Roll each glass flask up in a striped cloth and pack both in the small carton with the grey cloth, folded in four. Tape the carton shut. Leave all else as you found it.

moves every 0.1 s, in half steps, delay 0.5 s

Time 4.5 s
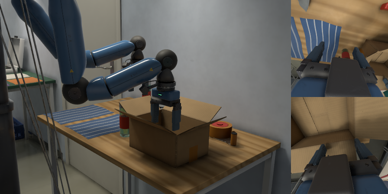C514 R516595521500600500566500425094e440561516 L489590625500600500566500425094e413547608

hold
L480500501
L447502504
L425504507
L420504509
L419504507
L423504506
L423504508500500500500
L423506508
L423506508502500499500
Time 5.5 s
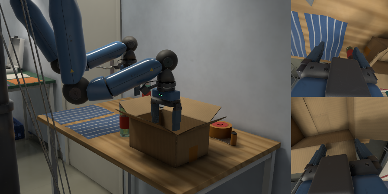C514 R516596521500600500566500425094e440561516 L475591627500600500566500425094e401553607

L425508507
L444506507
L476502502
hold
hold
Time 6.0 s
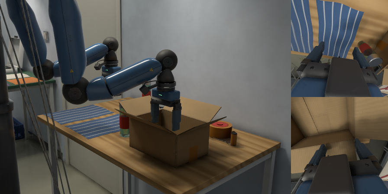C514 R516596521500600500566500425094e440561516 L456592629501600500566499425094e386559604

hold
hold
hold
hold
hold
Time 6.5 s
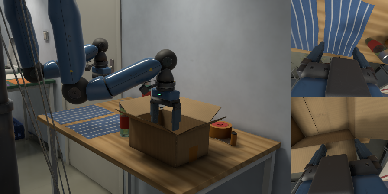C514 R516595521500600500566500425094e440561516 L446593630501600501566500425094e376561602

L498498501
hold
L500500500
hold
hold
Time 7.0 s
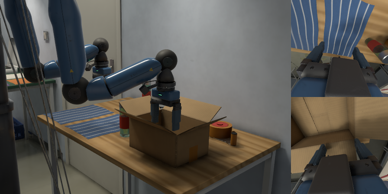C514 R516595521500600500566500425094e440561516 L446593630501600501566500425094e376561602

L499508498500514500500
L501514496499528502500
L501512496499532502500
L501506498500534500500
L501504498500534500500
L501502498500534500500
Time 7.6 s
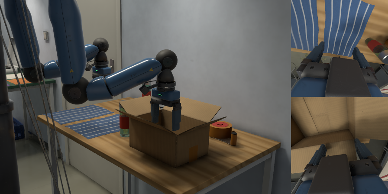C514 R516595521500600500566500425094e440561516 L446594630501600501562500422094e375561602

L501502498500534500500
L499502498500534500500
L499502498500534500500
L501502498500532500500
L501504498500532500500
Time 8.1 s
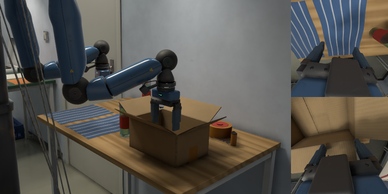C514 R516595521500600500566500425094e440561516 L447596629500600500534500406094e375561601

L501504498500534500500
L501502498500534500500
L501502498500534500500
L501502498500534500500
L501502498500534500500
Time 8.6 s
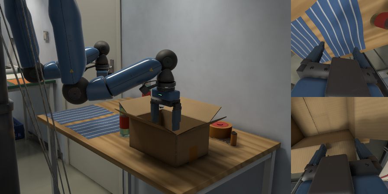C514 R516595521500600500566500425094e440561516 L447596628500600500506500400094e375561601

L502504499500534500500
L502504499500534500500
L501502498500532500500
L501502498500532500500
L499502498500534500500
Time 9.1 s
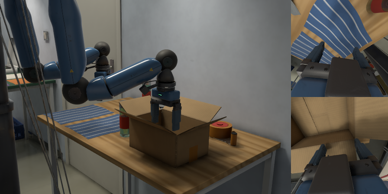C514 R516595521500600500566500425094e440561516 L447597628500600500470500405094e375561601

L501502498500534500500
L501502498500534500500
L501502498500532500500
L499502498500518500500
hold
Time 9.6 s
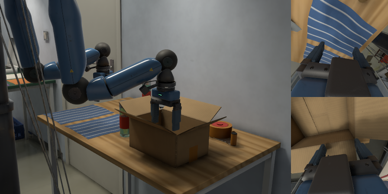C514 R516595521500600500566500425094e440561516 L448598627500600500441500420094e375561601

L500500500
hold
hold
hold
L505502495494502493500
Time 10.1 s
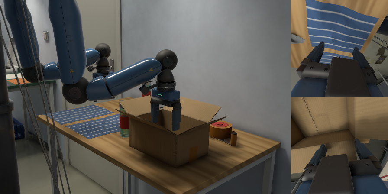C514 R516595521500600500566500425094e440561516 L448599627500600500425500434094e375561601

L511504487489502489500
L514504482483500484500
L519504478478498481500
L519506476476500480500
L519506476476500480500
L519504476478500479500
L520504476478500479500
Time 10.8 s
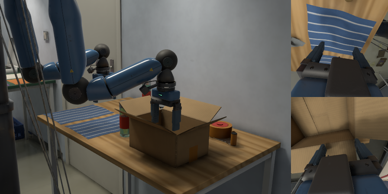C514 R516596521500600500566500425094e440561516 L450600624508599492424500435094e374561601

L518506474476500480500
L519504476476500480500
L519502476478500479500
L519502476478500479500
L517504477476500480500
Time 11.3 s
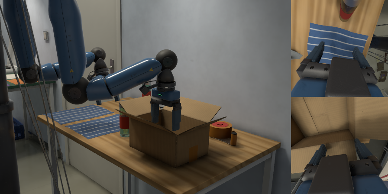C514 R516595521500600500566500425094e440561516 L456601618526592470425500434094e370561600

L517502479476500480500
L519502478478500479500
L519502476478500479500
L517502477478500479500
L515500479478500481500
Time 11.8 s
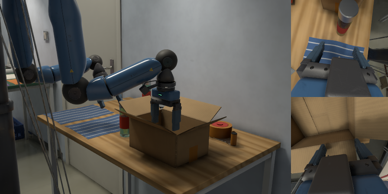C514 R516595521500600500566500425094e440561516 L460602612541578453425500434094e368562599

L512500484481500484500
L510500489487500489500
L505500495494500493500
hold
L499500498500500500500
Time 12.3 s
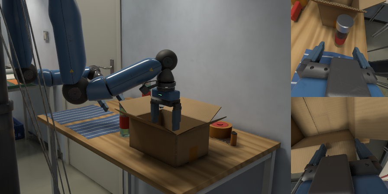C514 R516595521500600500566500425094e440561516 L465603606555556438425501434094e367562599

hold
hold
hold
L508506490500500500495
L519516478500500500492
L527522468
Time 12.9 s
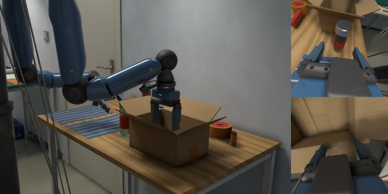C514 R516595521500600500566500425094e440561516 L467603603558547434425501434094e367562599

L531526461500500500492
L534528458500500500492
L533528460500500500492
L527524468500500500492
L519516478
L510508489
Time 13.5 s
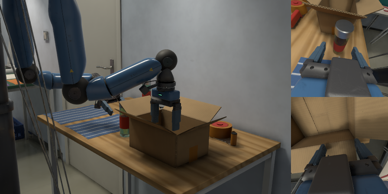C514 R516595521500600500566500425094e440561516 L471606599558547433424500434086e369561600

hold
hold
L498498501500500500492
hold
L500500500500500500492
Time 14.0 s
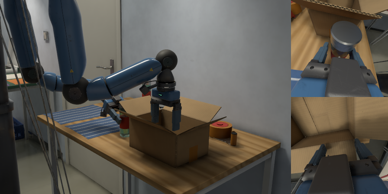C514 R516596521500600500566500425094e440561516 L479613589558547433424500435070e374561601

hold
L500500500500500500492
hold
hold
hold
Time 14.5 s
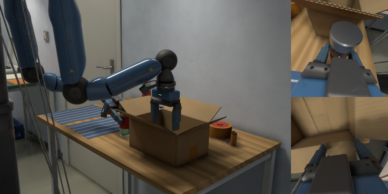C514 R516595521500600500566500425094e440561516 L479613589558547433424500435062e374561601

hold
hold
L502500499
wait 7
L501496502
L499492502
L495486505
L490484509
L485484514
L482484519
L482486519
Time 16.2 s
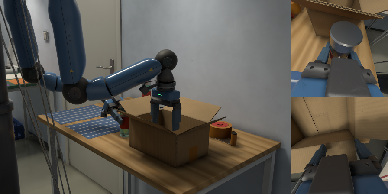C514 R516595521500600500566500425094e440562516 L479613589558547433424500435057e374561601

L486492516
L492496508
hold
hold
L488494516506498507500
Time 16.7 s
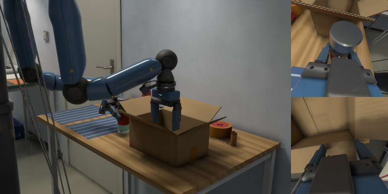C514 R516595521500600500566500425094e440561516 L476609593558547433424500435057e371561600

L473490532513498511500
L462488543519500516500
L457488549522500521500
L461492548525500522500
L467498540525502522500
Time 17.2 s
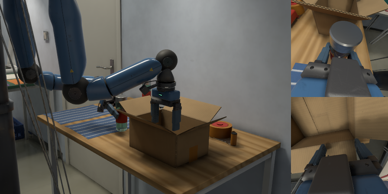C514 R516596521500600500566500425094e440561516 L474608594558547433424500435057e370561600

L474502534525500522500
L477506529527500522500
L478508527527500522500
L478506527525500522500
L480508526525500522500
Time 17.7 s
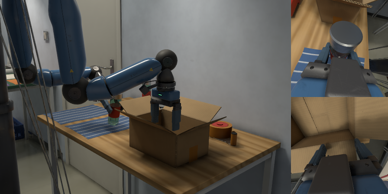C514 R516595521500600500566500425094e440561516 L464606607548569446425500434057e367562599

L481508524525500522500
L481508522524500520500
L483508521524500520500
L485508521525500522500
L486510518525500522500
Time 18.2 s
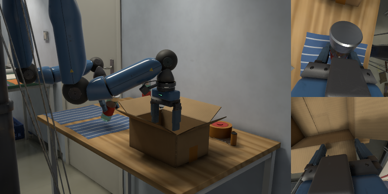C514 R516595521500600500566500425094e440561516 L457608615531588465425500434057e369561599

L486510516525500522500
L487508514525500522500
L489508511524500520500
L492510510522500519500
L494512510521500517500
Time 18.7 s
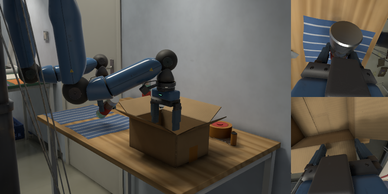C514 R516595521500600500566500425094e440561516 L453611621513598485425500434057e371561600

L494514508519500518500
L494516508519500518500
L494518508519500518500
L494520508519500516500
L495520505519500516500
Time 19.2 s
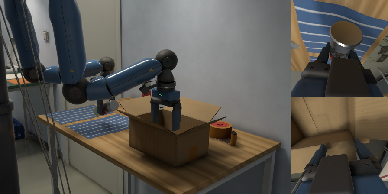C514 R516595521500600500566500425094e440561516 L450614625491599510425500434057e378561600

L497520505516500514500
L499518502511500511500
L498518501506500507500
L498518501
L498516501
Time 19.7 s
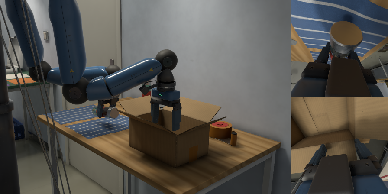C514 R516595521500600500566500425094e440562516 L448620627476593528425500434057e384559600

L499510498
L499504498
hold
L500498500
hold
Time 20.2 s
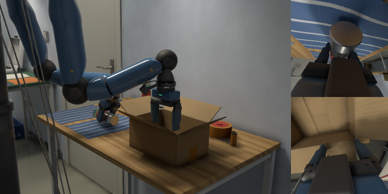C514 R516596521500600500566500425094e440561516 L448625628469588535425500434057e388558599

hold
L500500500
L500504500
L500506500
L499504498
hold
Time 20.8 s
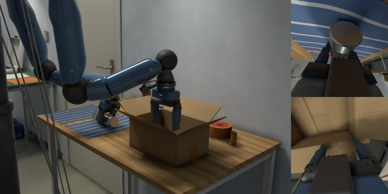C514 R516596521500600500566500425094e440561516 L448627628469588535425500434057e388558599

hold
L500498500
hold
hold
L500500500
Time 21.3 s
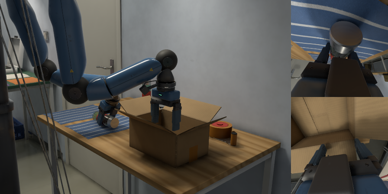C514 R516596521500600500566500425094e440561516 L448628628469588535425500434057e388558599

L500502500
hold
hold
L500500500500500500510
L500500500500500500505
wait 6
L499500498500500500508
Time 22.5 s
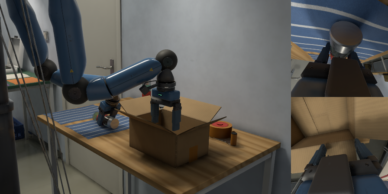C514 R516596521500600500566500425094e440561516 L448629628469588535425500434057e389558599

hold
hold
hold
hold
hold
L500500500500500500506
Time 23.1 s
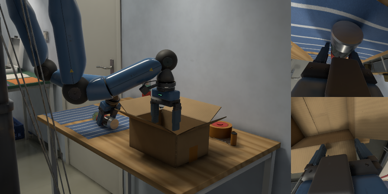C514 R516595521500600500566500425094e440561516 L448629628469588535425500434062e389558599

hold
L500496500
L500480500
L501462498
L501456498
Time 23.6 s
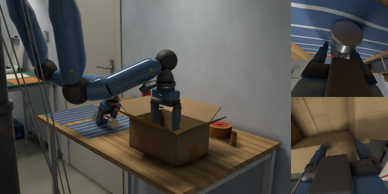C514 R516595521500600500566500425094e440561516 L448629628469588535425500434076e389558599

L501456498
L501454498
L501458498500500500500
L499474498
hold
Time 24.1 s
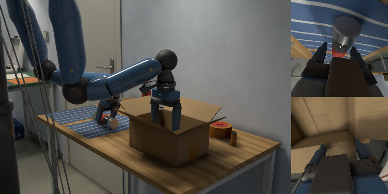C514 R516596521500600500566500425094e440561516 L448623627469588535425500434076e388558599

hold
hold
R503484503505496495496 L492498500497500497497
R504468507509492487491 L482494501495500495500
R504458514514488482500 L471492501492500492500
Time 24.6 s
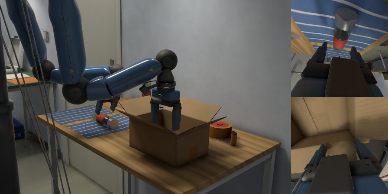C514 R516595521500600500566500425094e440561516 L448614627469588535425500434076e387559599

R503456520517486479485 L465490501489500490492
R504462522515484479500 L463492502489500490491
R500470523512482482491 L466492503489500490492
R493480529507476486500 L468494502489500490500
R487488537499472490496 L471496499489500490496
R479490545495470491500 L472496497489500490500
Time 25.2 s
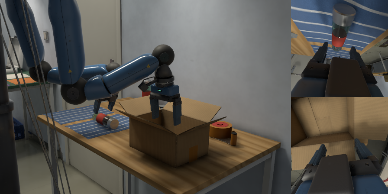C514 R517590523508599506570499429094e438562516 L445613627473591532425500434073e381560599

R472492551495468491496 L472496497489500490496
R465492557495468491500 L472498497489500490500
R459492563495470491496 L474500495489500490497
R455494566495470491500 L478500494490500492500
R454496566496470493496 L480500493492500494500
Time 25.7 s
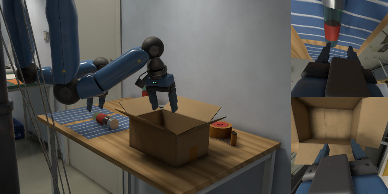C514 R515582532521596518584492447072e431562515 L435611627483596520424500434056e366562598

R453496564496470493500 L480502493494500493500
R452498562496468493497 L479502491495500495496
R447500558497468495500 L479504491495500495500
R441500557497470497496 L479506491495500495500
R435500561498470499500 L479506491495500495500
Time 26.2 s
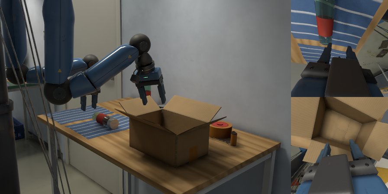C514 R504580549524595519595481474060e424561511 L428610626491599510425500434049e357561595

R433502559496470501497 L480508493495500495496
R429504558496470501500 L483510492495500495500
R426506557496468499496 L483510492495500497500
R429506552496468499500 L485510492495500495500
R430506550496470501497 L485510492495500495496
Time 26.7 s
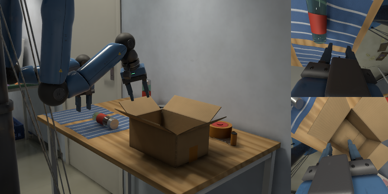C514 R490580566523595522597476504053e424560505 L422612624496600505425500434045e350560591

R431512543495472503500 L488510493495500495500
R431522537491474506497 L490510494495500495500
R430538531488474507500 L493510496
R431552527486476508497 L495512495498500499500
R433562520486476510500 L497512495498500499500
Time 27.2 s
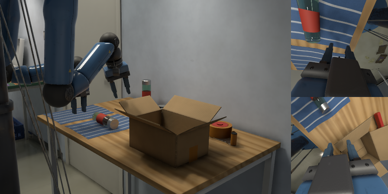C514 R472581580518596523592475531046e428560503 L418614622500600500425500434041e345559589

R438566515486478510500 L497512497
R445570511488484509500 L495514497
R451574509490492509500 L495516497
R458578507492498508500 L497516497
R466578503491500506500 L497516497
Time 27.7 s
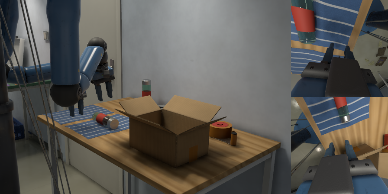C514 R453590590508598517582483555037e433561507 L415617620503600496424500434037e342558586

R480568501495500503500 L498516499
R490556501499500502500 L499518498
R496546499 L499518498
R498540499 L499518498
R499528498 L499516498
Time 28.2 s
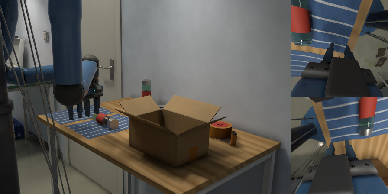C514 R437612593498600506576498565037e435561511 L414622619504600496425500434037e341558585

R500516500 L500510500
R500508500
L500502500
hold
hold
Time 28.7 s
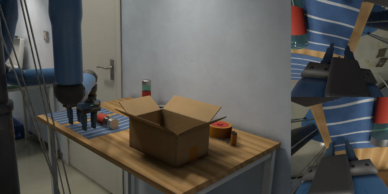C514 R435626593497600504576500565037e435562511 L414627619504600496425500434037e341558586

R500502500 L500502500
R500504500 L500504500
R500508500 L500508500
R501510502 L500510500
R501510502 L500510500
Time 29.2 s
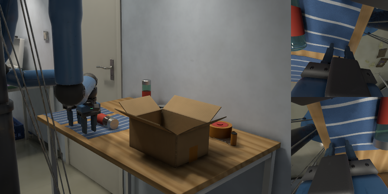C514 R435628594497600504576500565037e435562511 L414628619504600496425500434037e341558586

R500508500 L500508500
R500508500 L500506500
R500506500 L500506500
L498504501500500500497
L498504501500500500509
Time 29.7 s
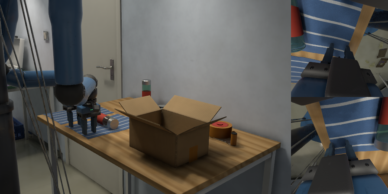C514 R435630594497600504576500566037e435562512 L414630619504600496425500434037e341558586

hold
hold
hold
L500504500500500500490
hold
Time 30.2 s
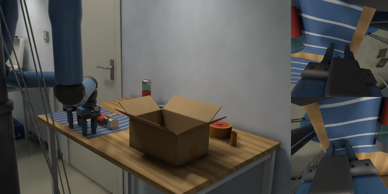C514 R435631594497600504576500566037e435561512 L414631619504600496425500434037e342558586

hold
R502502501500500500493 L501504502499500498504
R505502503500500500490 L503504503499500498490
R505502505 L503504503
R505502505500500500490 L503504505500500500492
R505502505500500500492 L503504505500500500490
R505502505500500500490 L505504505500500500496
R505502503
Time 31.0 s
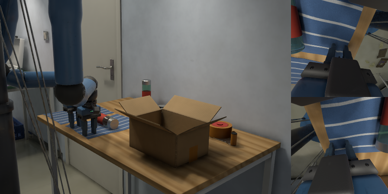C514 R435631594497600504576500566037e435562512 L414631619504600496425500434027e342558586

R505502503500498500497 L503504503500500500490
R505502505 L505504505502500499490
R505502505500500500496 L505504505502500499490
R505502505 L505504505500500500497
R505502503 L505504505
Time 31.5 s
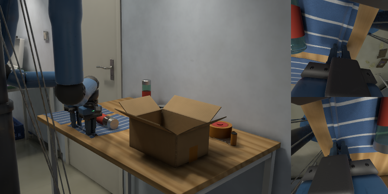C514 R436631595496600504576500565014e435562514 L415631620504600496425500434019e343559586

R505502503
L501504502499500498497
hold
R502502499500500500495
L501504502
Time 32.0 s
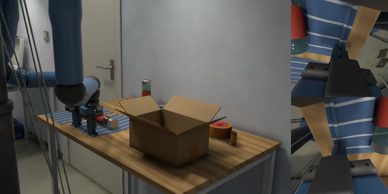C514 R437631596496600504575500566005e435562515 L417631621503600496425500434010e345559587

hold
hold
hold
hold
hold
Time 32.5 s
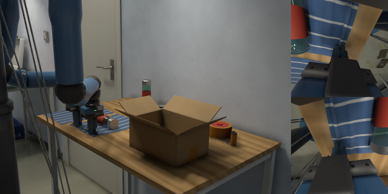C514 R438631596496600504575500566005e435562515 L417631621504600496425501434008e345559587

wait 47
R503492503 L502494501
R505482505 L503484505
R508474506 L506476509
R510468508 L508470508
R511464510 L510466508
R511466510 L511466510
R513468511 L513466511
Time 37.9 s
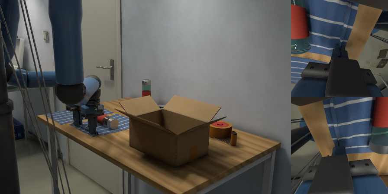C514 R438630597496600504575500566002e435562515 L417630621504600496425501434008e345559587

R516468512 L513468511
R516470514 L514472513499500502500
R516472514498500501500 L516474514
R519474516497500503500 L519474518499500502500
R522476519 L522474519497500503500
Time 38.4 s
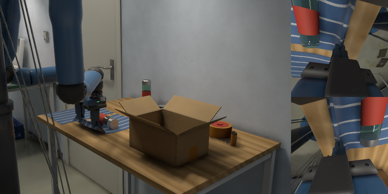C514 R441621599496600504575500566002e435562517 L420621624504600496425501434008e347559588

R522480521497500503500 L522480519497500503500
R522484521 L522484519497502505500
R524488520497500503500 L524488520
R527490522497500503500 L525490522497500503500
R527492524497500503500 L525492522497500505500
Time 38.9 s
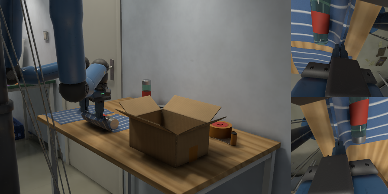C514 R446613603495600503575502566002e436561522 L425614628503600495425499434008e353561591

R527496524497500505500 L525496522497500505500
R527500522495498505500 L525500522495500505500
R525504522493500506500 L525504522495500505500
R524510520493500506500 L524508520493500506500
R524514520495500505500 L524512520493500506500
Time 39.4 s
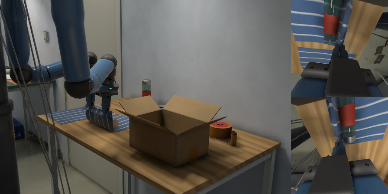C514 R453609609492600500575506566002e439560531 L431610634499600492425494435008e363562596

R522516519494500508500 L522516519494502508500
R519518518492498508500 L519518518494502508500
R514516513494498508500 L514516513494500508500
R510512508497500505500 L508512508495500505500
R505506503 L503506503
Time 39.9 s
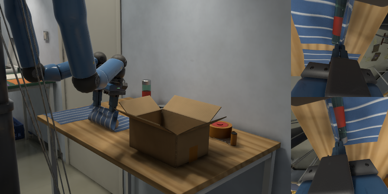C514 R460611616486599494574515565002e444557543 L439611640493599486425485435008e376560605

R500502500
hold
R498498499498500501500
hold
hold
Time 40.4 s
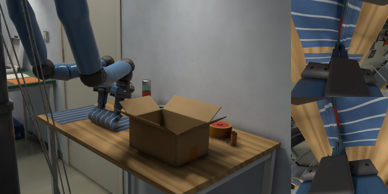C514 R464615619480597490573522565002e448554550 L442615644487597481426478437008e383559610

hold
R500500500
R502502499 L502500501
R502504501 L505502503499500502500
R505504505499500502500 L505504505
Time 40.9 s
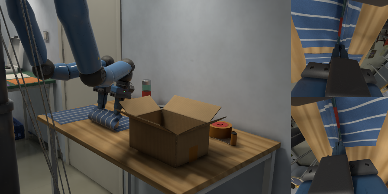C514 R464615619480597489573523565002e448554551 L442615643487597482426478437008e383559610

R506504507 L505506505499500502500
R505504505499500502500 L506504507497500503500
R505506503497500503500 L506504507
R505504503499500502510 L505502503
R502500501500500500506 L502500501
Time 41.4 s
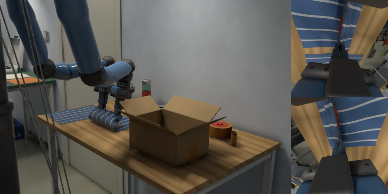C514 R464616619479597488573524565002e449553552 L443616644486597481426477437008e385558611

R502498501500500500515 L502500501500500500509
R503498503 L503500503
R505500505500500500513 L505500505500500500514
R505502505 L505500505
R505500505 L505500505
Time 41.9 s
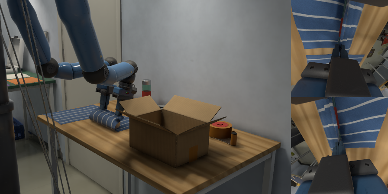C514 R466617621477596487572526564002e450552554 L444617645485597479426475437008e387557612

R508500506 L508500506
R508500508 L508500508
R511500510 L511500510
R513502511501500498500 L513500511502500499500
R514502513 L514502513
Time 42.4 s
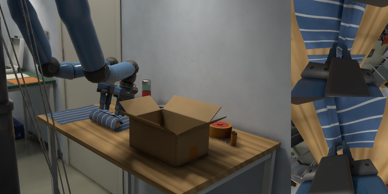C514 R467617622477596487572526564022e451551556 L446617646484597479426475437022e389557614

R514502513501500498500 L514502513501500498500
R514502513503500497500 L514502513
R511500510503500497500 L511500510503500497500
R505496505503500495500 L505496505505500495500
R502488501505500495500 L502490501506500492500
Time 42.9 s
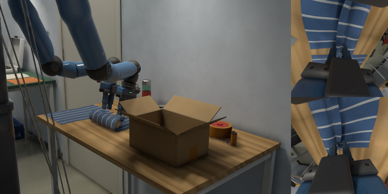C514 R470617625478597487572525565022e453549559 L449617649485597480426475437022e392555616

R500478500508500492500 L500478500506498492500
R499474498506502492500 L499472498507498494500
R498476499505502495500 L499474498505500495500
R498482499503500497500 L498484499503500497500
L500494500
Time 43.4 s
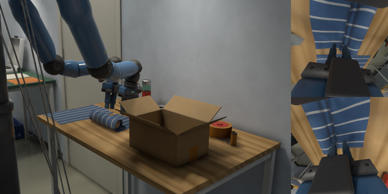C514 R473617627481598490573521565022e454548560 L451617652488598482425480437022e393555617

hold
hold
hold
R484500486503500497500 L484498486503500495500
R467500469506500492500 L465498470506500492500
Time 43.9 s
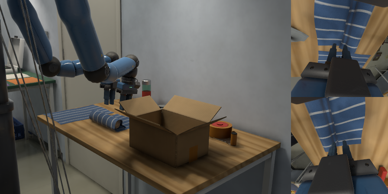C514 R473611627486599495574514566022e451551555 L451612651493599487425486435022e389556614

R453498457508500490500 L451500457508500492500
R446498454510500489500 L448500452510500489500
R448504454508502492500 L448504454508500492500
R454508459505502495500 L454508459505500495500
R463512469503500497500 L462512467
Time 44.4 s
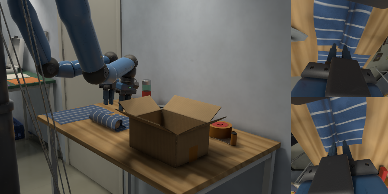C514 R469612624489599497575511566022e448554550 L448612649496599489425490435022e384559610

R473516476 L473516476501498498500
R486516487502500499500 L486518487
R495514497 L495516497
R500516500 L501514502
R502516501 L503514503
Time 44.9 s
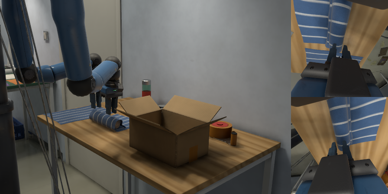C514 R457612613496600503576501566022e440559535 L436613637503600495424499435022e368561599

R505512503 L503512503
R505508505 L503508503
R508502508 L508502508
R513500511 L513500511
R516498514 L516500514
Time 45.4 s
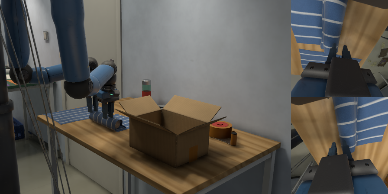C514 R454617611496600504575500566022e438560530 L433617636504600496425500434022e363562596

R519498516 L517500516
R519498516 L517498516
R516498514 L516498514
R516498514 L516498514
R516498512 L516498512
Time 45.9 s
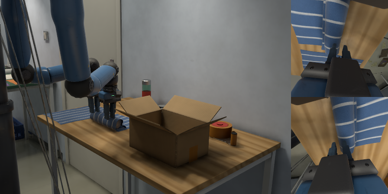C514 R457618613497600504575500566022e439560533 L436618638504600496425500434022e366562598

R508498508 L510500508
hold
R500500500
hold
hold
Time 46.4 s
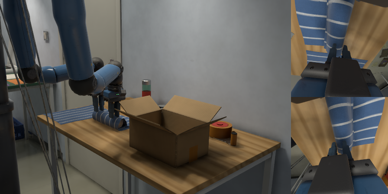C514 R461617617496600504575500566022e441559537 L440617642503600496425500434022e370561601

hold
hold
hold
R505500505 L506500507
R513502511 L513500511
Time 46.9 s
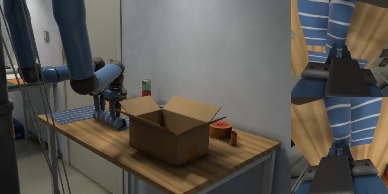C514 R462617618496600504575500566022e442559538 L441617642503600496425500434022e371561602

R517502516 L516500514
R517502516 L517502516
R516502514 L516504514
R516504514 L516504512
R516504514 L516504514
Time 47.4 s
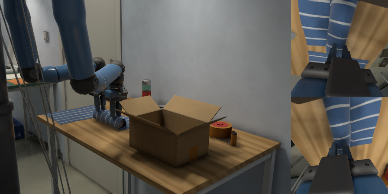C514 R463618619496600504575500566022e442558540 L442618643503600496425500434022e373561603

R518502514 L517502516
R519500516 L517500516
R516500514 L517500516
R516500514 L516498514
R516498514 L516498514
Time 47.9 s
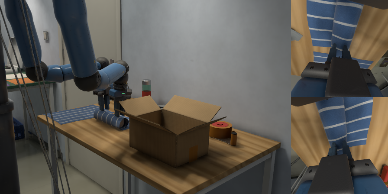C514 R468618622496600504575500566022e444557544 L446618647503600496425500434022e377560605

R516498514 L516498514
R516498514 L516498514
R516500514 L516500512
R516502514 L516502514
R516502514 L516502514
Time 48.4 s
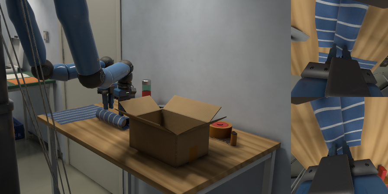C514 R473618627496600504575500566022e447554549 L451618651503600496425500434022e383559610

R516502514 L516502514
R516502514 L516502514
R513504511 L513504511
R508502506 L508502506
R502500501
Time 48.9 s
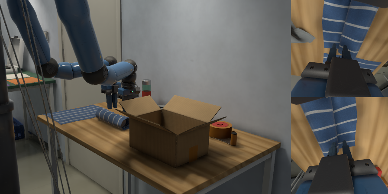C514 R477618631496600504575500566022e450552554 L456618655503600496425500434022e388557613

L500500500
hold
R498498501 L500498500
R498488499 L498488499
R497476497 L497476497
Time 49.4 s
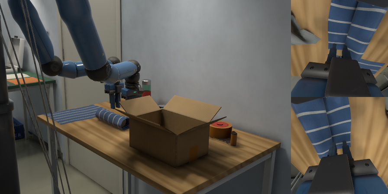C514 R480619633496600504575500566022e452550557 L459619658503600496425500434022e391556615

R489474490 L489472490
R478474481 L478474481
R459480463 L459480461
R440488448 L440488448
R435498443 L435498443
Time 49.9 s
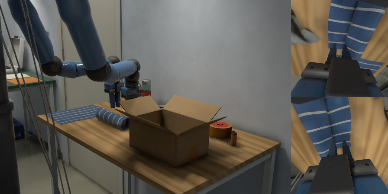C514 R480616633496600504575500566022e452550557 L459616658504600496425500434022e390556615

R440506448 L440506448
R454512459 L454514459
R468516471 L468518471
R484518486 L484518486500502500500
R497518497 L497516497
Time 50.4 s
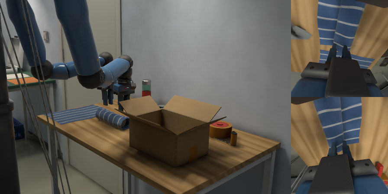C514 R468612623497600505575500566022e445557544 L447612647504600496425500434022e378560606

R502518501 L502516501
R503516503 L503516503
R503512503 L503514503
R505508505 L505510505
R510502508 L508504508
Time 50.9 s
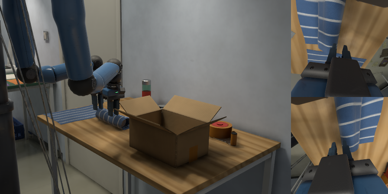C514 R460616616496600504575500566022e441559536 L439616640504600496424500435022e369561600

R516498512 L514502513
R519498518 L519502516
R519498518 L519500518
R519500516 L519502516
R519502516 L519502516
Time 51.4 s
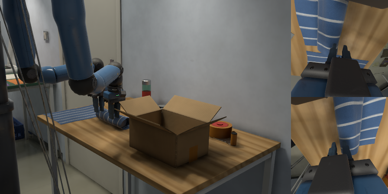C514 R461619617496600504575500566022e441559537 L440618641504600497424501435021e370561601

R516502514 L516502514
R516502514 L517502516
R519504516 L517502516
R519504516 L519502516
R516504514 L519504516
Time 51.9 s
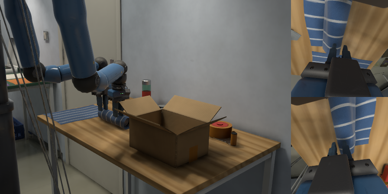C514 R466617621497600504575500566022e443557542 L445617645504600497424501435022e375561604

R516506514 L516504514
R516508514 L516504514
R516508512 L516504514
L511504510
hold
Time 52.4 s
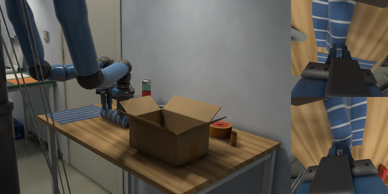C514 R471617626497600504575500566022e446555548 L450618650504600496424500435022e381559608

hold
R500504500
R502504501 L502504501
R508502506 L508502508
R516500514 L516502514
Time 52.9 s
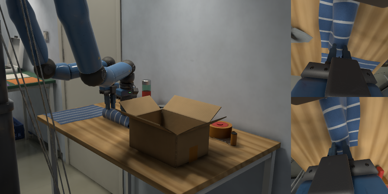C514 R474618628497600504575500566022e448553551 L453618653503600496424500435022e385558611

R519500518 L521500517
R519500518 L519500518
R519500516 L519502518
R516502514 L519502516
R516502514 L516502514
R516502514 L516502514
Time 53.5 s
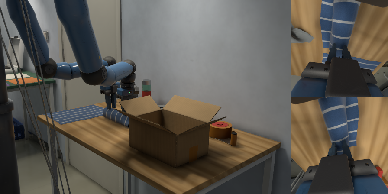C514 R477618630496600504575500566022e450552554 L455618655504600496424500435022e388557613

R517502516 L519504516
R519504516 L519504516
R519506516 L516506514
R516506512 L516506514
R508506506
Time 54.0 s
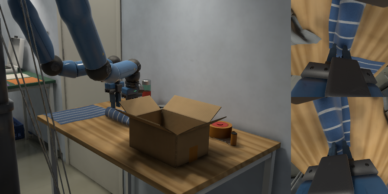C514 R482617634496600504575500566022e453548559 L460617659503600496424500435022e393555617

L502504501
hold
hold
R499502498 L500500500
R499492498 L499490498
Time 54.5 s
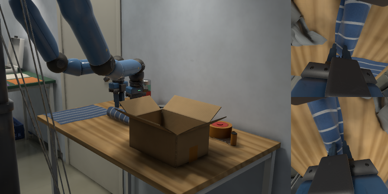C514 R486618638496600504575500566022e457545564 L465618663504600496424500435022e397552620

R495480497 L497478495
R482470486 L481470484
R465470470 L465470470
R449486456 L451484457
R443504451 L445504450
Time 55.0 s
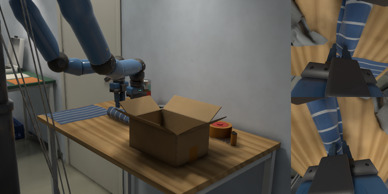C514 R486618638496600504575500566022e456545564 L465618663504600496424500435022e397552620

R459516463 L459518463
R481522482 L481522482
R497524497 L498522499
R503522503498500501500 L503522505
R505516505 L505516505
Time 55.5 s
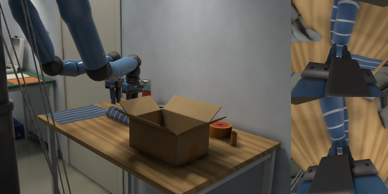C514 R480612633496600504575500566022e451551556 L458612657504600496424500435022e390556614

R505508505 L505508503
R508500508 L508502506
R513498511 L513500511
R519498516 L517500516
R519498518 L519500518
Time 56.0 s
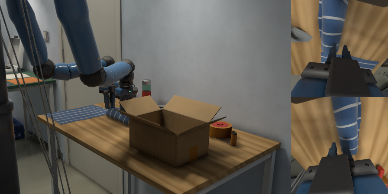C514 R474618628496600504575500566022e448554551 L453618653504600496424500435022e384558610

R519498516 L519498516
R516498514 L516500514
R516498514 L516500514
R516500514 L516500514
R516500514 L516500514
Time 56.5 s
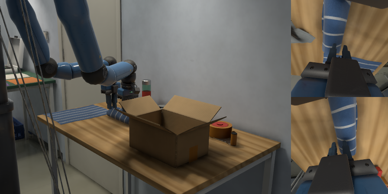C514 R477618631497600504575500566022e451551555 L456618655504600496424501435022e388557613

R516500514 L516500514
R518502514 L516502514
R518504514 L516502514
R516504514 L516504514
R514506513 L516504514
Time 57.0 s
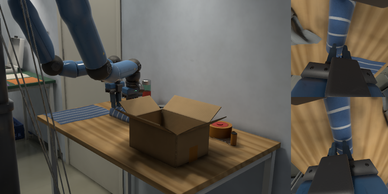C514 R482617635497600504575500566022e454548560 L461617660504600496424500435022e393555617

R508506508 L510504508
R502504501
hold
hold
R500500500 L500498500
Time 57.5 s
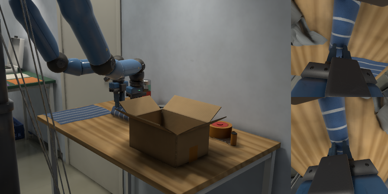C514 R487618639497600504575500566022e457544565 L465618664504600496424500435022e398552621

R500496500 L500494500
R500490500 L500486500
R500484500 L500480500500498500508
R498480499 L498476501501494498500
R497478497502502499507 L496474499503490495527
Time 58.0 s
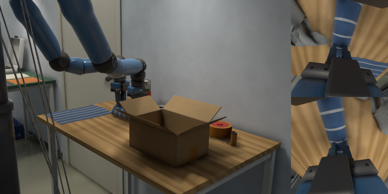C514 R487618640497600504575500566022e458543566 L466618664504600496424500435022e399551621

R489472482503504497500 L487470499504482493500
R479466466503508495513 L480468501506476490530
R468466449505510495500 L476470502508472490500
R458468437505510497500 L476474504508472490510
R458478435503512497500 L481478507505474488500
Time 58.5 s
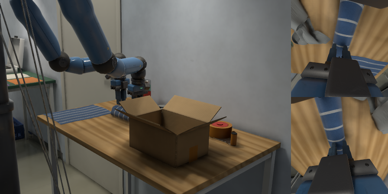C514 R488615640496600504575500566022e457544565 L466614664504600497426501433022e398552621

R460488442501512498500 L488482507505474486503
R460496444502512499500 L492486510505474486500
R458498445502514499500 L493488512504474484503
R458498445502514499500 L490490511506472484500
R458496445502514499500 L492490508507474486500
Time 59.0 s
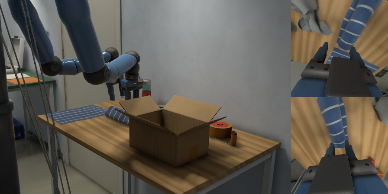C514 R480605627501600509581494559035e448555547 L461605665514599505445512417073e388557615

R465498454502512499500 L494494508503480489500
R473500468500508500500 L495498505502486491500
R488500485 L499500504501492496500
R497500497
hold
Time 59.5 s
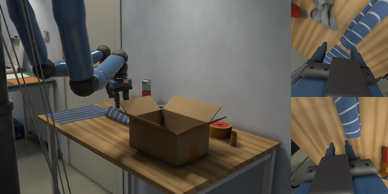C514 R468604612504599511587492548035e440560530 L458602668526595515471522407079e380559610

L500500500
hold
B500507500
B500518500
B500530499
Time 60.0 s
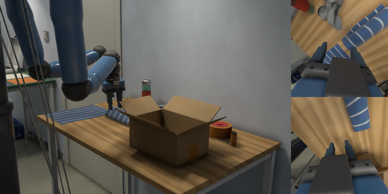C514 R463604606505599511590491543035e438561525 L457601669529594519481525405079e379560609

B500540499
B500546500
B500548500
B500546499
B500541499
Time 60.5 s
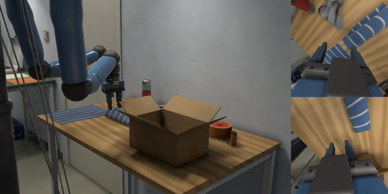C514 R461604609504599511590492543035e433561530 L455601672529594519480525405079e374560614

B500532500
B500521500
B500510500
hold
R505500495
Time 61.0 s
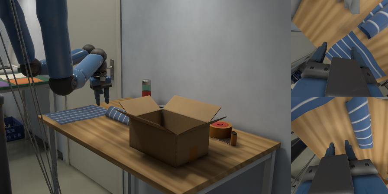C514 R445604628505599510590491543035e420561546 L439601691529594518480525405079e361560630

hold
hold
hold
hold
hold
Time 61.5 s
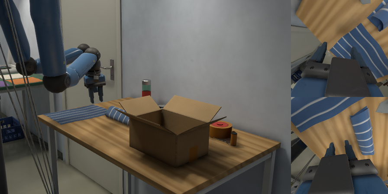C514 R438604635505599510590491543035e413561554 L432601699529594518480525405079e354560638

hold
hold
hold
R500506500e500508500 L500506500e500508500
R498522501e500522500 L498522501e500522500
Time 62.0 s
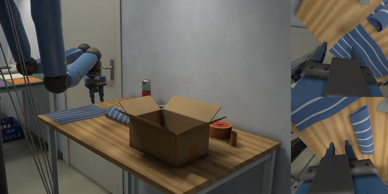C514 R439604635505599510590491543035e413561554 L432601698529594518480525405079e354560638

R498538501e500536500 L498538501e500536500
R500548500e499542498 L500548500e500542500
R502552499e499542498 L500552500e500542500
R502544499e500540500 L500544500e500540500
R500534500e500540500 L500534500e500540500
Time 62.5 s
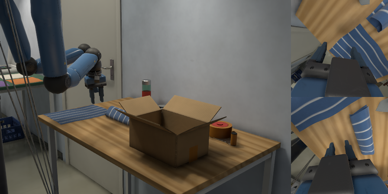C514 R439605635504599511590491543035e413562554 L433602698529594519480525405079e354560638

R498522501e501540502 L500522500e502538501
hold
R500500500 L500500500
hold
R499502498 L499502498
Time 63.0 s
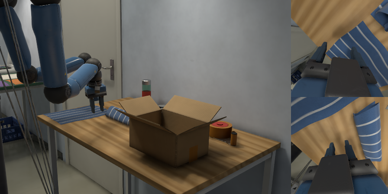C514 R439617635504599510590491543035e413572553 L433614698529594518480525405079e354571638

hold
L504498499499498498503
L513490501498496492500
L523482500496492485500
L535476501494488479500
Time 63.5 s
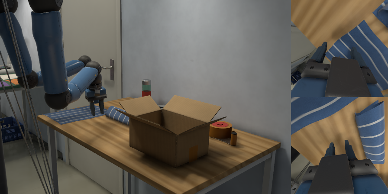C514 R439620635505599511590491543035e413577554 L433617698529594518480525405079e354576638

R500500500 L544472503491486475504
L549472504491486473500
L551474505493484473500
L555478506493484473500
L558482507493486473500
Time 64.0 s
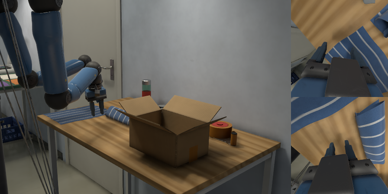C514 R439620635505599511590491543035e413577554 L438614698538591518489524403082e354576638

L558486509493486473503
L559490511493484473500
L561492513495484474500
L566492515499482473500
L569494517499480473500
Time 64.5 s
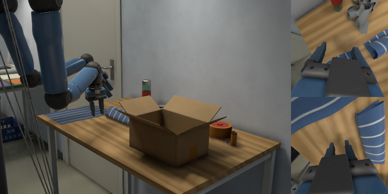C514 R439620635505599511590491543035e413577554 L452607699557580518508516402083e357575640

L573494518500480475500
L577494523500482475500
L574494522500482477500
L558496518501486481500
L540496512501490487500
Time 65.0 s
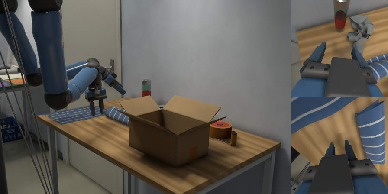C514 R439620635505599511590491543035e413577554 L470605703572565525527507404086e363573643

L518498506
L504498501
hold
hold
hold
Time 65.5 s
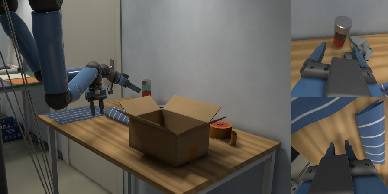C514 R439620635505599511590491543035e413577554 L487604708578551536541501409086e372569646

L500500500499500498500
hold
L498500501500500500500
hold
L500500500
hold
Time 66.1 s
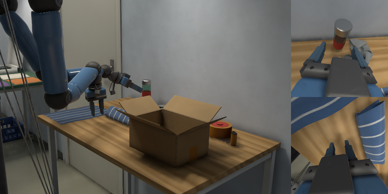C514 R439620635505599511590491543035e413577554 L489604709578550537542500409086e374568646

L500500500500500500497
L509504504
L521512509
L533518514500500500496
L540524518500500500491
L545526521
L545526521
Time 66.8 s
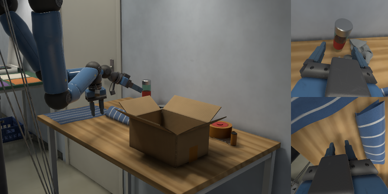C514 R439620635505599511590491543035e413577554 L489604709578550537542500409086e375568647

L538522517
L528516511
L514510507
hold
hold
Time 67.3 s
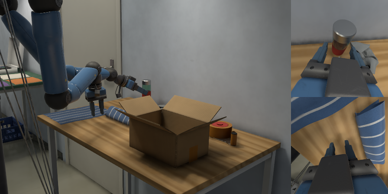C514 R439620635505599511590491543035e413577554 L498610713579550537542500409074e385561652

L500498500500500500492
hold
hold
hold
L498500501500500500492
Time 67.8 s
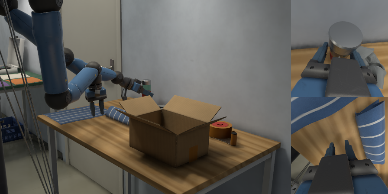C514 R439620635505599511590491543035e413577554 L505614716579550537542500409074e395551658

hold
L499500498500500500492
hold
L500500500500500500492
hold
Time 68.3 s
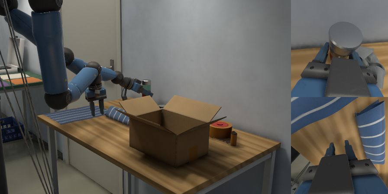C514 R439620635504599511590491543035e413577554 L505614716579550537542500409066e395551658

hold
R495500491500498500500 L498492499
R491500482498496501500 L498484499
R488498472498494501500 L493472498
R485498467499494502500 L486468495501500502500
R484500463499494502500 L476466496502504508500
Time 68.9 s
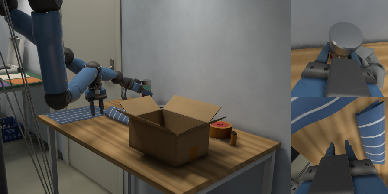C514 R439620635505599511590491543035e413577554 L505614716579550537542500409058e395551658

R484500465498494501500 L462466496504510514500
R485500467498492501500 L436468494505514519500
R485498469499492502500 L415470494506514521500
R485498469499494502500 L409478491504514524500
R487500468498494501500 L413486486505516526500
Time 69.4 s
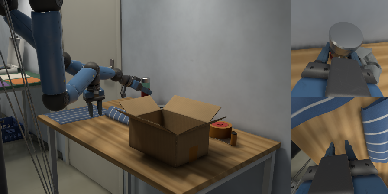C514 R436620629503599510588493547035e411578549 L503609715578551537542500409058e391556656

R488500472498494501500 L423496483505516526500
R489500474499494502500 L430502479505516526500
R491500475499492502500 L436504478505516526500
R491500475498492501500 L436506476505518528500
R490500478498494501500 L436506476505518528500
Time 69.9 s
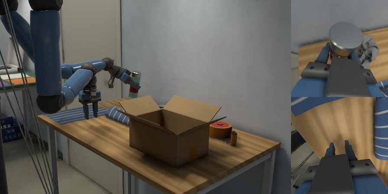C514 R432620619501600508585495553035e408578539 L482601714570565530529512405058e374567650

R491500482497494503500 L438504475505516526500
R492500486497492503500 L439504473505516526500
R494500487498492501500 L441506472505516528500
R495500489498494501500 L443508472505516528500
R495500491499494502500 L445506473505518528500
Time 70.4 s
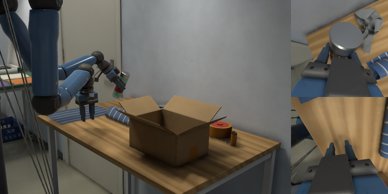C514 R430620613499600507581496558035e407577534 L465602708558578524511521403058e368571647

R498498494499494502500 L447504471505518528500
R499498498 L449504470505516526500
L452506469505516526500
L455508471505518528500
L455510471505518528500
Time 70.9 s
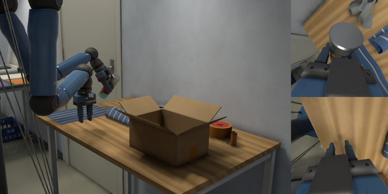C514 R427620609497600504577499564035e406577531 L446603701538590521489527404058e362574642

L454512469505516528500
L455514471505516526500
L457516470505516526500
L457518472505516528500
L458518474505516528500
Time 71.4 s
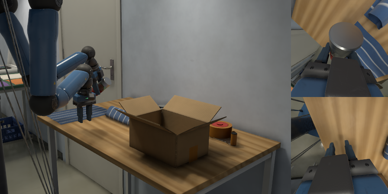C514 R427620608496600504576500565035e406577531 L433605694520596521469527409058e359575639

L460520473505516526500
L462520475505516526500
L465522476505516526500
L470524479505514526500
L472526481504514524500
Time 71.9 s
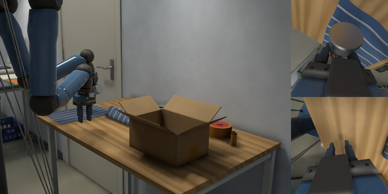C514 R427620608496600504576500565035e406577531 L421609686499597525449521417058e355576634

L474528482504514522500
L479530483503512520500
L484530486505510517500
L490526492503506510500
L497522497501502504500
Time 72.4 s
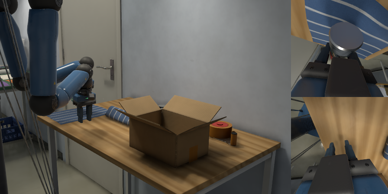C514 R427620608496600504576500565035e406577531 L411616679479593532433510426058e351577631

L500516500
L500510500
L500504500
L500502500
L500502500
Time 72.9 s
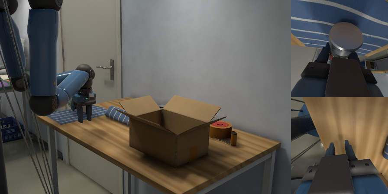C514 R427620608496600504576500565035e406577531 L405625676467587538425500434058e349577629

L499504498
hold
L500502500
hold
hold
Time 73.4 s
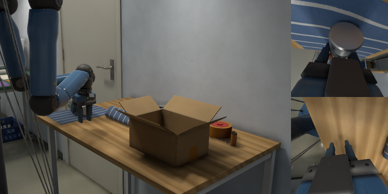C514 R427620608496600504576500565035e406577531 L405627676467587538425500434058e349577629

hold
hold
hold
L499496498
hold
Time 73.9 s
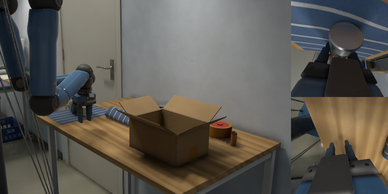C514 R427620608496600504576500565035e406577531 L405629676467587538425500434058e349577629

hold
hold
L500500500500500500510
L500500500500500500508
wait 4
L499500498500500500510
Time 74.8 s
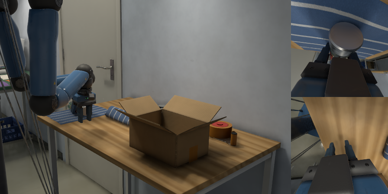C514 R427620608496600504576500565035e406577531 L405629676467587538425500434058e348577629

hold
L500500500
hold
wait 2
L500494500
L501486498
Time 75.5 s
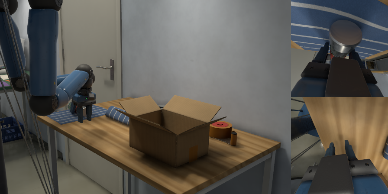C514 R427620608496600504576500565035e406577531 L405628675467587538425500434066e348577629

L503478497
L503470497
L501466498498500499500
L500466500497502497500
L499466502494502491500
L499468502490502484500
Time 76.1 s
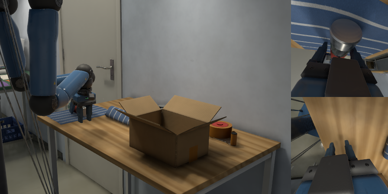C514 R427620608496600504576500565035e406577531 L406627675467587538425500434076e349577629

L499472502489502482500
L499480504492502486500
L499488504494502491500
L498494501
hold
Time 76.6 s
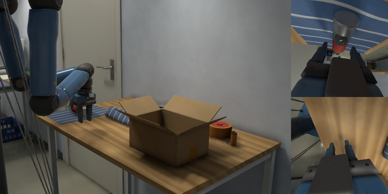C514 R427620608496600504576500565035e406577531 L406617675472590535424502435076e347577629

hold
hold
L500500500
hold
L500502500
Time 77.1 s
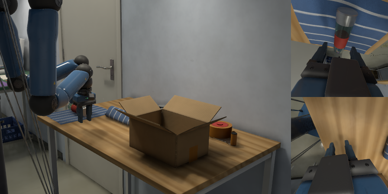C514 R427620608496600504576500565035e406577531 L406613676482594529423505436076e345578628

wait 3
L488500501497500497496
R498500501 L475500500494500493492
R495500505 L464500497491500490500
R490500509 L458500497489500489500
R487500512 L458500497489500489492
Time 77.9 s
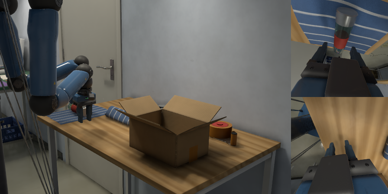C514 R427620608496600504576500565035e406577531 L406614676481594529423505436076e345578628

R486500516 L460500496489500489492
R484498519 L463502493489500489492
R483498521 L464502491489500489492
R480500524 L464500491489500490493
R473500530 L466502488490500492493
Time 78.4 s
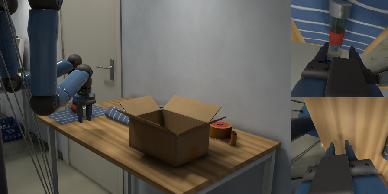C514 R426620610496600504576500565035e406577532 L397614676489597522424506436063e336578624

R459500542 L465506486490500494500
R446500554 L463510485491500498496
R436502563 L465514485489500499500
R433502566 L467514484489500499497
R436502563 L469516485491500498500
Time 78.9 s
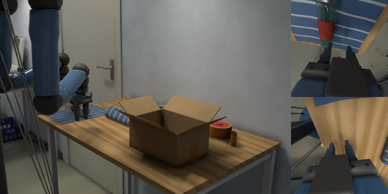C514 R422620615497600504576500565035e408577536 L388614674499599512424507435048e329577618

R444502552 L476518486491500498500
R458504536 L482518486491500498500
R471506524 L489518490
R481510513 L492520492498500499500
R486514508 L492522494498500501497
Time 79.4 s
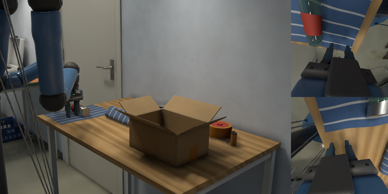C514 R405621632497600504576500565035e409577553 L377617669502600501424502435038e325575609

R492510502 L495524495
R496504501 L497522497
L498512499
L498504499
hold
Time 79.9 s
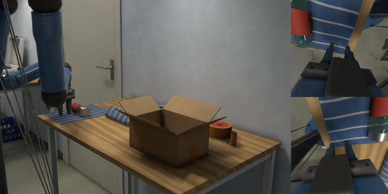C514 R396623640497600504576500565035e408577559 L374622667504600496424500435038e324574605

hold
hold
hold
R499506498 L500502500
R499512498502498501500 L500504500
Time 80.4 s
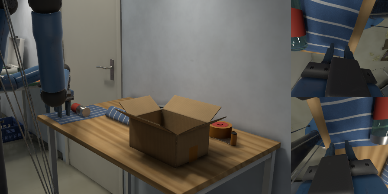C514 R395624640496600504576500565035e408577559 L373627666503600496424500435035e323574604

R499518496 L500506500
R499520496503500503500 L502508499
R499518498 L502510501501498498500
R500514500502500501500 L501510502
R500512500 L498510501500500500500
R500510500 L500510500
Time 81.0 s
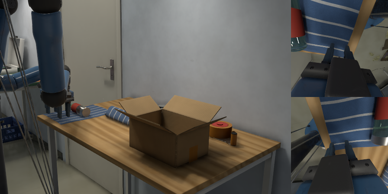C514 R395626640496600505575500566035e408577559 L372627666503600496424500435035e323574604

R500508500 L500508500
L500504500
hold
hold
R502502501500500500494 L502502501500500500494
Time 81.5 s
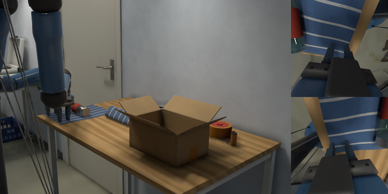C514 R394631639494600506575500566035e408577557 L373631666504600496425500434035e323574604

R505502503500500500490 L505502503500500500490
R505502505500500500490 L505502505500500500490
R508502506500500500490 L506502507500500500490
R508502506500500500490 L508502506
R506502507500500500490 L508502506500500500490
R506502507502500499490 L506502507499500498490
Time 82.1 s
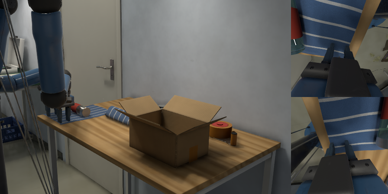C514 R395631640494600506575500566035e408577557 L373631666504600496425500434035e323574604

R508502506502500499493 L506502507499500498490
R508502506500500500493 L506502507500500500492
R505502505500500500493 L505502505500500500492
R503502503 L503502503500500500492
hold
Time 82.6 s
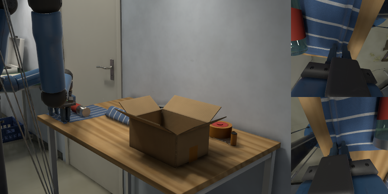C514 R396631641494600506575500566015e408577558 L375631668503600496425500434016e324574606

hold
hold
hold
R503492503 L503492503
R506482507 L505482505
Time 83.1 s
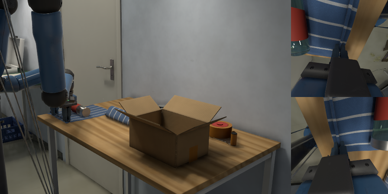C514 R397631642494600507575500566009e409577559 L375631668503600496425500434008e325575607

R510472508 L510470508
R510466508 L510464508501500498500
R511462510501500498500 L511462510
R513462511503500495500 L513464509501500498500
R516464512503500495500 L516466512503500497500
R516466514503500497500 L516468514503500497500
R519468516503502497500 L519468516503500495500
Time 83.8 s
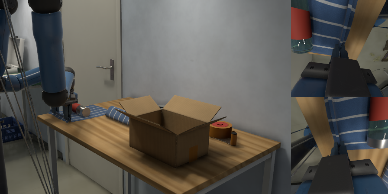C514 R399626643494600507575500566009e409577560 L377626670504600496425501434008e326575609

R521470517503502495500 L521470517503498495500
R524472520503500495500 L524472520505498495500
R525476522503500495500 L525478522
R527484522503500497500 L527484524501500498500
R527488524 L529488523
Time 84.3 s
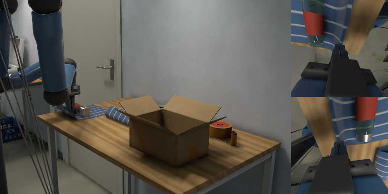C514 R403616647497599510575496566009e409576563 L381617673507600499425504434008e329576613

R530490525 L529490523
R530494525 L530494525
R530498525498500501500 L530500525499500502500
R529504523497500503500 L527506524497500505500
R527510522497500505500 L527512522495502505500
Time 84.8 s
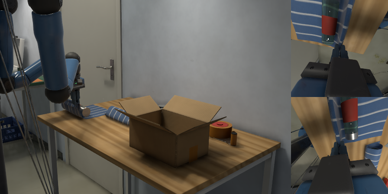C514 R409611652501599512575491565009e410575568 L387611678510599502426509434008e333577619

R527514522495500505500 L526516520495502505500
R526520520493500506500 L524520519494500508500
R524524519494498508500 L521522517494500508500
R519520516495498505500 L516516514495500505500
R513514511497500505500 L513510511497500503500
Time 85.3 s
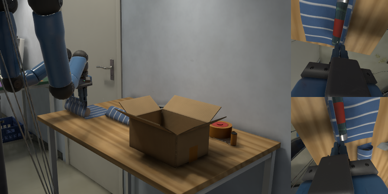C514 R418610659499599511575494565009e413572577 L396611685508600500425506434008e342578630

R510508508497500503500 L508506508499500502500
R508506506497500503500 L506504507499500502500
L505502503
R501500502 L502500501498500501496
R501500502 L501500502
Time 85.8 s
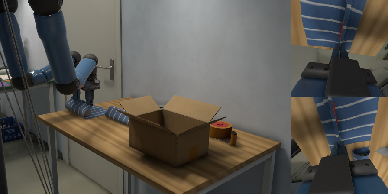C514 R424615664493600506575501566009e416569583 L402615690502600495425498434008e348577636

R501500502498500501509 L501500502500500500509
R502500501 L503500503
R505500503500500500514 L505498503500500500515
R505500505 L505498505
R505500505 L505500505
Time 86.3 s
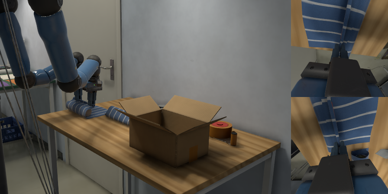C514 R426617666491600504575504566009e417568585 L403617691500600493425495434008e351576638

R508500506 L506502507
R508500506 L508500506
R510500508 L510500508
R511500510 L511500510
R514502513 L514502513
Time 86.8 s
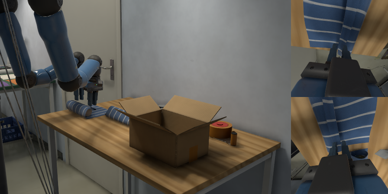C514 R427617667491600503575505566023e418567587 L405617693500600493425495434022e352576640

R516502514 L516502514
R514502515 L516502512
R511502511 L513502511
R508498506502500499500 L508500506502500499500
R505494503503500497500 L503494503503500497500
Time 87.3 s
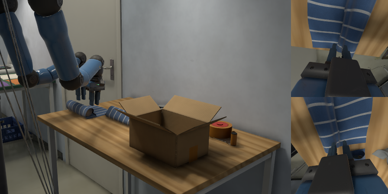C514 R430617669491600503575505566023e419565589 L407617695500600493425495434022e354575642

R500486500503500497500 L500486500503500497500
R498478499505500497500 L498478499503500495500
R497480497503500495500 L497478497503500495500
R497484497501500498500 L497482497503500497500
R499490498
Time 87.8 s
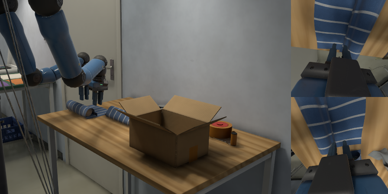C514 R433617672491600504575504566023e421564592 L411617698500600493425496434022e356574644

hold
hold
hold
R479498491499500498500 L482496486
R457496478497500497500 L463494471
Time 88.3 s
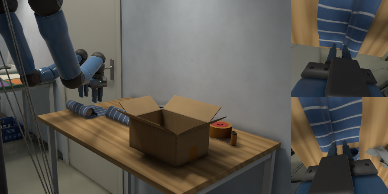C514 R433613672494600507575500566023e420565590 L410613697504600496425500434022e355575643

R444496467497500497500 L452496459
R440496462497500497500 L446498454
R444502459 L449502456
R452506461 L454508459
R465512468 L465512468
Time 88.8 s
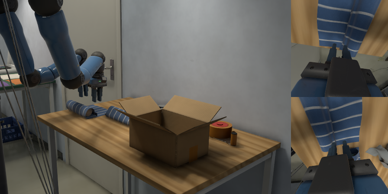C514 R430613670495600506575500566023e418566588 L408612696504600496425500434022e352576640

R475514478 L478514479
R489514490 L489514490
R498514499 L498514499
R501516502 L501516502
R503516503 L503514503
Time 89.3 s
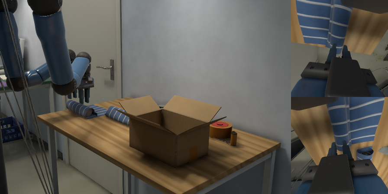C514 R415613660497600504575499566023e412571579 L394613684504600496425501434022e341578628

R503512503 L503512503
R503508503 L505508503
R508502506 L508502506
R516500512 L514500513
R519498516 L517500516
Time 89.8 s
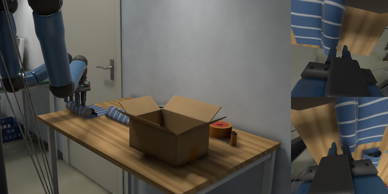C514 R413617658496600504575500566023e411572577 L392617682504600496425500434022e339578626

R519498516 L517500516
R516498514 L516500514
R516500514 L516500512
R516500514 L516498514
R516500514 L516500514
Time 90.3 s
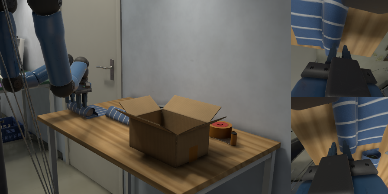C514 R415618660497600504575500566022e412571578 L394618684504600497425501434022e341578628

R516500514 L518500514
R516502514 L518500514
R516502514 L516502514
R516504514 L516502514
R516504512 L516502514
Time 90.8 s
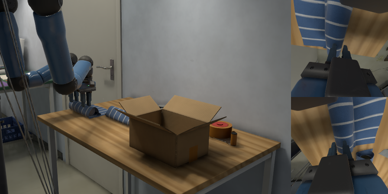C514 R419618664496600504575500566022e414569583 L398617688504600496425500434022e345577632

R516506512 L516502514
R516504514 L516502514
R519500516 L517498516
R519498516500500500497 L517498516
R517500516 L517500516
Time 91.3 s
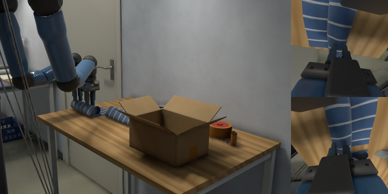C514 R424618668496600504575500566023e416567587 L404618692504600496425500434022e349577637

R516500514 L516500514
R516502512 L516500514
R516502512 L516500514
R516502512 L516502512
R516502514 L516502512
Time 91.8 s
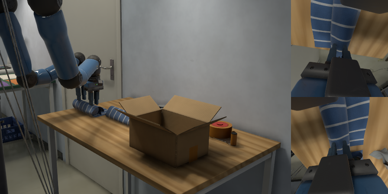C514 R429618672496600504575500566023e418565591 L408617696504600496425500434022e353576641

R516504514 L516504514
R516504514 L516506514
R514504513 L514504513
R508504508 L508504508
R503504503500500500503
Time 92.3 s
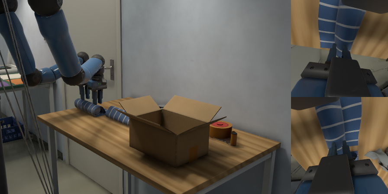C514 R433617676496600504575500566020e420562595 L412617700504600496425500434022e357574645

hold
hold
hold
hold
hold
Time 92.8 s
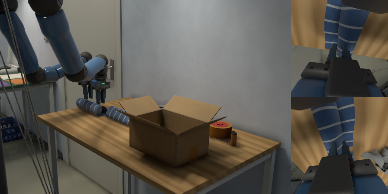C514 R437618679496600504575500566020e422559599 L416618703504600496425500434022e360573648

hold
R497492497 L498492499
R495480495 L495480495
R485474490 L486474487
R473474476 L473474476
R459486463 L459484463
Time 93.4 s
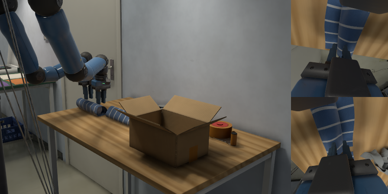C514 R437618679496600504575500566022e422559599 L416618703504600496425500434022e360573648

R451496457 L453496457
R462506465 L462506465
R475510478 L475510478
L490508492
R500504500
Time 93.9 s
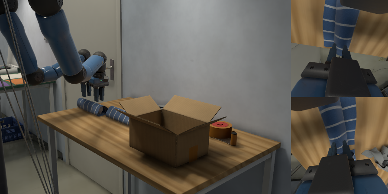C514 R433613675496600504575500566023e419563594 L412612699504600496425501434022e355575644

R501502502
L500500500
hold
hold
R498498499 L499498498
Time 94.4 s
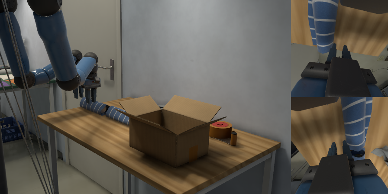C514 R425614669497600504575500566023e416567588 L404614693504600496425501434022e350576638

L499498498
hold
hold
R500500500500500500503 L500502500500500500503
R502502501500500500508 L502504501500500500509
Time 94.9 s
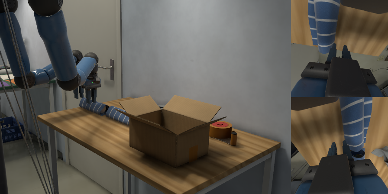C514 R425614669496600504575500566023e416567588 L404614693504600496425500434022e350576638

R503506503 L503506503
R503510503500500500512 L505508503500500500512
R505510503 L505510503
R504510501 L503510503
R502512501 L501512502
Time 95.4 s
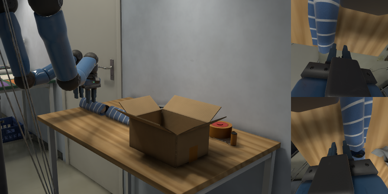C514 R425614669496600504575500566023e416566588 L404614693504600496425500434022e350576638

R501512502 L501512502
R501510502 L502510501
R502508501 L502508501
R508502506 L505502505
R513496511 L513496511
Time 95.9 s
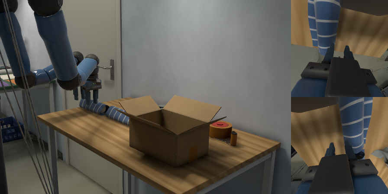C514 R426616670496600504575500566035e416566589 L405616694504600496425500434034e351576638

R516492512 L516492514
R516492514 L516494514
R516496514 L516494514
R516496514 L516496514
R516496514 L516496514
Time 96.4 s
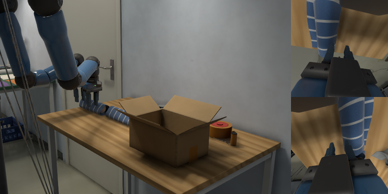C514 R427619671496600504575500566035e417566589 L406619694504600496425500434034e351576639

R516498514 L516496514
R517498516 L516498514
R516498514 L518500514
R516500514 L516502514
R516502514 L517500516
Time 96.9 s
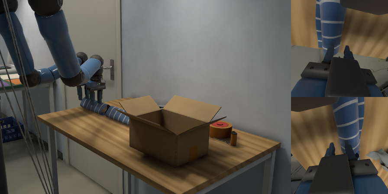C514 R431617674496600504575500566035e419563594 L411617698504600496425500434034e355575643

R516502514 L516502514
R516502514 L516502514
R516504514 L516502514
R516506514 L516504514
R516508512 L516506514
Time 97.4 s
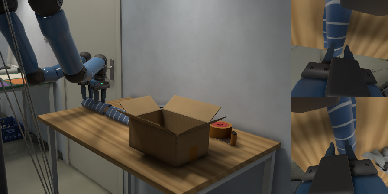C514 R436617679496600504575500566035e422559599 L416617703504600496425500434034e360573648

R516508512 L516506512
R516504514501502498500 L516500514
R519498516503502497500 L519494516
R519492516505500497497 L519492518
R519494516505500495500 L517494516
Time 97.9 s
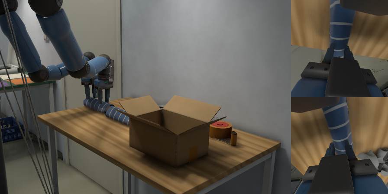C514 R441618683496600504575500566035e424555603 L420618707504600496425500434034e363571651

R517494516505500495500 L516496514
R516494514503500495500 L516496514
R516496514503500495500 L517496516
R517496516505500497500 L517498516
R517496516505500497500 L516498514
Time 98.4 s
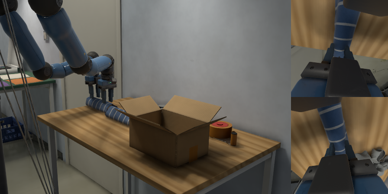C514 R446618687499600506575497566034e426551607 L425618711504600496425500434034e369567656

R516498514503500495503 L518498514
R516500514503500495500 L518500514
R519500516505500497500 L516500514
R519502516505502497500 L516502514
R516502514503502495500 L517504516
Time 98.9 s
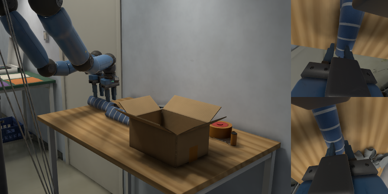C514 R450617691503599510575492565032e428549609 L429617715504600496425500434034e372565660

R516506512503500495500 L517504516
R516508512503500495500 L514504515
R510506506503500497500 L510502508
hold
hold
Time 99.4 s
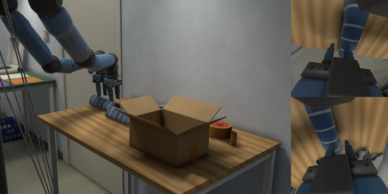C514 R455616695507599513575486565035e429545612 L434617719504600496425500434034e376561664

hold
hold
hold
L501502502
L501502504
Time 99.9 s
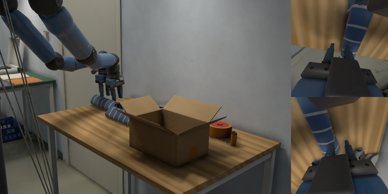C514 R458617698510598516575482564034e430542614 L437618722504600496425500434034e379558667

hold
hold
hold
hold
R500504500 L502500499
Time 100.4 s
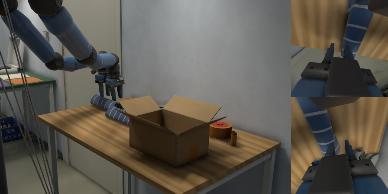C514 R458617698510598516575482564034e430542614 L437618722504600496425500434034e379557667

L502498499
R499502498 L501496502
R499498498 L501494502
R499496498 L500492500
R499490498 L500490500
R499484496 L499488498
R498482494 L499484498
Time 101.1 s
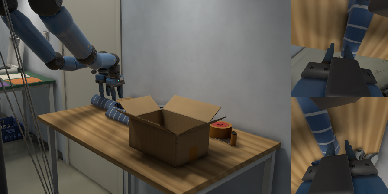C514 R458617698510598516575482564035e430542614 L438618722504600496425500434034e380557667

R498480494 L499482498500500500503
R499482490498500501500 L499484498
R499486482496500501500 L497490497501500502512
R500490463494500502500 L495494491502500501500
R500494440494500502500 L496496485502500501522
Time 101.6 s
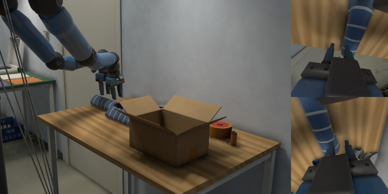C514 R458614698510598516575482564035e430544612 L438615722504600496425500434034e380557667

R501494417493500504500 L496496476502500501500
R501494402493500504500 L497496472503500503531
R504496398492500502500 L498496469
R502498400492500502500 L499498471502500501526
R502500408493500504500 L500498475502500501500
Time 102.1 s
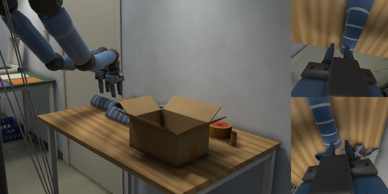C514 R458610689509599512575485565035e429552605 L437612721503600498425501434034e379559665

R502502421493500504500 L500500477501500502506
R504504431495500503500 L505500480
R504504437495500503500 L507502480500500500506
R502506439495500503500 L506502478
R501508442497500503500 L506502478500500500507
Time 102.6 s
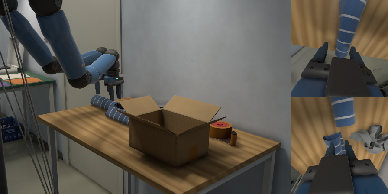C514 R459609663506600506575491565035e426566586 L436612713501600500425501434072e377563660

R502510446497500503500 L511500478
R503512449497500503500 L511500480
R502510460497500503500 L508502485
R502508475497500503500 L508502490
R501504489
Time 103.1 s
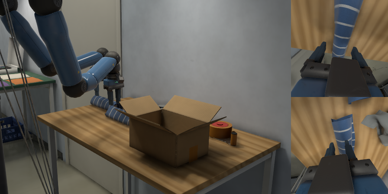C514 R459611645503600503575496566035e424572574 L438612707501600500425501434091e376564657

hold
R499500498
hold
hold
L499500498
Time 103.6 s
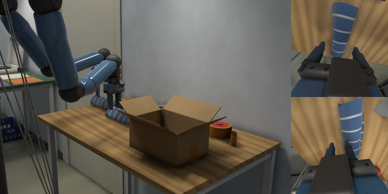C514 R460613636500600500575500566035e423574568 L440612703501600500425501434091e377564655

R501500502
R502500501 L499500498
hold
R500500500
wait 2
R500502500500500500497 L499506498
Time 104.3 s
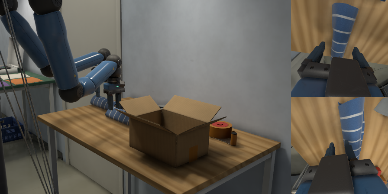C514 R460613636500600500575500566035e423574568 L440612703501600500425501434091e377564655

R502504501500500500495 L499514498
R503508503 L498520499
R503510503500500500497 L498524499
R503512503 L500526500
R503512503 L499526498
R502512501 L499526498
R502512501 L499528498500500500497
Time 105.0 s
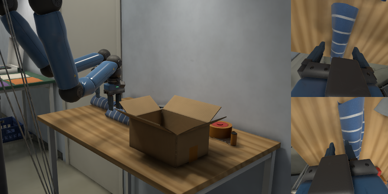C514 R460614636500600500575500566030e423574568 L440615703501600500425500434091e377565654

R502510499 L500526500
R502506501 L500524500
R506502507 L499520498
R511496511 L500514500500500500492
R514494513 L500508500
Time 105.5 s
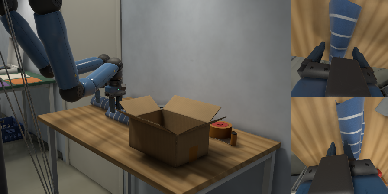C514 R461618637500600500575500566028e423574568 L440622703500600500425500434091e376565654

R516494514 L500502500500500500492
R516496514
R516496514 L500498500500500500492
R516498514
R516498514 L500498500500500500492
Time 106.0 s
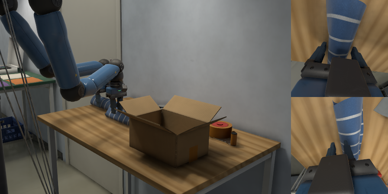C514 R463618639500600500575500566028e425573570 L440628702500600500425500434080e376565654

R516498514
R516500514 L500500500500500500492
R516502514
R516502514 L500500500500500500492
R516502514
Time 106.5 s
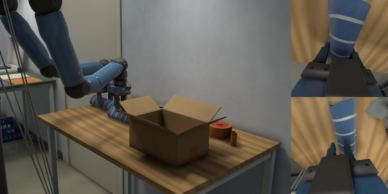C514 R468617643500600500575500566028e428571575 L440628702500600500425500434058e376565654

R516504512
R516506514
R514506515
R516504514
R519500516
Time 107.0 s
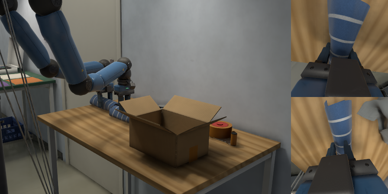C514 R472618647500600500575500566029e431568579 L440628702500600500425500434056e376565654

R519496516500500500497
R516496514502500499496
R516498514
R516498514
R516500514
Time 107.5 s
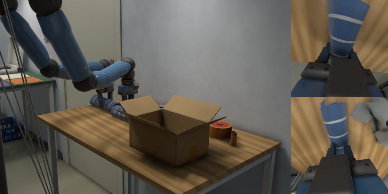C514 R476618650500600500575500566029e434566583 L440628702500600500425500434056e376565654

R517500516500500500503
R516502514
R516502514
R516502514
R516502514
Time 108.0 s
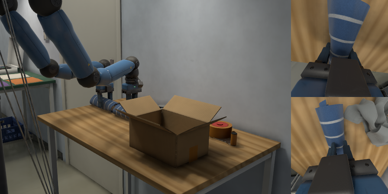C514 R481617654500600500575500566025e438562587 L440628703500600500425500434056e376565654

R516504514
R516504512
R508504506
hold
R500504500
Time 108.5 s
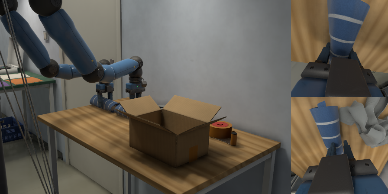C514 R486617659500600500575500566028e442557593 L440628702500600500425500434056e376565654

hold
hold
hold
hold
L501500502
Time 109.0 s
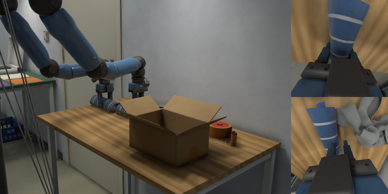C514 R489618661500600500575500566028e444555595 L440628702500600500425500434056e376565654

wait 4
R500502500
R500500500
R500498500500500500503
R500494500
R500488500500500500507
R500482500
R498478499500500500514
R495482495
R492490494500500500517
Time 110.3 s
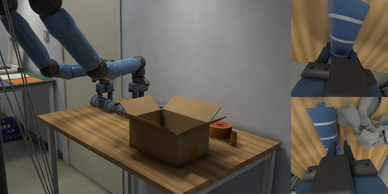C514 R489617661500600500575500566029e444554595 L440628703500600500425500434056e376565654

R489496489
R484496486500500500515
R484498486
R486502487500500500511
R486504487
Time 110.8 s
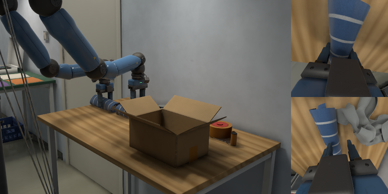C514 R488613660500600500575500566062e443556594 L440628703500600500425500434056e376565654

R487506489500500500506
R490506492
R492504494
R495502497
hold
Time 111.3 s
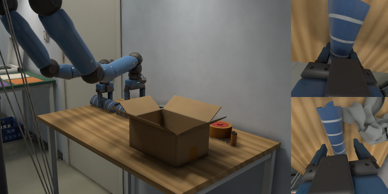C514 R484613657500600500575500566088e441559591 L440628703500600500425500434056e376565654

hold
R500508500
R500516500500500500497
R499524498
R499528498500500500495
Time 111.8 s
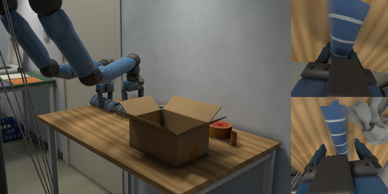C514 R482614655500600500575500566094e439561588 L440628703500600500425500434056e376565654

R499530498
R499532498500500500496
R499532498
R499528498
R499522498
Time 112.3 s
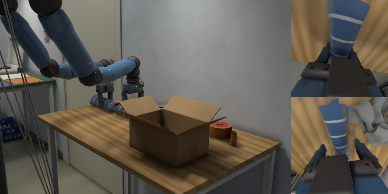C514 R482619655500600500575500566091e438562588 L440628703500600500425500434056e376565654

R498518499
hold
R500502500
R500500500500500500492
hold
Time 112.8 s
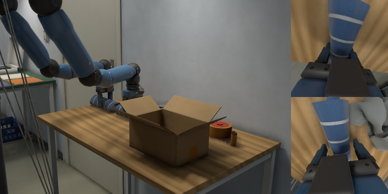C514 R482627654500600500575500566087e438562588 L440628703500600500425500434056e376565654

hold
hold
hold
R500500500500500500492
hold
R500498500500500500492
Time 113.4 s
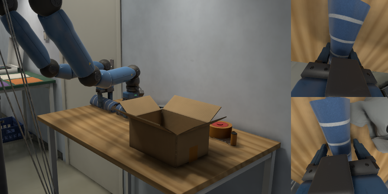C514 R482628655500600500575500566087e438562588 L440628703500600500425500434056e376565654

hold
R500500500500500500492
hold
R500500500500500500492
hold
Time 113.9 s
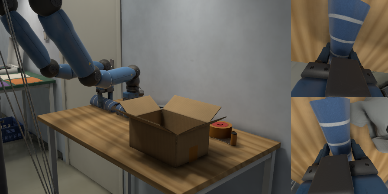C514 R482628655500600500575500566065e438562588 L440628703500600500425500434056e376565654

R500500500500500500492
hold
hold
R500498500 L500498500
R500494500 L500496500
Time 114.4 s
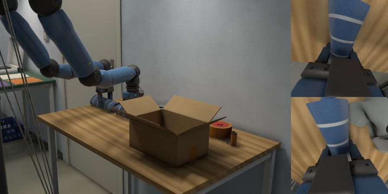C514 R482628655500600500575500566056e438562588 L440628703500600500425500434056e376565654

R499484498 L500488500
R498472499501500498500 L500478500
R495458497505500495500 L498468499502500499500
R492444492506500492500 L497460497503500497500
R485432483510500489500 L494446493505500495500
R481426476511500487500 L492432492506500492500
R477432469512500484500 L487430489510500489500
R476438465514500484500 L487432489511500489500
R476444457516500483500 L486436487513500486500
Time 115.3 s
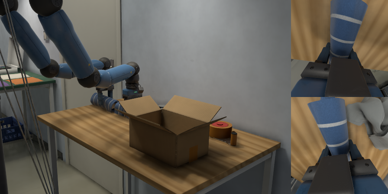C514 R481621654502600502575497566056e436564585 L440623703501600501425501434056e375566654

R475448453516500483500 L484438486513500486500
R478460458513500486500 L486450487510500489500
R483472467508500490500 L489464490508500492500
R491486484 L495482495
R499496496501500498500
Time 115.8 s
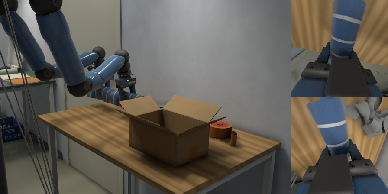C514 R476603646516598514573478564056e426572571 L437605700510599509425514435056e369570648

hold
hold
hold
hold
hold
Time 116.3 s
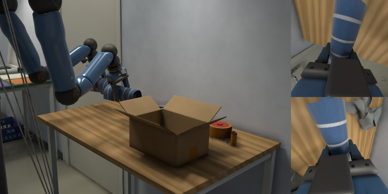C514 R471596638526594522571466562056e420576562 L434596698518597516427525436056e365572645

hold
hold
R498496501 L499496498
R498486501e501488502 L498486499e498488499
R499468498e501470502 L498468499e498472501
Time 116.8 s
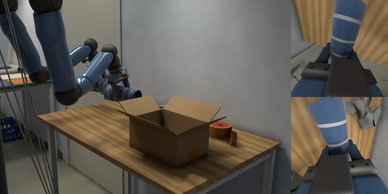C514 R471596638526594523571465562056e420576562 L435596698518597516427524436056e365572645

R499454498e502460501 L499454498e501460502
R498446499e503458505 L499446498e503458503
R498450499e503460503 L500450500e502460501
R499458498e500460500 L500458500e500460500
R500460500e500460500 L498458501e498460501
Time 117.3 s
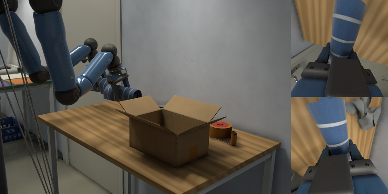C514 R471594638526594523571466562056e420573562 L435594698518597516427524436056e365569645

R500464500e500460500 L498462501e498460499
R498476499e497464495 L499474498e495466497
L499490498
hold
hold
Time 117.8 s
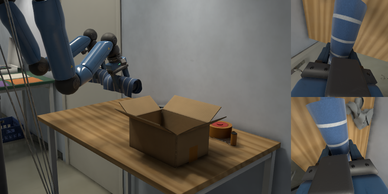C514 R471582638526594523571465562056e420564563 L435582698518597516427524436056e366560646

hold
hold
hold
B500496500
B500484500
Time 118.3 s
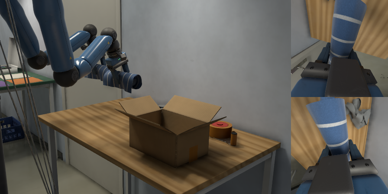C514 R471577638526594523571465562056e420557562 L435577698518597516427524436056e365553645

B500471500
B500463500
B500465500
B500474500
B500489500
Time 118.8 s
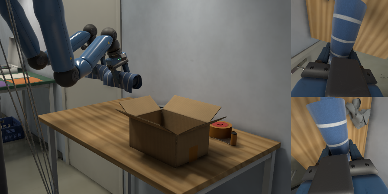C514 R471577638526594523571465562056e420557562 L435577698518597516427524436056e366553645

hold
R484494517498500499500 B500503501
B500501501
B500499500
B500496499
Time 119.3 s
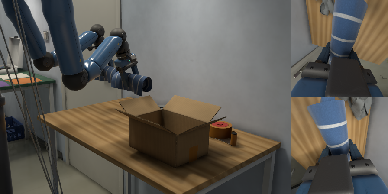C514 R484578623525594523571466562056e431557549 L447577683517597517427524436056e377553632

B500494499
B500494500
B500495500
L491500506499500498500 B500495500
B500495500
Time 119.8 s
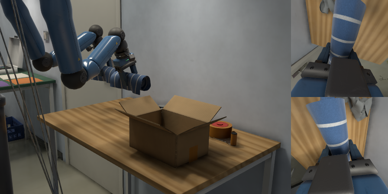C514 R482577626526594522570466562056e432557549 L445578686519597515427524436056e377553632

B500495500
B500494500
R503498495 B500492500
B500492500
B500492500
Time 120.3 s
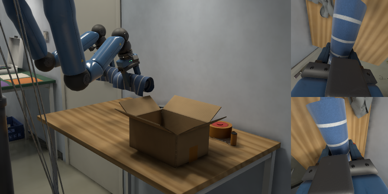C514 R485577622526594523571466562056e434557547 L448577683518597516427524436056e379553630

B500492500
B500491500
B500491500
B500490500
B500490500
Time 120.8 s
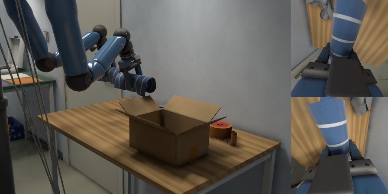C514 R487577620525594523571466562056e436557544 L451577680518597516427525436056e381553627

B500490500
B500490500
B500490500
B500489500
B500489500
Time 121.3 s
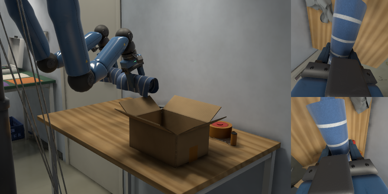C514 R490577616526594523571466562056e439557540 L453577676519597516427525436056e384553623

B500489500
B500490500
B500489500
B500489500
B500489500
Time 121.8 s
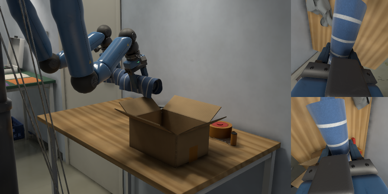C514 R494577612526594523571466562056e443557536 L457577672518597516427525436056e388553619

B500490500
B500490500
B500490500
B500490500
B500490500
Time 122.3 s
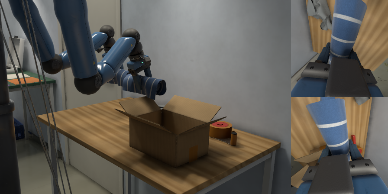C514 R499577607526594523571466562056e448557531 L462577667518597516427525436056e393553613

B500490500
B500491500
B500491500
B500492500
B500492500
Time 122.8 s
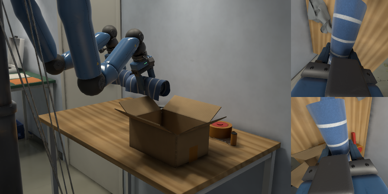C514 R502577603526594523571466562056e451557526 L465577663518597516427525436056e396553609

B500493500
B500493500
B500493500
B500493500
B500494500
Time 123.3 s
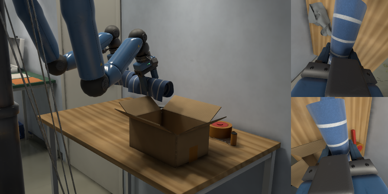C514 R505577599526594523571466562056e454557523 L468577659518597516427525436056e399553606

B500495500
B500496500
B500496500
B500497500
B500497500
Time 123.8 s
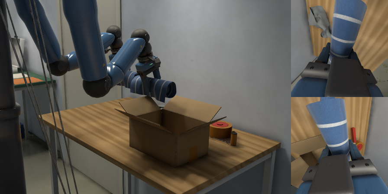C514 R508577596526594523571466562056e457557520 L471577656518597516427525436056e401553603

hold
B500499500
hold
B500497500
B500488500
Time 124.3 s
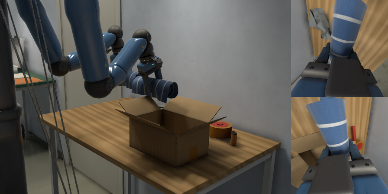C514 R509577594526594523571466562056e458557518 L473577654518597516427525436056e403553601

B500475501
B500465501
B500462500
B500467499
B500479499
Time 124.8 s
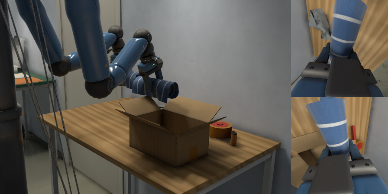C514 R510577594526594523571466562056e459557518 L473577654519597516427525436056e404553601

hold
hold
hold
hold
hold
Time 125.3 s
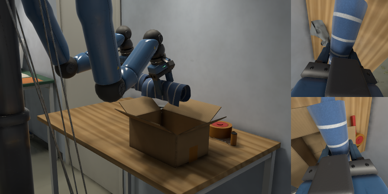C514 R522577580525594523571466562056e470557505 L485577640518597517427525436056e415553588

hold
L508494490
hold
hold
hold
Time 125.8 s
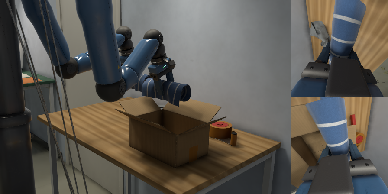C514 R520577582526594522570466562056e471557504 L483578642519597515427524436056e415553587

B500500500
hold
hold
hold
hold
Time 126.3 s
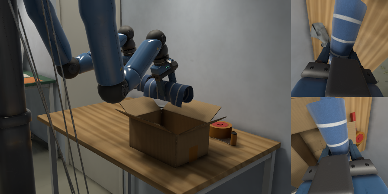C514 R522577579525594523571466562056e471557504 L486577639518597516427525436056e416553587

hold
hold
hold
hold
hold
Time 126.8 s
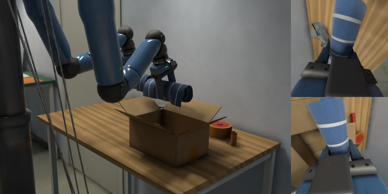C514 R523577579526594523571466562056e471557504 L486577639518597516427525436056e416553587

R512500474499500502500
R520502451497500505500
R524506436495500505500
R525512429493500506500
R515520434492502508500
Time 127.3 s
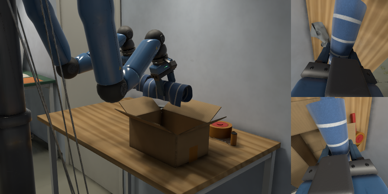C514 R522577580526594523571466562056e471557504 L485577640519597516427525436056e416553587

R503530443489502511500
R492548448487500514500
R486564454485500514500
R485566467485500514500
R486562479487500514500
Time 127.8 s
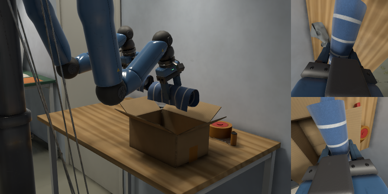C514 R528580565521596519572472563056e470558497 L486577639519597516427525436056e416553587

R488558487490500511500
R490554492492500508500
R492542494494500508500
R495526497495500505500
R498510499
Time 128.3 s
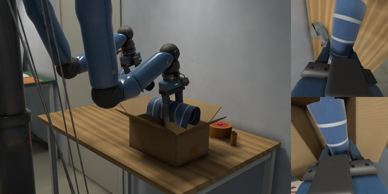C514 R526594554509599508575488565056e468559493 L486577639518597516427525436056e416553587

hold
hold
hold
hold
hold
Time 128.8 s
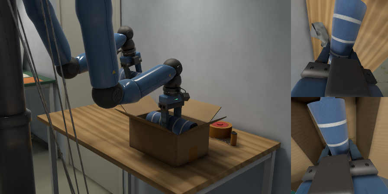C514 R524607551500600500576500565056e468558494 L486577639518597516427525436056e416553587

R500516500
R501536502499500502500
R500546500
R500546500499500502500
R497538497497500505500
R495528495495500505500
R492520492495500503500
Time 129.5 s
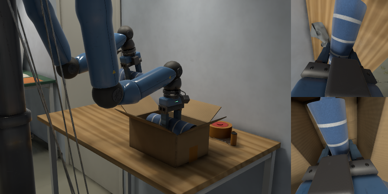C514 R523611551500600499576501565056e468558494 L486577639518597516427525436056e416553587

R489514489497500503500
R486510487497500505500
R484508488495500505500
R482506486495500505500
R481506484495500505500
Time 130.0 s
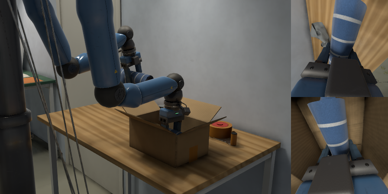C514 R523622551495600496575506565056e470558495 L486577639518597516427525436056e416553587

R483504484
R483502484497500503500
R484502486
R486500487499500502500
R489500490499500502500
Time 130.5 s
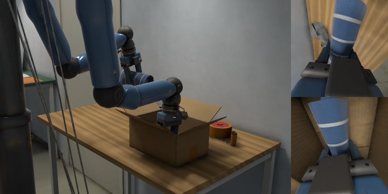C514 R518625547491599492575512565056e469558494 L486577639518597516427525436056e416553587

R492498494
hold
hold
hold
hold
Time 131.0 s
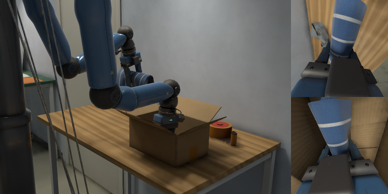C514 R515626544488599490575515565056e466559492 L485577639518597516427525436056e416553587

hold
hold
R499500498
R498502499
R497502497
R497502497
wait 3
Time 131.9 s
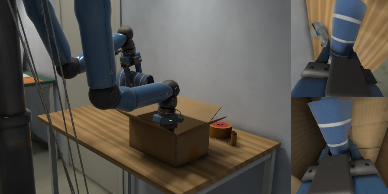C514 R514626543488599490575516565056e466559491 L486577639518597516427525436056e416553587

R500502500500500500510
R500500500500500500513
R500500500
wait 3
R500496500
R500494500
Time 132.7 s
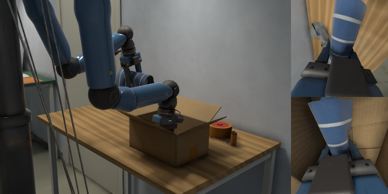C514 R514626543488599490575515565066e466559491 L485577639518597516427525436056e416553587

R502486501
R502476501
R503468503
R503462503
R505456505
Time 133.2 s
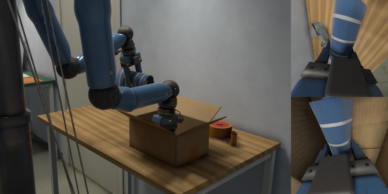C514 R514626543488599490575515565069e466559491 L485577639518597516427525436056e416553587

R508450506503500497500
R518436514510500489500
R528424519516500481500
R526416514519500478500
R523414502519500478500
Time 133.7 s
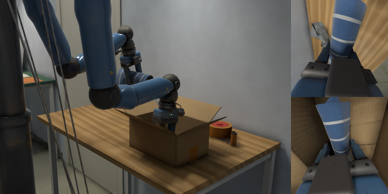C514 R515618544488599490575515565069e467559492 L485577639518597516427525436056e416553587

R528412488519500478500
R533414475519500478500
R538430465517500479500
R541452458514500482497
R543470451507500488500
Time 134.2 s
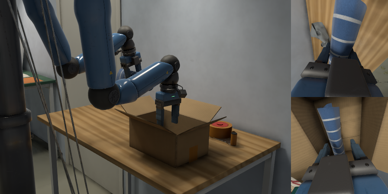C514 R520601547501600501576499565069e465559491 L486577640518597516427525436056e416553587

R543482445500500492495
R543486437498500492500
R545488428497500490497
R547492421497500490500
R546494417498500492500
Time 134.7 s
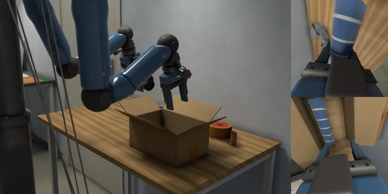C514 R530580540520596517573473563069e461559486 L485577639519597516427525436056e416553587

R541496427498500494500
R529498447498500494500
R516500473
hold
hold
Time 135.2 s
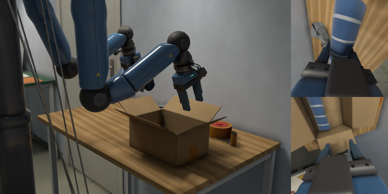C514 R542577522528595517570468564061e460559486 L486577640519597516427525436056e416553587

hold
L508496477
L519494454
L526494435
L531496423
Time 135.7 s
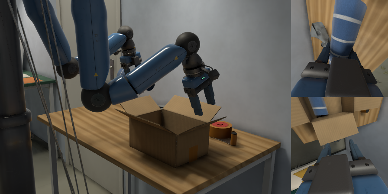C514 R549576510531594517569466564061e461559486 L486577639518597516427525436056e416553587

L536496418
L536496418
L537496420
L539498421
L540498423498502501500
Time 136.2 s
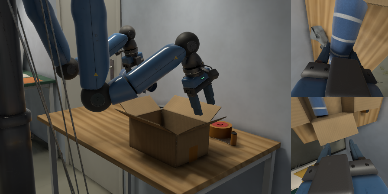C514 R549576510531594516569466564061e461559486 L489577631518597516427525436056e416554583

L541498423
L543498420
L546498417498500501500
R499498498 L548500417
L550502416498500501500
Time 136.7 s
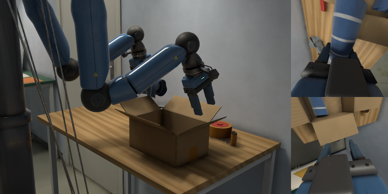C514 R549576510531594516569466564061e461559486 L500577606518597516427525436056e421553576

L550506416498500501500
L549506421498500501500
L545508428498500501500
L539512436498500501500
L531526446497500503500
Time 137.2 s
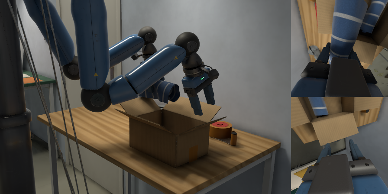C514 R549576510531594516569466564061e461559486 L512577586517597516426523436056e428551571

L525542456495500503500
L516564467493502506500
L511578478495502505500
L506576490497500503500
L501564498
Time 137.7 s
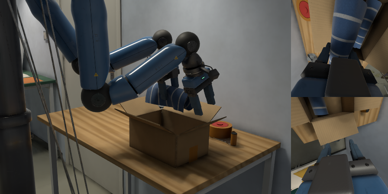C514 R549576510531594516569466564061e461559486 L524580565516598514426521436056e438545563

L498554501498500501500
L499548502
L501534502
L502522501
L502510501
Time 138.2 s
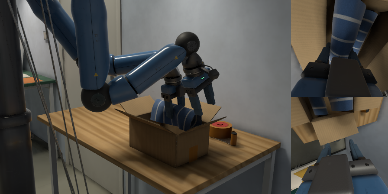C514 R549576510531594516569466564061e461559486 L529598557511599510425515435056e443542561

hold
hold
hold
hold
hold
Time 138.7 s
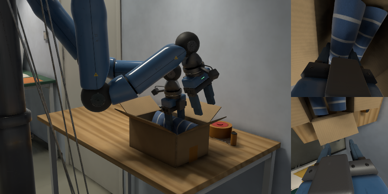C514 R549576510531594516569466564061e461559486 L529610557511599509425514435056e444541561

L500504500
L500512500
L501516502
L501520502
L501522502
L500522500
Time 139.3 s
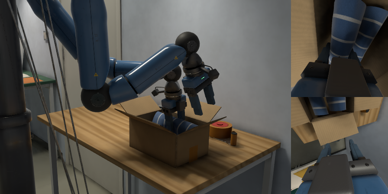C514 R549576510531594516569466564061e461559486 L529611557511599510425514435056e444541561

L502522499
L500524500
L500522500
L500520500
L498516499498500501500
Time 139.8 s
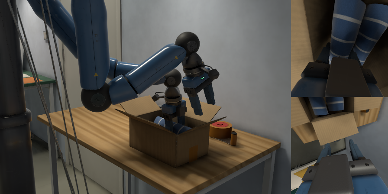C514 R549576510531594516569466564061e461559486 L530617558511599510425514435056e446539561

L495514497497500503500
L495510495497500503500
L494506493497500503500
L492506494497500503500
L495504495499500502500
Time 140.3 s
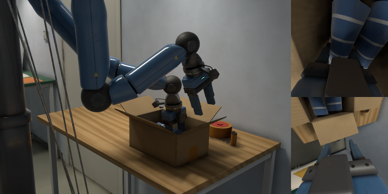C514 R549576510531594516569466564061e461559486 L530624558510599509425514435056e449537561

L495502497499500502500
L495500497499500502500
hold
L498502499
hold
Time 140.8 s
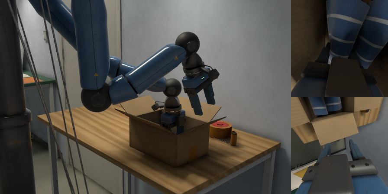C514 R549576510531594516569466564061e461559486 L528626556508599506425510435056e450536561

hold
R500500500 L498502501500500500510
L500502500500500500511
L501502502
L501500502
hold
L500496500
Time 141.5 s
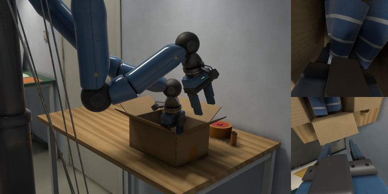C514 R549576510531594516569466564061e461559486 L528626556507600506425509435056e451535561

L500492500
L500486500
L498480499
L498474499
L498470499
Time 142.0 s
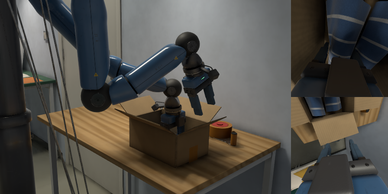C514 R549576510531594516569466564061e461559486 L528626556507600506425509435067e451535561

L498466499
L497462497
L497456497
L491440496502500499500
L486422495503500497500
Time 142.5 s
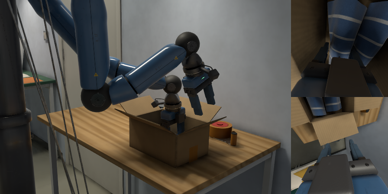C514 R549576510531594516569466564061e461559486 L528622556507600506425509435067e448538561

L485416500505498495500
L486414510505496495500
L482414526505494495500
L475420540504490493500
L472436549504490493500
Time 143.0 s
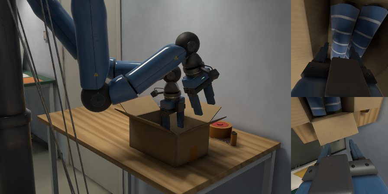C514 R549576510531594516569466564061e461559486 L526607555508599507425510435067e441543561

L467456556505488495505
L468476558502482493500
L468490560500476492510
L469496562498472492500
L468496565498472492505
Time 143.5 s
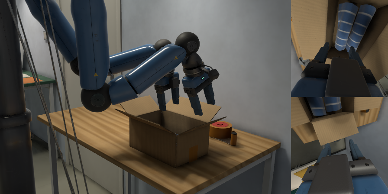C514 R549576510531594516569466564061e461559486 L521584561514598511430518431067e435547563

L467498571498474492500
L466498575498472492505
L465498580498472492500
L466498583500472492504
L465498588500472492500
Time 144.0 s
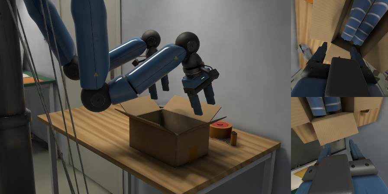C514 R549576510531594516569466564061e461559486 L513579576518597514444522420077e428551568

L464498588498474492503
L468500575498480494500
L479498553501484496500
L489500528
L496500507500498500500
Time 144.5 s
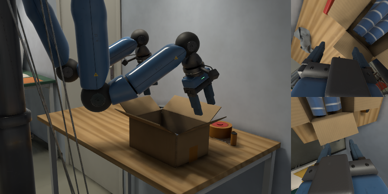C514 R549576510531594516569466564061e461559486 L504579598522596518469524408091e419554573

hold
hold
hold
hold
B500502500
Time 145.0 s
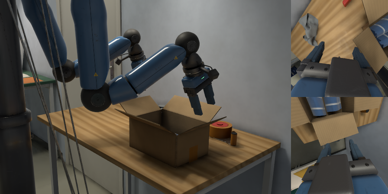C514 R549576510531594516569466564061e461559486 L497579615523595520487524404094e415555577

B500509500
B500520500
B500530500
B500538500
B500545500
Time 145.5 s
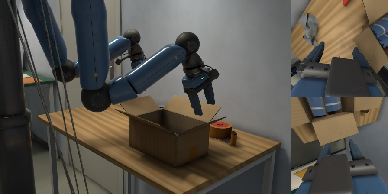C514 R549576510531594516569466564061e461559486 L497579615523595520487524404094e415555577

B500551500
B500555500
B500557500
B500556500
B500554500
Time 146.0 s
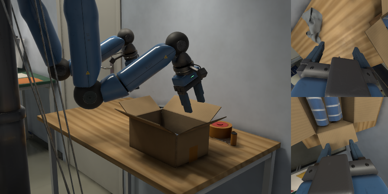C514 R539576521531594517569466564061e453559495 L488579626523595520487524404094e407555586

B500552501
B500547501
B500541500
B500532500
B500523500
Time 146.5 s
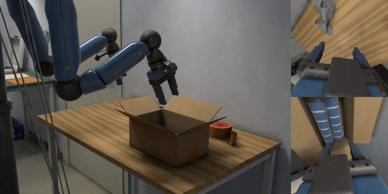C514 R519576544531594516569466564061e434559518 L467579649523595520487524404094e387555609

B500513500
hold
hold
hold
hold
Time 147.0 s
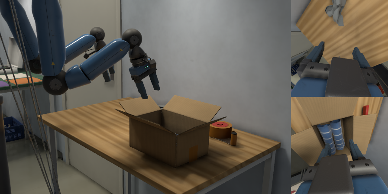C514 R503576563532594516569466564061e417559537 L451579668524595520487523404094e371555628

hold
hold
hold
hold
hold
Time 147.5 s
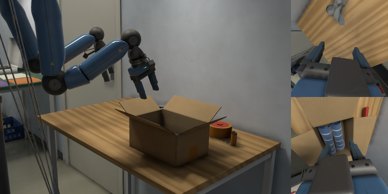C514 R503576563531594517569466564061e415559539 L451579668523595520487524404094e369555630

R496496507505504503500 L510504497501508502495
R489492520508510508506 L518510497500516506492
R482490532511514511500 L525516500500522508500
R475488540516518512510 L531522500499528511492
R472488543518518512500 L531524500499530511500
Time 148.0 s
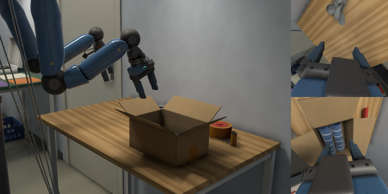C514 R502576564531594516569466564061e415559539 L451579669523595520487524404094e369555630

R470490541518518512504 L531524500500530508492
R466494542516518514500 L529524501501528510500
R464496543516518514504 L527524501499528511492
R462496545518518514500 L528526503499530511500
R462496545518518514505 L527528507501530510492
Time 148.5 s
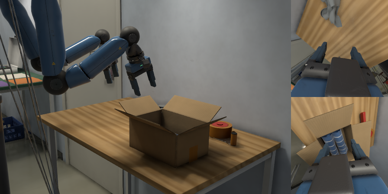C514 R498574571526594523579466551071e416559540 L457583668520597516467521408079e374553632

R459498548517516516500 L527528507498530509500
R455502549517512518504 L525530508496528509492
R451504548517512518500 L525532508496528509500
R449506549515512519504 L525532508494528510492
R446508552518510520500 L523532510494528510500
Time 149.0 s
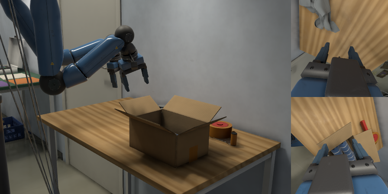C514 R487572584519592535591471529084e413559538 L466591669512599510438516423055e385548636

R443510550518510520500 L522534511494528510493
R453510540512510515500 L517528508494522508500
R467508530509506510500 L512518507497516505500
R481504515506502507500 L505510503499508502500
hold
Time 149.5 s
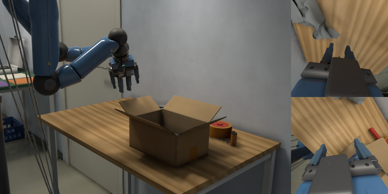C514 R475573597509588546597482515092e409559536 L472600671505600504420507440039e393542639

L500498500
hold
R500500500 L500500500
R500510500e499510498 L500510500e500510500
R500526500e499526498 L500526500e500526500
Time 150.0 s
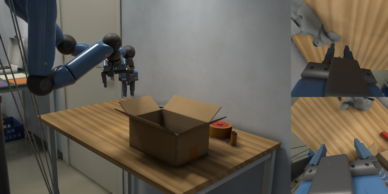C514 R466575606502584554599492508092e404558532 L476605673500600500411500453032e402534644

R500540500e498538499 L500540500e500538500
R500548500e497540497 L500548500e502540499
R500546500e497540497 L500546500e502540499
R500540500e499540498 L500540500e500540500
R500530500e502540501 L500530500e498542499
Re505528503 L499514498e498530499
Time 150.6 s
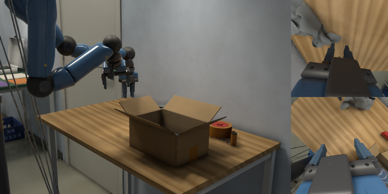C514 R466578605502584554599492508092e404561532 L476608673500600500412500453032e402537644

hold
hold
hold
hold
L505508505
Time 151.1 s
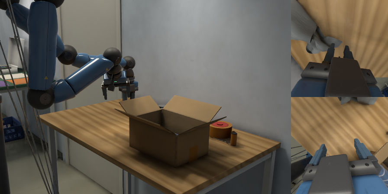C514 R466590606502584554599492508092e404572532 L476620673500600500412500453032e402548644

L508516508
L511520510
L513522511
L509522510
L505520505
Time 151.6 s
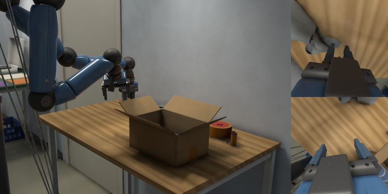C514 R466590606502584554599492508092e405573532 L476620672500600500412500453032e402549643

L502516501
L500514500
L500514500
L501512502
L501510502
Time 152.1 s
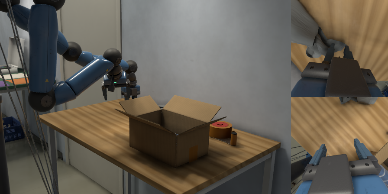C514 R466590606502584554599492508092e405573532 L479626675500600500412500453032e409541647

L500508500
L500506500
hold
L498504499
hold
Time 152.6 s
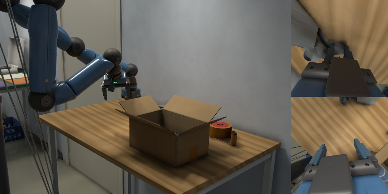C514 R466590606502584554599492508092e405573532 L479630675500600500412500453032e413536649

hold
hold
hold
L498504499500500500492
hold
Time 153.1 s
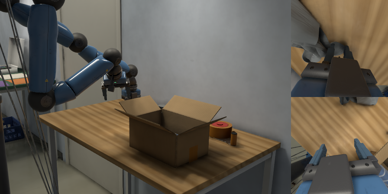C514 R466590605502584554599492508092e405573532 L479631676501600500412501453032e415532649

L495504497
hold
R500500500
L495504497499500502494
hold
hold
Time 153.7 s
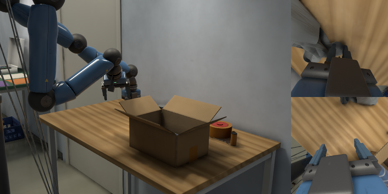C514 R466590605502584554599492508092e405573532 L479631676501600500412501453024e414534649

L498502499500500500494
hold
L495504497500500500495
hold
hold
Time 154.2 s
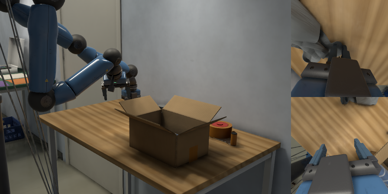C514 R466590605502584554599492508092e405573532 L479631675500600500412500453019e414534649

L495504497501500502495
hold
hold
hold
hold
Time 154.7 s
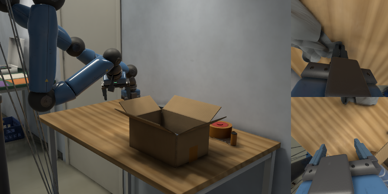C514 R466590605502584554599492508092e405573532 L479631675501600500412501453006e412537648

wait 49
L492504494
L485504490
L477504485
L474504482
L473504482
L473504482
L473504482498500501500
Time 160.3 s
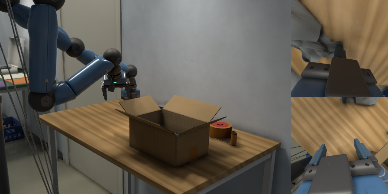C514 R466590605502584554599492508092e405573532 L478631674500600501412500453000e409542646

L474504482
L473504482
L474504482
L477504485
L483502490
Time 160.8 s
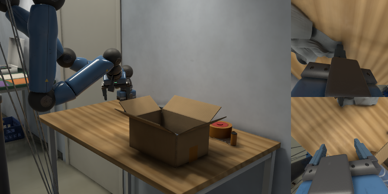C514 R466590605502584554599492508092e405573532 L472631670500600501412501453000e398553642

L490498494
L495494497
L498486499
L500480500500500500514
L500476500
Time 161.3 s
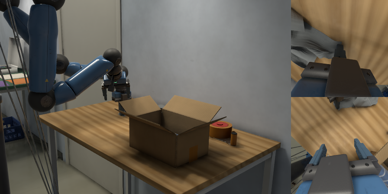C514 R466590605502584554599492508092e405573532 L466631667501600500412501453000e392558639

L498474499500500500529
L499474498
L500474500500500500536
L501478502
L500484500
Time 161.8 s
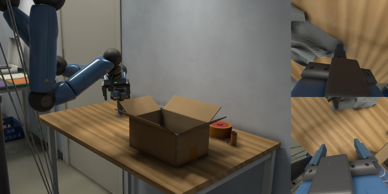C514 R466590606502584554599492508092e405573532 L465628666500600500412500453000e391559638

L500490500
hold
hold
L501508504500496500500
L502518506500492500500
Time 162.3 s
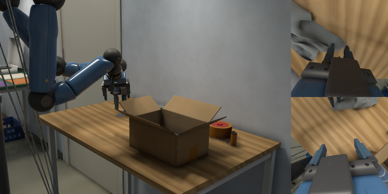C514 R466590606502584554599492508092e405573532 L465621666500600500412500453036e390560638

L502526508500490500500
L503528510500488500500
L502524508500488500500
L501520504500490500500
L500518500
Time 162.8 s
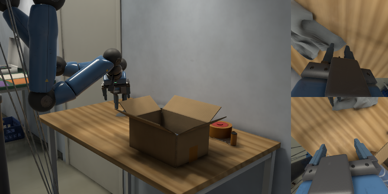C514 R466590605502584554599492508092e405573532 L465621666500600500412500452036e390560638

L500516500
L500512500
L500510500
L500506500
L499504498
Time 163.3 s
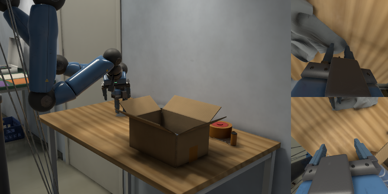C514 R466590606502584554599492508092e405573532 L466629668500600500418500443036e392558639

hold
hold
hold
L501502502500500500492
L503502503500500500490
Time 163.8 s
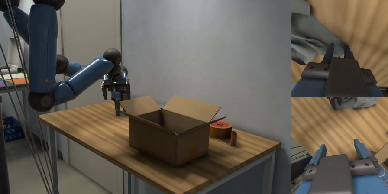C514 R466590605502584554599492508092e405573532 L466631668500600500418500443036e393558640

L505502505500500500490
L507502504
L507502504500500500490
L507502504500500500490
L508502506500500500490
L506502507500500500490
L505502505500500500490
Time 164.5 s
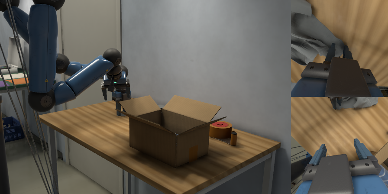C514 R466590605502584554599492508092e404573532 L467631669500600500418500443026e393557640

L505502503500500500492
L502502501500500500493
hold
L500502500500500500495
hold
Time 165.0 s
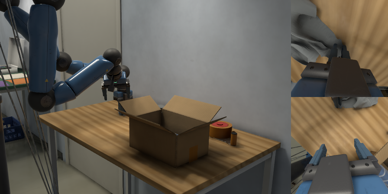C514 R466590605502584554599492508092e404573532 L468631670500600500418500443015e396555641

hold
hold
L493502496
L485502492
L477502485
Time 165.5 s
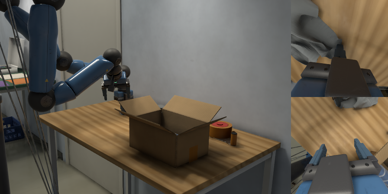C514 R466590605502584554599492508092e405573532 L469631670500600500418500443000e397554642

L473502482
L472502481
L473502482
L473502482
L473502482
L473502482
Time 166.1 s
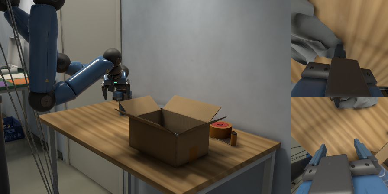C514 R466590606502584554599492508092e405573532 L466631668500600500418500443000e392558639

L473502482
L477502485
L483502490
L490496494
L497488497500500500508
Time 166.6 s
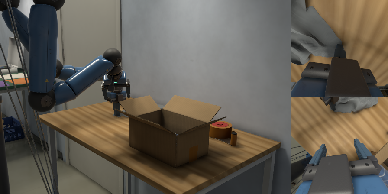C514 R466590605502584554599492508092e405573532 L459631664500600500418500443000e383564635

L500482500
L501478502500500500524
L503478503
L505480505500500500530
L508482506
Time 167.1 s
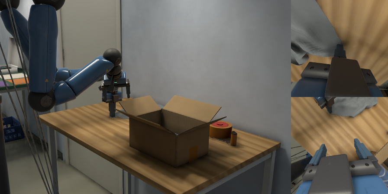C514 R466590605502584554599492508092e405573532 L454630661500600500418500443000e379566633

L511486510500500500514
L511490510
L508492506
hold
hold
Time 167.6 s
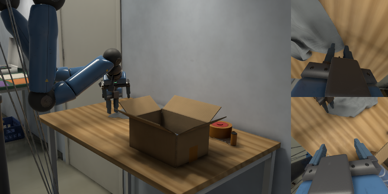C514 R466590605502584554599492508092e405573532 L455625662500600500418500443038e380566634

L500500500
hold
L501500502
L501508504500504500500
L502518508500506500500
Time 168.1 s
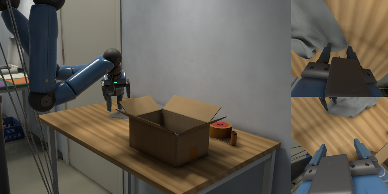C514 R466590606502584554599492508092e405573532 L457623663500600500418500443052e382564635

L503524510500508500500
L505524509500510500500
L503522503
L500518500
L500514500
L500512500
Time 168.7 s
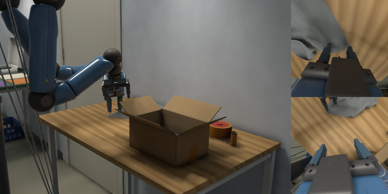C514 R466590605502584554599492508092e405573532 L457625664500600500416500445052e383564636

L500508500
hold
L500506500
hold
hold
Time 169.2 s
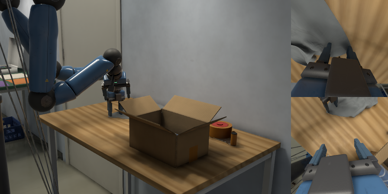C514 R466590605502584554599492508092e405573532 L458631666500600500414500449052e384563636

L501506502500500500492
L503506503500500500490
L505506503500500500490
L507506504
L507506504
L505506503500500500490
L502506501500500500490
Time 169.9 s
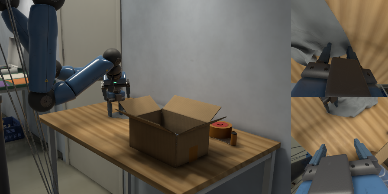C514 R466590605502584554599492508092e404573532 L458631666500600500414500449052e385563637

hold
hold
L500506500500500500496
L502506501
L503506503500500500490
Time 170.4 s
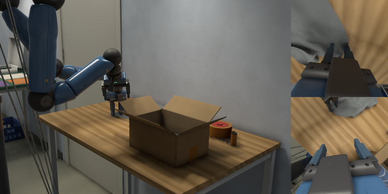C514 R466590605502584554599492508092e404573532 L460631667500600500414500449032e387562638

L505506505500500500490
L505506505500500500495
L505506505
L505506503
hold
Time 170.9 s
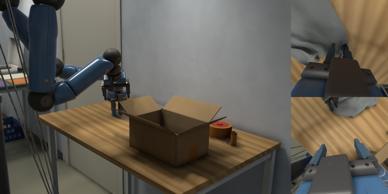C514 R466590605502584554599492508092e405573532 L460631667500600500414500449020e387561638

hold
hold
L505506503500500500492
L507504504500500500492
L505504505500500500492
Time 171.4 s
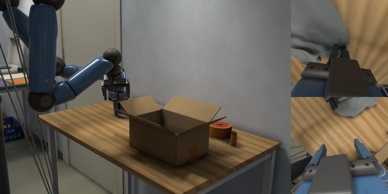C514 R466590605502584554599492508092e405573532 L462631668500600500414499449015e389560639

L503504505
hold
L500504500
hold
hold
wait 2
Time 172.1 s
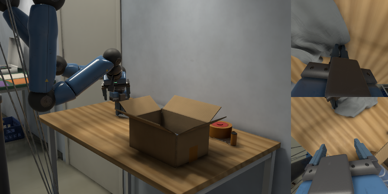C514 R466590605502584554599492508092e405573532 L463631669499600500414499449006e390559639

R501494502502500499500 L500496500
R499488504504502501500 L500484500
R500482506507502502500 L501472502500500500495
R498478507509502502500 L503462503501500498500
R498476507511502501500 L505454505505498495500
R498476507511502501500 L507452504508498492500
R498478507511502501500 L512448507511498489500
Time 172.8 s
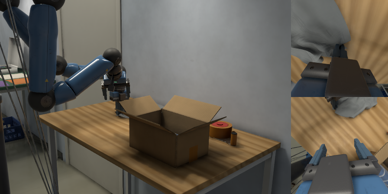C514 R466589606503583555599492507092e404573532 L463630669499600500414499449005e390559639

R500480506509502502500 L515444510511498487500
R500480506509500502500 L517442510511498487500
R500480508511500501500 L518442512511498487500
R500482506511502503500 L518440512511498487500
R497484505509502504500 L515436510511498487500
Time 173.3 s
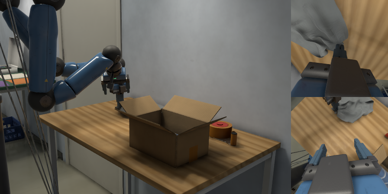C514 R466583608502578563600493505092e404573532 L465617670506600506415508448002e387561638

R497484505509502502500 L512434507513498486500
R500484506509502502500 L510436506512498484500
R499486504509502502500 L508434506514498484500
R499486504511502501500 L506430509514498482500
R499488504511502501500 L506428509514498482500
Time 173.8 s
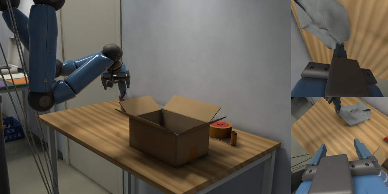C514 R466578610502572570600495503092e404573533 L470600673519597516418524448002e386562636

R499488504509502502500 L506426507516498481500
R499488502509502502500 L504424507516498481500
R501490502511502501500 L504426507515498479500
R501492504511502501500 L504426507515496479500
R499494504509500504500 L502428506514496482500
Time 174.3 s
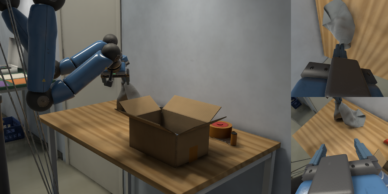C514 R465574611502565576600496501092e402573532 L472581675534590528425544451002e384563635

R499494502509500504500 L502430506514498482500
R500494500509502502500 L501434504512498484500
R500496500506502500500 L498436501510498485500
R501498502504502501500 L496436499510498485500
L493436498510498485500
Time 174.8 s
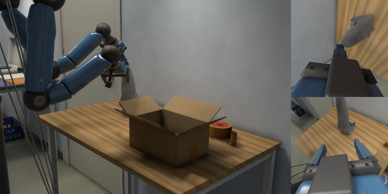C514 R465572612502559581600498499092e400573532 L473563677547578540435562456002e384564633

R498500501502500499500 L493436496508498485500
L491438496508498485500
L490442494508498485500
L490454494508498490500
L493468496506498492500
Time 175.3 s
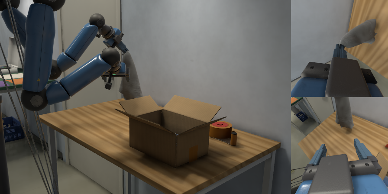C514 R465571612502553584600500497092e398572531 L473544677557566549446575462002e385563633

L498484499
hold
hold
hold
hold
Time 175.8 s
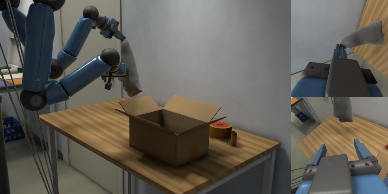C514 R465571612502553585600500498092e398572531 L470529676564554555456584468002e387562632

hold
hold
hold
hold
hold
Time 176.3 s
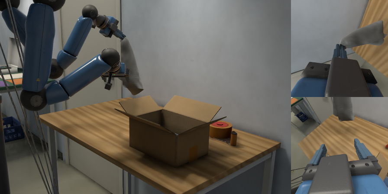C514 R465571612502553585600500498092e398572531 L470528676564553555457585468002e388562632

hold
hold
hold
hold
hold
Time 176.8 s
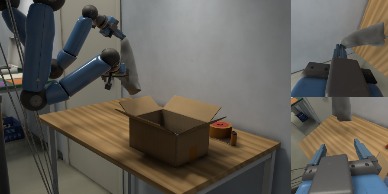C514 R465571612502553585600500498092e398572531 L470528676564553555457585468002e388562632

hold
hold
hold
hold
hold
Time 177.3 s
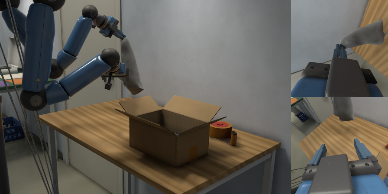C514 R465571612502553585600500498092e398572531 L470528676564553555457585468002e388562632

hold
hold
hold
hold
hold
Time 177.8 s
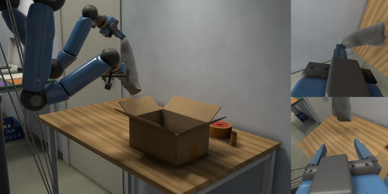C514 R465571612502553585600500498092e398572531 L470528676564553555457585468002e388562632

hold
hold
hold
hold
hold
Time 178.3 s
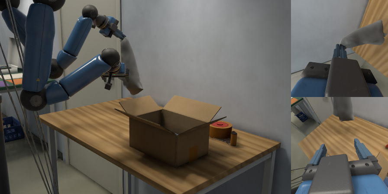C514 R465571612502553585600500498092e398572531 L470528676564553555457585468002e388562632

hold
hold
hold
hold
hold
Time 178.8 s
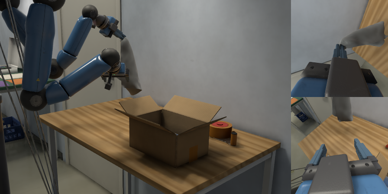C514 R465571612502553585600500498092e398572531 L470528676564553555457585468002e388562632

hold
hold
hold
hold
hold
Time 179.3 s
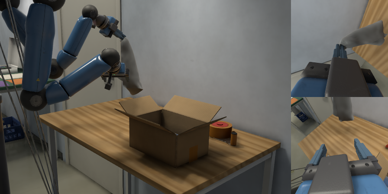C514 R465571612502553585600500498092e398572531 L470528676564553555457585468002e388562632

hold
hold
hold
hold
R498500515500508500500
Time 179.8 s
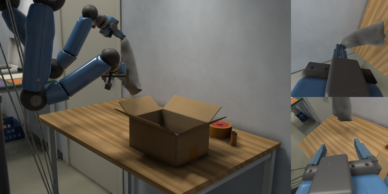C514 R465571612502553585600500498092e398572531 L470528676564553555457585468002e388562632

R495502535502516499491
R491502550502522499500
R488502557504528499500
R489502561504530499500
R489502561504530499492
R488502563504532499492
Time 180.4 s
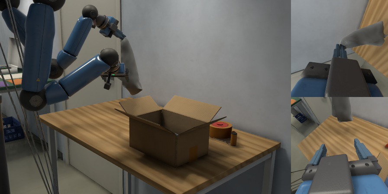C514 R465571615506553585600500493092e398572530 L470528676564553555457585468002e388562632

R488504563504530499492
R487502561506530498492
R489502559506530498492
R490500548504524499493
R494498533502516499500
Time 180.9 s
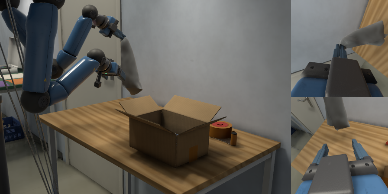C514 R462572631529551581594499467075e402572523 L470528676564553555457585468002e388562632

R498498515502508499500
R499500502500504500500
hold
hold
hold
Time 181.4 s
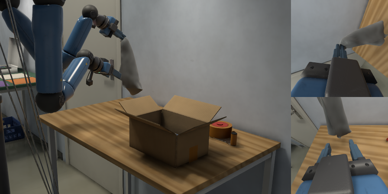C514 R459573647550547573582500443060e413574532 L470528676564553555457585468002e388562632

R500512508503506497500
R502524516506512492497
R502532522510516489500
R505534526513520488500
R507534527513522486500
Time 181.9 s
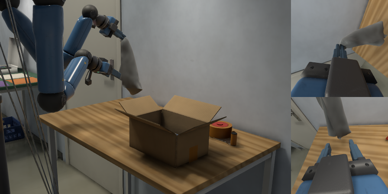C514 R459573647551547572581500442060e413574532 L470528676564553555457585468002e388562632

R511532526513522486496
R515526525513522486500
R516520523513522486500
R520514520511520489500
R521510517510518491500
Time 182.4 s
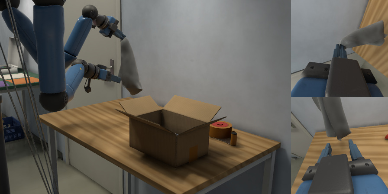C514 R460580653565536567572499431057e414574535 L470528676564553555457585468002e388562632

R526508518507510494500
R528508519
R530508521
R532506520
R527502516
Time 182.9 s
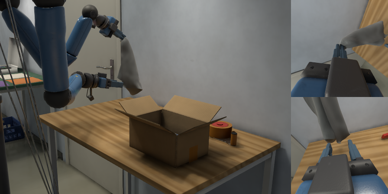C514 R466587660582518554555500417054e415574548 L470528676564553555457585468002e388562632

R521500509
R510500506
L498498499
hold
hold
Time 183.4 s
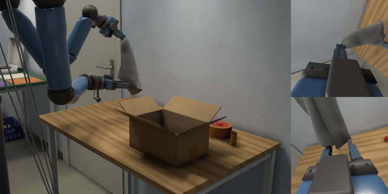C514 R474588665583517553554500416054e416573555 L470528676564553555457585468002e388562632

hold
hold
hold
hold
hold
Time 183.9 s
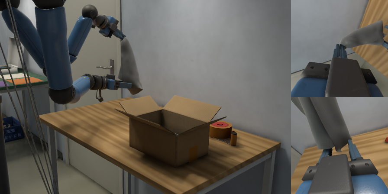C514 R475589666583517553554500416054e417573555 L470528676564553555457585468002e388562632

hold
R504500501500500500476
R507500502500500500460
R505500503500500500460
R501500502500500500463
hold
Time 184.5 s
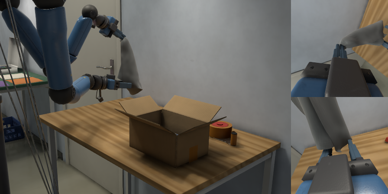C514 R475589666583517553554500416054e417573555 L470528676564553555457585468002e388562632

hold
hold
hold
hold
R500500500500500500494
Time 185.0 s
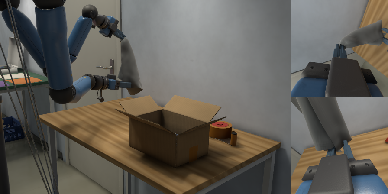C514 R476589666583517553554500416020e417572556 L470528676564553555457585468002e388562632

R500500500500500500494
hold
hold
hold
hold
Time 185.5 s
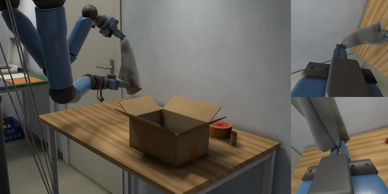C514 R476589666583517553554500416007e417572556 L470528676564553555457585468002e388562632

hold
hold
hold
hold
hold
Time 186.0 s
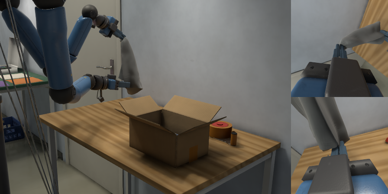C514 R476589666583517553554500416007e417572556 L470528676564553555457585468002e388562632

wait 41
R503490497496498499500 L499500502
R507482494491496496500 L500500506
R512486493488494495500 L498500509
R516492490486492495500 L498502509
R517492487486492493500 L496504509
R517492487485492492500 L497504511498500501500
R519492487483492492500 L497502513
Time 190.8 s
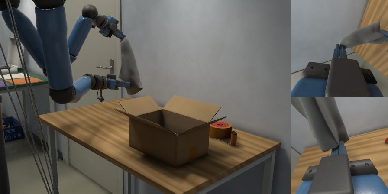C514 R477588666583518554555499416007e417572556 L470528676564553555457585468002e387562632

R521490486481490493500 L495504514
R521490486479488491500 L495506514498500501500
R521488486479488491500 L495508514
R521486486479488491500 L496508516
R523486486477488490500 L496508516499498502500
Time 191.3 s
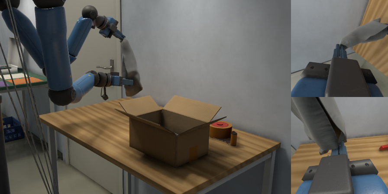C514 R481585663579521557561483422007e417573551 L469529679564554555457584467002e387562634

R524484487475488490500 L494508516
R524482487475488490500 L494510518
R522478488474486488500 L494512518498500501500
R522478488474486488500 L494512518
R520476490474486488500 L496514518498500501500
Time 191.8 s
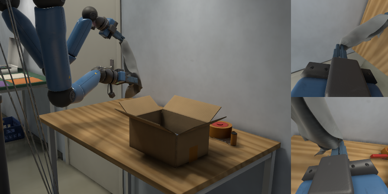C514 R487582659575526561566463435007e418574548 L468531683563555554456583466002e386563636

R519476493474486488500 L496514518
R519474493474486488500 L494514518498500501500
R517472493474486488500 L494514518
R515472496473486491500 L495516520499498502500
R514470498475488490500 L494516518
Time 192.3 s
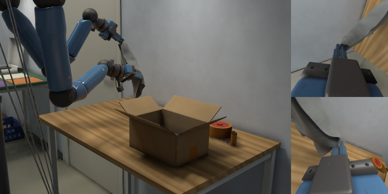C514 R493577656570534563569445453007e419573548 L467534688562557554456582465002e384563637

R513472501475488490500 L494516518
R511470501474488488500 L494516518498500501500
R509470502477486490500 L496514516
R507472504477488492500 L496514516498500501500
R506472507477488492500 L496516516
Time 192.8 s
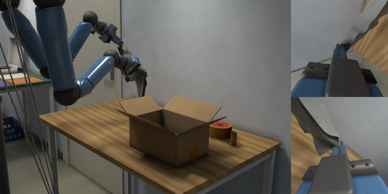C514 R498570654565543563567429478007e422573553 L466538693561558553455581463002e382564639

R504472507479488491500 L496516516
R504474507479490491500 L495514514498500501500
R502476508479490491500 L495514514
R500476508481490493500 L495514514
R500478508484490494500 L497514511
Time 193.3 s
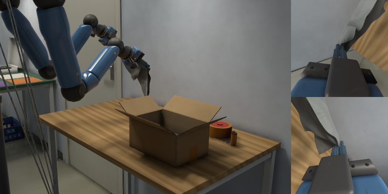C514 R501561655562552559561421506007e429570562 L464543698561560552454580462002e379565640

R500480508486492493500 L496510509500498500500
R498482509486494493500 L496510509499498502500
R498486507488494495500 L498508509
R500488506491494496500 L500506506
L499504502
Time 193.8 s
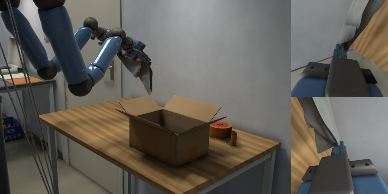C514 R502555657560558555553419526006e433567569 L464547702561561552454580461002e377565641

R500496500
R499498498500500500500
hold
hold
hold
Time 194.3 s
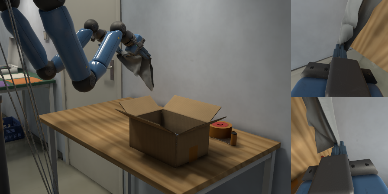C514 R502551660560561552547421540006e435564575 L463550705559562552453579460002e376565641

hold
hold
hold
hold
hold
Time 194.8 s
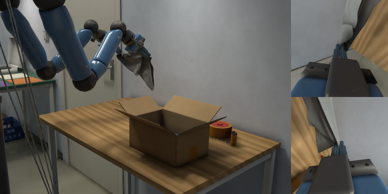C514 R502551659560562551547421540006e435564575 L463550705560562552453579460002e376566641

hold
hold
hold
hold
hold
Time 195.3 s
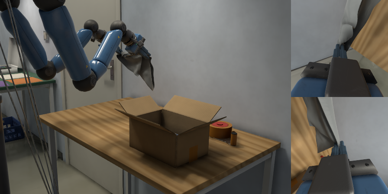C514 R502551659560561551547421540006e435564575 L463550705560562552453579460002e376566641

R499506496504502501500 L501496498
R500512494509506504500 L500492494
R502518491514508505500 L502490491
R502522491516508504500 L503490489501500498500
R499524490518508506500 L503490487
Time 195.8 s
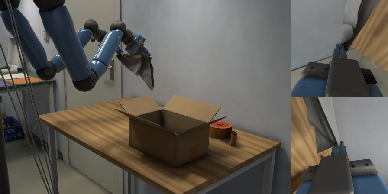C514 R502551659560561551547421540006e435564575 L463550705560562552453579460002e376566641

R499526490519510507500 L501488487
R498528492520510507500 L503486487502502499500
R496530493522512506500 L505486486
R496532493523512508500 L505484486502500499500
R495532495525512508500 L504484484
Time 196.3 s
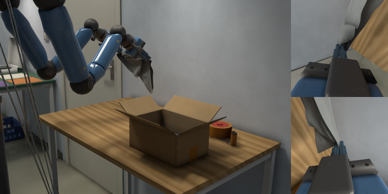C514 R502555658561558554552419528006e432567568 L464548703560561552454580461002e377565641

R493534496527514509500 L504484482501500498500
R489534497527514509500 L504482482
R487532499527514509500 L504482482502500499500
R486532502527516509500 L504482484504500499500
R485530506527516509500 L506482484
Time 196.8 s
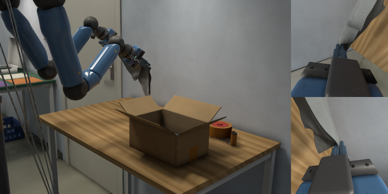C514 R501563656563550559559420505006e427571559 L465544699561560552454580462002e379565640

R484530509527514509500 L506482482501502498500
R481528507527514509500 L506482482501502498500
R480526510527516509500 L506482482
R478524512527514509500 L504482482502500499500
R478522512527514509500 L504484484504500499500
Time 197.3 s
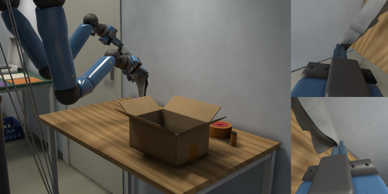C514 R498573656568540561565428476006e421573552 L466540694561558554455582464002e381564638

R476518513527514509500 L504484484
R475514515527514509500 L504482484501500498500
R477512516525512510500 L504484484501500498500
R479510516523512508500 L504486484
R479508514521512509500 L503486487502500499500
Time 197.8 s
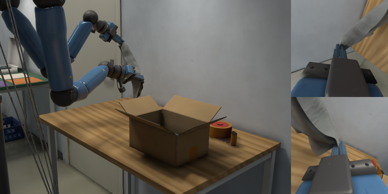C514 R493580659574530561565443450006e419573550 L467535689563556554456583465002e383563637

R479508514521510509500 L503486489
R481506513519510507500 L503488489501502498500
R483504513516510506500 L503490489
R484502510514508505500 L502492491
R488500509511506503514 L502492493
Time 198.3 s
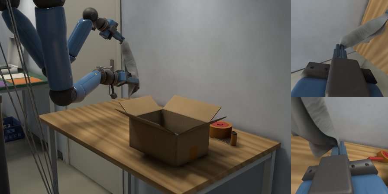C514 R487584663579522557561462430006e418573552 L468531685563554555457584467002e386562636

L501494496
R498500501 L499498498502500499500
hold
hold
hold
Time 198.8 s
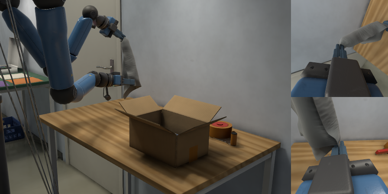C514 R482585666583517553556478420006e418572557 L469528682564553555457585468002e387562635

hold
R498500499
R495500497
R495498495
R495498495
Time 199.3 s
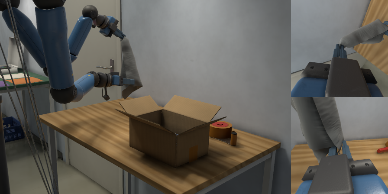C514 R481585667583517553556479420020e418572557 L469528682564553555457585469002e387562635

hold
hold
hold
hold
hold
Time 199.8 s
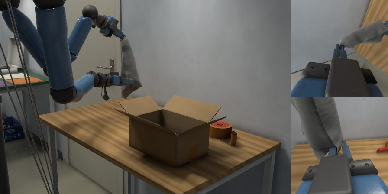C514 R481585666583517553556479420020e418572556 L469528682564553555457585469002e387562635

R498502501
R498504501500500500497
R496508499
R496510499
R498512501
R498510501
R498508501
R498506501
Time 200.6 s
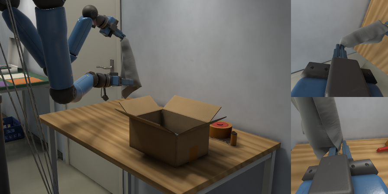C514 R480586666583517553556479420020e418572556 L469528682564553555457585469002e387562635

R498502501
hold
hold
hold
hold
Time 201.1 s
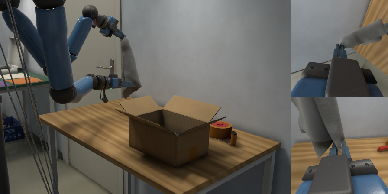C514 R479589666583517553556479420017e418572556 L469528682564553555457585469002e387562635

hold
hold
hold
hold
R499500498500500500483
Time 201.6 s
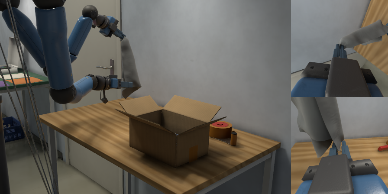C514 R479589666583517553556479420017e418572556 L469528682564553555457585469002e387562635

hold
hold
hold
hold
hold
hold
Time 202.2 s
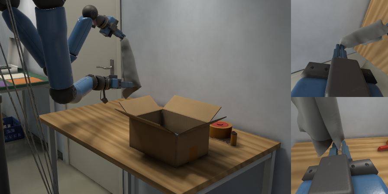C514 R479589666583517553556479420008e417572556 L469528682564553555457585469002e387562635

hold
hold
hold
hold
hold
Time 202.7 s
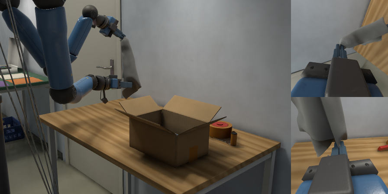C514 R479589666583517553556479420006e418572556 L469528682564553555457585469002e387562635

hold
hold
hold
hold
hold
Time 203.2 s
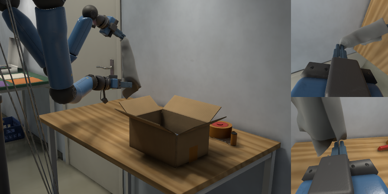C514 R479589666583517553556479420006e418572556 L469528682564553555457585469002e387562635

hold
hold
hold
hold
hold
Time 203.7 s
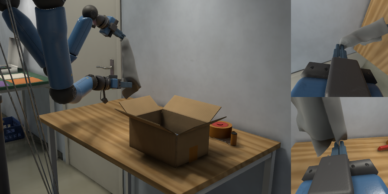C514 R479589666583517553556479420006e418572556 L469528682564553555457585469002e387562635

hold
hold
hold
hold
hold
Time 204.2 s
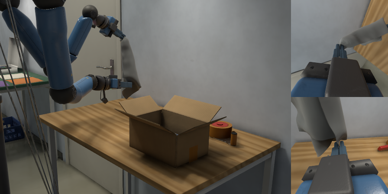C514 R479589666583517553556479420006e418572556 L469528682564553555457585469002e387562635

hold
hold
hold
hold
hold
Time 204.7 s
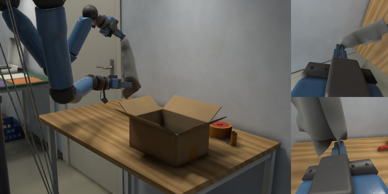C514 R479589666583517553556479420006e418572556 L469528682564553555457585469002e387562635

hold
hold
hold
hold
hold
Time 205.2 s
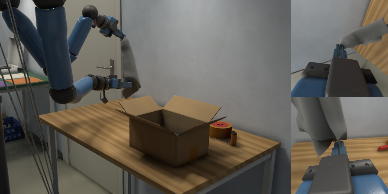C514 R479589666583517553556479420006e418572556 L469528682564553555457585469002e387562635

hold
hold
R505498497496498499500 L499502502
R511496493491496496500 L497504505
R513496488488494495500 L498506507
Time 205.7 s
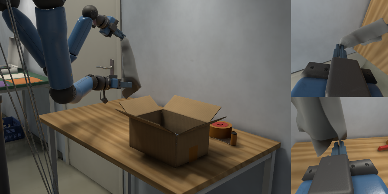C514 R479589666583517553556479420006e418572556 L469528682564553555457585469002e387562635

R517494487486492495500 L498506509498498501500
R519492487486492493500 L497506511
R521492484484492494500 L495508512
R521490484481490493500 L495510512
R521486484481490493500 L495510512
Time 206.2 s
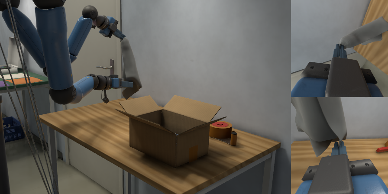C514 R481589665582518554557474422006e418573555 L469529683564553555457585469002e387562635

R523484484479490491500 L495510514
R523480484477488492500 L495510514498500501500
R523478486477488492500 L495510514
R523478486477488490500 L496512516
R523476486475488490500 L494512518
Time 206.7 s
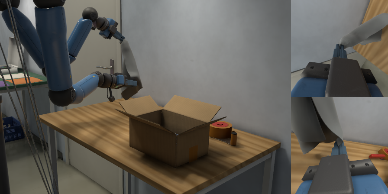C514 R486587661578522558562459433006e418573550 L468531686564554555457584467002e385563636

R524472487475488490500 L494514516498500501500
R522468490474488488500 L494514516
R518468491472486489500 L494512516
R517466493473486491500 L494512516500498500500
R517464495475486490500 L494512516498498501500
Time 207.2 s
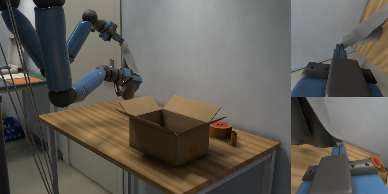C514 R493581657574529561564441451006e418574548 L467534690564554555457584467002e383564637

R516462498474486488500 L494512518
R514462498474488488500 L494512518
R511462501475488490500 L494512516
R509462504475488492500 L493512514498500501500
R507462504477488492500 L495512514
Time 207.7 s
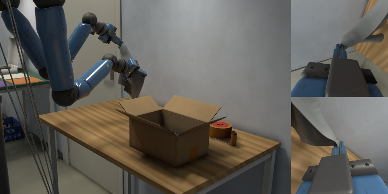C514 R498572654569538562563426476006e421573550 L465538695563555555457583465002e380565638

R505462505477488492500 L496512516
R504464507477490492500 L495510514
R503466510479490491500 L495510514
R501468510481490493500 L495508512498498501500
R500470508483490492500 L495508512
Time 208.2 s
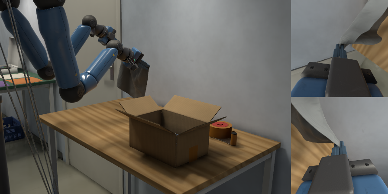C514 R501562654565547560557418502006e426571558 L464542699563556554457583464002e378565640

R498472509484492494500 L497506511
R498474509486494495500 L496506509
R498478509488494495500 L498506507
R498484507489494497500 L497506505
R499490504
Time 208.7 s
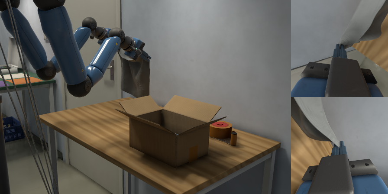C514 R502552657563554556548416526006e432567568 L463545704562557554457582463002e376566641

hold
hold
hold
R499498498499500498500
hold
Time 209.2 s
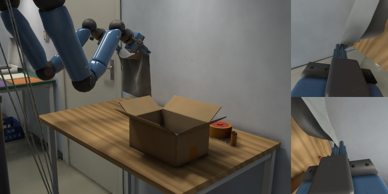C514 R502547659562558553544418537006e435564575 L462547706562557554457582463002e375566641

hold
L500498500
R500500500
hold
hold
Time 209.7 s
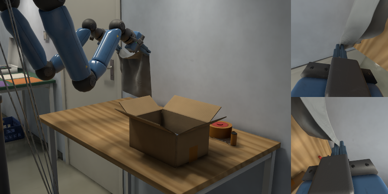C514 R502547659562557553543418537006e435564574 L462547705562557554457582463002e375566641

hold
hold
hold
hold
hold
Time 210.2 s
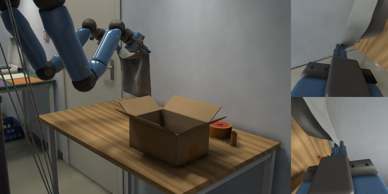C514 R502547659562557553543418537006e435564574 L462547706562557554457582463002e376566641

R500502500 L500502500498500501500
R508522506497500505500 L505520509495500505500
R515544510492500510500 L509544518492500508500
R515562510489500513500 L507564519489500513500
R507574502486500516500 L499574511488500516500
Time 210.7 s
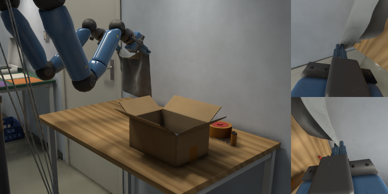C514 R502547659562557553543418537006e435564574 L462547706562557554457582463002e376566641

R488578487486500516500 L481576493487500514500
R469574471487500514500 L464574474487500514500
R454570460489500513500 L453570463487500514500
R449566458489500513500 L450566460487500514500
R451564457489500513500 L452564459489500513500
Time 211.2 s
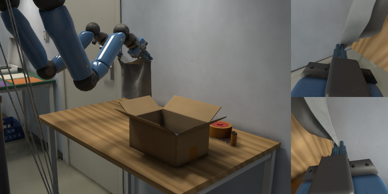C514 R505560661556567548551426544006e437564575 L463560709556567549449574457002e376565643

R454564459489500511500 L454562459489500513500
R454562459489500511500 L454562459489500513500
R451558457489500513500 L451560457489500513500
R449556456489500513500 L449556456489500511500
R448556454490500511500 L448554454490500511500
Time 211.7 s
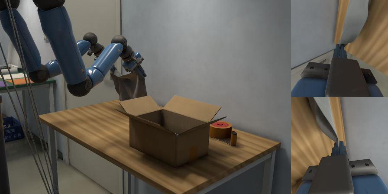C514 R495578652548578541559437550006e432568568 L453577701548578541441563449002e368569638

R448554454490500511500 L448554454490500511500
R448552454490500511500 L448552454490500511500
R446552454492500510500 L448550454492500510500
R446550452492500510500 L446550454492500508500
R446546452492498508500 L444546453492500508500
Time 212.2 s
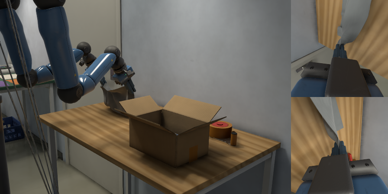C514 R481595641538586532566450556006e424572557 L439594689538587533434550443002e357573629

R445544450492500508500 L443544451492500508500
R443542449494500508500 L443542449494500508500
R441538450494500508500 L443538449494500508500
R441532450494500508500 L440532448492500508500
R441528450492500508500 L440528448492500508500
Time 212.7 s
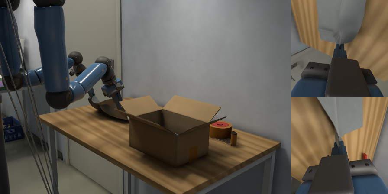C514 R465610626529592525570462560006e415574541 L423610675529592525430538440002e340574618

R451520457494500508500 L451520457494500508500
R465512468495500505500 L465512470495500505500
R481506484 L481506484
hold
hold
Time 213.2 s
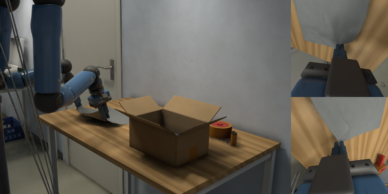C514 R450620614523595520572470562006e411573529 L408619662523595519428530438002e328572611

hold
hold
hold
hold
hold
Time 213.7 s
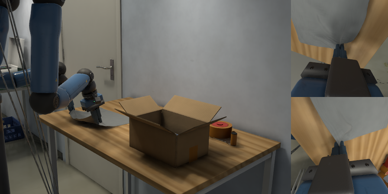C514 R443622608520596517573474563006e410572522 L402622657520597517427526437002e321570607

hold
hold
hold
hold
hold
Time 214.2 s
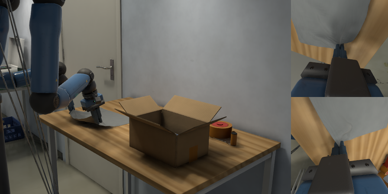C514 R444622608520596517573474563006e410572522 L402622657520597517427526437002e321570607

hold
hold
hold
hold
hold
hold
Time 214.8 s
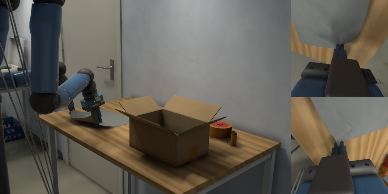C514 R444622608520596517573474563006e410572522 L402622657520597517427526437002e321570607

hold
hold
hold
hold
hold
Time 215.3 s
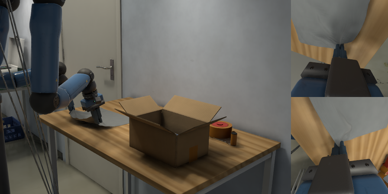C514 R444622608520596517573474563006e410572522 L402622657520597517427526437002e321570607

hold
hold
hold
hold
hold
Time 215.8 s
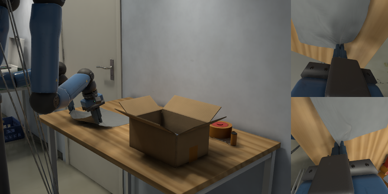C514 R444622608520596517573474563006e410572522 L402622657520597517427526437002e321570607

hold
hold
hold
hold
hold
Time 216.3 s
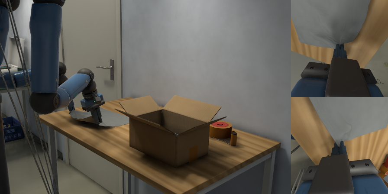C514 R444622608520596517573474563006e410572522 L402622657520597517427526437002e321570607

hold
hold
hold
hold
R505484505499500502500 L503486503499500502500
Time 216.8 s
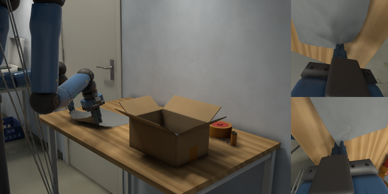C514 R444622608520596517573474563006e410572522 L402622657520597517427526437002e321570607

R513468511497500505500 L508472508497500503500
R521460517495500505500 L514464515497500505500
R527460522493500506500 L518462520495500505500
R531466529494500508500 L523464525494500508500
R535474532494500508500 L528472526492500508500
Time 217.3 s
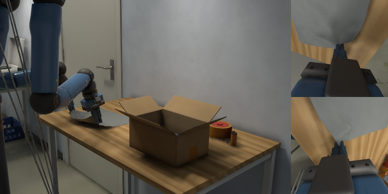C514 R444622608520597517573474563006e410572523 L402621657519597517427526437002e322570608

R540478535492500508500 L531478529492500508500
R543482538492500508500 L534480532492500510500
R543488538492500508500 L534486534492500510500
R543494538492500508500 L534492534492500508500
R543504538492500508500 L534500532492500508500
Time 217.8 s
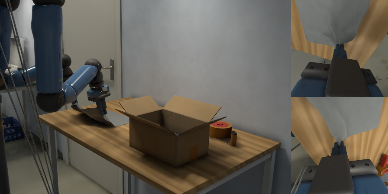C514 R451612614514598512575482564006e414574537 L407612662514598513426519436002e334573614

R543510536492500510500 L534508532490500511500
R543516536490500511500 L534516532490500511500
R541520537490500509500 L531522531492500510500
R538524535492500508500 L530524527492500510500
R535526532494500508500 L528526526492500508500
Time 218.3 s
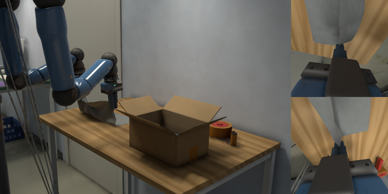C514 R462608623506600505576492565006e422573553 L415608670507600506424509435002e348574624

R534530528494500508500 L525532524492500508500
R532534527496500507500 L522536521494500508500
R525532522497500505500 L516532514495500505500
R519524516497500503500 L511524510497500503500
R510512508
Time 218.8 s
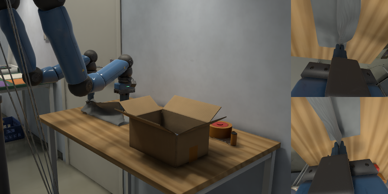C514 R474614634495600495576507565006e435566571 L425614679495600496424494435002e365570636

hold
L498500499
R498498499
hold
hold
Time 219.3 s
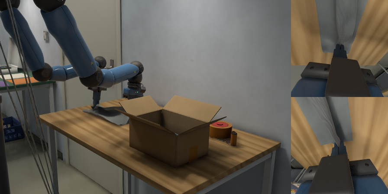C514 R481622640490599491575514565006e442560580 L430622684489599491425486436002e372567641

hold
R500500500 L501500502
hold
hold
hold
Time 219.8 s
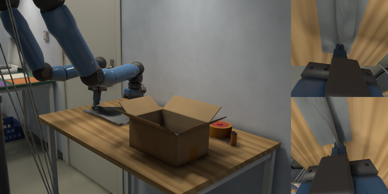C514 R481622640490599491575514565006e442560580 L429622684490599491425486435002e372567641

hold
hold
hold
hold
hold
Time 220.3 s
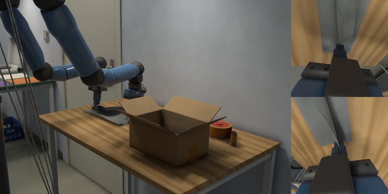C514 R481622640490599491575514565006e442560580 L430622684490599491425486435002e372567641

R502502501 L499504498
R505508503 L498508499
R507512502 L496512499
R507514502 L496514499
R507514504 L495514497
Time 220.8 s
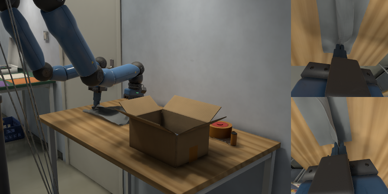C514 R481622641490599491575514565006e442560580 L430622684490599491425486435002e372567641

R507512504 L495514497
R505510503 L496512499
R503508503500500500516 L496508501500500500520
R502504501
hold
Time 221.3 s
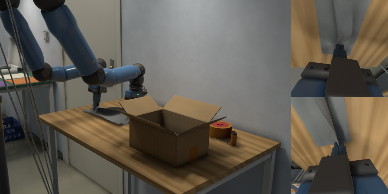C514 R483625641490599491575514565006e443559581 L429625684490599491425486435002e371567641

hold
hold
hold
hold
hold
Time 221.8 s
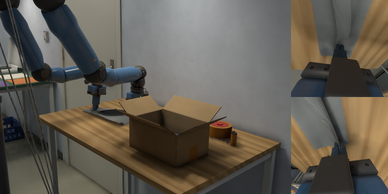C514 R484628642490599491575514565011e445557582 L428627684490599491425486436007e370568641

hold
hold
L499498498
hold
hold
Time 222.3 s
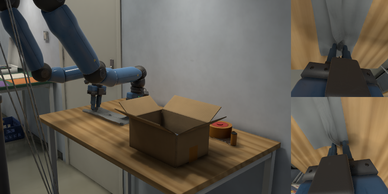C514 R484628642490599491575514565022e445557582 L428627684490599491425486435022e371568641

hold
R501500502 L500500500
R502500501502500499500 L502500501502500499500
R505498505503500497500 L505498505503500497500
R508498506 L508498506
R511498510501500498500 L511498510501500498500
R514498513503500497500 L514498513503500497500
R516498514503500497500 L517498516503500497500
R518494514503500495500 L519496518503500495500
R526478518508500490500 L527480524508500490500
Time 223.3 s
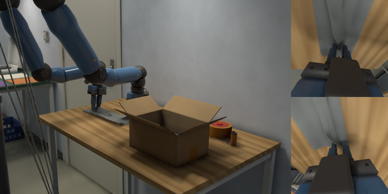C514 R485628643491599492575512565022e445557583 L429627684491599492425488435022e371568641

R530462519511500487507 L532464527511500487506
R523452508511500489500 L524456519510500489500
R514448496508500492515 L510452508508500492514
R507446488506500492500 L502446499508500492500
R507446486506500492509 L499444496506500492518
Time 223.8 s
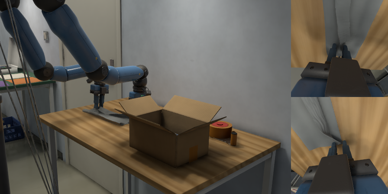C514 R490626647495600495576507565022e447555585 L434626689494600495424493435022e373566643

R504456484505500495500 L499452498505500495500
R503468487 L501464498503500497500
R500484494499500498500 L499482498
L500496500
R500500500500500500500
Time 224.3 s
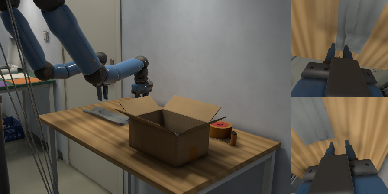C514 R494614647504600503576495565037e445558581 L438614692504600503424505435036e373567642

hold
R496502499500500500504 L499502498500500500505
R476514494501500498500 L494516485503500497500
R454526490505500495512 L486534471505500495515
R436536486507500494500 L481546461508500490500
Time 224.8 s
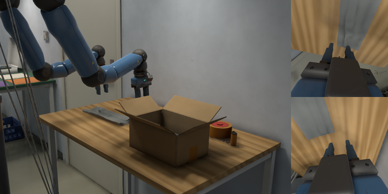C514 R495607645507600505575491565040e444560578 L438607691506600506424509435040e372567641

R430542488508500492507 L483550459510500489519
R444542490508500492500 L488548472508500492500
R462540496508500492500 L496542486506500492500
R480540501 L503538495
R493538506 L504532499
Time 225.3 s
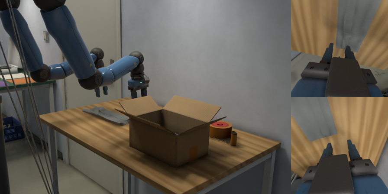C514 R490610644509599507575489565052e439563574 L437611688508599507425511435041e368569638

R500530506500500500500 L504524501
R502522506 L505516503
R506514507 L508508506
R511506510 L511504510
R513502511 L513502511
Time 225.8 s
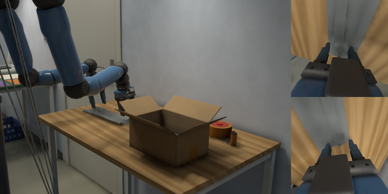C514 R477621642516598513574479564059e429569564 L434623682516598514426521436060e359572630

R513502511 L511500511
R513500509 L511500510
R511498510 L508500508
R506498507 L506498507
R503500503 L503498503
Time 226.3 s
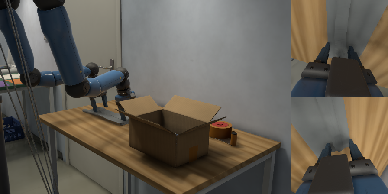C514 R478627644516598513574479564059e430569566 L436627683516598514426521436060e360572631

hold
L502500499
hold
hold
R505498503 L503498503
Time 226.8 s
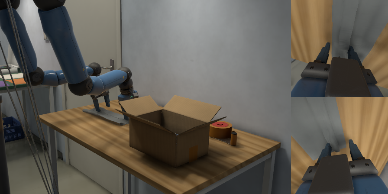C514 R481627647516598513574479564059e432567569 L439627686516598514426521436060e364571634

R510498508 L506498509
R514498513 L512498513
R518498514 L517496518
R521498515 L518496520
R521500515499500502500 L517500518499500502500
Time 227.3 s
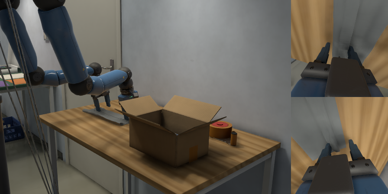C514 R481627647516598513574479564059e432567570 L440628686516598514426521436060e364571634

R521502515 L519502518
R522502519497500503500 L520500520497500503500
R522502519497500503500 L520502520497500503500
R521502517497500503500 L520502520497500503500
R521502515497500503500 L518502520497500503500
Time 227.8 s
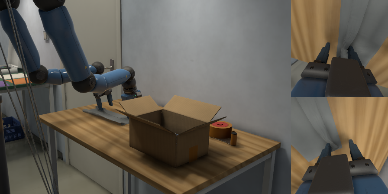C514 R486627651516598513574480564059e436564575 L443627691515598513426520436060e369569638

R519500516499500502500 L517500518499500502500
R513500511499500502500 L512500513499500502500
R510500508 L509500510499500502500
hold
hold
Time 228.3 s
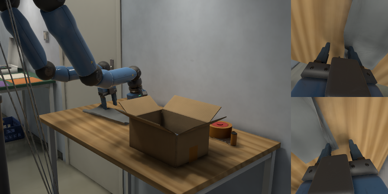C514 R491628655513599511575483564059e442559582 L449628695513599511425517436060e376565643

hold
hold
hold
R500496500 L501498502
R502494501 L501496502501500498500
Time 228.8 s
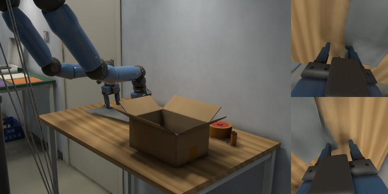C514 R495628658511599509575486565059e446554587 L452628699510599509425514435060e381562647

R504492501501500498500 L501492504503500497500
R505490503503500495500 L500492506503500497500
R505490503503500497500 L500492508503500497500
R505490505503500497500 L501490510503500497500
R508492506503500497500 L501490512503500497500
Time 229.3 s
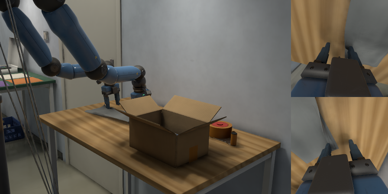C514 R495627658511599509575486565059e446554587 L452628699511599509425514435060e381562647

R510494508503500497500 L500492515503500497500
R513496509503500497500 L498494517501500498500
R513500511501500498500 L500498516
R514502513 L501502518
R516504514 L501504520
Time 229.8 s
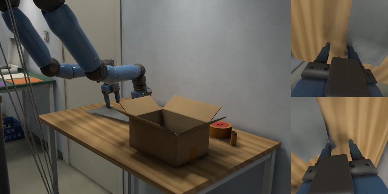C514 R497625659514598512575482564059e445555586 L452625701514598513426519436060e380563647

R516506512 L503504520501500498500
R513506511 L504504515
R513506511 L504504514500500500500
R513504511 L503502512
R510502508 L503502510
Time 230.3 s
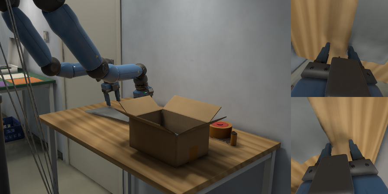C514 R500625662516598513574479564059e448551589 L452625706515598513426520436060e381561650

R505502505 L502502506
hold
R500500500
hold
hold
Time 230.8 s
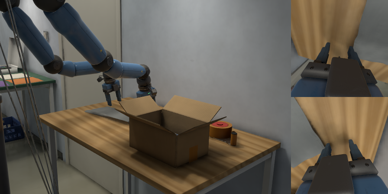C514 R504627665516598513574479564059e452545594 L453626710516598514426521436060e383559652

R497480495503502497500 L497480490498492501500
R495460489505504497500 L495460481496484501495
R492444479507506496500 L494450469494476500500
R491432475509508494500 L494448462492470500494
R490434470511512495500 L497460459494468500500
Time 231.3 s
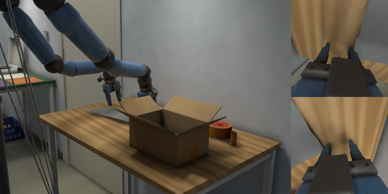C514 R505627665516598513574479564059e453544595 L453626711516598514426521436060e383559652

R491436467516514498500 L501476458496468499500
R495438464519514501500 L506484459495468497500
R496438462521514503500 L509484456495468497497
R499438457521516503500 L510486454496466499500
R500438452521516503500 L512488451498466499500
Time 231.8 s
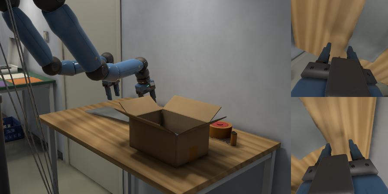C514 R503612660522596520577471556059e445557583 L452615702513598512443517420054e381562648

R501442450524516504500 L513488449498468499500
R501446450524516504500 L515490448495468497497
R501450448523516502500 L518492450495468497500
R501454448521516503500 L520492451497468497500
R499460451522516505500 L523492453497468497500
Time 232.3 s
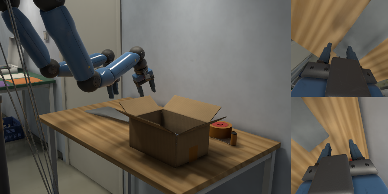C514 R502596650524591534584463540059e440564572 L454611691511599512469515406051e380563643

R499466451522516505500 L524496452496468499500
R495472452521514509500 L527496453496468499500
R491476453519512516500 L530496457497468497496
R491478453518510520500 L532500458497468497500
R492480455518510520500 L534502458497466497495
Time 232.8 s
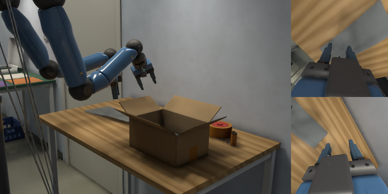C514 R502581635529581551590459516059e433570557 L460608676510599513503512401048e382564637

R490482453518510520500 L537502459497466497500
R490482453517508518500 L537504459499468496497
R489482451517508518500 L536504457499468496500
R489484451519510518500 L538506455499468496500
R487488452520510520500 L540508454499468496500
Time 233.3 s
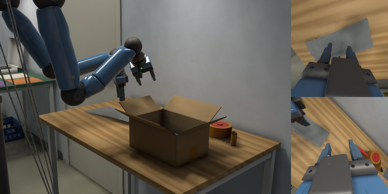C514 R500574621524575562596471498059e429573548 L468608664508599512534509406044e388562634

R488490454517510518500 L538510457499468498500
R490494463512508515500 L530510465499474498500
R493496475509506510500 L522506473499482498500
R495498489505502505500 L511504487499490498500
hold
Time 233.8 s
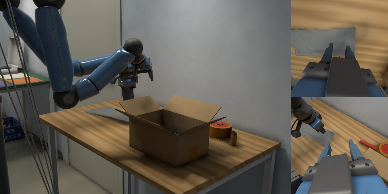C514 R497570608518566573598490485059e423574542 L479610652507599514562507421041e396557630

R498500501
hold
hold
hold
R501500498
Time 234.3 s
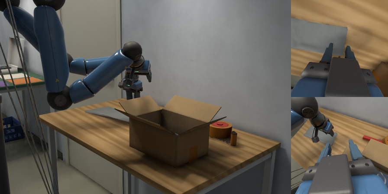C514 R495569602516561577598500480059e419574540 L484612645506599515573506432041e401554627

hold
hold
R500500500
hold
hold
L500522494497498503500
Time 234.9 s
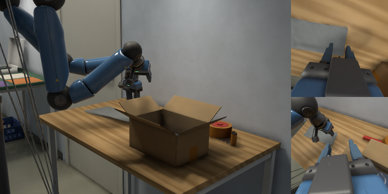C514 R495569602516561577598499481059e419574540 L484612646506599515573506432041e401554627

L499546490494494508507
L499560488490492511500
L498564486487490514509
L497550490490492511500
L497532497495496505500
L498522499
L498516499498500501500
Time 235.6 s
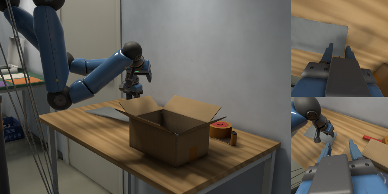C514 R495569602516561577598499481059e419574540 L483617645503599512574506433041e403552628

L498512499
L500510500
L502506499
L502506501
hold
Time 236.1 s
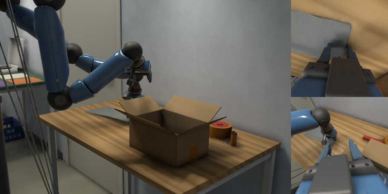C514 R495569602516562577598499480059e419574540 L483629643494600506577508437050e412543629

R502502501
hold
hold
L499506502502500501495
L497506505502500501489
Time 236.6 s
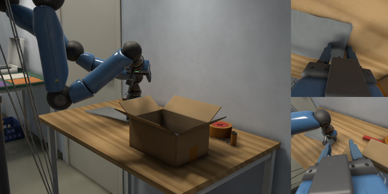C514 R495569602516561577598499481059e419574540 L483631642494600505577508437049e414540630

L495506505
L494506508502498501482
L492506508503498503500
L490504509503500503490
L488504509503500503490
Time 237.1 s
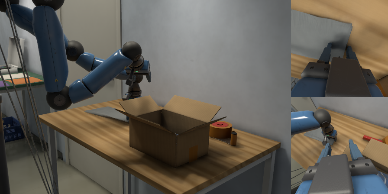C514 R495569601516561577598499481059e419574540 L483631642494600505577508436050e414540630

L488504507
hold
L493504504
hold
hold
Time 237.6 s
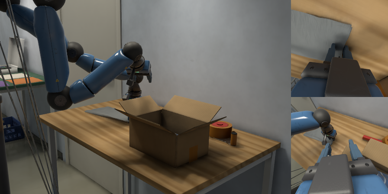C514 R495569601516561577598499480059e419574540 L482631643493600506577509437024e413542630

L493504504503500503493
L489504507503500503490
L488504507
L488506507501500504490
L489504507503500503490
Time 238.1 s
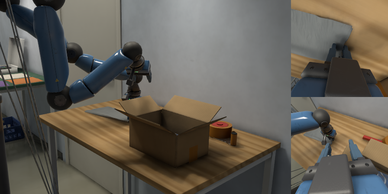C514 R495569602516561577598499481059e419574540 L481631644493600506577509437024e412543630

L491504506503500503492
L491504506503500503492
L489504507501500504492
L491506506501500502500
hold
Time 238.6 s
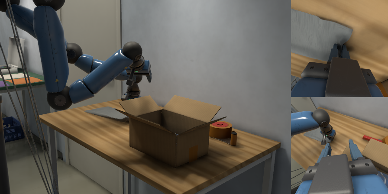C514 R495569602516561577598499481059e419574540 L480631645491599507577511437016e412543630

hold
hold
L494506502501500502494
L496506501501500502495
hold
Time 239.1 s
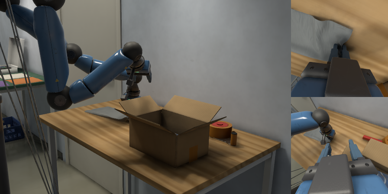C514 R495569601516561577598499481059e419574540 L479631646491599508577512437016e411544630

hold
hold
hold
L498498501498500499500
L495488503497500497500
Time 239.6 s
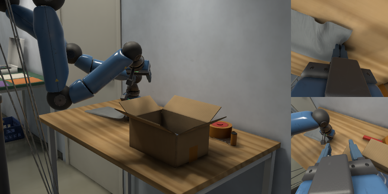C514 R495569602516561577598499481059e419574540 L479631646490599509577514437005e411543630

L493476506497500497490
L493466504497500497500
L493464504497500497500
L491466505497500497500
L493472504497500497500
L497480503
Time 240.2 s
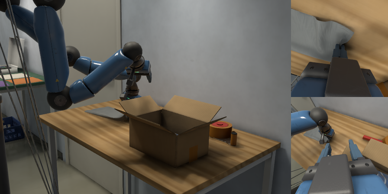C514 R495569602516562577598499481059e419574540 L478628647491599507577511437004e407548630

L499490502
hold
hold
hold
L493482504497500495500
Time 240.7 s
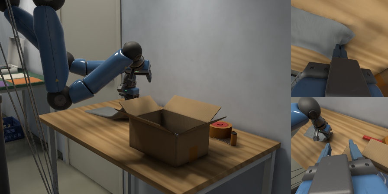C514 R495569602516561577598499481059e419574540 L476620648495600505577507437004e402553631

L486462510494500491500
L478452518491500488500
L471450524488500487500
L464458528486500485500
L459470532485500483500
L454478535485500483500
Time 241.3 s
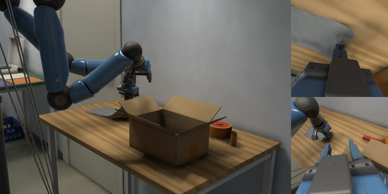C514 R495569602516561577598499481059e419574540 L476618648496600504577506437004e400554631

L451480540485500483500
L449486541485500483500
L449492541487500481500
L449500541487500481500
L451508540485500483500
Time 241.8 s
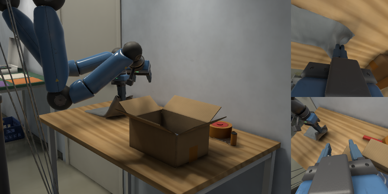C514 R495569602516561577598499481059e419574540 L466606656512599491577485437004e384563636

L451516540485500483500
L451522540485500481500
L452524538487500481500
L455528535487500483500
L457532534488500485500
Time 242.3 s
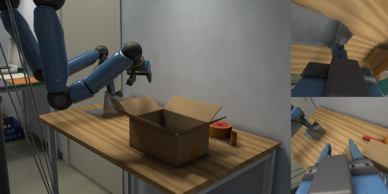C514 R495569602516561577598499481059e419574540 L453603667527594479573466440004e372568638

L459536532488500485500
L461542531488500485500
L465544530488500485500
L473538524491500488500
L481528515494500491500
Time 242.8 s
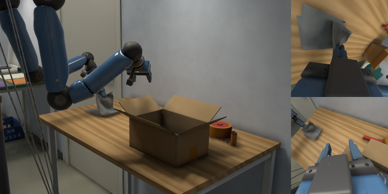C514 R495569602516561577598499481059e419574540 L440609677542584466565446447004e362570639

L489514507
L496504501
hold
hold
hold
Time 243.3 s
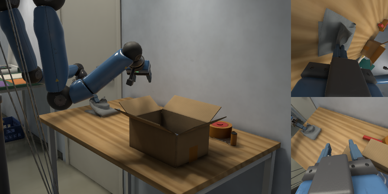C514 R495569602516562577598499481059e419574540 L430621686554572456555431454004e358570644

L499502502
L497506503
L495508503
L493508504
L493508506
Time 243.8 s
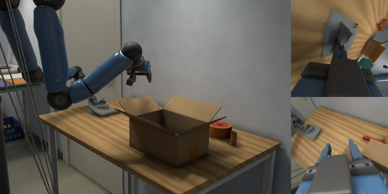C514 R495569602516561577598499481059e419574540 L429622687554571456555430455004e357570644

L493508506
L495508505
L497506503498500501518
hold
hold
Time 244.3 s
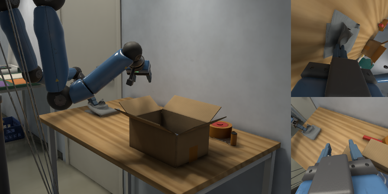C514 R495569602516562577598499481059e419574540 L428624687554571455555430455004e357570645

hold
hold
hold
hold
hold
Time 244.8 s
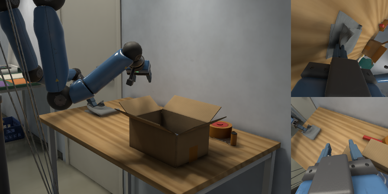C514 R495569602516562577598499481059e419574540 L427625689554571455555429455004e358569646

L498500501
L495500503502500501500
L491500506505500505500
L488500509506500509500
L486500510507500511500
L488498509509500510500
L488496509509500510500
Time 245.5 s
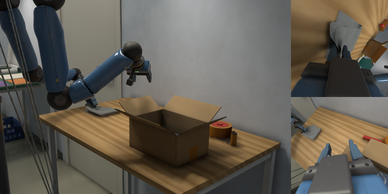C514 R495569602516562577598499481059e419574540 L427626689554571455555430455022e357569646

L488496509509500510500
L488496509509500512508
L488488509513500517500
L488480509516500521515
L488470509518500522500
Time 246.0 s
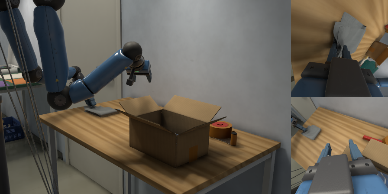C514 R495569602516562577598499481059e419574540 L423625691548578461561438450022e357570645

L489464507518500522509
L491466506515500519500
L495474503509500512500
L499486502504500507500
hold
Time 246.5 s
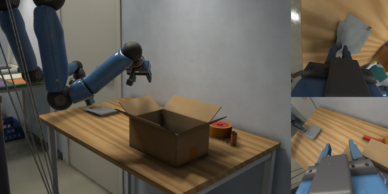C514 R495569602516562577598499481059e419574540 L420622694535589471569454444036e358570643

L500500500500500500500
hold
R499500502 L496498499502500499496
R490504517495506503500 L485488504508500498500
R481510536489512505500 L471478508514500498491
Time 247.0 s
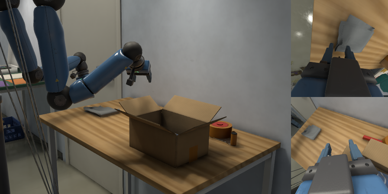C514 R495569602516561577598499481059e419574540 L419615695524595481574469440040e359570642

R473516555485518506500 L459468509522500496500
R468520565481522507500 L452462507528500495488
R464524568479522508500 L453460504527502491500
R464526566479522508500 L457458501524506487489
R463528564481522507500 L462456496523508486500
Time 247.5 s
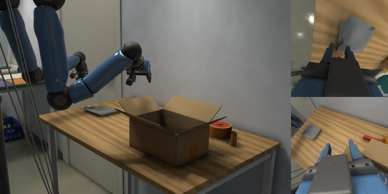C514 R494570603516563576598500479059e419574540 L417614696524596483574471439036e358571641

R463530562481522507500 L467458494523508484494
R460534558482518511500 L474466495517508487500
R456534559484512517500 L482474494512506491500
R456538559484510519500 L491488496
R456542559484512519500 L498498499501502498500
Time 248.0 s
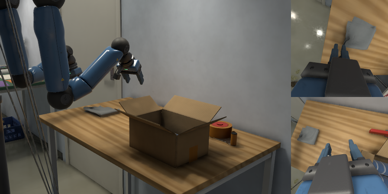C514 R486576621525577559592501460059e419574543 L405604697531595505571480432006e349573629

R455546557486512518500
R455548556486510518500
R454548554484510519500
R456550551484510517500
R458552551486510516500
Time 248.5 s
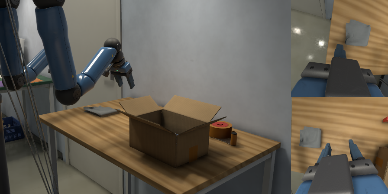C514 R474585637523588541584503446059e424572554 L399596696542589516564483426000e344574620

R460554550486510518500
R461558550488510518500
R463562547488508516500
R464568545487506514500
R469568539489504513500
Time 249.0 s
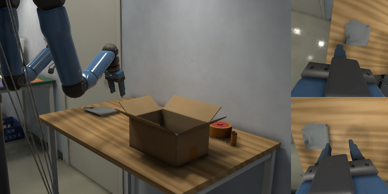C514 R461601655510597524575508435059e427567571 L399596696543589516564483425000e343574619

R481556524494502510500
R492540510497502505500
R499532502
R499526498
R501520498
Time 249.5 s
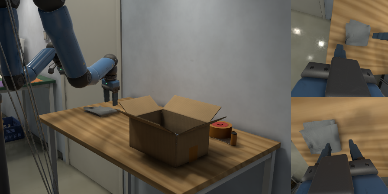C514 R451616667498599512569510428059e429561584 L399596696542589516564483425000e343574619

R500516500
R501510502
hold
hold
hold
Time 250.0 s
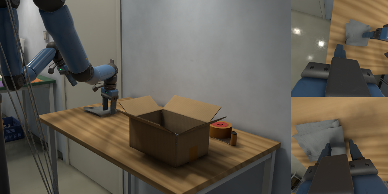C514 R449629670493599508567511427059e430557590 L399596696542589516564483425000e343574619

R499502502498500499493
R497502503498500499486
R495500505
R493500506500498500479
R493500506502500501500
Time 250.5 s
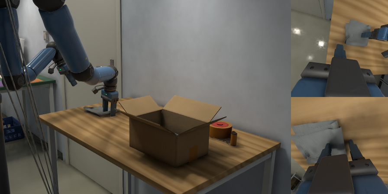C514 R449630670493599508567511427059e430557590 L399596696543589516564483425000e343574619

R495498505503500503483 L500498500
R495498505503500503500
R495498505505500503490
R495500505505500503490
R495500505505500505496
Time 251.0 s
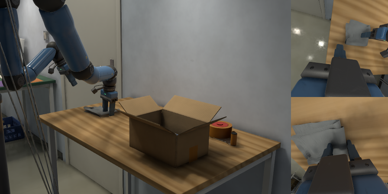C514 R448631671494600507568509427041e430556592 L399596696542589516564483425000e343574619

R495498505506500507500
R495498503508500508490
R495500503513500511500
R495500503516500514492
R497498503511500511494
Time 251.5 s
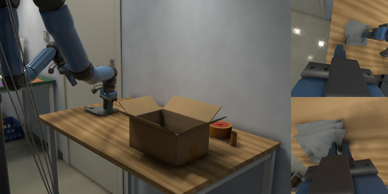C514 R446630673490599511567515427022e430556591 L399596696543589516564483425000e344574619

R498502501506500507500
R499502502503500503500
hold
hold
R500502500
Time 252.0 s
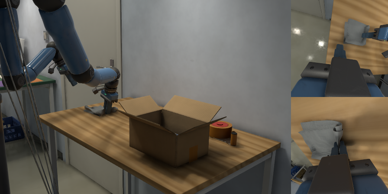C514 R445630674481596521565529430007e431558588 L399596696543589516564483425000e344574619

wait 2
R496482501502502501500
R495464503503502503500
R493456504503502503500
R493454504503504503500
R493454504503504503500
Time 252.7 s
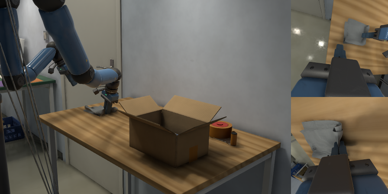C514 R445630675479595523564532430007e431559587 L399596696543589516564483425000e344574619

R493458504503502503500
R496474501
hold
R500500500
hold
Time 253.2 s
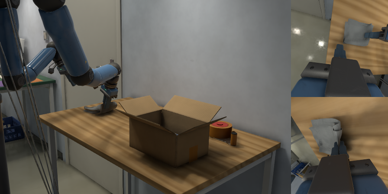C514 R443620676477593527561535430007e430561584 L399596696543589515564483425000e344574619

hold
hold
R500494500 L500496500
R500482500e499484498 L500482500e500484500
R500466500e499468498 L500464500e500466500
R500454500e499460498 L499454498e501458502
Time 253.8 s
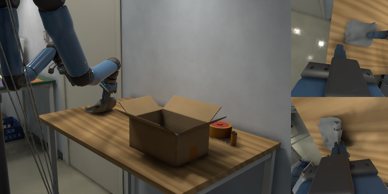C514 R443615676476593528561537430007e430561584 L399596696543589516564483425000e344574619

R499450498e499462498 L499452498e501460502
R499454498e499462498 L500456500e501460502
R500460500e499460498 L500460500e500460500
R500472500e499460498 L500470500e499460496
R500486500e499472498 L500484500e498472494
hold
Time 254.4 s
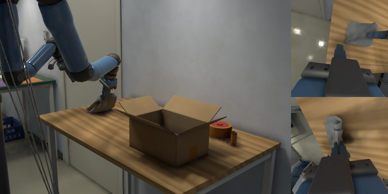C514 R443609676476593528561537430007e430555584 L399589696542589516564483425000e344568620

hold
L500500500
hold
hold
hold
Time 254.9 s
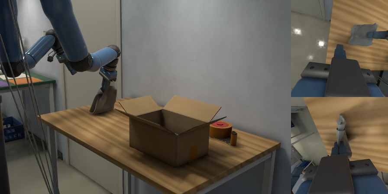C514 R443599676476593528561537430007e430545584 L399580696543589516564483425000e344558620

R500498500
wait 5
R498476499505502505500
R495452497510504508500
R494434493513504511500
R491422490516506512500
R490420486516506512500
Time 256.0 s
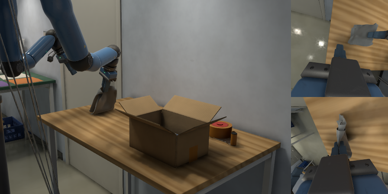C514 R443599676476593528561537430007e430545584 L399580696543589516564483425000e344558619

R489422482516506514500
R491428473519506516500
R494430462518508514500
R497432451518508514500
R498436445519506516500
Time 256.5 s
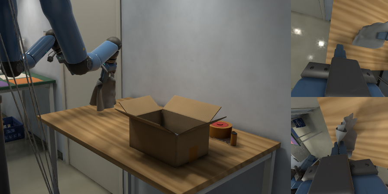C514 R441581674469586541553551433007e430548577 L399580696543589515564483425000e344558619

R499442442518506514500
R501446442518506514500
R502450439518506514500
R504454437518504512500
R504466447515504508500
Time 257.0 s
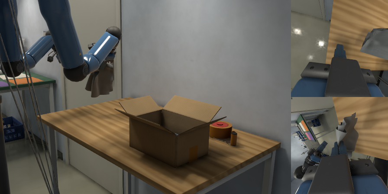C514 R439562663462572557541569440007e428553565 L399580696543589515564482425000e344558620

R502478462510502506500
R501488479505500503500
hold
hold
hold
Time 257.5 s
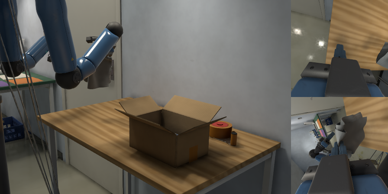C514 R440549646458558570530582451007e423557550 L399580696543589515564483425000e344558620

hold
hold
hold
hold
hold
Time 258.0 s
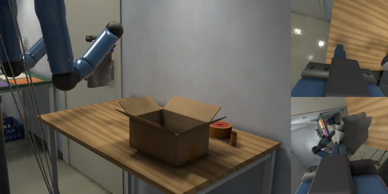C514 R440548644458555572529583452007e422557548 L399580696543589516564483425000e344558619

hold
hold
hold
hold
hold
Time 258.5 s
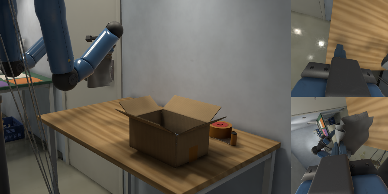C514 R440548643458556572529583452007e422557549 L399580696543589516564483425000e344558619

hold
hold
B500497500
B500490500
B500481500
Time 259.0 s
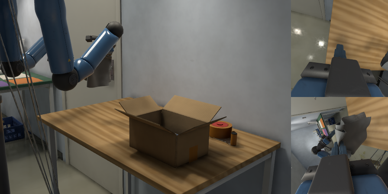C514 R440548644458556572529583452007e422557549 L399580696543589516564483425000e344558619

B500474500
B500467501
B500460501
B500454500
B500451500
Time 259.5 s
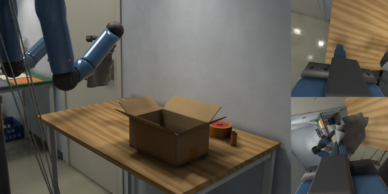C514 R442548642458556571529583452007e425557545 L401580694543589515564482425000e346558616

B500447501
B500444501
B500443500
B500442500
B500442501
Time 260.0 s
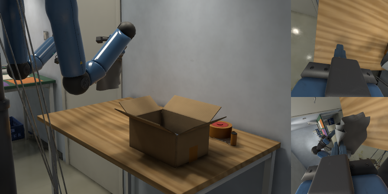C514 R456548626458556571529583452007e436557533 L414580678543589515564482425000e357558603

B500443501
B500445500
B500449500
B500453501
B500459501
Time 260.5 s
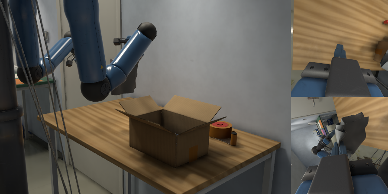C514 R479548599457556571529583453007e461557504 L437580652542589516564483425000e382558575

B500465500
B500472500
B500478500
B500486500
B500494500
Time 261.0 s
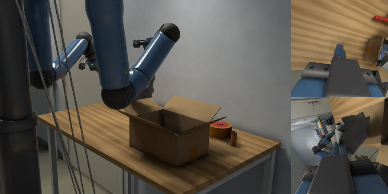C514 R495548580457555571529583453007e476557487 L454580632542589516564483425000e397558558

hold
R495500505
hold
hold
hold
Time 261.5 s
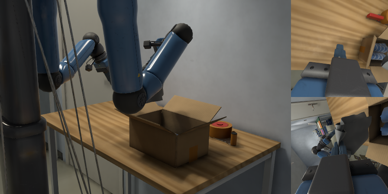C514 R504548571457555571529583453007e486557476 L462579623542589516564483425000e407558546

hold
hold
hold
hold
hold
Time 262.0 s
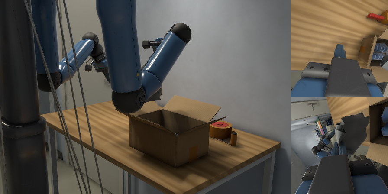C514 R503548572457556571529583452007e486557476 L461580624542589516564482426000e407558547

hold
hold
hold
hold
hold
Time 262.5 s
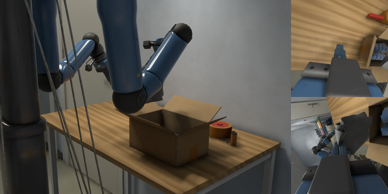C514 R503548571457556571529583453007e486557476 L462580623542589516564483426000e407558547

hold
hold
hold
hold
hold
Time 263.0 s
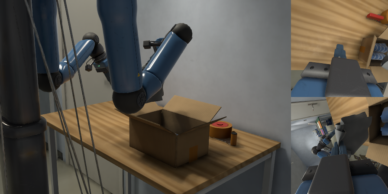C514 R503548571457556571529583453007e486557476 L462580623542589516564483425000e407558547

hold
hold
hold
hold
hold
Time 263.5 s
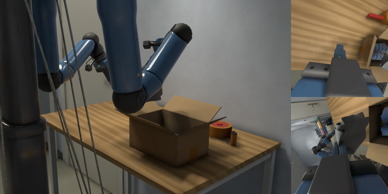C514 R503548571457556571529583453007e486557476 L462580623542589516564483426000e407558547

hold
hold
hold
hold
hold
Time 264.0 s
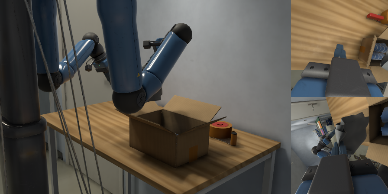C514 R503548571457556571529583453007e486557476 L462580623542589516564483426000e407558547

hold
hold
hold
hold
hold
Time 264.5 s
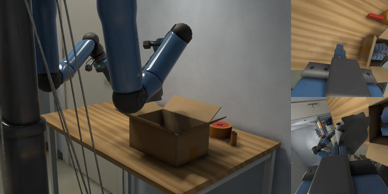C514 R503548571457556571529583453007e486557476 L462580623542589516564483426000e407558547

hold
hold
hold
hold
hold
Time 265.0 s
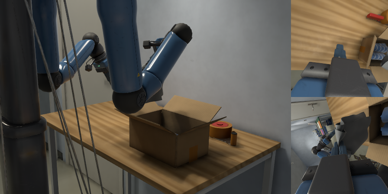C514 R503548571457556571529583453007e486557476 L462580623542589516564483426000e407558547

hold
hold
hold
R505518495498498499500
R510536489493494496500
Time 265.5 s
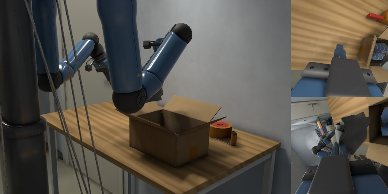C514 R503548571457556571529583453007e486557476 L462580623542589516564483426000e407558547

R514552484490490492500
R520562480487490491500
R520566476485490492500
R520566476487490491500
R522566475487488489500
R524566473486490487500
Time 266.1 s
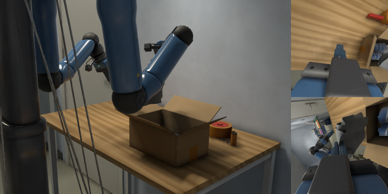C514 R505553570456559568532581451007e486557476 L462580623542589516564483426000e407558547

R523564471487492489500
R525562470487496491500
R527558470489498490500
R529558468489500489500
R530556465487500489500
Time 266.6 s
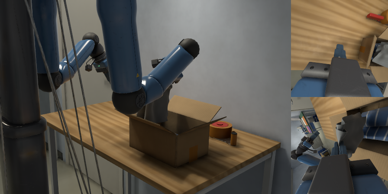C514 R511572563456571555545571445007e486557475 L462580623542589516564483426000e407558547

R529556463487500489500
R531554461489500489500
R535552460489502489500
R537548459487502489500
R537544459489500490500
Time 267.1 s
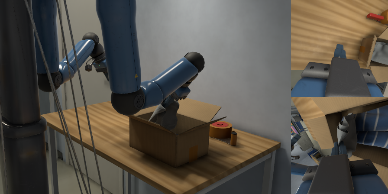C514 R517587556460579546552561440007e485558473 L462580623542589516564483426000e407558547

R530534465492500492500
R522522473494500493500
R511510487497500497500
hold
hold
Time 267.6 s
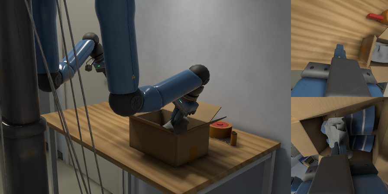C514 R526602545469588536557548433007e484558471 L462580623542589516564483425000e407558547

hold
hold
hold
R499498502
hold
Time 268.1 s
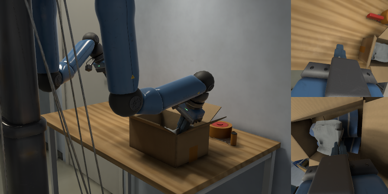C514 R531608539472590532559543431007e484558471 L462580623542589516564483426000e407558547

hold
hold
hold
R501504498
R503508497500500500522
R501506498
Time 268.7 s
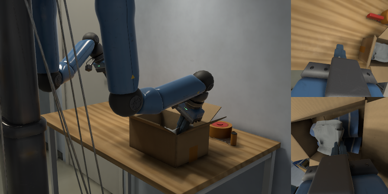C514 R531607539473591532559542431007e484558471 L462580623542589516564483426000e407558547

hold
hold
R500500500
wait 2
R501498498498500499500
R503494497
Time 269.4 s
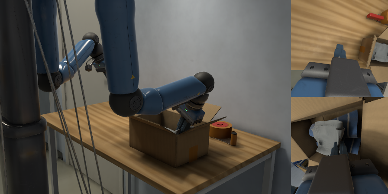C514 R531609539472591532559543431016e484558471 L462580623542589516564483426000e407558547

R505488495497500497500
R508480490495500495500
R511468487498502492500
R516458483504504491497
R519442476510506489500
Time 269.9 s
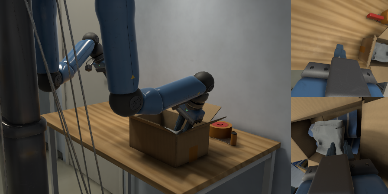C514 R532608539473591531559541431029e484558471 L462580623542589516564483426000e407558547

R523430471511508487491
R527432468512508484500
R530440465514508484494
R536444464514508484500
R537450461512508484497
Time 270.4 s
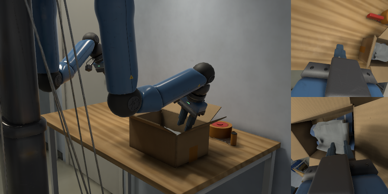C514 R535598534481592534560538430028e482558469 L462580623542589516564483426000e407558547

R532462465511506487500
R526474472508504492500
R513488486
hold
R500500500
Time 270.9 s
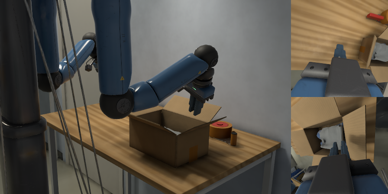C514 R544581524498589546560537430011e477558466 L462580623542589516564483425000e407558547

hold
R502500499500502500503 L501500498
R511500489499502498500 L507504488498500499500
R520500476499500498497 L517508477493500498500
R528502466498500499500 L526514464491502498500
R531504463498500499493 L530518457489502499500
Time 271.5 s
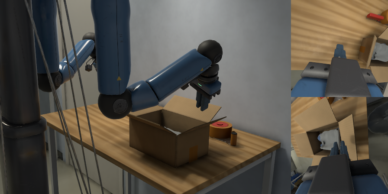C514 R548578520502587549561538430011e477558466 L462580623542589516564483426000e407558547

R529506463498500499500 L532518456489502497500
R527508468498500499495 L532518456489502497500
R522510475 L532518456489502497500
R517514479498500499500 L532518458488502495500
R514528482 L533520460489502497500
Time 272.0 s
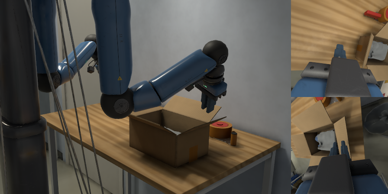C514 R552578515504588548560536429007e479558467 L466582617543589511564478426000e406558545

R511542487 L533520460491502498500
R505546495 L533520460
R498542501 L531522463
R493532506 L525518470
R494522508 L517512479
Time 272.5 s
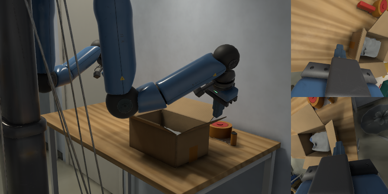C514 R559583507505588547561534429000e482558467 L476588604546589500562468428000e403558542

R495512505 L508506490
hold
hold
hold
R490494511503502497500 L511494487501498498500
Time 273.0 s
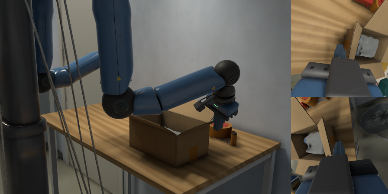C514 R559593507505588547561534429000e479558467 L483593595546589498561466429000e401558541

R481490522505502495500 L522490473505498495500
R478480525 L522480473
R479470522 L519470476
R478466527 L524466473
R473468532 L529468469
R468474535 L532474465
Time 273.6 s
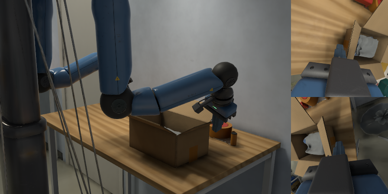C514 R557593509506588548561534428000e476558466 L485593593548588499561466429000e399557540

R467482538 L534482464499500498500
R468488535 L530488465
R472492534502500499500 L528492466
R471496532 L528496466
R471500532 L531498467
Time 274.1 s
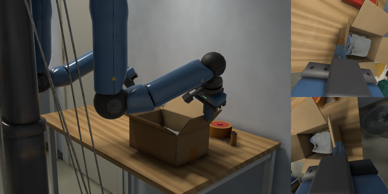C514 R551585517508587548561534429000e473558465 L492585585549587500561466428000e400558543

R471504532 L531502467
R471510532 L528508466
R471516532 L527516468
R473522530501500502500 L525524470498500501500
R476528527496498507500 L524528473495502505500
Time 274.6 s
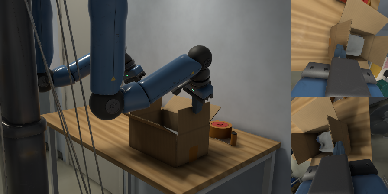C514 R542582526508587548561534428000e471558462 L500583576549587501561466428000e402558546

R478534525492494510500 L522532473490506509500
R483538521494496508500 L517538479491504506500
R488536516 L513538486
R492522508 L506522492
hold
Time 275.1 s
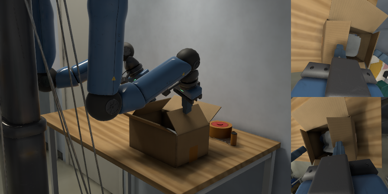C514 R536586534508587548561534428000e470557460 L507586568549587500561466429000e405558547

L499502498
hold
R500502500
R498510501499498504500 L501510498497502503500
R497518503497498505500 L503518495495504505500
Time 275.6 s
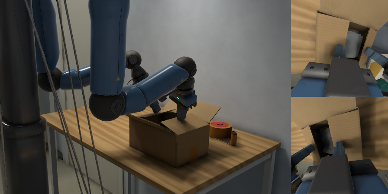C514 R532594539503590544561534428000e472558461 L511595563545589496561466429000e408558548

R497522503497498503500 L503522495
R499520502 L501520498
R498512501 L499512498
hold
L500502500
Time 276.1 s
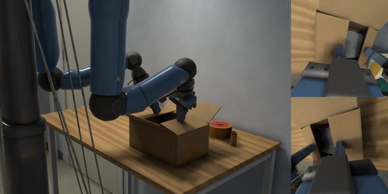C514 R531596539501590544561534429000e472558461 L511597563543590494561466428000e410558548

L500502500
R500504500 L500502500
R500510500 L500508500
R500514500 L500514500
R500514500 L500516500
R500514500 L500512500
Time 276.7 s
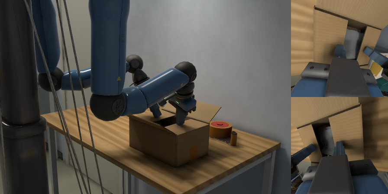C514 R531599539500590543561534429000e472558461 L511599562543590493561466428000e410558548

L500508500
hold
hold
R499502498
R499500498
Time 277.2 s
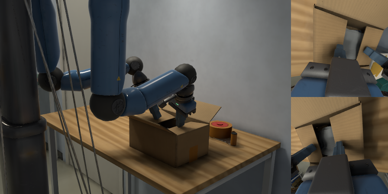C514 R531601540500590543561534429000e472558461 L511602562543590493561466428000e409558548

R499486498
R501470498
R505460495502502499500
R510454489505502495500
R516452481504502493500
R521454478505504495500
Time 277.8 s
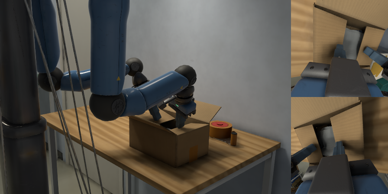C514 R531601540500590543561534429000e472558461 L511602562542590493561466428000e409558548

R515470486
R505490495
hold
hold
R507516511505498505500 L494498493495502505500
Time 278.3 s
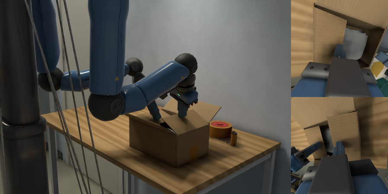C514 R534588536504589546561534428000e471558461 L511602562542590493561466428000e409558548

R514532523509498512500 L486494487490504511500
R517538526510498516500 L481494484
R517538526509496518500 L481496482497502503512
R516534523509496518500 L481494476501500502500
R517530516509496516500 L486492471503500503530
R516526512508498514500 L493492467505500505500
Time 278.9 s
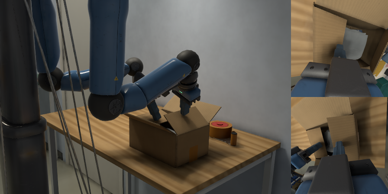C514 R535588536503588548561536429000e472558461 L511602562541591491561466428000e410558548

R513520509507498511500 L499494467506500507540
R510512506503498505500 L508496469508500508500
L514498474508500508531
L516498475508500508500
L517498479509500510522
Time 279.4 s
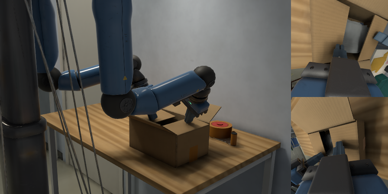C514 R540598542487582555556552435000e480558468 L506600556537592489561467428010e407558548

L518500481509500510500
L516504483508500508511
L515504486508500506500
L511504489508500506500
L509506494508500506500
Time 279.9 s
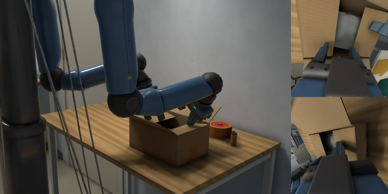C514 R541601544481580558553558438000e483558469 L509599547529596498564479426076e414558548

L503508497508500508500
L502508499508500508500
L502508499508500508500
hold
hold
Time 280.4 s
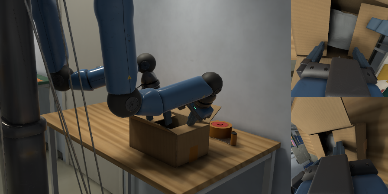C514 R541601544482580558553557438000e483558469 L512599543522597506565490425094e421557546

hold
R508486498499502496500
R517468495497502495500
R528454495494502491500
R534450497492500492500
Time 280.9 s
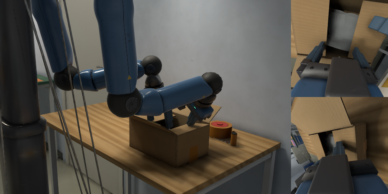C514 R541601544482579558553558438000e483558469 L512601543515598514565500424094e425556545

R535452505492500492500
R537458513492500494500
R541462522493500496500
R547466529493500496500
R551470536492500494500
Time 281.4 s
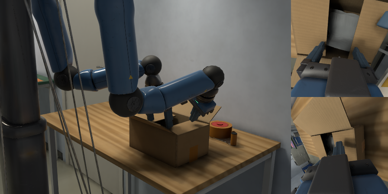C514 R546593543486582555555553436000e487558471 L512601543516598513565500424094e425556545

R552476538492498494500
R552486540493498498500
R551496542492498500500
R551508544490496503500
R548516547491496505500
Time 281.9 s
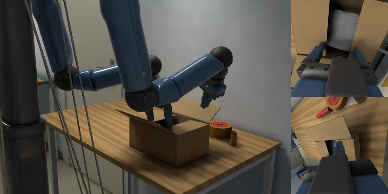C514 R556583547490586550557546432000e497556478 L512601543516598513565500424094e425556545

R533526537489496505500
R514532521489494507500
R501536510493496506500
R495534503495498505500
R496520501
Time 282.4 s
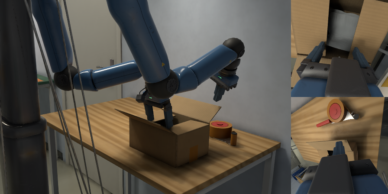C514 R572581560489590541560539430000e516546493 L512601543516598513565500424094e425556545

hold
hold
R492500494
R486498485
R483488484499500498500
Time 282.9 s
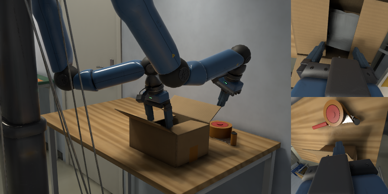C514 R574589564482592534560538430000e520542497 L512601543516598513565500424094e425556545

R481474484501502498500
R473468478503502497500
R468468473505502495500
R463474471506504492500
R460478467508504492500
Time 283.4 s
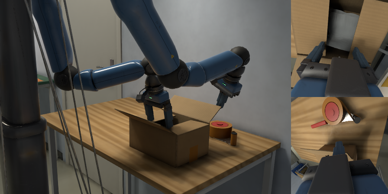C514 R572589562483592534560538430000e518544495 L512601543516598513565500424094e425556545

R458486466507504494500
R457492464505504495500
R458502466505502495500
R460510467505502497500
R465518470503502497500
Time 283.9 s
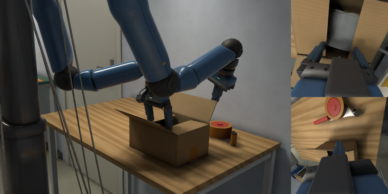C514 R566581557489592538560537429000e510549489 L512601543515598513565500424094e425556545

R470522473503502497500
R473524476
R475526478
R476530480499500502500
R478534481497498503500
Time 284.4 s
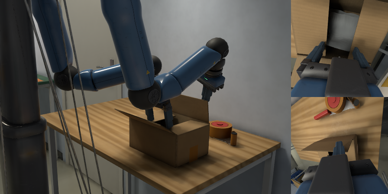C514 R555580548496590544561537430000e496556479 L512601543516598513565500424094e425556545

R481538484495498503500
R484538488495498505500
R489538490497498505500
R492536494497498505500
R495522495
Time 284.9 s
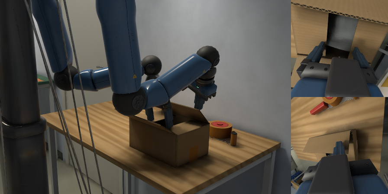C514 R547587541497589545560538430000e485558471 L512601543516598513565500424094e425556545

R498510499
hold
hold
R498504499 L497478503503508495494
R498508499 L493454506504516491490
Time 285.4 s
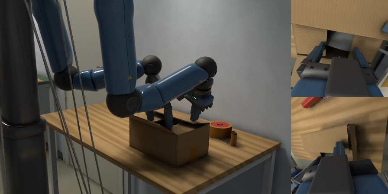C514 R544595538494590543560538430000e483558469 L512601543516598513565500424094e425556545

R498508501 L488448507504524491500
R498508501 L484450509504528493487
L477456508507530496500
L475462507508532498500
L475468507508532498500
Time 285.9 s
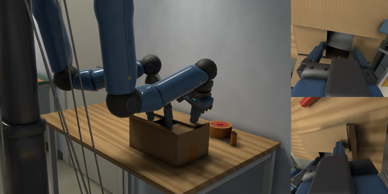C514 R544596538494590543560538430000e482558469 L512599543517598513564499423094e424557545

L472470505506532498496
L470472504506530498500
L470476504508530498497
L470480504508532498500
L469482502508532498500
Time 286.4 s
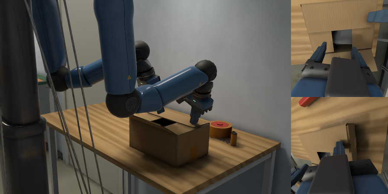C514 R544597538494590543560538430000e482558469 L506585545527595512538501407081e415558547

L471486499506530498500
L471490499506530498496
L473492499508532498500
L475496498508532498500
L474498497506532498500
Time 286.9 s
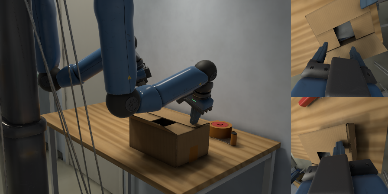C514 R544597538494590543560538430000e482558469 L499579547532594510511506401074e408558548

L474500495506530498496
L473502493506530498500
L473504491506532498500
L473506491506532498500
L473508491506532500495
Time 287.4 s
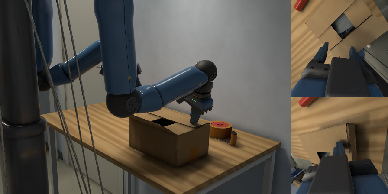C514 R544597538494590543560538430000e482558469 L491576546536593505481513403070e399558548

L480510493506532500500
L484512494504530499500
L487520497502526499500
L493530498499522498500
L498540501496514499500
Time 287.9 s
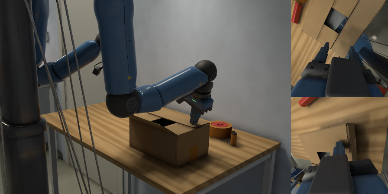C514 R544597538494590543560538430000e482558469 L484577544538592499453519414066e389556549

L501544502494506502500
L502528501496500501500
hold
hold
L498500501
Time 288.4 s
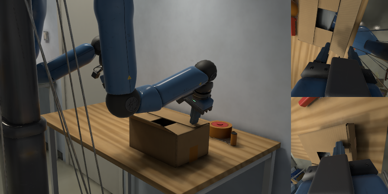C514 R544597538494590543560538430000e482558469 L480583543538592491431521431061e381554547

L501500502
L506500507
L511498510499500498500
L516484514498500494500
L519472518499498490500
L525466524499496488500
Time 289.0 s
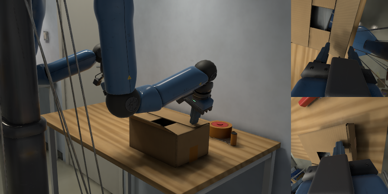C514 R544597538494590543560538430000e482558469 L480588543537592488430519431061e381554546

L531466529499496488500
L536474534499496488500
R500502500 L540484535497498490500
L538496533496498493500
L533504531494498493500
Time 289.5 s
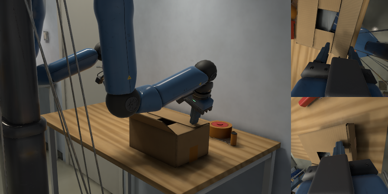C514 R544597538494590543560538430000e482558469 L483585546541590488432522430061e383555545

L530504527492500494500
L530506525491502496500
L532510527491502498500
L531514525489504499500
L529520523488506501500
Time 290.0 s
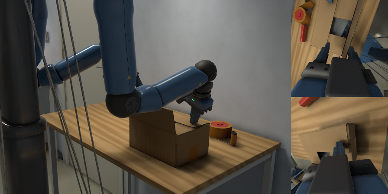C514 R544597538493590543560538430000e482558469 L492579555550586486435526428062e391556543

L527524522488506501500
L526528518488506503500
L523534517489508505500
L520536513491508506500
L517538510492508510500
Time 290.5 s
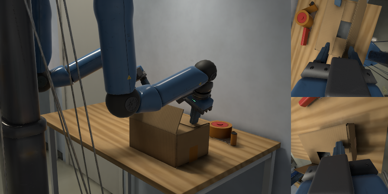C514 R544597538494590543560538430000e482558469 L501582563551582475434519427062e403558546

L514536505492510510497
L509534504494508508497
L504522501
hold
hold
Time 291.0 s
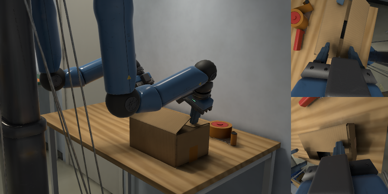C514 R544597538494590543560538430000e482558469 L507589567546581464429509430062e412558550

hold
hold
L500504500498502499500
L499506498493502498500
L498508499490502494500
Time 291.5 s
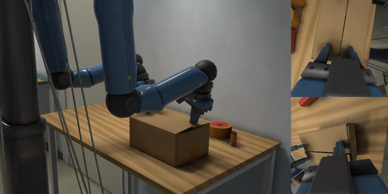C514 R544597538493590543560538430000e482558469 L509596568539582457425501434059e417557553

R500500500500498500510 L498506499489500489500
R505488503498494494507 L495506497487500489500
R510472508497488490512 L495504497487500489500
R516462512498480486500 L495504497489500490500
R518460514495476483513 L495504497492500492500
R519464516493474483500 L497504497495500495500
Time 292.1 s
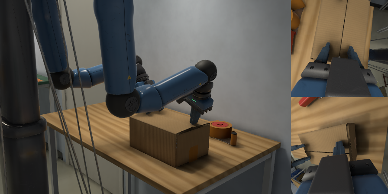C514 R544597538493590543560538430000e482558469 L509596568541577452424500435059e417557554

R519470518492474486509
R520476520490474486500
R520478520490472484504
R520478522491472484500
R518480522492474486505
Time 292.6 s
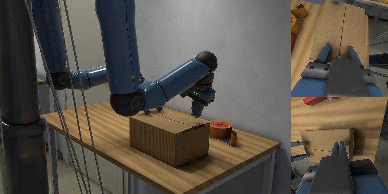C514 R547589541498592539575527440016e487557473 L508596568549567444424501435059e415558553

R519482524492474486500
R519482524491474484505
R519484524491474484500
R521486525490474484504
R519486526490474484500
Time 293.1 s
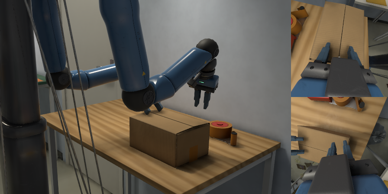C514 R552582546502595531591511460030e495556481 L508596568549566443424500435059e415558553

R519486524492474486505
R521488523492474486500
R521488523491474484503
R521488523488474487500
R521490523487474489500
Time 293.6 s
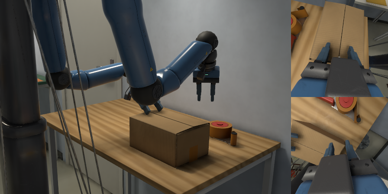C514 R557578552509597524598496482039e499553487 L508596568549566444424501435059e415558553

R521490523485474492500 L498506499
R520490522483476492505
R520490522481476493500
R520492522481474493500
R520492522483474492500
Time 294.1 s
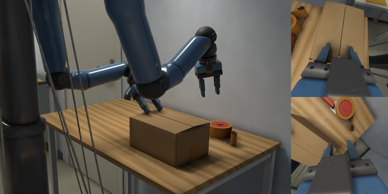C514 R563574559517597517598481511047e505549496 L508596568549566444424501435059e415558553

R520492522483476492504
R522492521483476492500
R522492521483474492503
R522494521482474494500
R522496521484476494500
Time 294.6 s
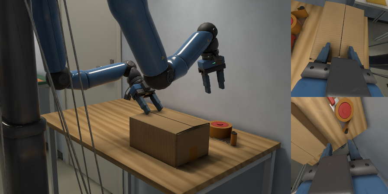C514 R569572564521598507591478535052e509545503 L508596568549566444424500435059e415558553

R519496518488480493500
R512498513490486494500
R506498507495492497500
hold
R500500500
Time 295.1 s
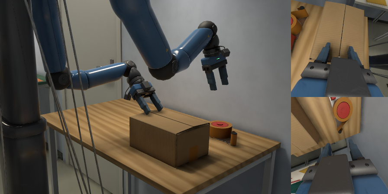C514 R575570571527596496576481562059e513537513 L508596568549566444424501435059e415558553

hold
hold
hold
hold
R502502499
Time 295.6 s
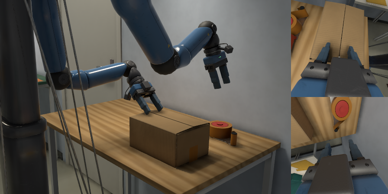C514 R577570573531595493570483570059e514536515 L508596568549566444424501435059e415558553

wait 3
L498508494 B500501500
L500508494 B500502500
L502506491 B500504500
R499500502 L505506488 B500505500
L507506486 B500507500
L508506485 B500509500
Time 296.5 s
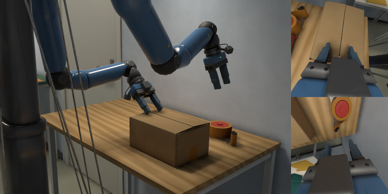C514 R578570573531595493570482570059e514536515 L508596568549566444424501435059e415558553

L510506483 B500510500
L513506480 B500511500
L515506479 B500512500
L517506477 B500514500
L516506475 B500515500
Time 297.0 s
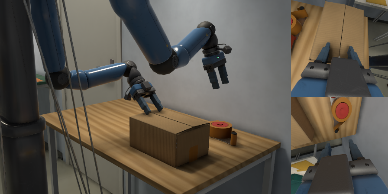C514 R576570575531595493570482570059e512536517 L508596567549566444424501435059e414558555

L518506474 B500515500
L520506474 B500515500
L519506472 B500516501
L519506472 B500516501
L519506472 B500516500
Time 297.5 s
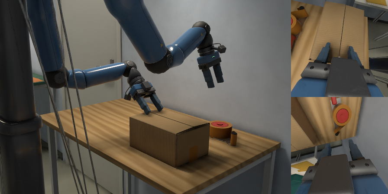C514 R571570580531595493570482570059e507536523 L508596567549566444424500435059e410557561

L519506472 B500515500
L518506474 B500515500
L518506474 B500515500
L517506477 B500514500
L515506477 B500512500
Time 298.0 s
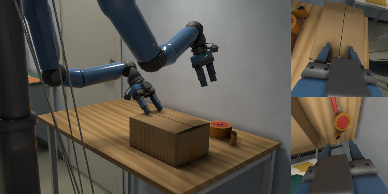C514 R565570587531595493570482570059e501536530 L508596568549566444424500435059e407557568

L513506480 B500511500
L513506480 B500510500
L510506483 B500509500
L507506486 B500507500
L505506488 B500505500
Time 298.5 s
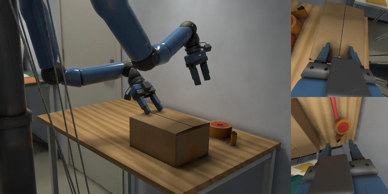C514 R560570593531595493570483570059e496536536 L508596568549566444424500435059e404557573

L504506491 B500504500
hold
hold
hold
L502500499500500500500
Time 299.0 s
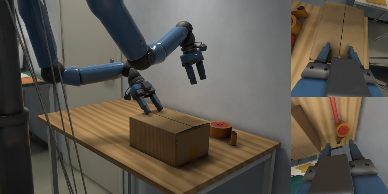C514 R557570597531595493570483570059e493536539 L508596568549566443424500435059e403556577

R500506500 L500498500
R500512500e500512500 Le498512499
R500516500e500520500 Le498520499
R500518500e501522502 Le500524500
R501524502e501524502 Le500526500
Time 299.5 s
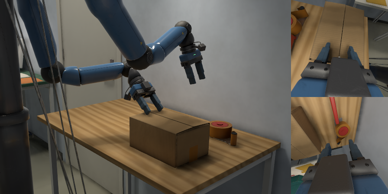C514 R556570597531595493570482570059e493536539 L508596567549566443424500435059e403556577

R500530500e500530500 Le502530499
R502534499e500534500 Le502534499
R502536499e500538500 Le504538501
R500538500e500540500 Le504540501
R500540500e500540500 Le506540500
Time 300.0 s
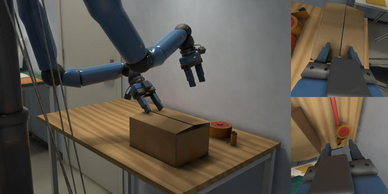C514 R556574597531595493570483570059e493541539 L509595568550566443424501434059e403561577

R501542502e500540500 Le507538502
R500542500e500540500 Le509538502
R500542500e500540500 Le509538502
R500540500e500540500 Le509538502
R500538500e500540500 Le511538503
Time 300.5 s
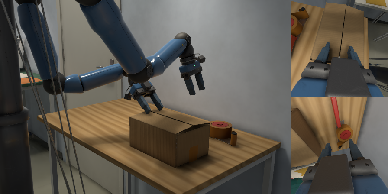C514 R556583597531595493570482570059e493549539 L509595568550566443424501434059e404569577

R500536500e501540502 Le511538503
R500534500e501536502 Le511534503
R502528499e500530500 Le511528501
R502524499e500524500 Le509524502
R500520500e500520500 L499506496e506518500
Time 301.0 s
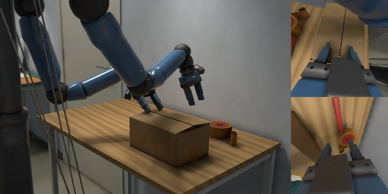C514 R556595597531595493570483570059e492560539 L509595568550566443424501434059e406580578

R500516500e500516500 Le504514501
R500512500e500510500
L498506499
hold
hold
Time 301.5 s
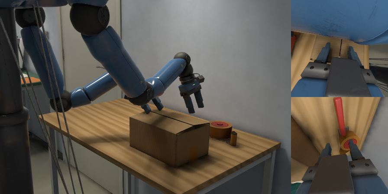C514 R556604597531595493570483570059e493571539 L509595568550566443424501435059e410589579

R508520514495500505496 L497508497
R516540529489500511489 L497510497
R518544530487500514500
R515544525488498516500 L500512500
R510544516489498513500 L498512499
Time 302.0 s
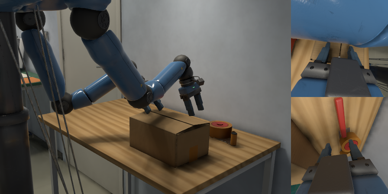C514 R556606597531595493570482570059e493572539 L509595568550566443424501435059e411590579

R505542505
R503542497 L497510497
R505538495
R507530494 L497508497
R508522492500500500497
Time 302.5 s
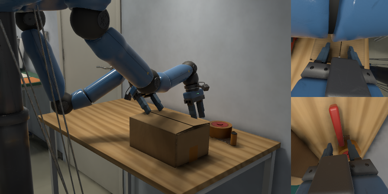C514 R560617604520596483570498571048e500560548 L509595568550566443424501435059e410591579

R507514494500500500497
R503506497500500500497
R502500499500500500497
hold
R500500500
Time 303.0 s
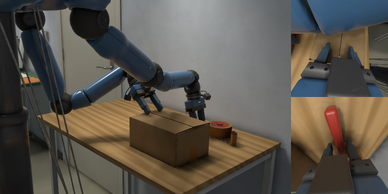C514 R561627602519596482570500571048e503554551 L508596568550566443424501435059e410591579

hold
hold
R500500500500500500460
R500500500500500500460
R500500500500500500469
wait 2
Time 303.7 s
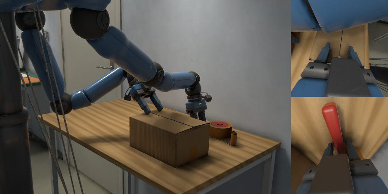C514 R562627602519596482570500571045e504554551 L508596568550566443424501435059e410591579

hold
hold
hold
R501500498
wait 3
R500490500
R499478498
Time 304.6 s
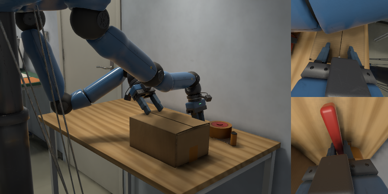C514 R562627602519596482570500571027e503554551 L508596568550566443424501435059e410591579

R499470498
R498470499
R496470499500500500500
R496472499
R498482501
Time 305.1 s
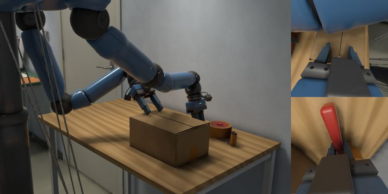C514 R562626602518597482570500571027e503555550 L508596568550566443424501435059e410591579

hold
hold
hold
R504488499506502500500
R508478498513502503500
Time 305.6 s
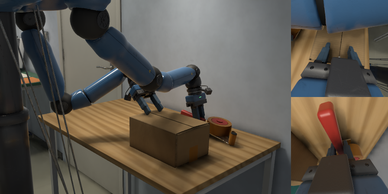C514 R561619601518597481570501571027e502558549 L508596568550566443424501435059e410591579

R509470494520502505500
R510466491522504506500
R513464488524506506500
R513464488524506506500
R513466486524506506500
R515468486524506504500
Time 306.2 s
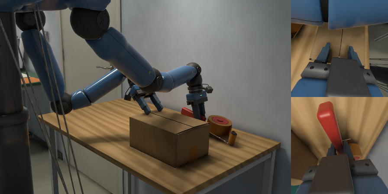C514 R562616601517598486571498570026e502559547 L508596568550566443424501435059e410591579

R515470486522508505500
R515470486522508505500
R513472486523510502500
R513472486523510502500
R513474488521510503500
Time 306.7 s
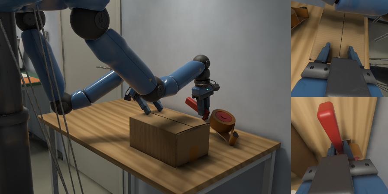C514 R565607598511599507575487565026e504566538 L508596568550566443424501435059e410591579

R513474488521512501500
R513476486523512500500
R513476486523512500500
R514476484521514501500
R514478482520516499500
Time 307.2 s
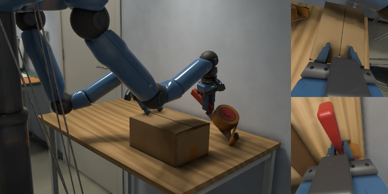C514 R569598594509595530581476553026e506571529 L508596568550566443424501435059e410591579

R513478480520516499500
R513478478518516499500
R513478478518516499500
R513480478518516499500
R512478476518516499500
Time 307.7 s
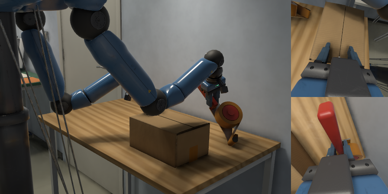C514 R573592589513587547587467537027e504575521 L508596568550566443424501435059e410591579

R512478474518518497500
R511476472516518498500
R511476472516518500500
R511476472518518499500
R509478471516518500500
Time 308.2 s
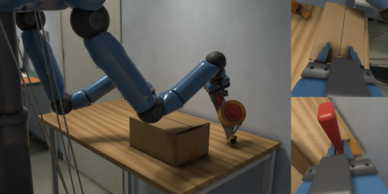C514 R576587583521577560591463516027e501579514 L508596568550566443424501435059e410591579

R508478469516518500500
R510476466516518500500
R509476464515518500500
R507476465515518502500
R505476465515520502500
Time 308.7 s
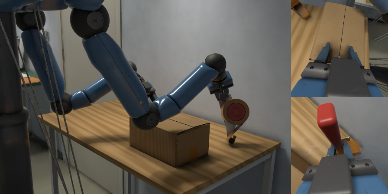C514 R579581576532567567592462493027e497583508 L509596568550566443424501435059e410591579

R505478464515520502500
R504476462515520502500
R504476462513520503500
R506476461513520503500
R506480461515520502500
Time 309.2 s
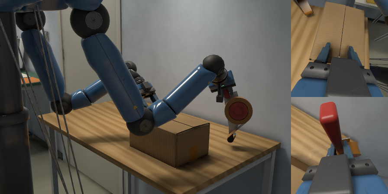C514 R581576567542558570590466474027e494586504 L509596568550566443424501435059e410591579

R508480461515520502500
R509480463514520505500
R509480463512518507500
R509480463512518507500
R511482462515518508500
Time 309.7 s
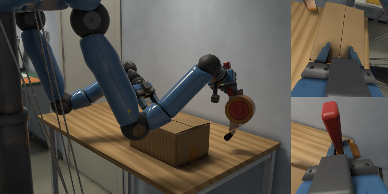C514 R583570557554550568584474452027e489588500 L508596568550566443424501435059e410591579

R511482462515518508500
R511482464512518507500
R511484464512518507500
R509486471510516506500
R506490478507512504500
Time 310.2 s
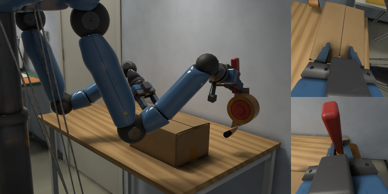C514 R585564545564545563574488433027e487589496 L509596568550566443424501435059e410591579

R503494489
R501496498
R500498500500500500500
hold
R501498502
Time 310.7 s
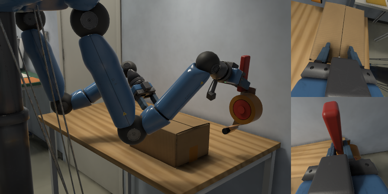C514 R588561536570543558563501423027e488589495 L509596568550566443424501435059e410591579

L500508500 B499500500
R503496503 L502508501 B498500500
R505498505 L503506503 B496500500
R508498508 L503506505 B494500500
R509498510 L506506507 B492500500
R509496510 L509506510 B491500500
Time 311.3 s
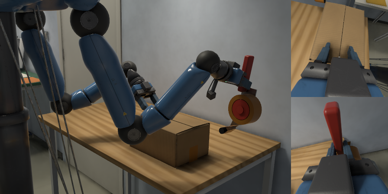C514 R589560535571543557561503421027e488589494 L508596568550566443424501435059e410591579

R511496511 L511506511 B490500500
R516496514 L516506512 B489500500
R519498518 L516506514 B488500500
R519498518 L517506516 B487500500
R519498518 L519506518 B486500500
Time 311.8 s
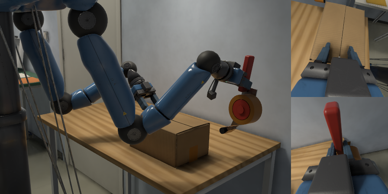C514 R589561535571543557561503421027e488588493 L509596568550566443424501435059e410590578

R520496520 L519506518 B485500500
R522496521 L520506520 B484500500
R522496521 L522506519 B484500500
R522498521 L522506519 B484500500
R522498521 L522506519 B484500501
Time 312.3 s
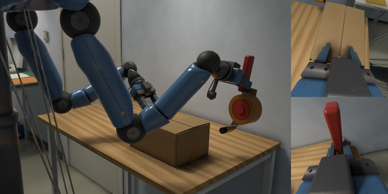C514 R589560535571543557561503421027e486586491 L509596568550566443424501435059e410588576

R522498521 L522506521 B484500501
R522496521 L522506521 B485500500
R522496519 L522506519 B485500500
R522498519 L521506517 B485500500
R519498518 L519506516 B486500500
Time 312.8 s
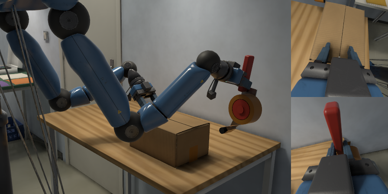C514 R589560535571543557561503421027e485583488 L509596568550566443424501435059e409585574

R517498516 L516506514 B488500500
R515496517 L514508513 B489500500
R514498515 L514508513 B489500500
R514498513 L511508511 B490500500
R511498510 L508506508 B492500500
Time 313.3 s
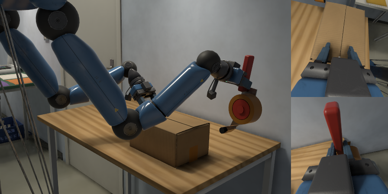C514 R589560535571543557561503421027e483580485 L509596568550566443424501435059e409581572

R508496506 L508506506 B494500500
R506500507 L507508504 B495500500
R503500505 L503508503
R503498503 B499500500
R501496502
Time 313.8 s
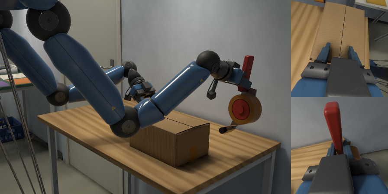C514 R589560535571542557561503421027e482578483 L508596568550566443424501435059e408578570

L499508498
hold
hold
R483498492499498496500 L500500500500500500500
R468500482498498494500
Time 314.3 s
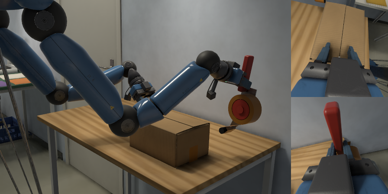C514 R589560535570543557561503421027e482577483 L508596568550566443424501434059e408577570

R453502473498496492500 L498504499
R444500469499496490500
R442502468499496488500 L497508495
R442504468497496488500 L497510497
R442504468497496490500 L497510497
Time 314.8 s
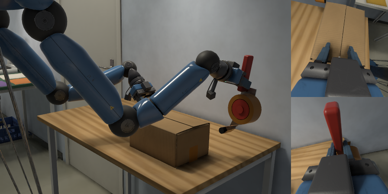C514 R586561534571542557562502422027e479580481 L509595569550565443425501434059e409577570

R439506467496496493500
R437508465497498495500
R440508468497500495500
R453506479497500497500
R467504492
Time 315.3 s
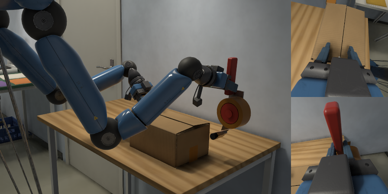C514 R571562525572537559565495424027e464588475 L509595569551565443425501434059e408577570

R475504500498500499500
R481504505
R484500509499500498500
R487498512
R489498511499500498500
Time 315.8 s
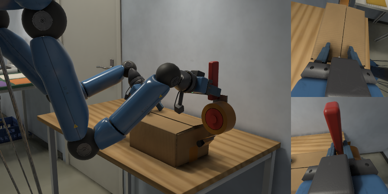C514 R557564518573536558565490425027e452592472 L509595569551565443425501434059e408577570

R490498511
R494498508
R497498505502500501500
R497498503505498505500
R499498502508498506500
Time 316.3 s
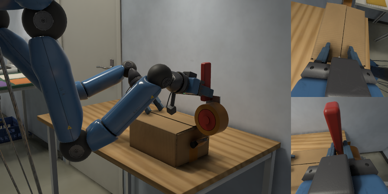C514 R552565519573536558565489425027e447593472 L509595569551565443425501434059e408577570

R498498501508500506500
R498498501508500506500
R498498501508500506500
R499498502508500506500
R499498502508500506500
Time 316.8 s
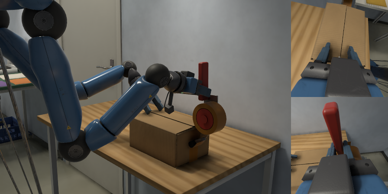C514 R550565521573536559565490425027e446593472 L509595569551565443425501434059e408577570

hold
R497496503505500503500
hold
hold
hold
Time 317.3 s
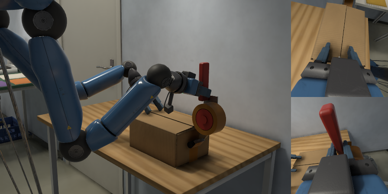C514 R550565521571536561565498424027e447593471 L509595568551565443425501434059e408577570

R499498502505500503500 L497510497
R498498501
R496498499507500502500 L497512497
R496498499509500504500
R496498501510500506500 L497512497
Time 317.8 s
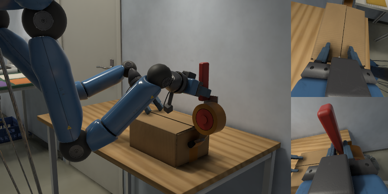C514 R550565521571536561565500424027e447593471 L509595569551565443425501434059e408577570

R496498501508500506500
R494496502508500506500
L498510499
R495494505507498504500
R495492505
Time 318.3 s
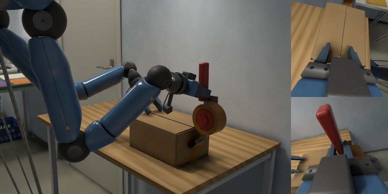C514 R550565520571534562565505424027e446593471 L509596568551565443425501434059e408577570

R497488503
R497488503
R497486505
R497482505
R499478504
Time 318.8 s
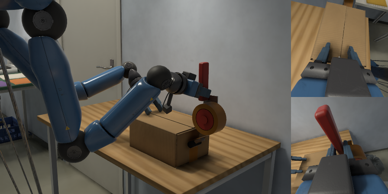C514 R550564520570533563564507424027e446593471 L509596569551565443425501434059e408577570

R499476504
R499476504505500505500
R499476504
R499476504
R499478502
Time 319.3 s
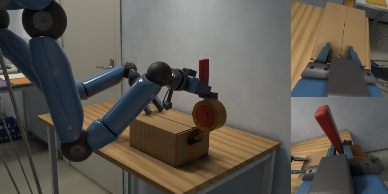C514 R550560520570533563565507424027e449592471 L509596569551565443425501434059e408577570

R501482502
R501484502505498503500
R502486499
R502486499
R504488499502500499500
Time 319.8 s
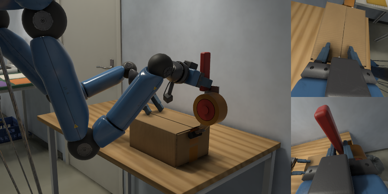C514 R550555520570534563564508424027e454591472 L509596569551565443425501434059e408577570

R504490499
R503492497500500500500
R503494495
R505496497497500497500
R503496497
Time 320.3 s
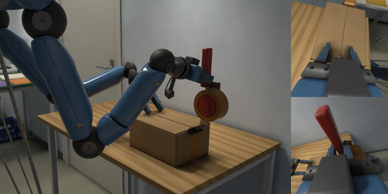C514 R551552520570533564565510424027e456591473 L509596569551565443425501434059e408577570

R501496498
R502498499497500497500
hold
R499500502
R497500505502500499500
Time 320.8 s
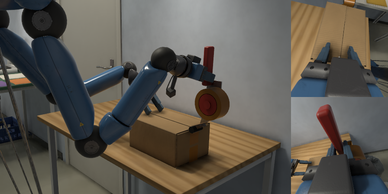C514 R552550519570533563565509424027e458590473 L509596569551565443425501434059e408577570

R496500507502500501500
R492502510
R490502511
R490500511502500501500
R490502515
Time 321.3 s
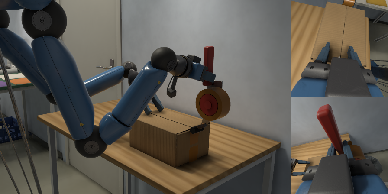C514 R552551519570533563565507424027e458590473 L509596569551565443425501434059e408577570

R486502518
R485504521506498507500
R487506520
R490508517
R493510512
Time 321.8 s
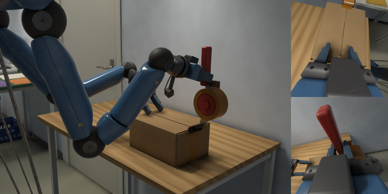C514 R551551521571533563564507424027e457590473 L509596568551565443425501434059e408577570

hold
hold
hold
R494500508503500503500
R491498506502500499500
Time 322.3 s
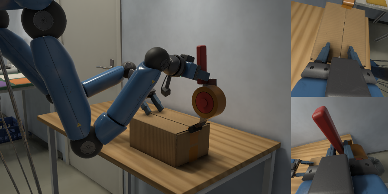C514 R548550524571532563564507424029e454591474 L509596568551565443425501434059e408577570

R489498507499500498500
R489498507497500495500
R489498507494500493500
R488496509494502493500
R489496511495502491500
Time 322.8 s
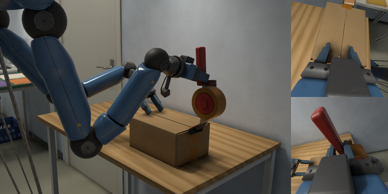C514 R548551524571533562564506423030e454591474 L509596569551565443425501434059e408577570

R487496514495500491500
R485496514494500491500
R486496518492500492500
R485496521492500492500
R483496523492500492500
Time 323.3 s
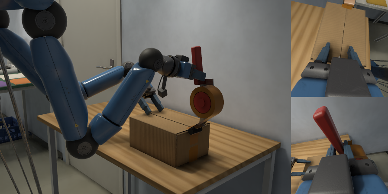C514 R545551526575531559563496422028e451592474 L509596569551565443425501434059e408577570

R483496521492500492500
R486498518492500494500
R490496515495498495500
R490494515497498497500
R490496515497500497500
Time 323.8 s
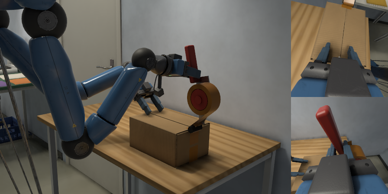C514 R542550530578529555561483423027e448592475 L509596569551565443425501434059e408577570

R490498515497500497500
R488498516497498497500
R488500516
R488502518499500498500
R485502521498500499500
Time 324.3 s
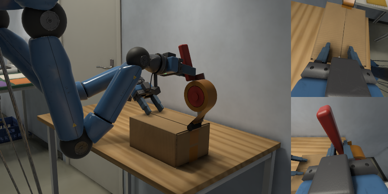C514 R539549534580528553560473424027e446593476 L509596569551565443425501434059e408577570

R482504526496500499500
R479506528495500497500
R479506528495500497500
R479506528498500499500
R480504526498498501500
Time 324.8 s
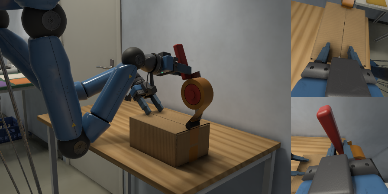C514 R535549539581527552559468426027e444593477 L509596569550565443425501434059e408577570

R481504524500498500500
R487504520
R490504515501500502500
R496502509
R501502504
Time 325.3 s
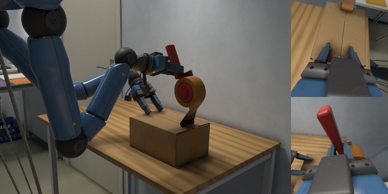C514 R529550547582527551558463427027e442593478 L509596569550565443425501434059e408577570

hold
hold
R498502507
R493502512
R489502520
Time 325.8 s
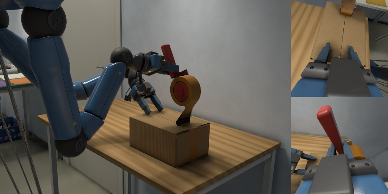C514 R526550550582527551557462427027e442593479 L509596569550565443425501434059e408577570

R485502523
R484502525
R484502525501498504500
R483502523
R483502523
R483504523
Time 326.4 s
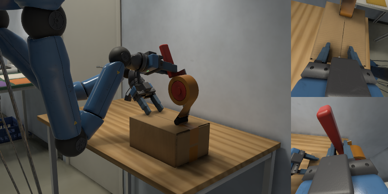C514 R524550552582527551557462427027e441593480 L509596569550565443425501434059e409577570

R481504524
R481504524501500502500
R483504523
R483502523
R483502523
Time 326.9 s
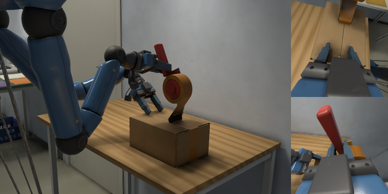C514 R519550559582527551558462428027e441592483 L509596569550565443425501434059e408577570

R483504521501500502500
R483504521
R486504518
R489504513
R496504507
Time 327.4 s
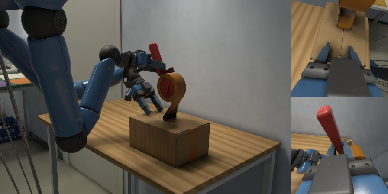C514 R514550564582527551558462428027e441592485 L509596569550565443425501434059e409577570

hold
hold
L499506498
R501504504 L498504499
R500504506 L496500501
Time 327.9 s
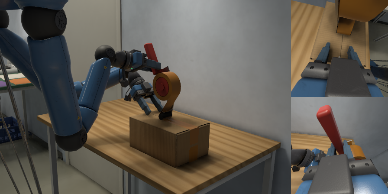C514 R510550569582527550557461428027e440592487 L509596569550565443425501434059e409577570

R498504507 L495496503
R496504507 L493490506
R494504508 L489486511502498499500
R492504510502500501500 L480482526504498499500
R491504513500500500500 L469482539506496500503
R488504516498498501500 L463486547508496500500
R484504519498498501500 L460490550510496499505
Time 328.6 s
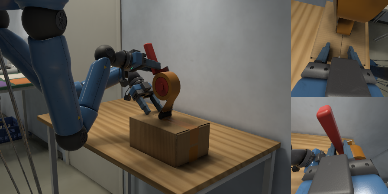C514 R510550570582527550557461428027e440591488 L508596569550566443425501434059e408577571

R483506521498500499500 L458492551510494499500
R481508524497500497500 L456494551512492499500
R478508525495500497500 L456496553512492499500
R476510525493500498500 L456494553512494499504
R475512530493500496500 L452496554512494499500
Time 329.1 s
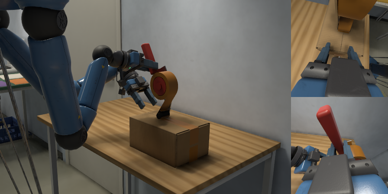C514 R507551572582527550557459429027e439591489 L501592577552568448426504432061e405579573

R473514532492500492500 L453496556514492498500
R472516534490498492500 L451498557514492498500
R470518535490498494500 L448496560512494499505
R470518535492500494500 L446496560512494499500
R472518534492500494500 L446498560512492499500
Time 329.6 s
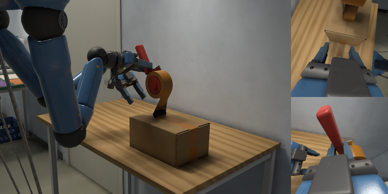C514 R502552578584525548554452431027e438591492 L489590592556572459431513429068e397582575

R475518531492500494500 L444498563512492499500
R477518529493500496500 L442498563512492499504
R476518527493498496500 L438498564512492499500
R478516527493498496500 L437498566514494498500
R478516525495500497500 L438498568514494498500
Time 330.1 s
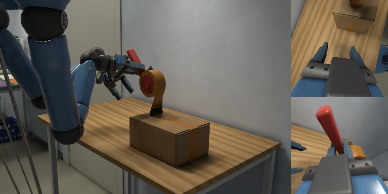C514 R493556588587522545548438438027e434589497 L473589610560576474437524426073e388585577

R480516524495500497500 L436498569512492499505
R481518524493500496500 L432498570512492499500
R483516521495500497500 L430498572512492499500
R486512516496498499500 L427498575512492499500
R490510511498498501500 L428500573513492501503
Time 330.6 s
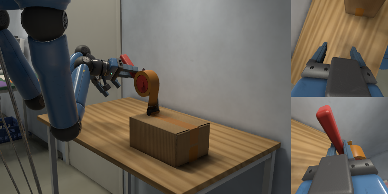C514 R487560596588519543542428445027e432588501 L457588628563577487443535426077e381586580

R495506505 L441500559511494501500
R499502502503500503500 L457500542508496500500
L479500522
L496500507
hold
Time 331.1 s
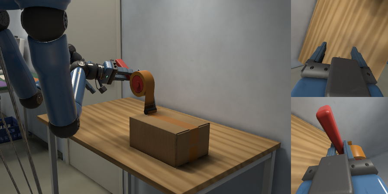C514 R482564601589516542537421451027e431587503 L439587646565576499448543426082e375585585

hold
hold
hold
hold
L502500499
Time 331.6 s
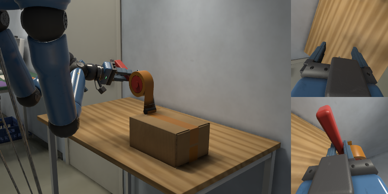C514 R482564602589516542537420452027e431587504 L430588656565576506451548427085e372585588

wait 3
R499502502502500501500
R493504506500500500500
R490504511498500501500
R491506513496500499500
R490506511495500497500
R489504511495500495500
R490504511495500495500
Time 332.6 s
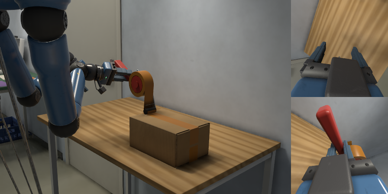C514 R481565602590515542536420453027e431587504 L430588656564576506451548427085e372585588

R492504508494500493500
R492504508492500492500
R492504508492500492500
R491504506492500492500
R491504506489498490500
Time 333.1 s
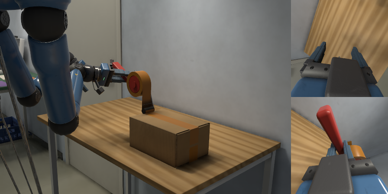C514 R478567606590515541533416457027e429585507 L430588656564576506451548427085e372585588

R490504509489500490500
R492506508489500490500
R494506508489500490500
R495508505489500490500
R495504503489500490500
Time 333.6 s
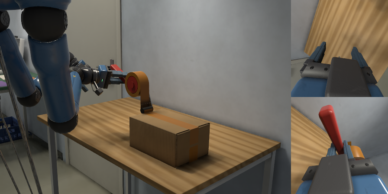C514 R477568608591512540527411463027e429585508 L430588656564576506451548427085e372585588

R494504502492500492500
R496506501492500494500
R498508501492500492500
R498508501494500493500
R498512501495500495500
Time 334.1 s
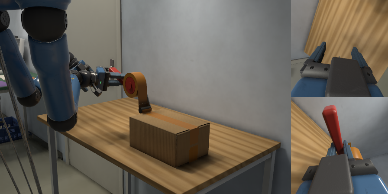C514 R475571610592508539520406472027e428584510 L430588656564576506451547427085e372585588

R500512500495500495500
R499510498
R499510498
R499512498
R499514498
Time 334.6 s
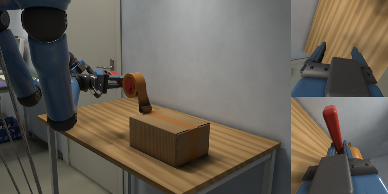C514 R474574611592506538516404478027e427584510 L430588656564576506451548427085e372585588

R500514500502500501500
R502514499503500503500
R501514498505500505500
R501514498
R501514498503498503500
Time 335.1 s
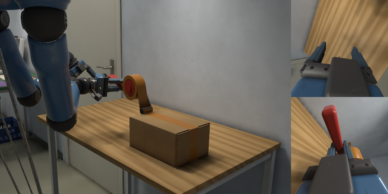C514 R474577611592505538513403480027e427584509 L430588656564576506451548427085e372585588

R501514498
R501514498505500505500
R503514497
R503512497
hold
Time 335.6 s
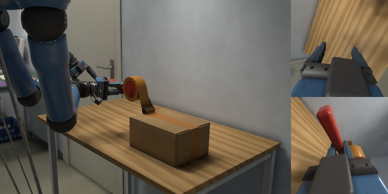C514 R474581611592505538514403479027e428584509 L430588656564576506451548427085e372585588

hold
hold
R500496500
R500488500
R498480501503500505500
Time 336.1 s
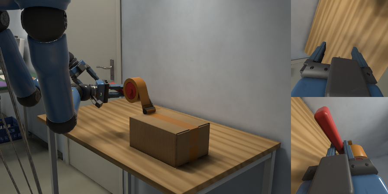C514 R475583610592504539513403479028e428585508 L430588656564576506451548427085e372585588

R496476501501498502500
R497476503
R497478503500500500500
R495478505499500496500
R493482506
R492488508497500497500
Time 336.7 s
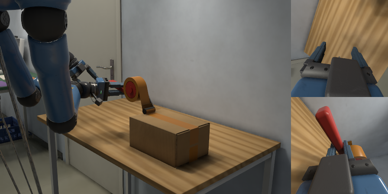C514 R474580610592506539515404479027e428585508 L430588656564576506451548427085e372585588

R490494509
R490498509
R490498511497500497500
R494500508
R497504503
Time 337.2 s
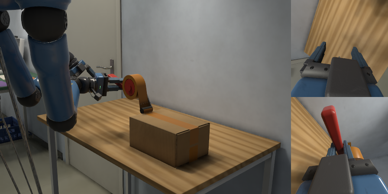C514 R473576612592505540515403478027e427584509 L430588656564576506451548427085e372585588

R499510498
R501512496
R501512496497500497500
R503510495
R505508495
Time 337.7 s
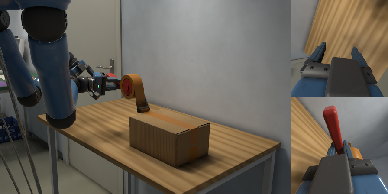C514 R471576615592505539514403480027e426583512 L430588657564576506451548427085e372585588

hold
hold
hold
hold
hold
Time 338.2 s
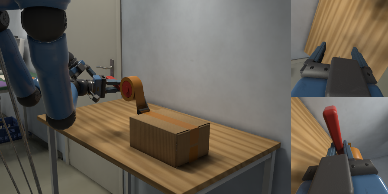C514 R471579614592504540513403481027e426583512 L430588657565576506451548427085e372585588

R501500496499500498500
R499500496497498497500
R497500495492496494500
R497498495492496492500
R497498497492498492500
R498500499494498491500
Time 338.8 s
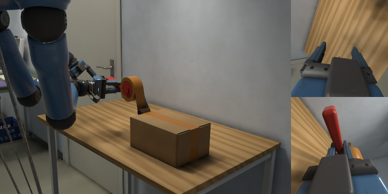C514 R471579614592504540512403481026e426583511 L430588657564576506451548427085e372585588

R500502500
R502504499497500497500
R503504497
R503504497
R501506498500500500500
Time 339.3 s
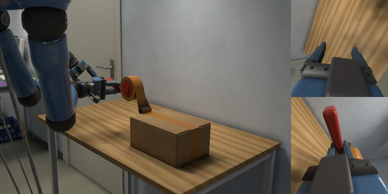C514 R471580613591502542508401487027e427584509 L430588656564576506451548427085e372585588

R503508497502500501500
R505508495503500503500
R507510494503500503500
R507510496505500503500
R505510497505500505500
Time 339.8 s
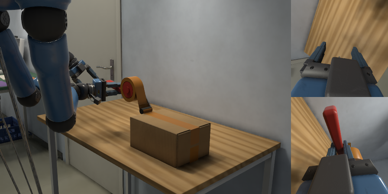C514 R471581613591501542507401488027e427584509 L430588656564576506451548427085e372585588

R503508497
R501508498503500503500
R503508497505500505500
R503510497
R503510497506500507500
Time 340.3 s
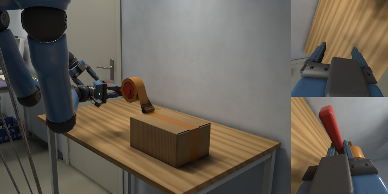C514 R472584612591501542508401486027e427585508 L430588656564576506451548427085e372585588

R503508497
hold
hold
hold
R501490498506502507500
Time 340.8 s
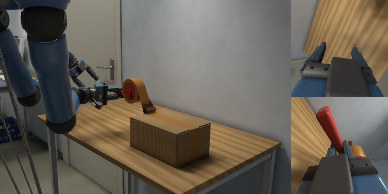C514 R473586612590501543508401485028e428585507 L430588656564576506451548427085e372585588

R505478497508502508500
R509464495508502508500
R509460495508502508500
R507460494511500510500
R506462492508500506500
R506464490505500503500
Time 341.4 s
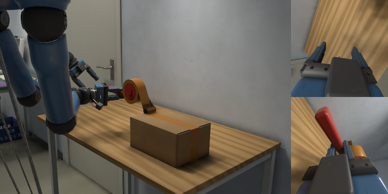C514 R473585611591503542511402483028e428585507 L430588656564576506451548427085e372585588

R506466490505502503500
R506468490507502504500
R504470493507500504500
R503474495505500503500
R499476498505500503500
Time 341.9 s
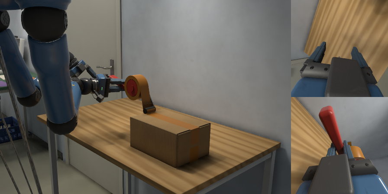C514 R476575610591506542518405476027e429586506 L430588656564576506451548427085e372585588

R496478501505500503500
R496480501505500503500
R496486501503500503500
R496494501502500501500
R495500503502500499500
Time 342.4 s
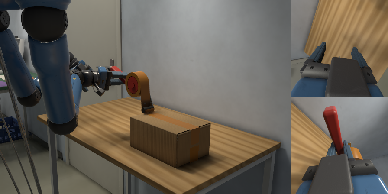C514 R477568608591508542522407470027e429586507 L430588656564576506451548427085e372585588

R495504503502500499500
R497506503
R498510501500500500500
R498514501
R499516498
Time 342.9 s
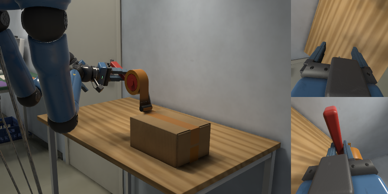C514 R476565609590510542527410465027e429585508 L430588656564576506451548427085e372585588

R499514498
R501512496
R501506498
R501500498
hold
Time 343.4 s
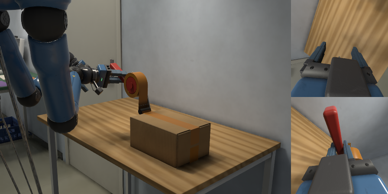C514 R476568609590511542528411463027e428585508 L430588656564576506451548427085e372585588

hold
hold
hold
hold
R499496496
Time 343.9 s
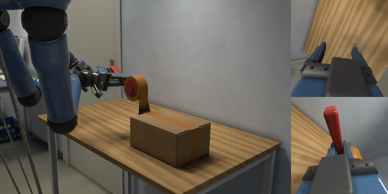C514 R476571609590511542528411463027e428585507 L430588656564576506451548427085e372585588

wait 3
R501498498497500495500
hold
R501500498495500495500
R501500498494502493500
R501500498494502493500
R501500498494500493500
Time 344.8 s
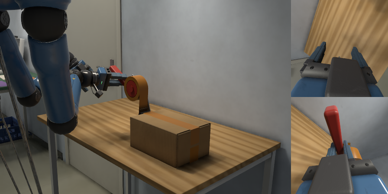C514 R476571609590511542528411463027e428585507 L430588656564576506451548427085e372585588

R501502498492500494500
R501502496492502494500
hold
R501500498497500495500
R501504498
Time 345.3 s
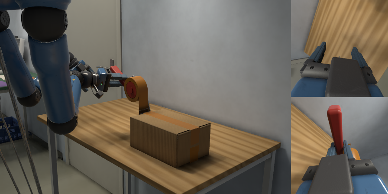C514 R476571609590509542525409466027e429585507 L430588657564576506451547427085e372585588

R501506498
R501504498
R501504496499500498500
R501506496
R503508497
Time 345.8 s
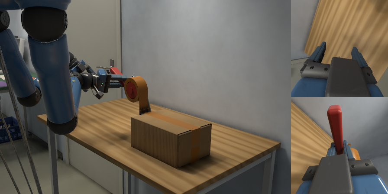C514 R476573609591508541523408468027e429586506 L430588657564576506451548427085e372585588

R503510497498502499500
R503510495
R501510496
R503512495499500498500
R503510495
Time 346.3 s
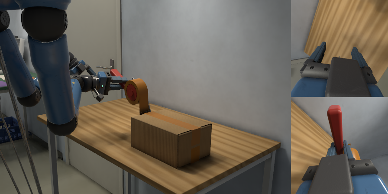C514 R476575608591508542523408467027e429586506 L430588656564576506451548427085e372585588

R501506496
hold
hold
hold
R499498498 L502498508496494501500
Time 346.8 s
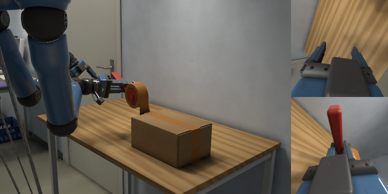C514 R477579608591509542525409466027e429586505 L430588656564576506451548427085e372585588

R498498501496498499500 L505500517490488503495
R495498503496498501500 L509500525486482504500
R493498506498498501500 L510502528483478505492
R492498508498498499500 L510500530481478505500
R492500508493498496500 L512500528481478505497
R491500506490498492500 L515500525483476507500
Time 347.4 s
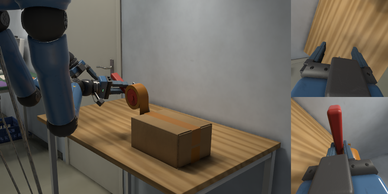C514 R477579608590509542525409466027e429587504 L430588658564577506453546424085e373584589

R493500506489500490500 L518500522483476507496
R493500506491500490500 L520498522483476507500
R491502506489500490500 L522498519485476506497
R491506506489500490500 L522496519485476506500
R492508508489500489500 L524494519485476504496
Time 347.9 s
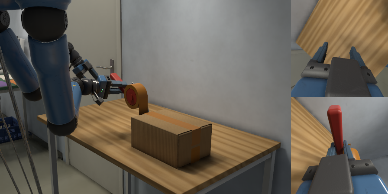C514 R475580610590511543526408470027e429586505 L433588665559580505466531411074e376580596

R492508508489498489500 L524494519485476504500
R492508508489498490500 L523494517485476506497
R491510506489500490500 L524494514485476506500
R491510506489500489500 L524494514485476506496
R492512508489500489500 L526494512485474506500
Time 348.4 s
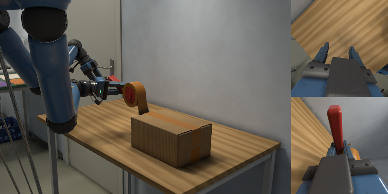C514 R473582612590508542518404479027e427585508 L440588672552585505489513401063e382573603

R492514508489500490500 L529492507487474506497
R493510506490500492500 L530494504488474507500
R495506503492500494500 L532492502488474507496
R497502503 L533492501489474507500
L537492500489474505496
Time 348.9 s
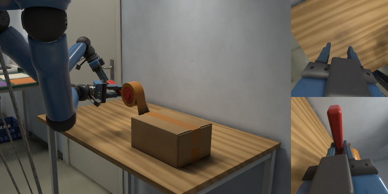C514 R471585614591504542509401489027e427584510 L447587676546589503512498401056e389566608

L539490498489474505500
L542490495491474506496
L545490490491472506500
L548490487491472506496
L554490484491472505500
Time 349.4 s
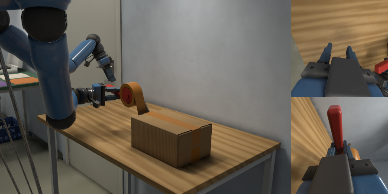C514 R470588616591502542505400494027e426583512 L455586677540592503535488407049e395560610

L557488481493472504495
L562486477495472503500
R499496498 L566486470495472503496
L567486464495472503500
L566486460497472503495
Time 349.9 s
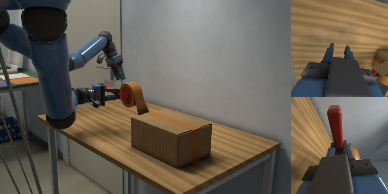C514 R470588616591502542505400494027e426583512 L467583676533594504558483421037e404553611

L565488456497472503500
L563490450496472501496
L564490446498472499500
L563492442498474499495
L560492438496476501500
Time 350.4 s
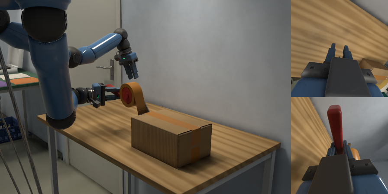C514 R470587616591502542505400494027e426583512 L485580668528596506578481441028e415544608

L556494437496476501496
L553494434498476499500
L550498431497476497500
L547496429497478497500
L545496430498478499497
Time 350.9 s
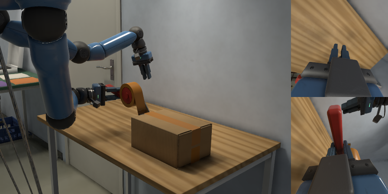C514 R470588616591502542505400494027e426583512 L504578653524596511592480466014e428537598

L545496428496480499500
L542498427497480497495
L540498425497482497500
L537498422497482497500
L533496423497482497500
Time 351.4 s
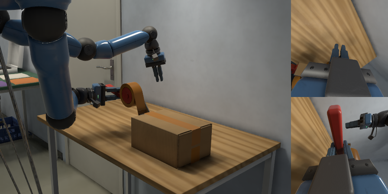C514 R470588616591502542505400494027e426583512 L519577634523596513597479489004e436533588

L531498421497482497500
L530496419497482497500
L528496420497482497500
L524496419497482495500
L521498416497484495500
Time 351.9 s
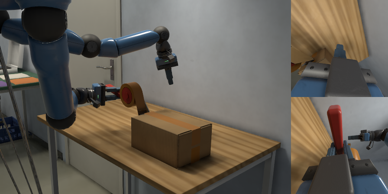C514 R470588616591502542505400494027e426583512 L529577615522596514597477506000e441530579

L517500417497484497500
L515500417497482497500
L512504414495484497500
L508506413495484497500
L503512417495484497500
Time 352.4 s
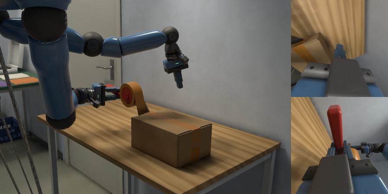C514 R470588616591502542505400494027e426583512 L537576593523596515594474524000e446528567

L498518416495484497500
L494518417496484499500
L489520414496484501500
L482526408498484501500
L478528411498486501500
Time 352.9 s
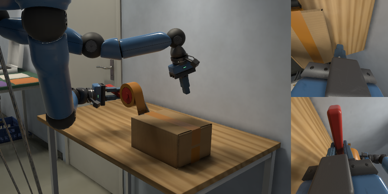C514 R470587616591502542505400494027e426583512 L541577570523596516588472539000e447527555

L485518442
hold
hold
hold
hold
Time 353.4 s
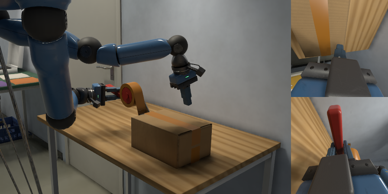C514 R470588616591502542505400494027e426583512 L538583546522596516580473553000e446532542

hold
L497496497
hold
hold
hold
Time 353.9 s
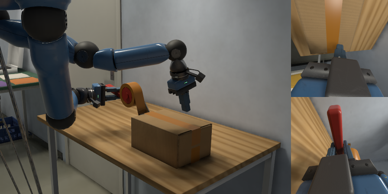C514 R470588616591502542505400494027e426583512 L537586539521597516579474556000e445534539

L492514469498492501500
L482528441496486501500
L484532448498488501500
L493528473500492500500
L499526490
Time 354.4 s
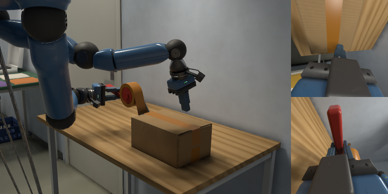C514 R470587616591502542505400494027e426583512 L536585539521597516579474556000e445535539

L501522498
L500520500
L499518498
L501514498
L501508498
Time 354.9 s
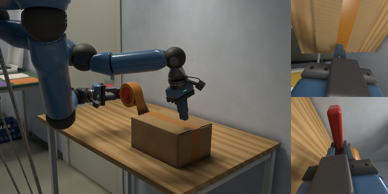C514 R470587616591502542505400494027e426583512 L534593529519597516573475563000e444535534

L499504498
hold
L498500501
hold
hold
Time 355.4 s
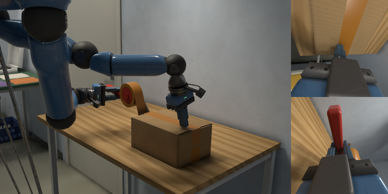C514 R470588616591502542505400494027e426583512 L534598529519597516574475563000e444533533

R499492496 L500500500
R501486496
R502482493498500501500 L500502500
R502482493
R502486493500500500500
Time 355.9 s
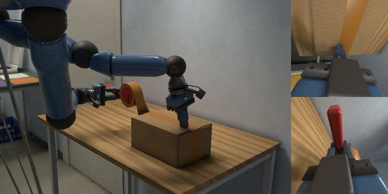C514 R470588616591502542505400494027e426583512 L534598529519597516574475563000e444533533

R505488495500500500500
R505492495
R504496493497500497500
R504498493
R506498492497500497500
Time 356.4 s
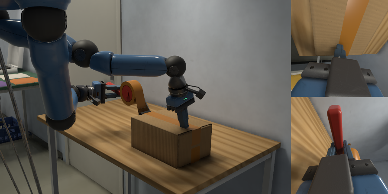C514 R470585615591504542506400495027e426583511 L534599529519597516574475563000e445532533

R508498492
R508498492495500495500 L500504500
R507500494
R507500494
R507502494497502497500
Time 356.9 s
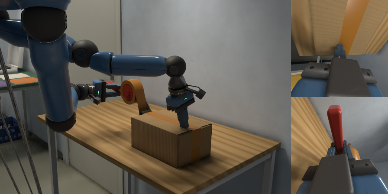C514 R471583614590504542507400494027e427584509 L534599529519597516573475563000e445532533

R507504494 L498502501501500502500
R507506494
R507508494
R505508495
R505510495
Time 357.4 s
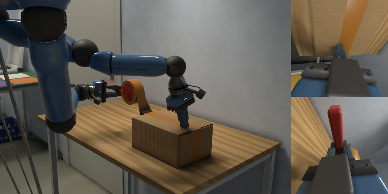C514 R471583613590504543507400495027e427585508 L534599529519597516573475563000e445532533

R505512495498502499500
R505514495
R505514495
R505516497
R505516497
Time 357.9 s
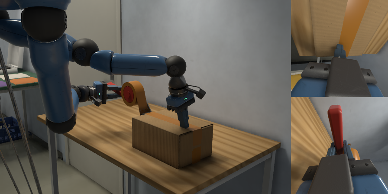C514 R472585613590504543507400494027e427585508 L534599529519597516574475563000e445531533

R503516495
R503514495
R503510495
hold
hold
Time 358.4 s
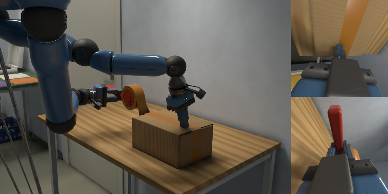C514 R472590613590505543508401494027e427585508 L534599529519597516574475563000e445531533

hold
R505498495499502498500
R505496495502502501500
R507492494505500503500
R508488492505500505500
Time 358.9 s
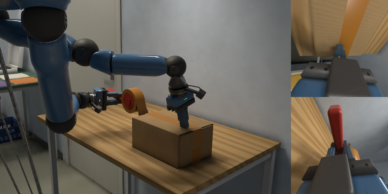C514 R472593612590505543508401494027e427585508 L534599529519597516574475563000e445531533

R508484490505500505500
R509482487505500505500
R513480486508502508500
R514476484513502509500
R519470478516500512500
R524464473519500516500
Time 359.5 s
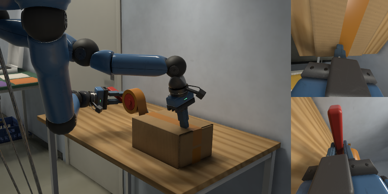C514 R473591611590507543514402488027e428586506 L534599529519597516574476563000e445531533

R527458468519502516500
R528456466518502514500
R528458466518502514500
R529462468518502514500
R525466470516502512500
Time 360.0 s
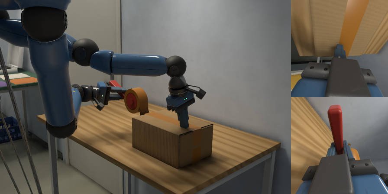C514 R476586608589512545525406476027e429587502 L534599529519597516574476563000e445531533

R520472476513502511500
R517478479510502508500
R516482481508500506500
R516484481507500504500
R516484481505502503500
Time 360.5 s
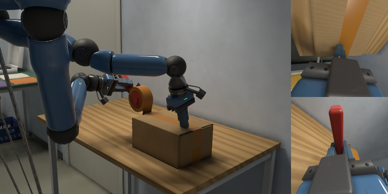C514 R483575600586518548541420456028e432590496 L534599529519597516574475563000e445531533

R516486483505502503500
R516490483505502503500
R514494484502502501500
R511496489500502500500
R508500492
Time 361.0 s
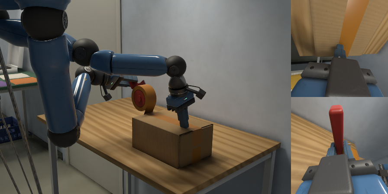C514 R487569594583521551550433446028e433591492 L534599529519597516574475563000e445531533

hold
hold
R505504497
R503508497495502497500
R499512502
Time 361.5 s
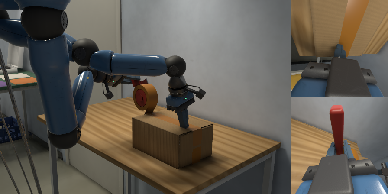C514 R489567592582522553554440441028e434591490 L534599529519597516574475563000e445531533

R494516508
R490518515493502496500
R481518522487502489500
R468518535481500482500
R457516549476498480500
R454518552474500480500
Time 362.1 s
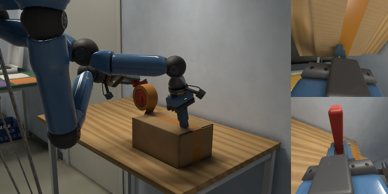C514 R489568593582522552553439441027e434591491 L534599529519597516574475563000e445531533

R456520551475500478500
R462522543475498478500
R468524535473498478500
R471524532473500478500
R473526530475500478500
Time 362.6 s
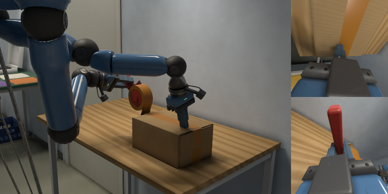C514 R481573602585519548544424452027e432589497 L534599529518597516574476563000e445531533

R474530528475498478500
R478530525473498478500
R484524517478500481500
R489516511486500487500
R495510505492500494500
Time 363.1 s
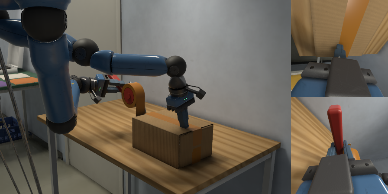C514 R472580613589513544527408472027e428585507 L534599529518597516574476563000e445531533

hold
hold
hold
L500494500
L500484500
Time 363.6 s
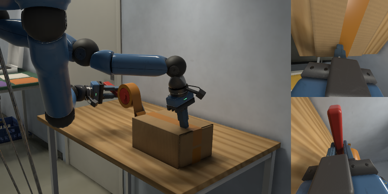C514 R467587618590507543512401490027e425582514 L534599529519597516574476563000e445531533

L500472500
L496466501
L495466503
L498468509499498498510
L505468528499496498507
L512468553499496496509
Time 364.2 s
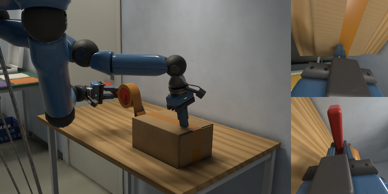C514 R467587618590507543513401490027e425582514 L534597529518597516574476563000e445532534

L521468577498496494500
L522472591499494496513
L521472594499494496500
L515474589501494496513
L508476585
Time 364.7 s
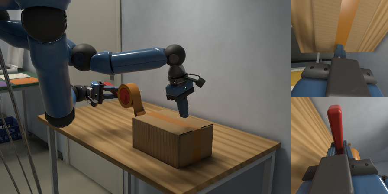C514 R467587618590507543513401490027e425582514 L534589532519597516573475564000e444536535

L504476584501496498504
L500480585499494498500
L496484584499494498504
L491490583499494498500
L487494582500494500504
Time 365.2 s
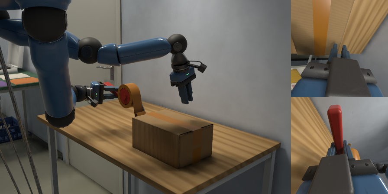C514 R467587618590507543513401490027e425582514 L540581556522596516568473568017e447530547

L482496581500494500500
L479498582500494500504
L474498581500494500500
L474498581501494502504
L472498580501496502500
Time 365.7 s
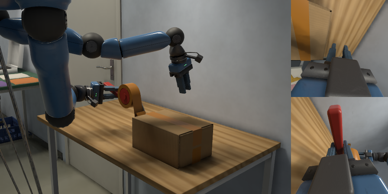C514 R467587618590507543513401490027e425582514 L540576579523596517564472571025e447528560

L469496579500496500503
L465498578500494500500
L465494578500494500504
L462494576500494500500
L460496575500494500504
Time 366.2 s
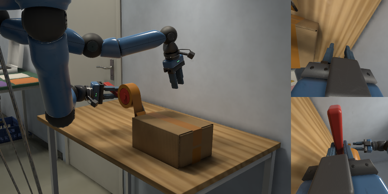C514 R467587618590507543513401490027e425582514 L534576603521596518560473575037e445528571

L458496573501494502500
L457494572501496502504
L455494570500496500500
L451496571502494499504
L450496569502494499500
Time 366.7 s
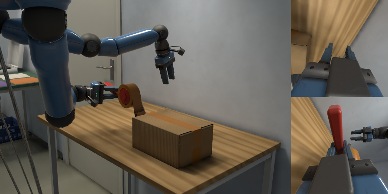C514 R467587618590507543513401490027e425582514 L525575625521596519556473578044e440530583

L448496568500494500504
L445496566500494500500
L442498563500496500504
L440502562501496502500
L439502560501494502504
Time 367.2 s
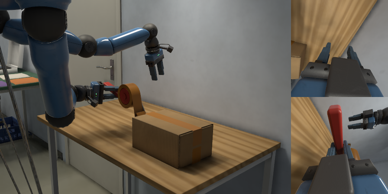C514 R467587618590507543513401490027e425582514 L512574647519596520552473581056e433532595

L439500558500494500500
L436502556500496500504
L434504555500496500500
L433506551501496502504
L430508550501494502500
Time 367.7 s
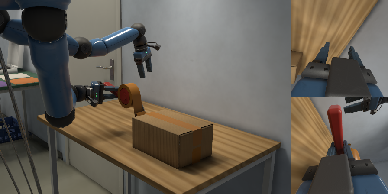C514 R467587618590507543513401490027e425582514 L496574666517596521548473583068e425535604

L427510544500494500504
L426510540502496499500
L423512539502496501500
L423512537501496502500
L422512533500494500504
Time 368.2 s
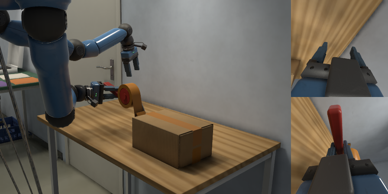C514 R467587618590507543513401490027e425582514 L478576681516596521545474585076e416538612

L421514529500494500500
L418514526502496501500
L417514522502496501500
L417516516502494501500
L418518510502494501500
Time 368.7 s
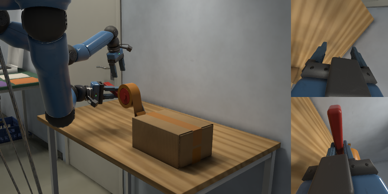C514 R467587618590507543513401490027e425582514 L458579693515596523541473587084e404545616

L416520504502494501500
L418520497504494501500
L420520488504494501500
L422522477504494501500
L424520473504494501500
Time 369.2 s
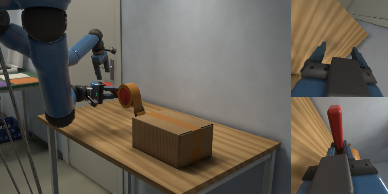C514 R467587618590507543513401490027e425582514 L435584699513596525537472589084e392554616

L439518473504496501500
L459512478504496501500
L480508487
L495502495
hold
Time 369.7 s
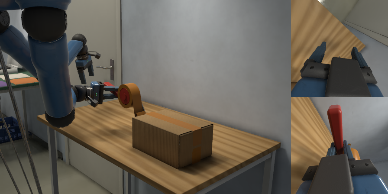C514 R467587618590507543513401490027e425582514 L415589697511595529532469589084e383565611

hold
hold
B503500500
B509500500
B516500500
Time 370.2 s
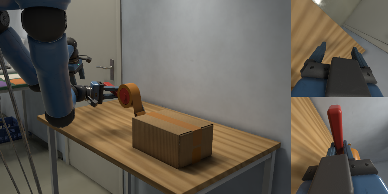C514 R467587618590507543513401490027e425582514 L405592693510594532530466589084e378572605

B522500500
B527500500
B530500500
R500498500497500497500 B532500500
B532500500
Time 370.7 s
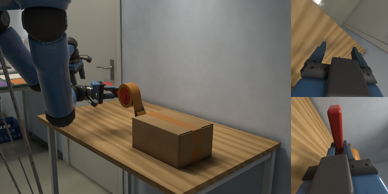C514 R468587619590507543512401489027e428582516 L406592694510594532530466589084e380572608

B531500500
B529500500
B526500500
R499496498 B521500500
B516500500
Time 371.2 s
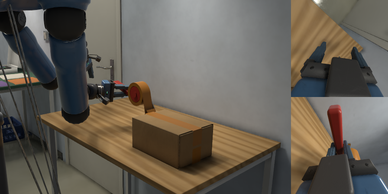C514 R480587629590507543512401490027e437582525 L418592704510594532530467589084e390572617

B510500500
hold
hold
hold
hold
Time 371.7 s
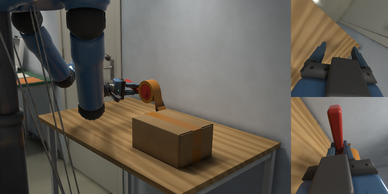C514 R491587640590507543512401490027e449582535 L429593714510594532530467589084e402572627

hold
hold
hold
hold
hold
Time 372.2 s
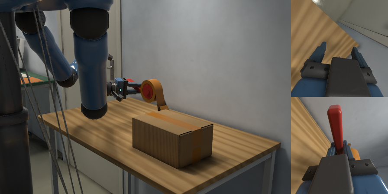C514 R492587641590507543512401490027e451582536 L430592716510594532530466589084e403572628

R519486501501500504500
R544474503505498509500
R563466502507498512500
R574466497508498514500
R575468488509498516500
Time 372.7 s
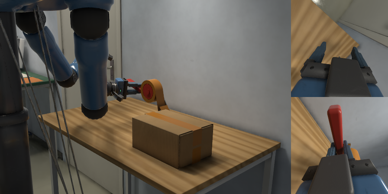C514 R493587641590507543512401490027e451582536 L431592716510594532530467589084e403572628

R571474479509496516500
R567480472503492518500
R565484464499490519500
R565488458496488518500
R568490453496488518500
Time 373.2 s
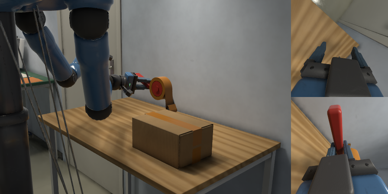C514 R508580641588515545525404484027e458583535 L431592716510594532530467589084e403572628

R567492449496488518500
R564494446496488518500
R562496444496488518500
R559498443494488518500
R558504439492486517500
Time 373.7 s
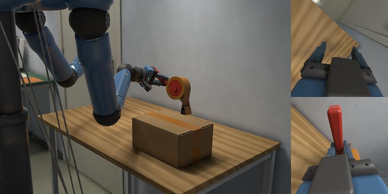C514 R527577632578531554545412485027e466587526 L431592716510594532530467589084e403572628

R559510435488484516500
R559514433488482516500
R557516433488480516500
R551520437488480516500
R546522446488482516500
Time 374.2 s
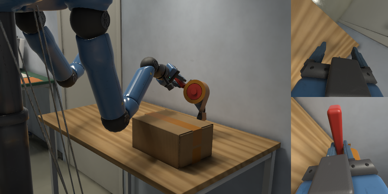C514 R544576617563547562563422494027e474588519 L431592716510594532530466589084e403572628

R539522459485482514500
R533524468485482512500
R531526475484482510500
R528528480482482509500
R519526487481482507500
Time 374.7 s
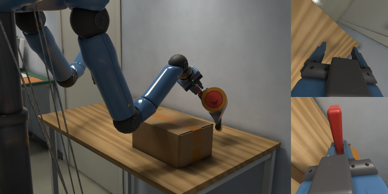C514 R560582599542562566575435514027e485586515 L431592716510594532530466589084e403572628

R509524494481484507500
R501520498481486505500
R496518501482488503500
R493518504482488503500
R493520506482488503500
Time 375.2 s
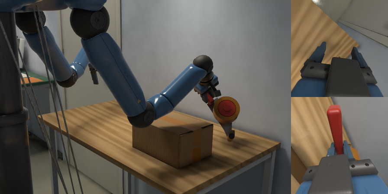C514 R569590592521576561578449537027e497580517 L431592716510594532530466589084e403572628

R494518508482490501500
R492520508482490501500
R490524509481492499500
R490524511481494497500
R489524513479494497500
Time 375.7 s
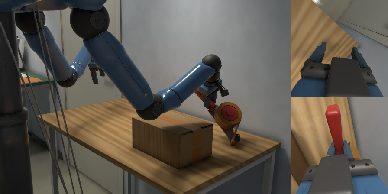C514 R569596592510586550574460554027e502576521 L431592716510594532530466589084e403572628

R488524516479494497500
R488524516481494497500
R488526516481494497500
R487526514480496495500
R489528511480496495500
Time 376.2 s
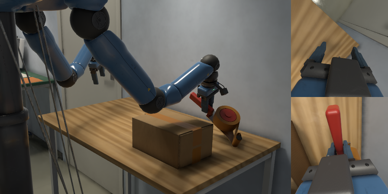C514 R567603595506595531569473567027e504571529 L431592716510594532530466589084e403572628

R490530511482496494500
R490532511481498493500
R490532511481498493500
R492532508481498493500
R493528506483498492500
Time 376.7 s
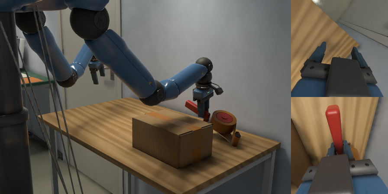C514 R564610599507599513565485575027e503568536 L431592716510594532530466589084e403572628

R495526503486498493500
R497522503488500493500
R498520501490500492500
R498514501492500494500
R498508501495500497500
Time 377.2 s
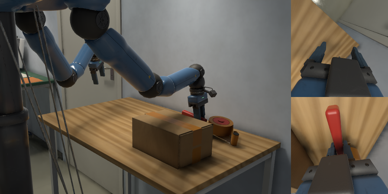C514 R561620602513599494562497578027e502562544 L431592716510594532530466589084e403572628

R499504498
hold
hold
hold
R499502498499500502534
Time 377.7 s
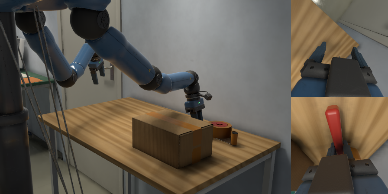C514 R560626602519596482562502579027e502556550 L431592716510594532530466589084e403572628

R499500498
hold
hold
hold
R500496500500500500504
R497482503
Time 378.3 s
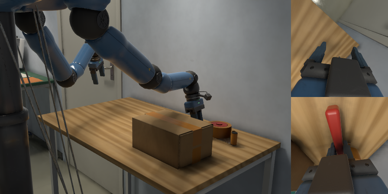C514 R560627602520596481562503579027e502556550 L431592716510594532530466589084e403572628

R491466506500500500507
R488450507
R487442506502500499505
R490436503507500496500
R494436500512500493500
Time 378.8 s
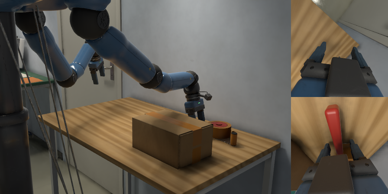C514 R560627602519596481562503579065e502555550 L431592716510594532530466589084e403572628

R497436495520502489500
R499434490525502485505
R498434484526502483500
R497434480526502483500
R497434480526502483500
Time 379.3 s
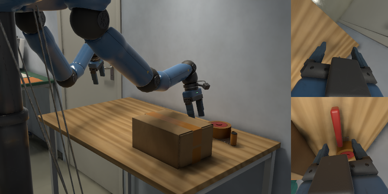C514 R558613604520597484562500579077e499560549 L431592716510594532530467589084e403572628

R497436480526502483504
R498438478526502483500
R498440476527502485500
R498442476529502484500
R497442474528502482500
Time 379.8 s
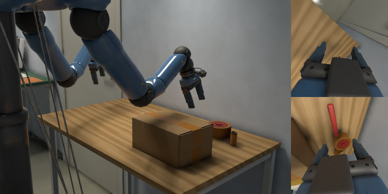C514 R557595601534594505561474575082e493571539 L431592716510594532530466589084e403572628

R496444470526502483500
R494444469526502483500
R493446467526502483500
R495448464527502485500
R496460470522502488500
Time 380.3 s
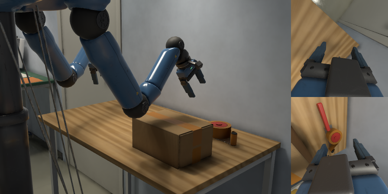C514 R556577595549583528556446563086e488579530 L431592716510594532530466589084e403572628

R496472478516502490500
R499484488
hold
hold
hold
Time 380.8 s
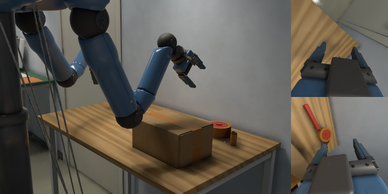C514 R554561585563562547545422543086e482586518 L431592716510594532530466589084e403572628

hold
hold
hold
hold
hold
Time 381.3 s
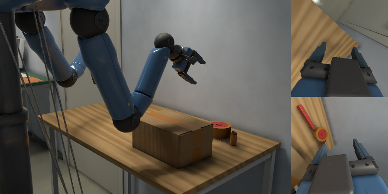C514 R554558583565557550542418539086e481587517 L431592716510594532530466589084e403572628

hold
hold
hold
hold
hold
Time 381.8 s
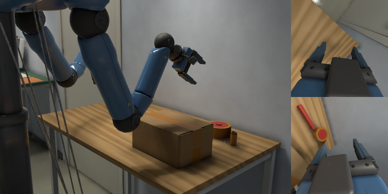C514 R554558583565557550542418539086e481587517 L431592716510594532530466589084e403572628

hold
hold
hold
hold
hold
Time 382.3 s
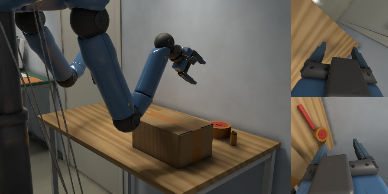C514 R554558583565557550542418539086e481587517 L431592716510594532530466589084e403572628

done
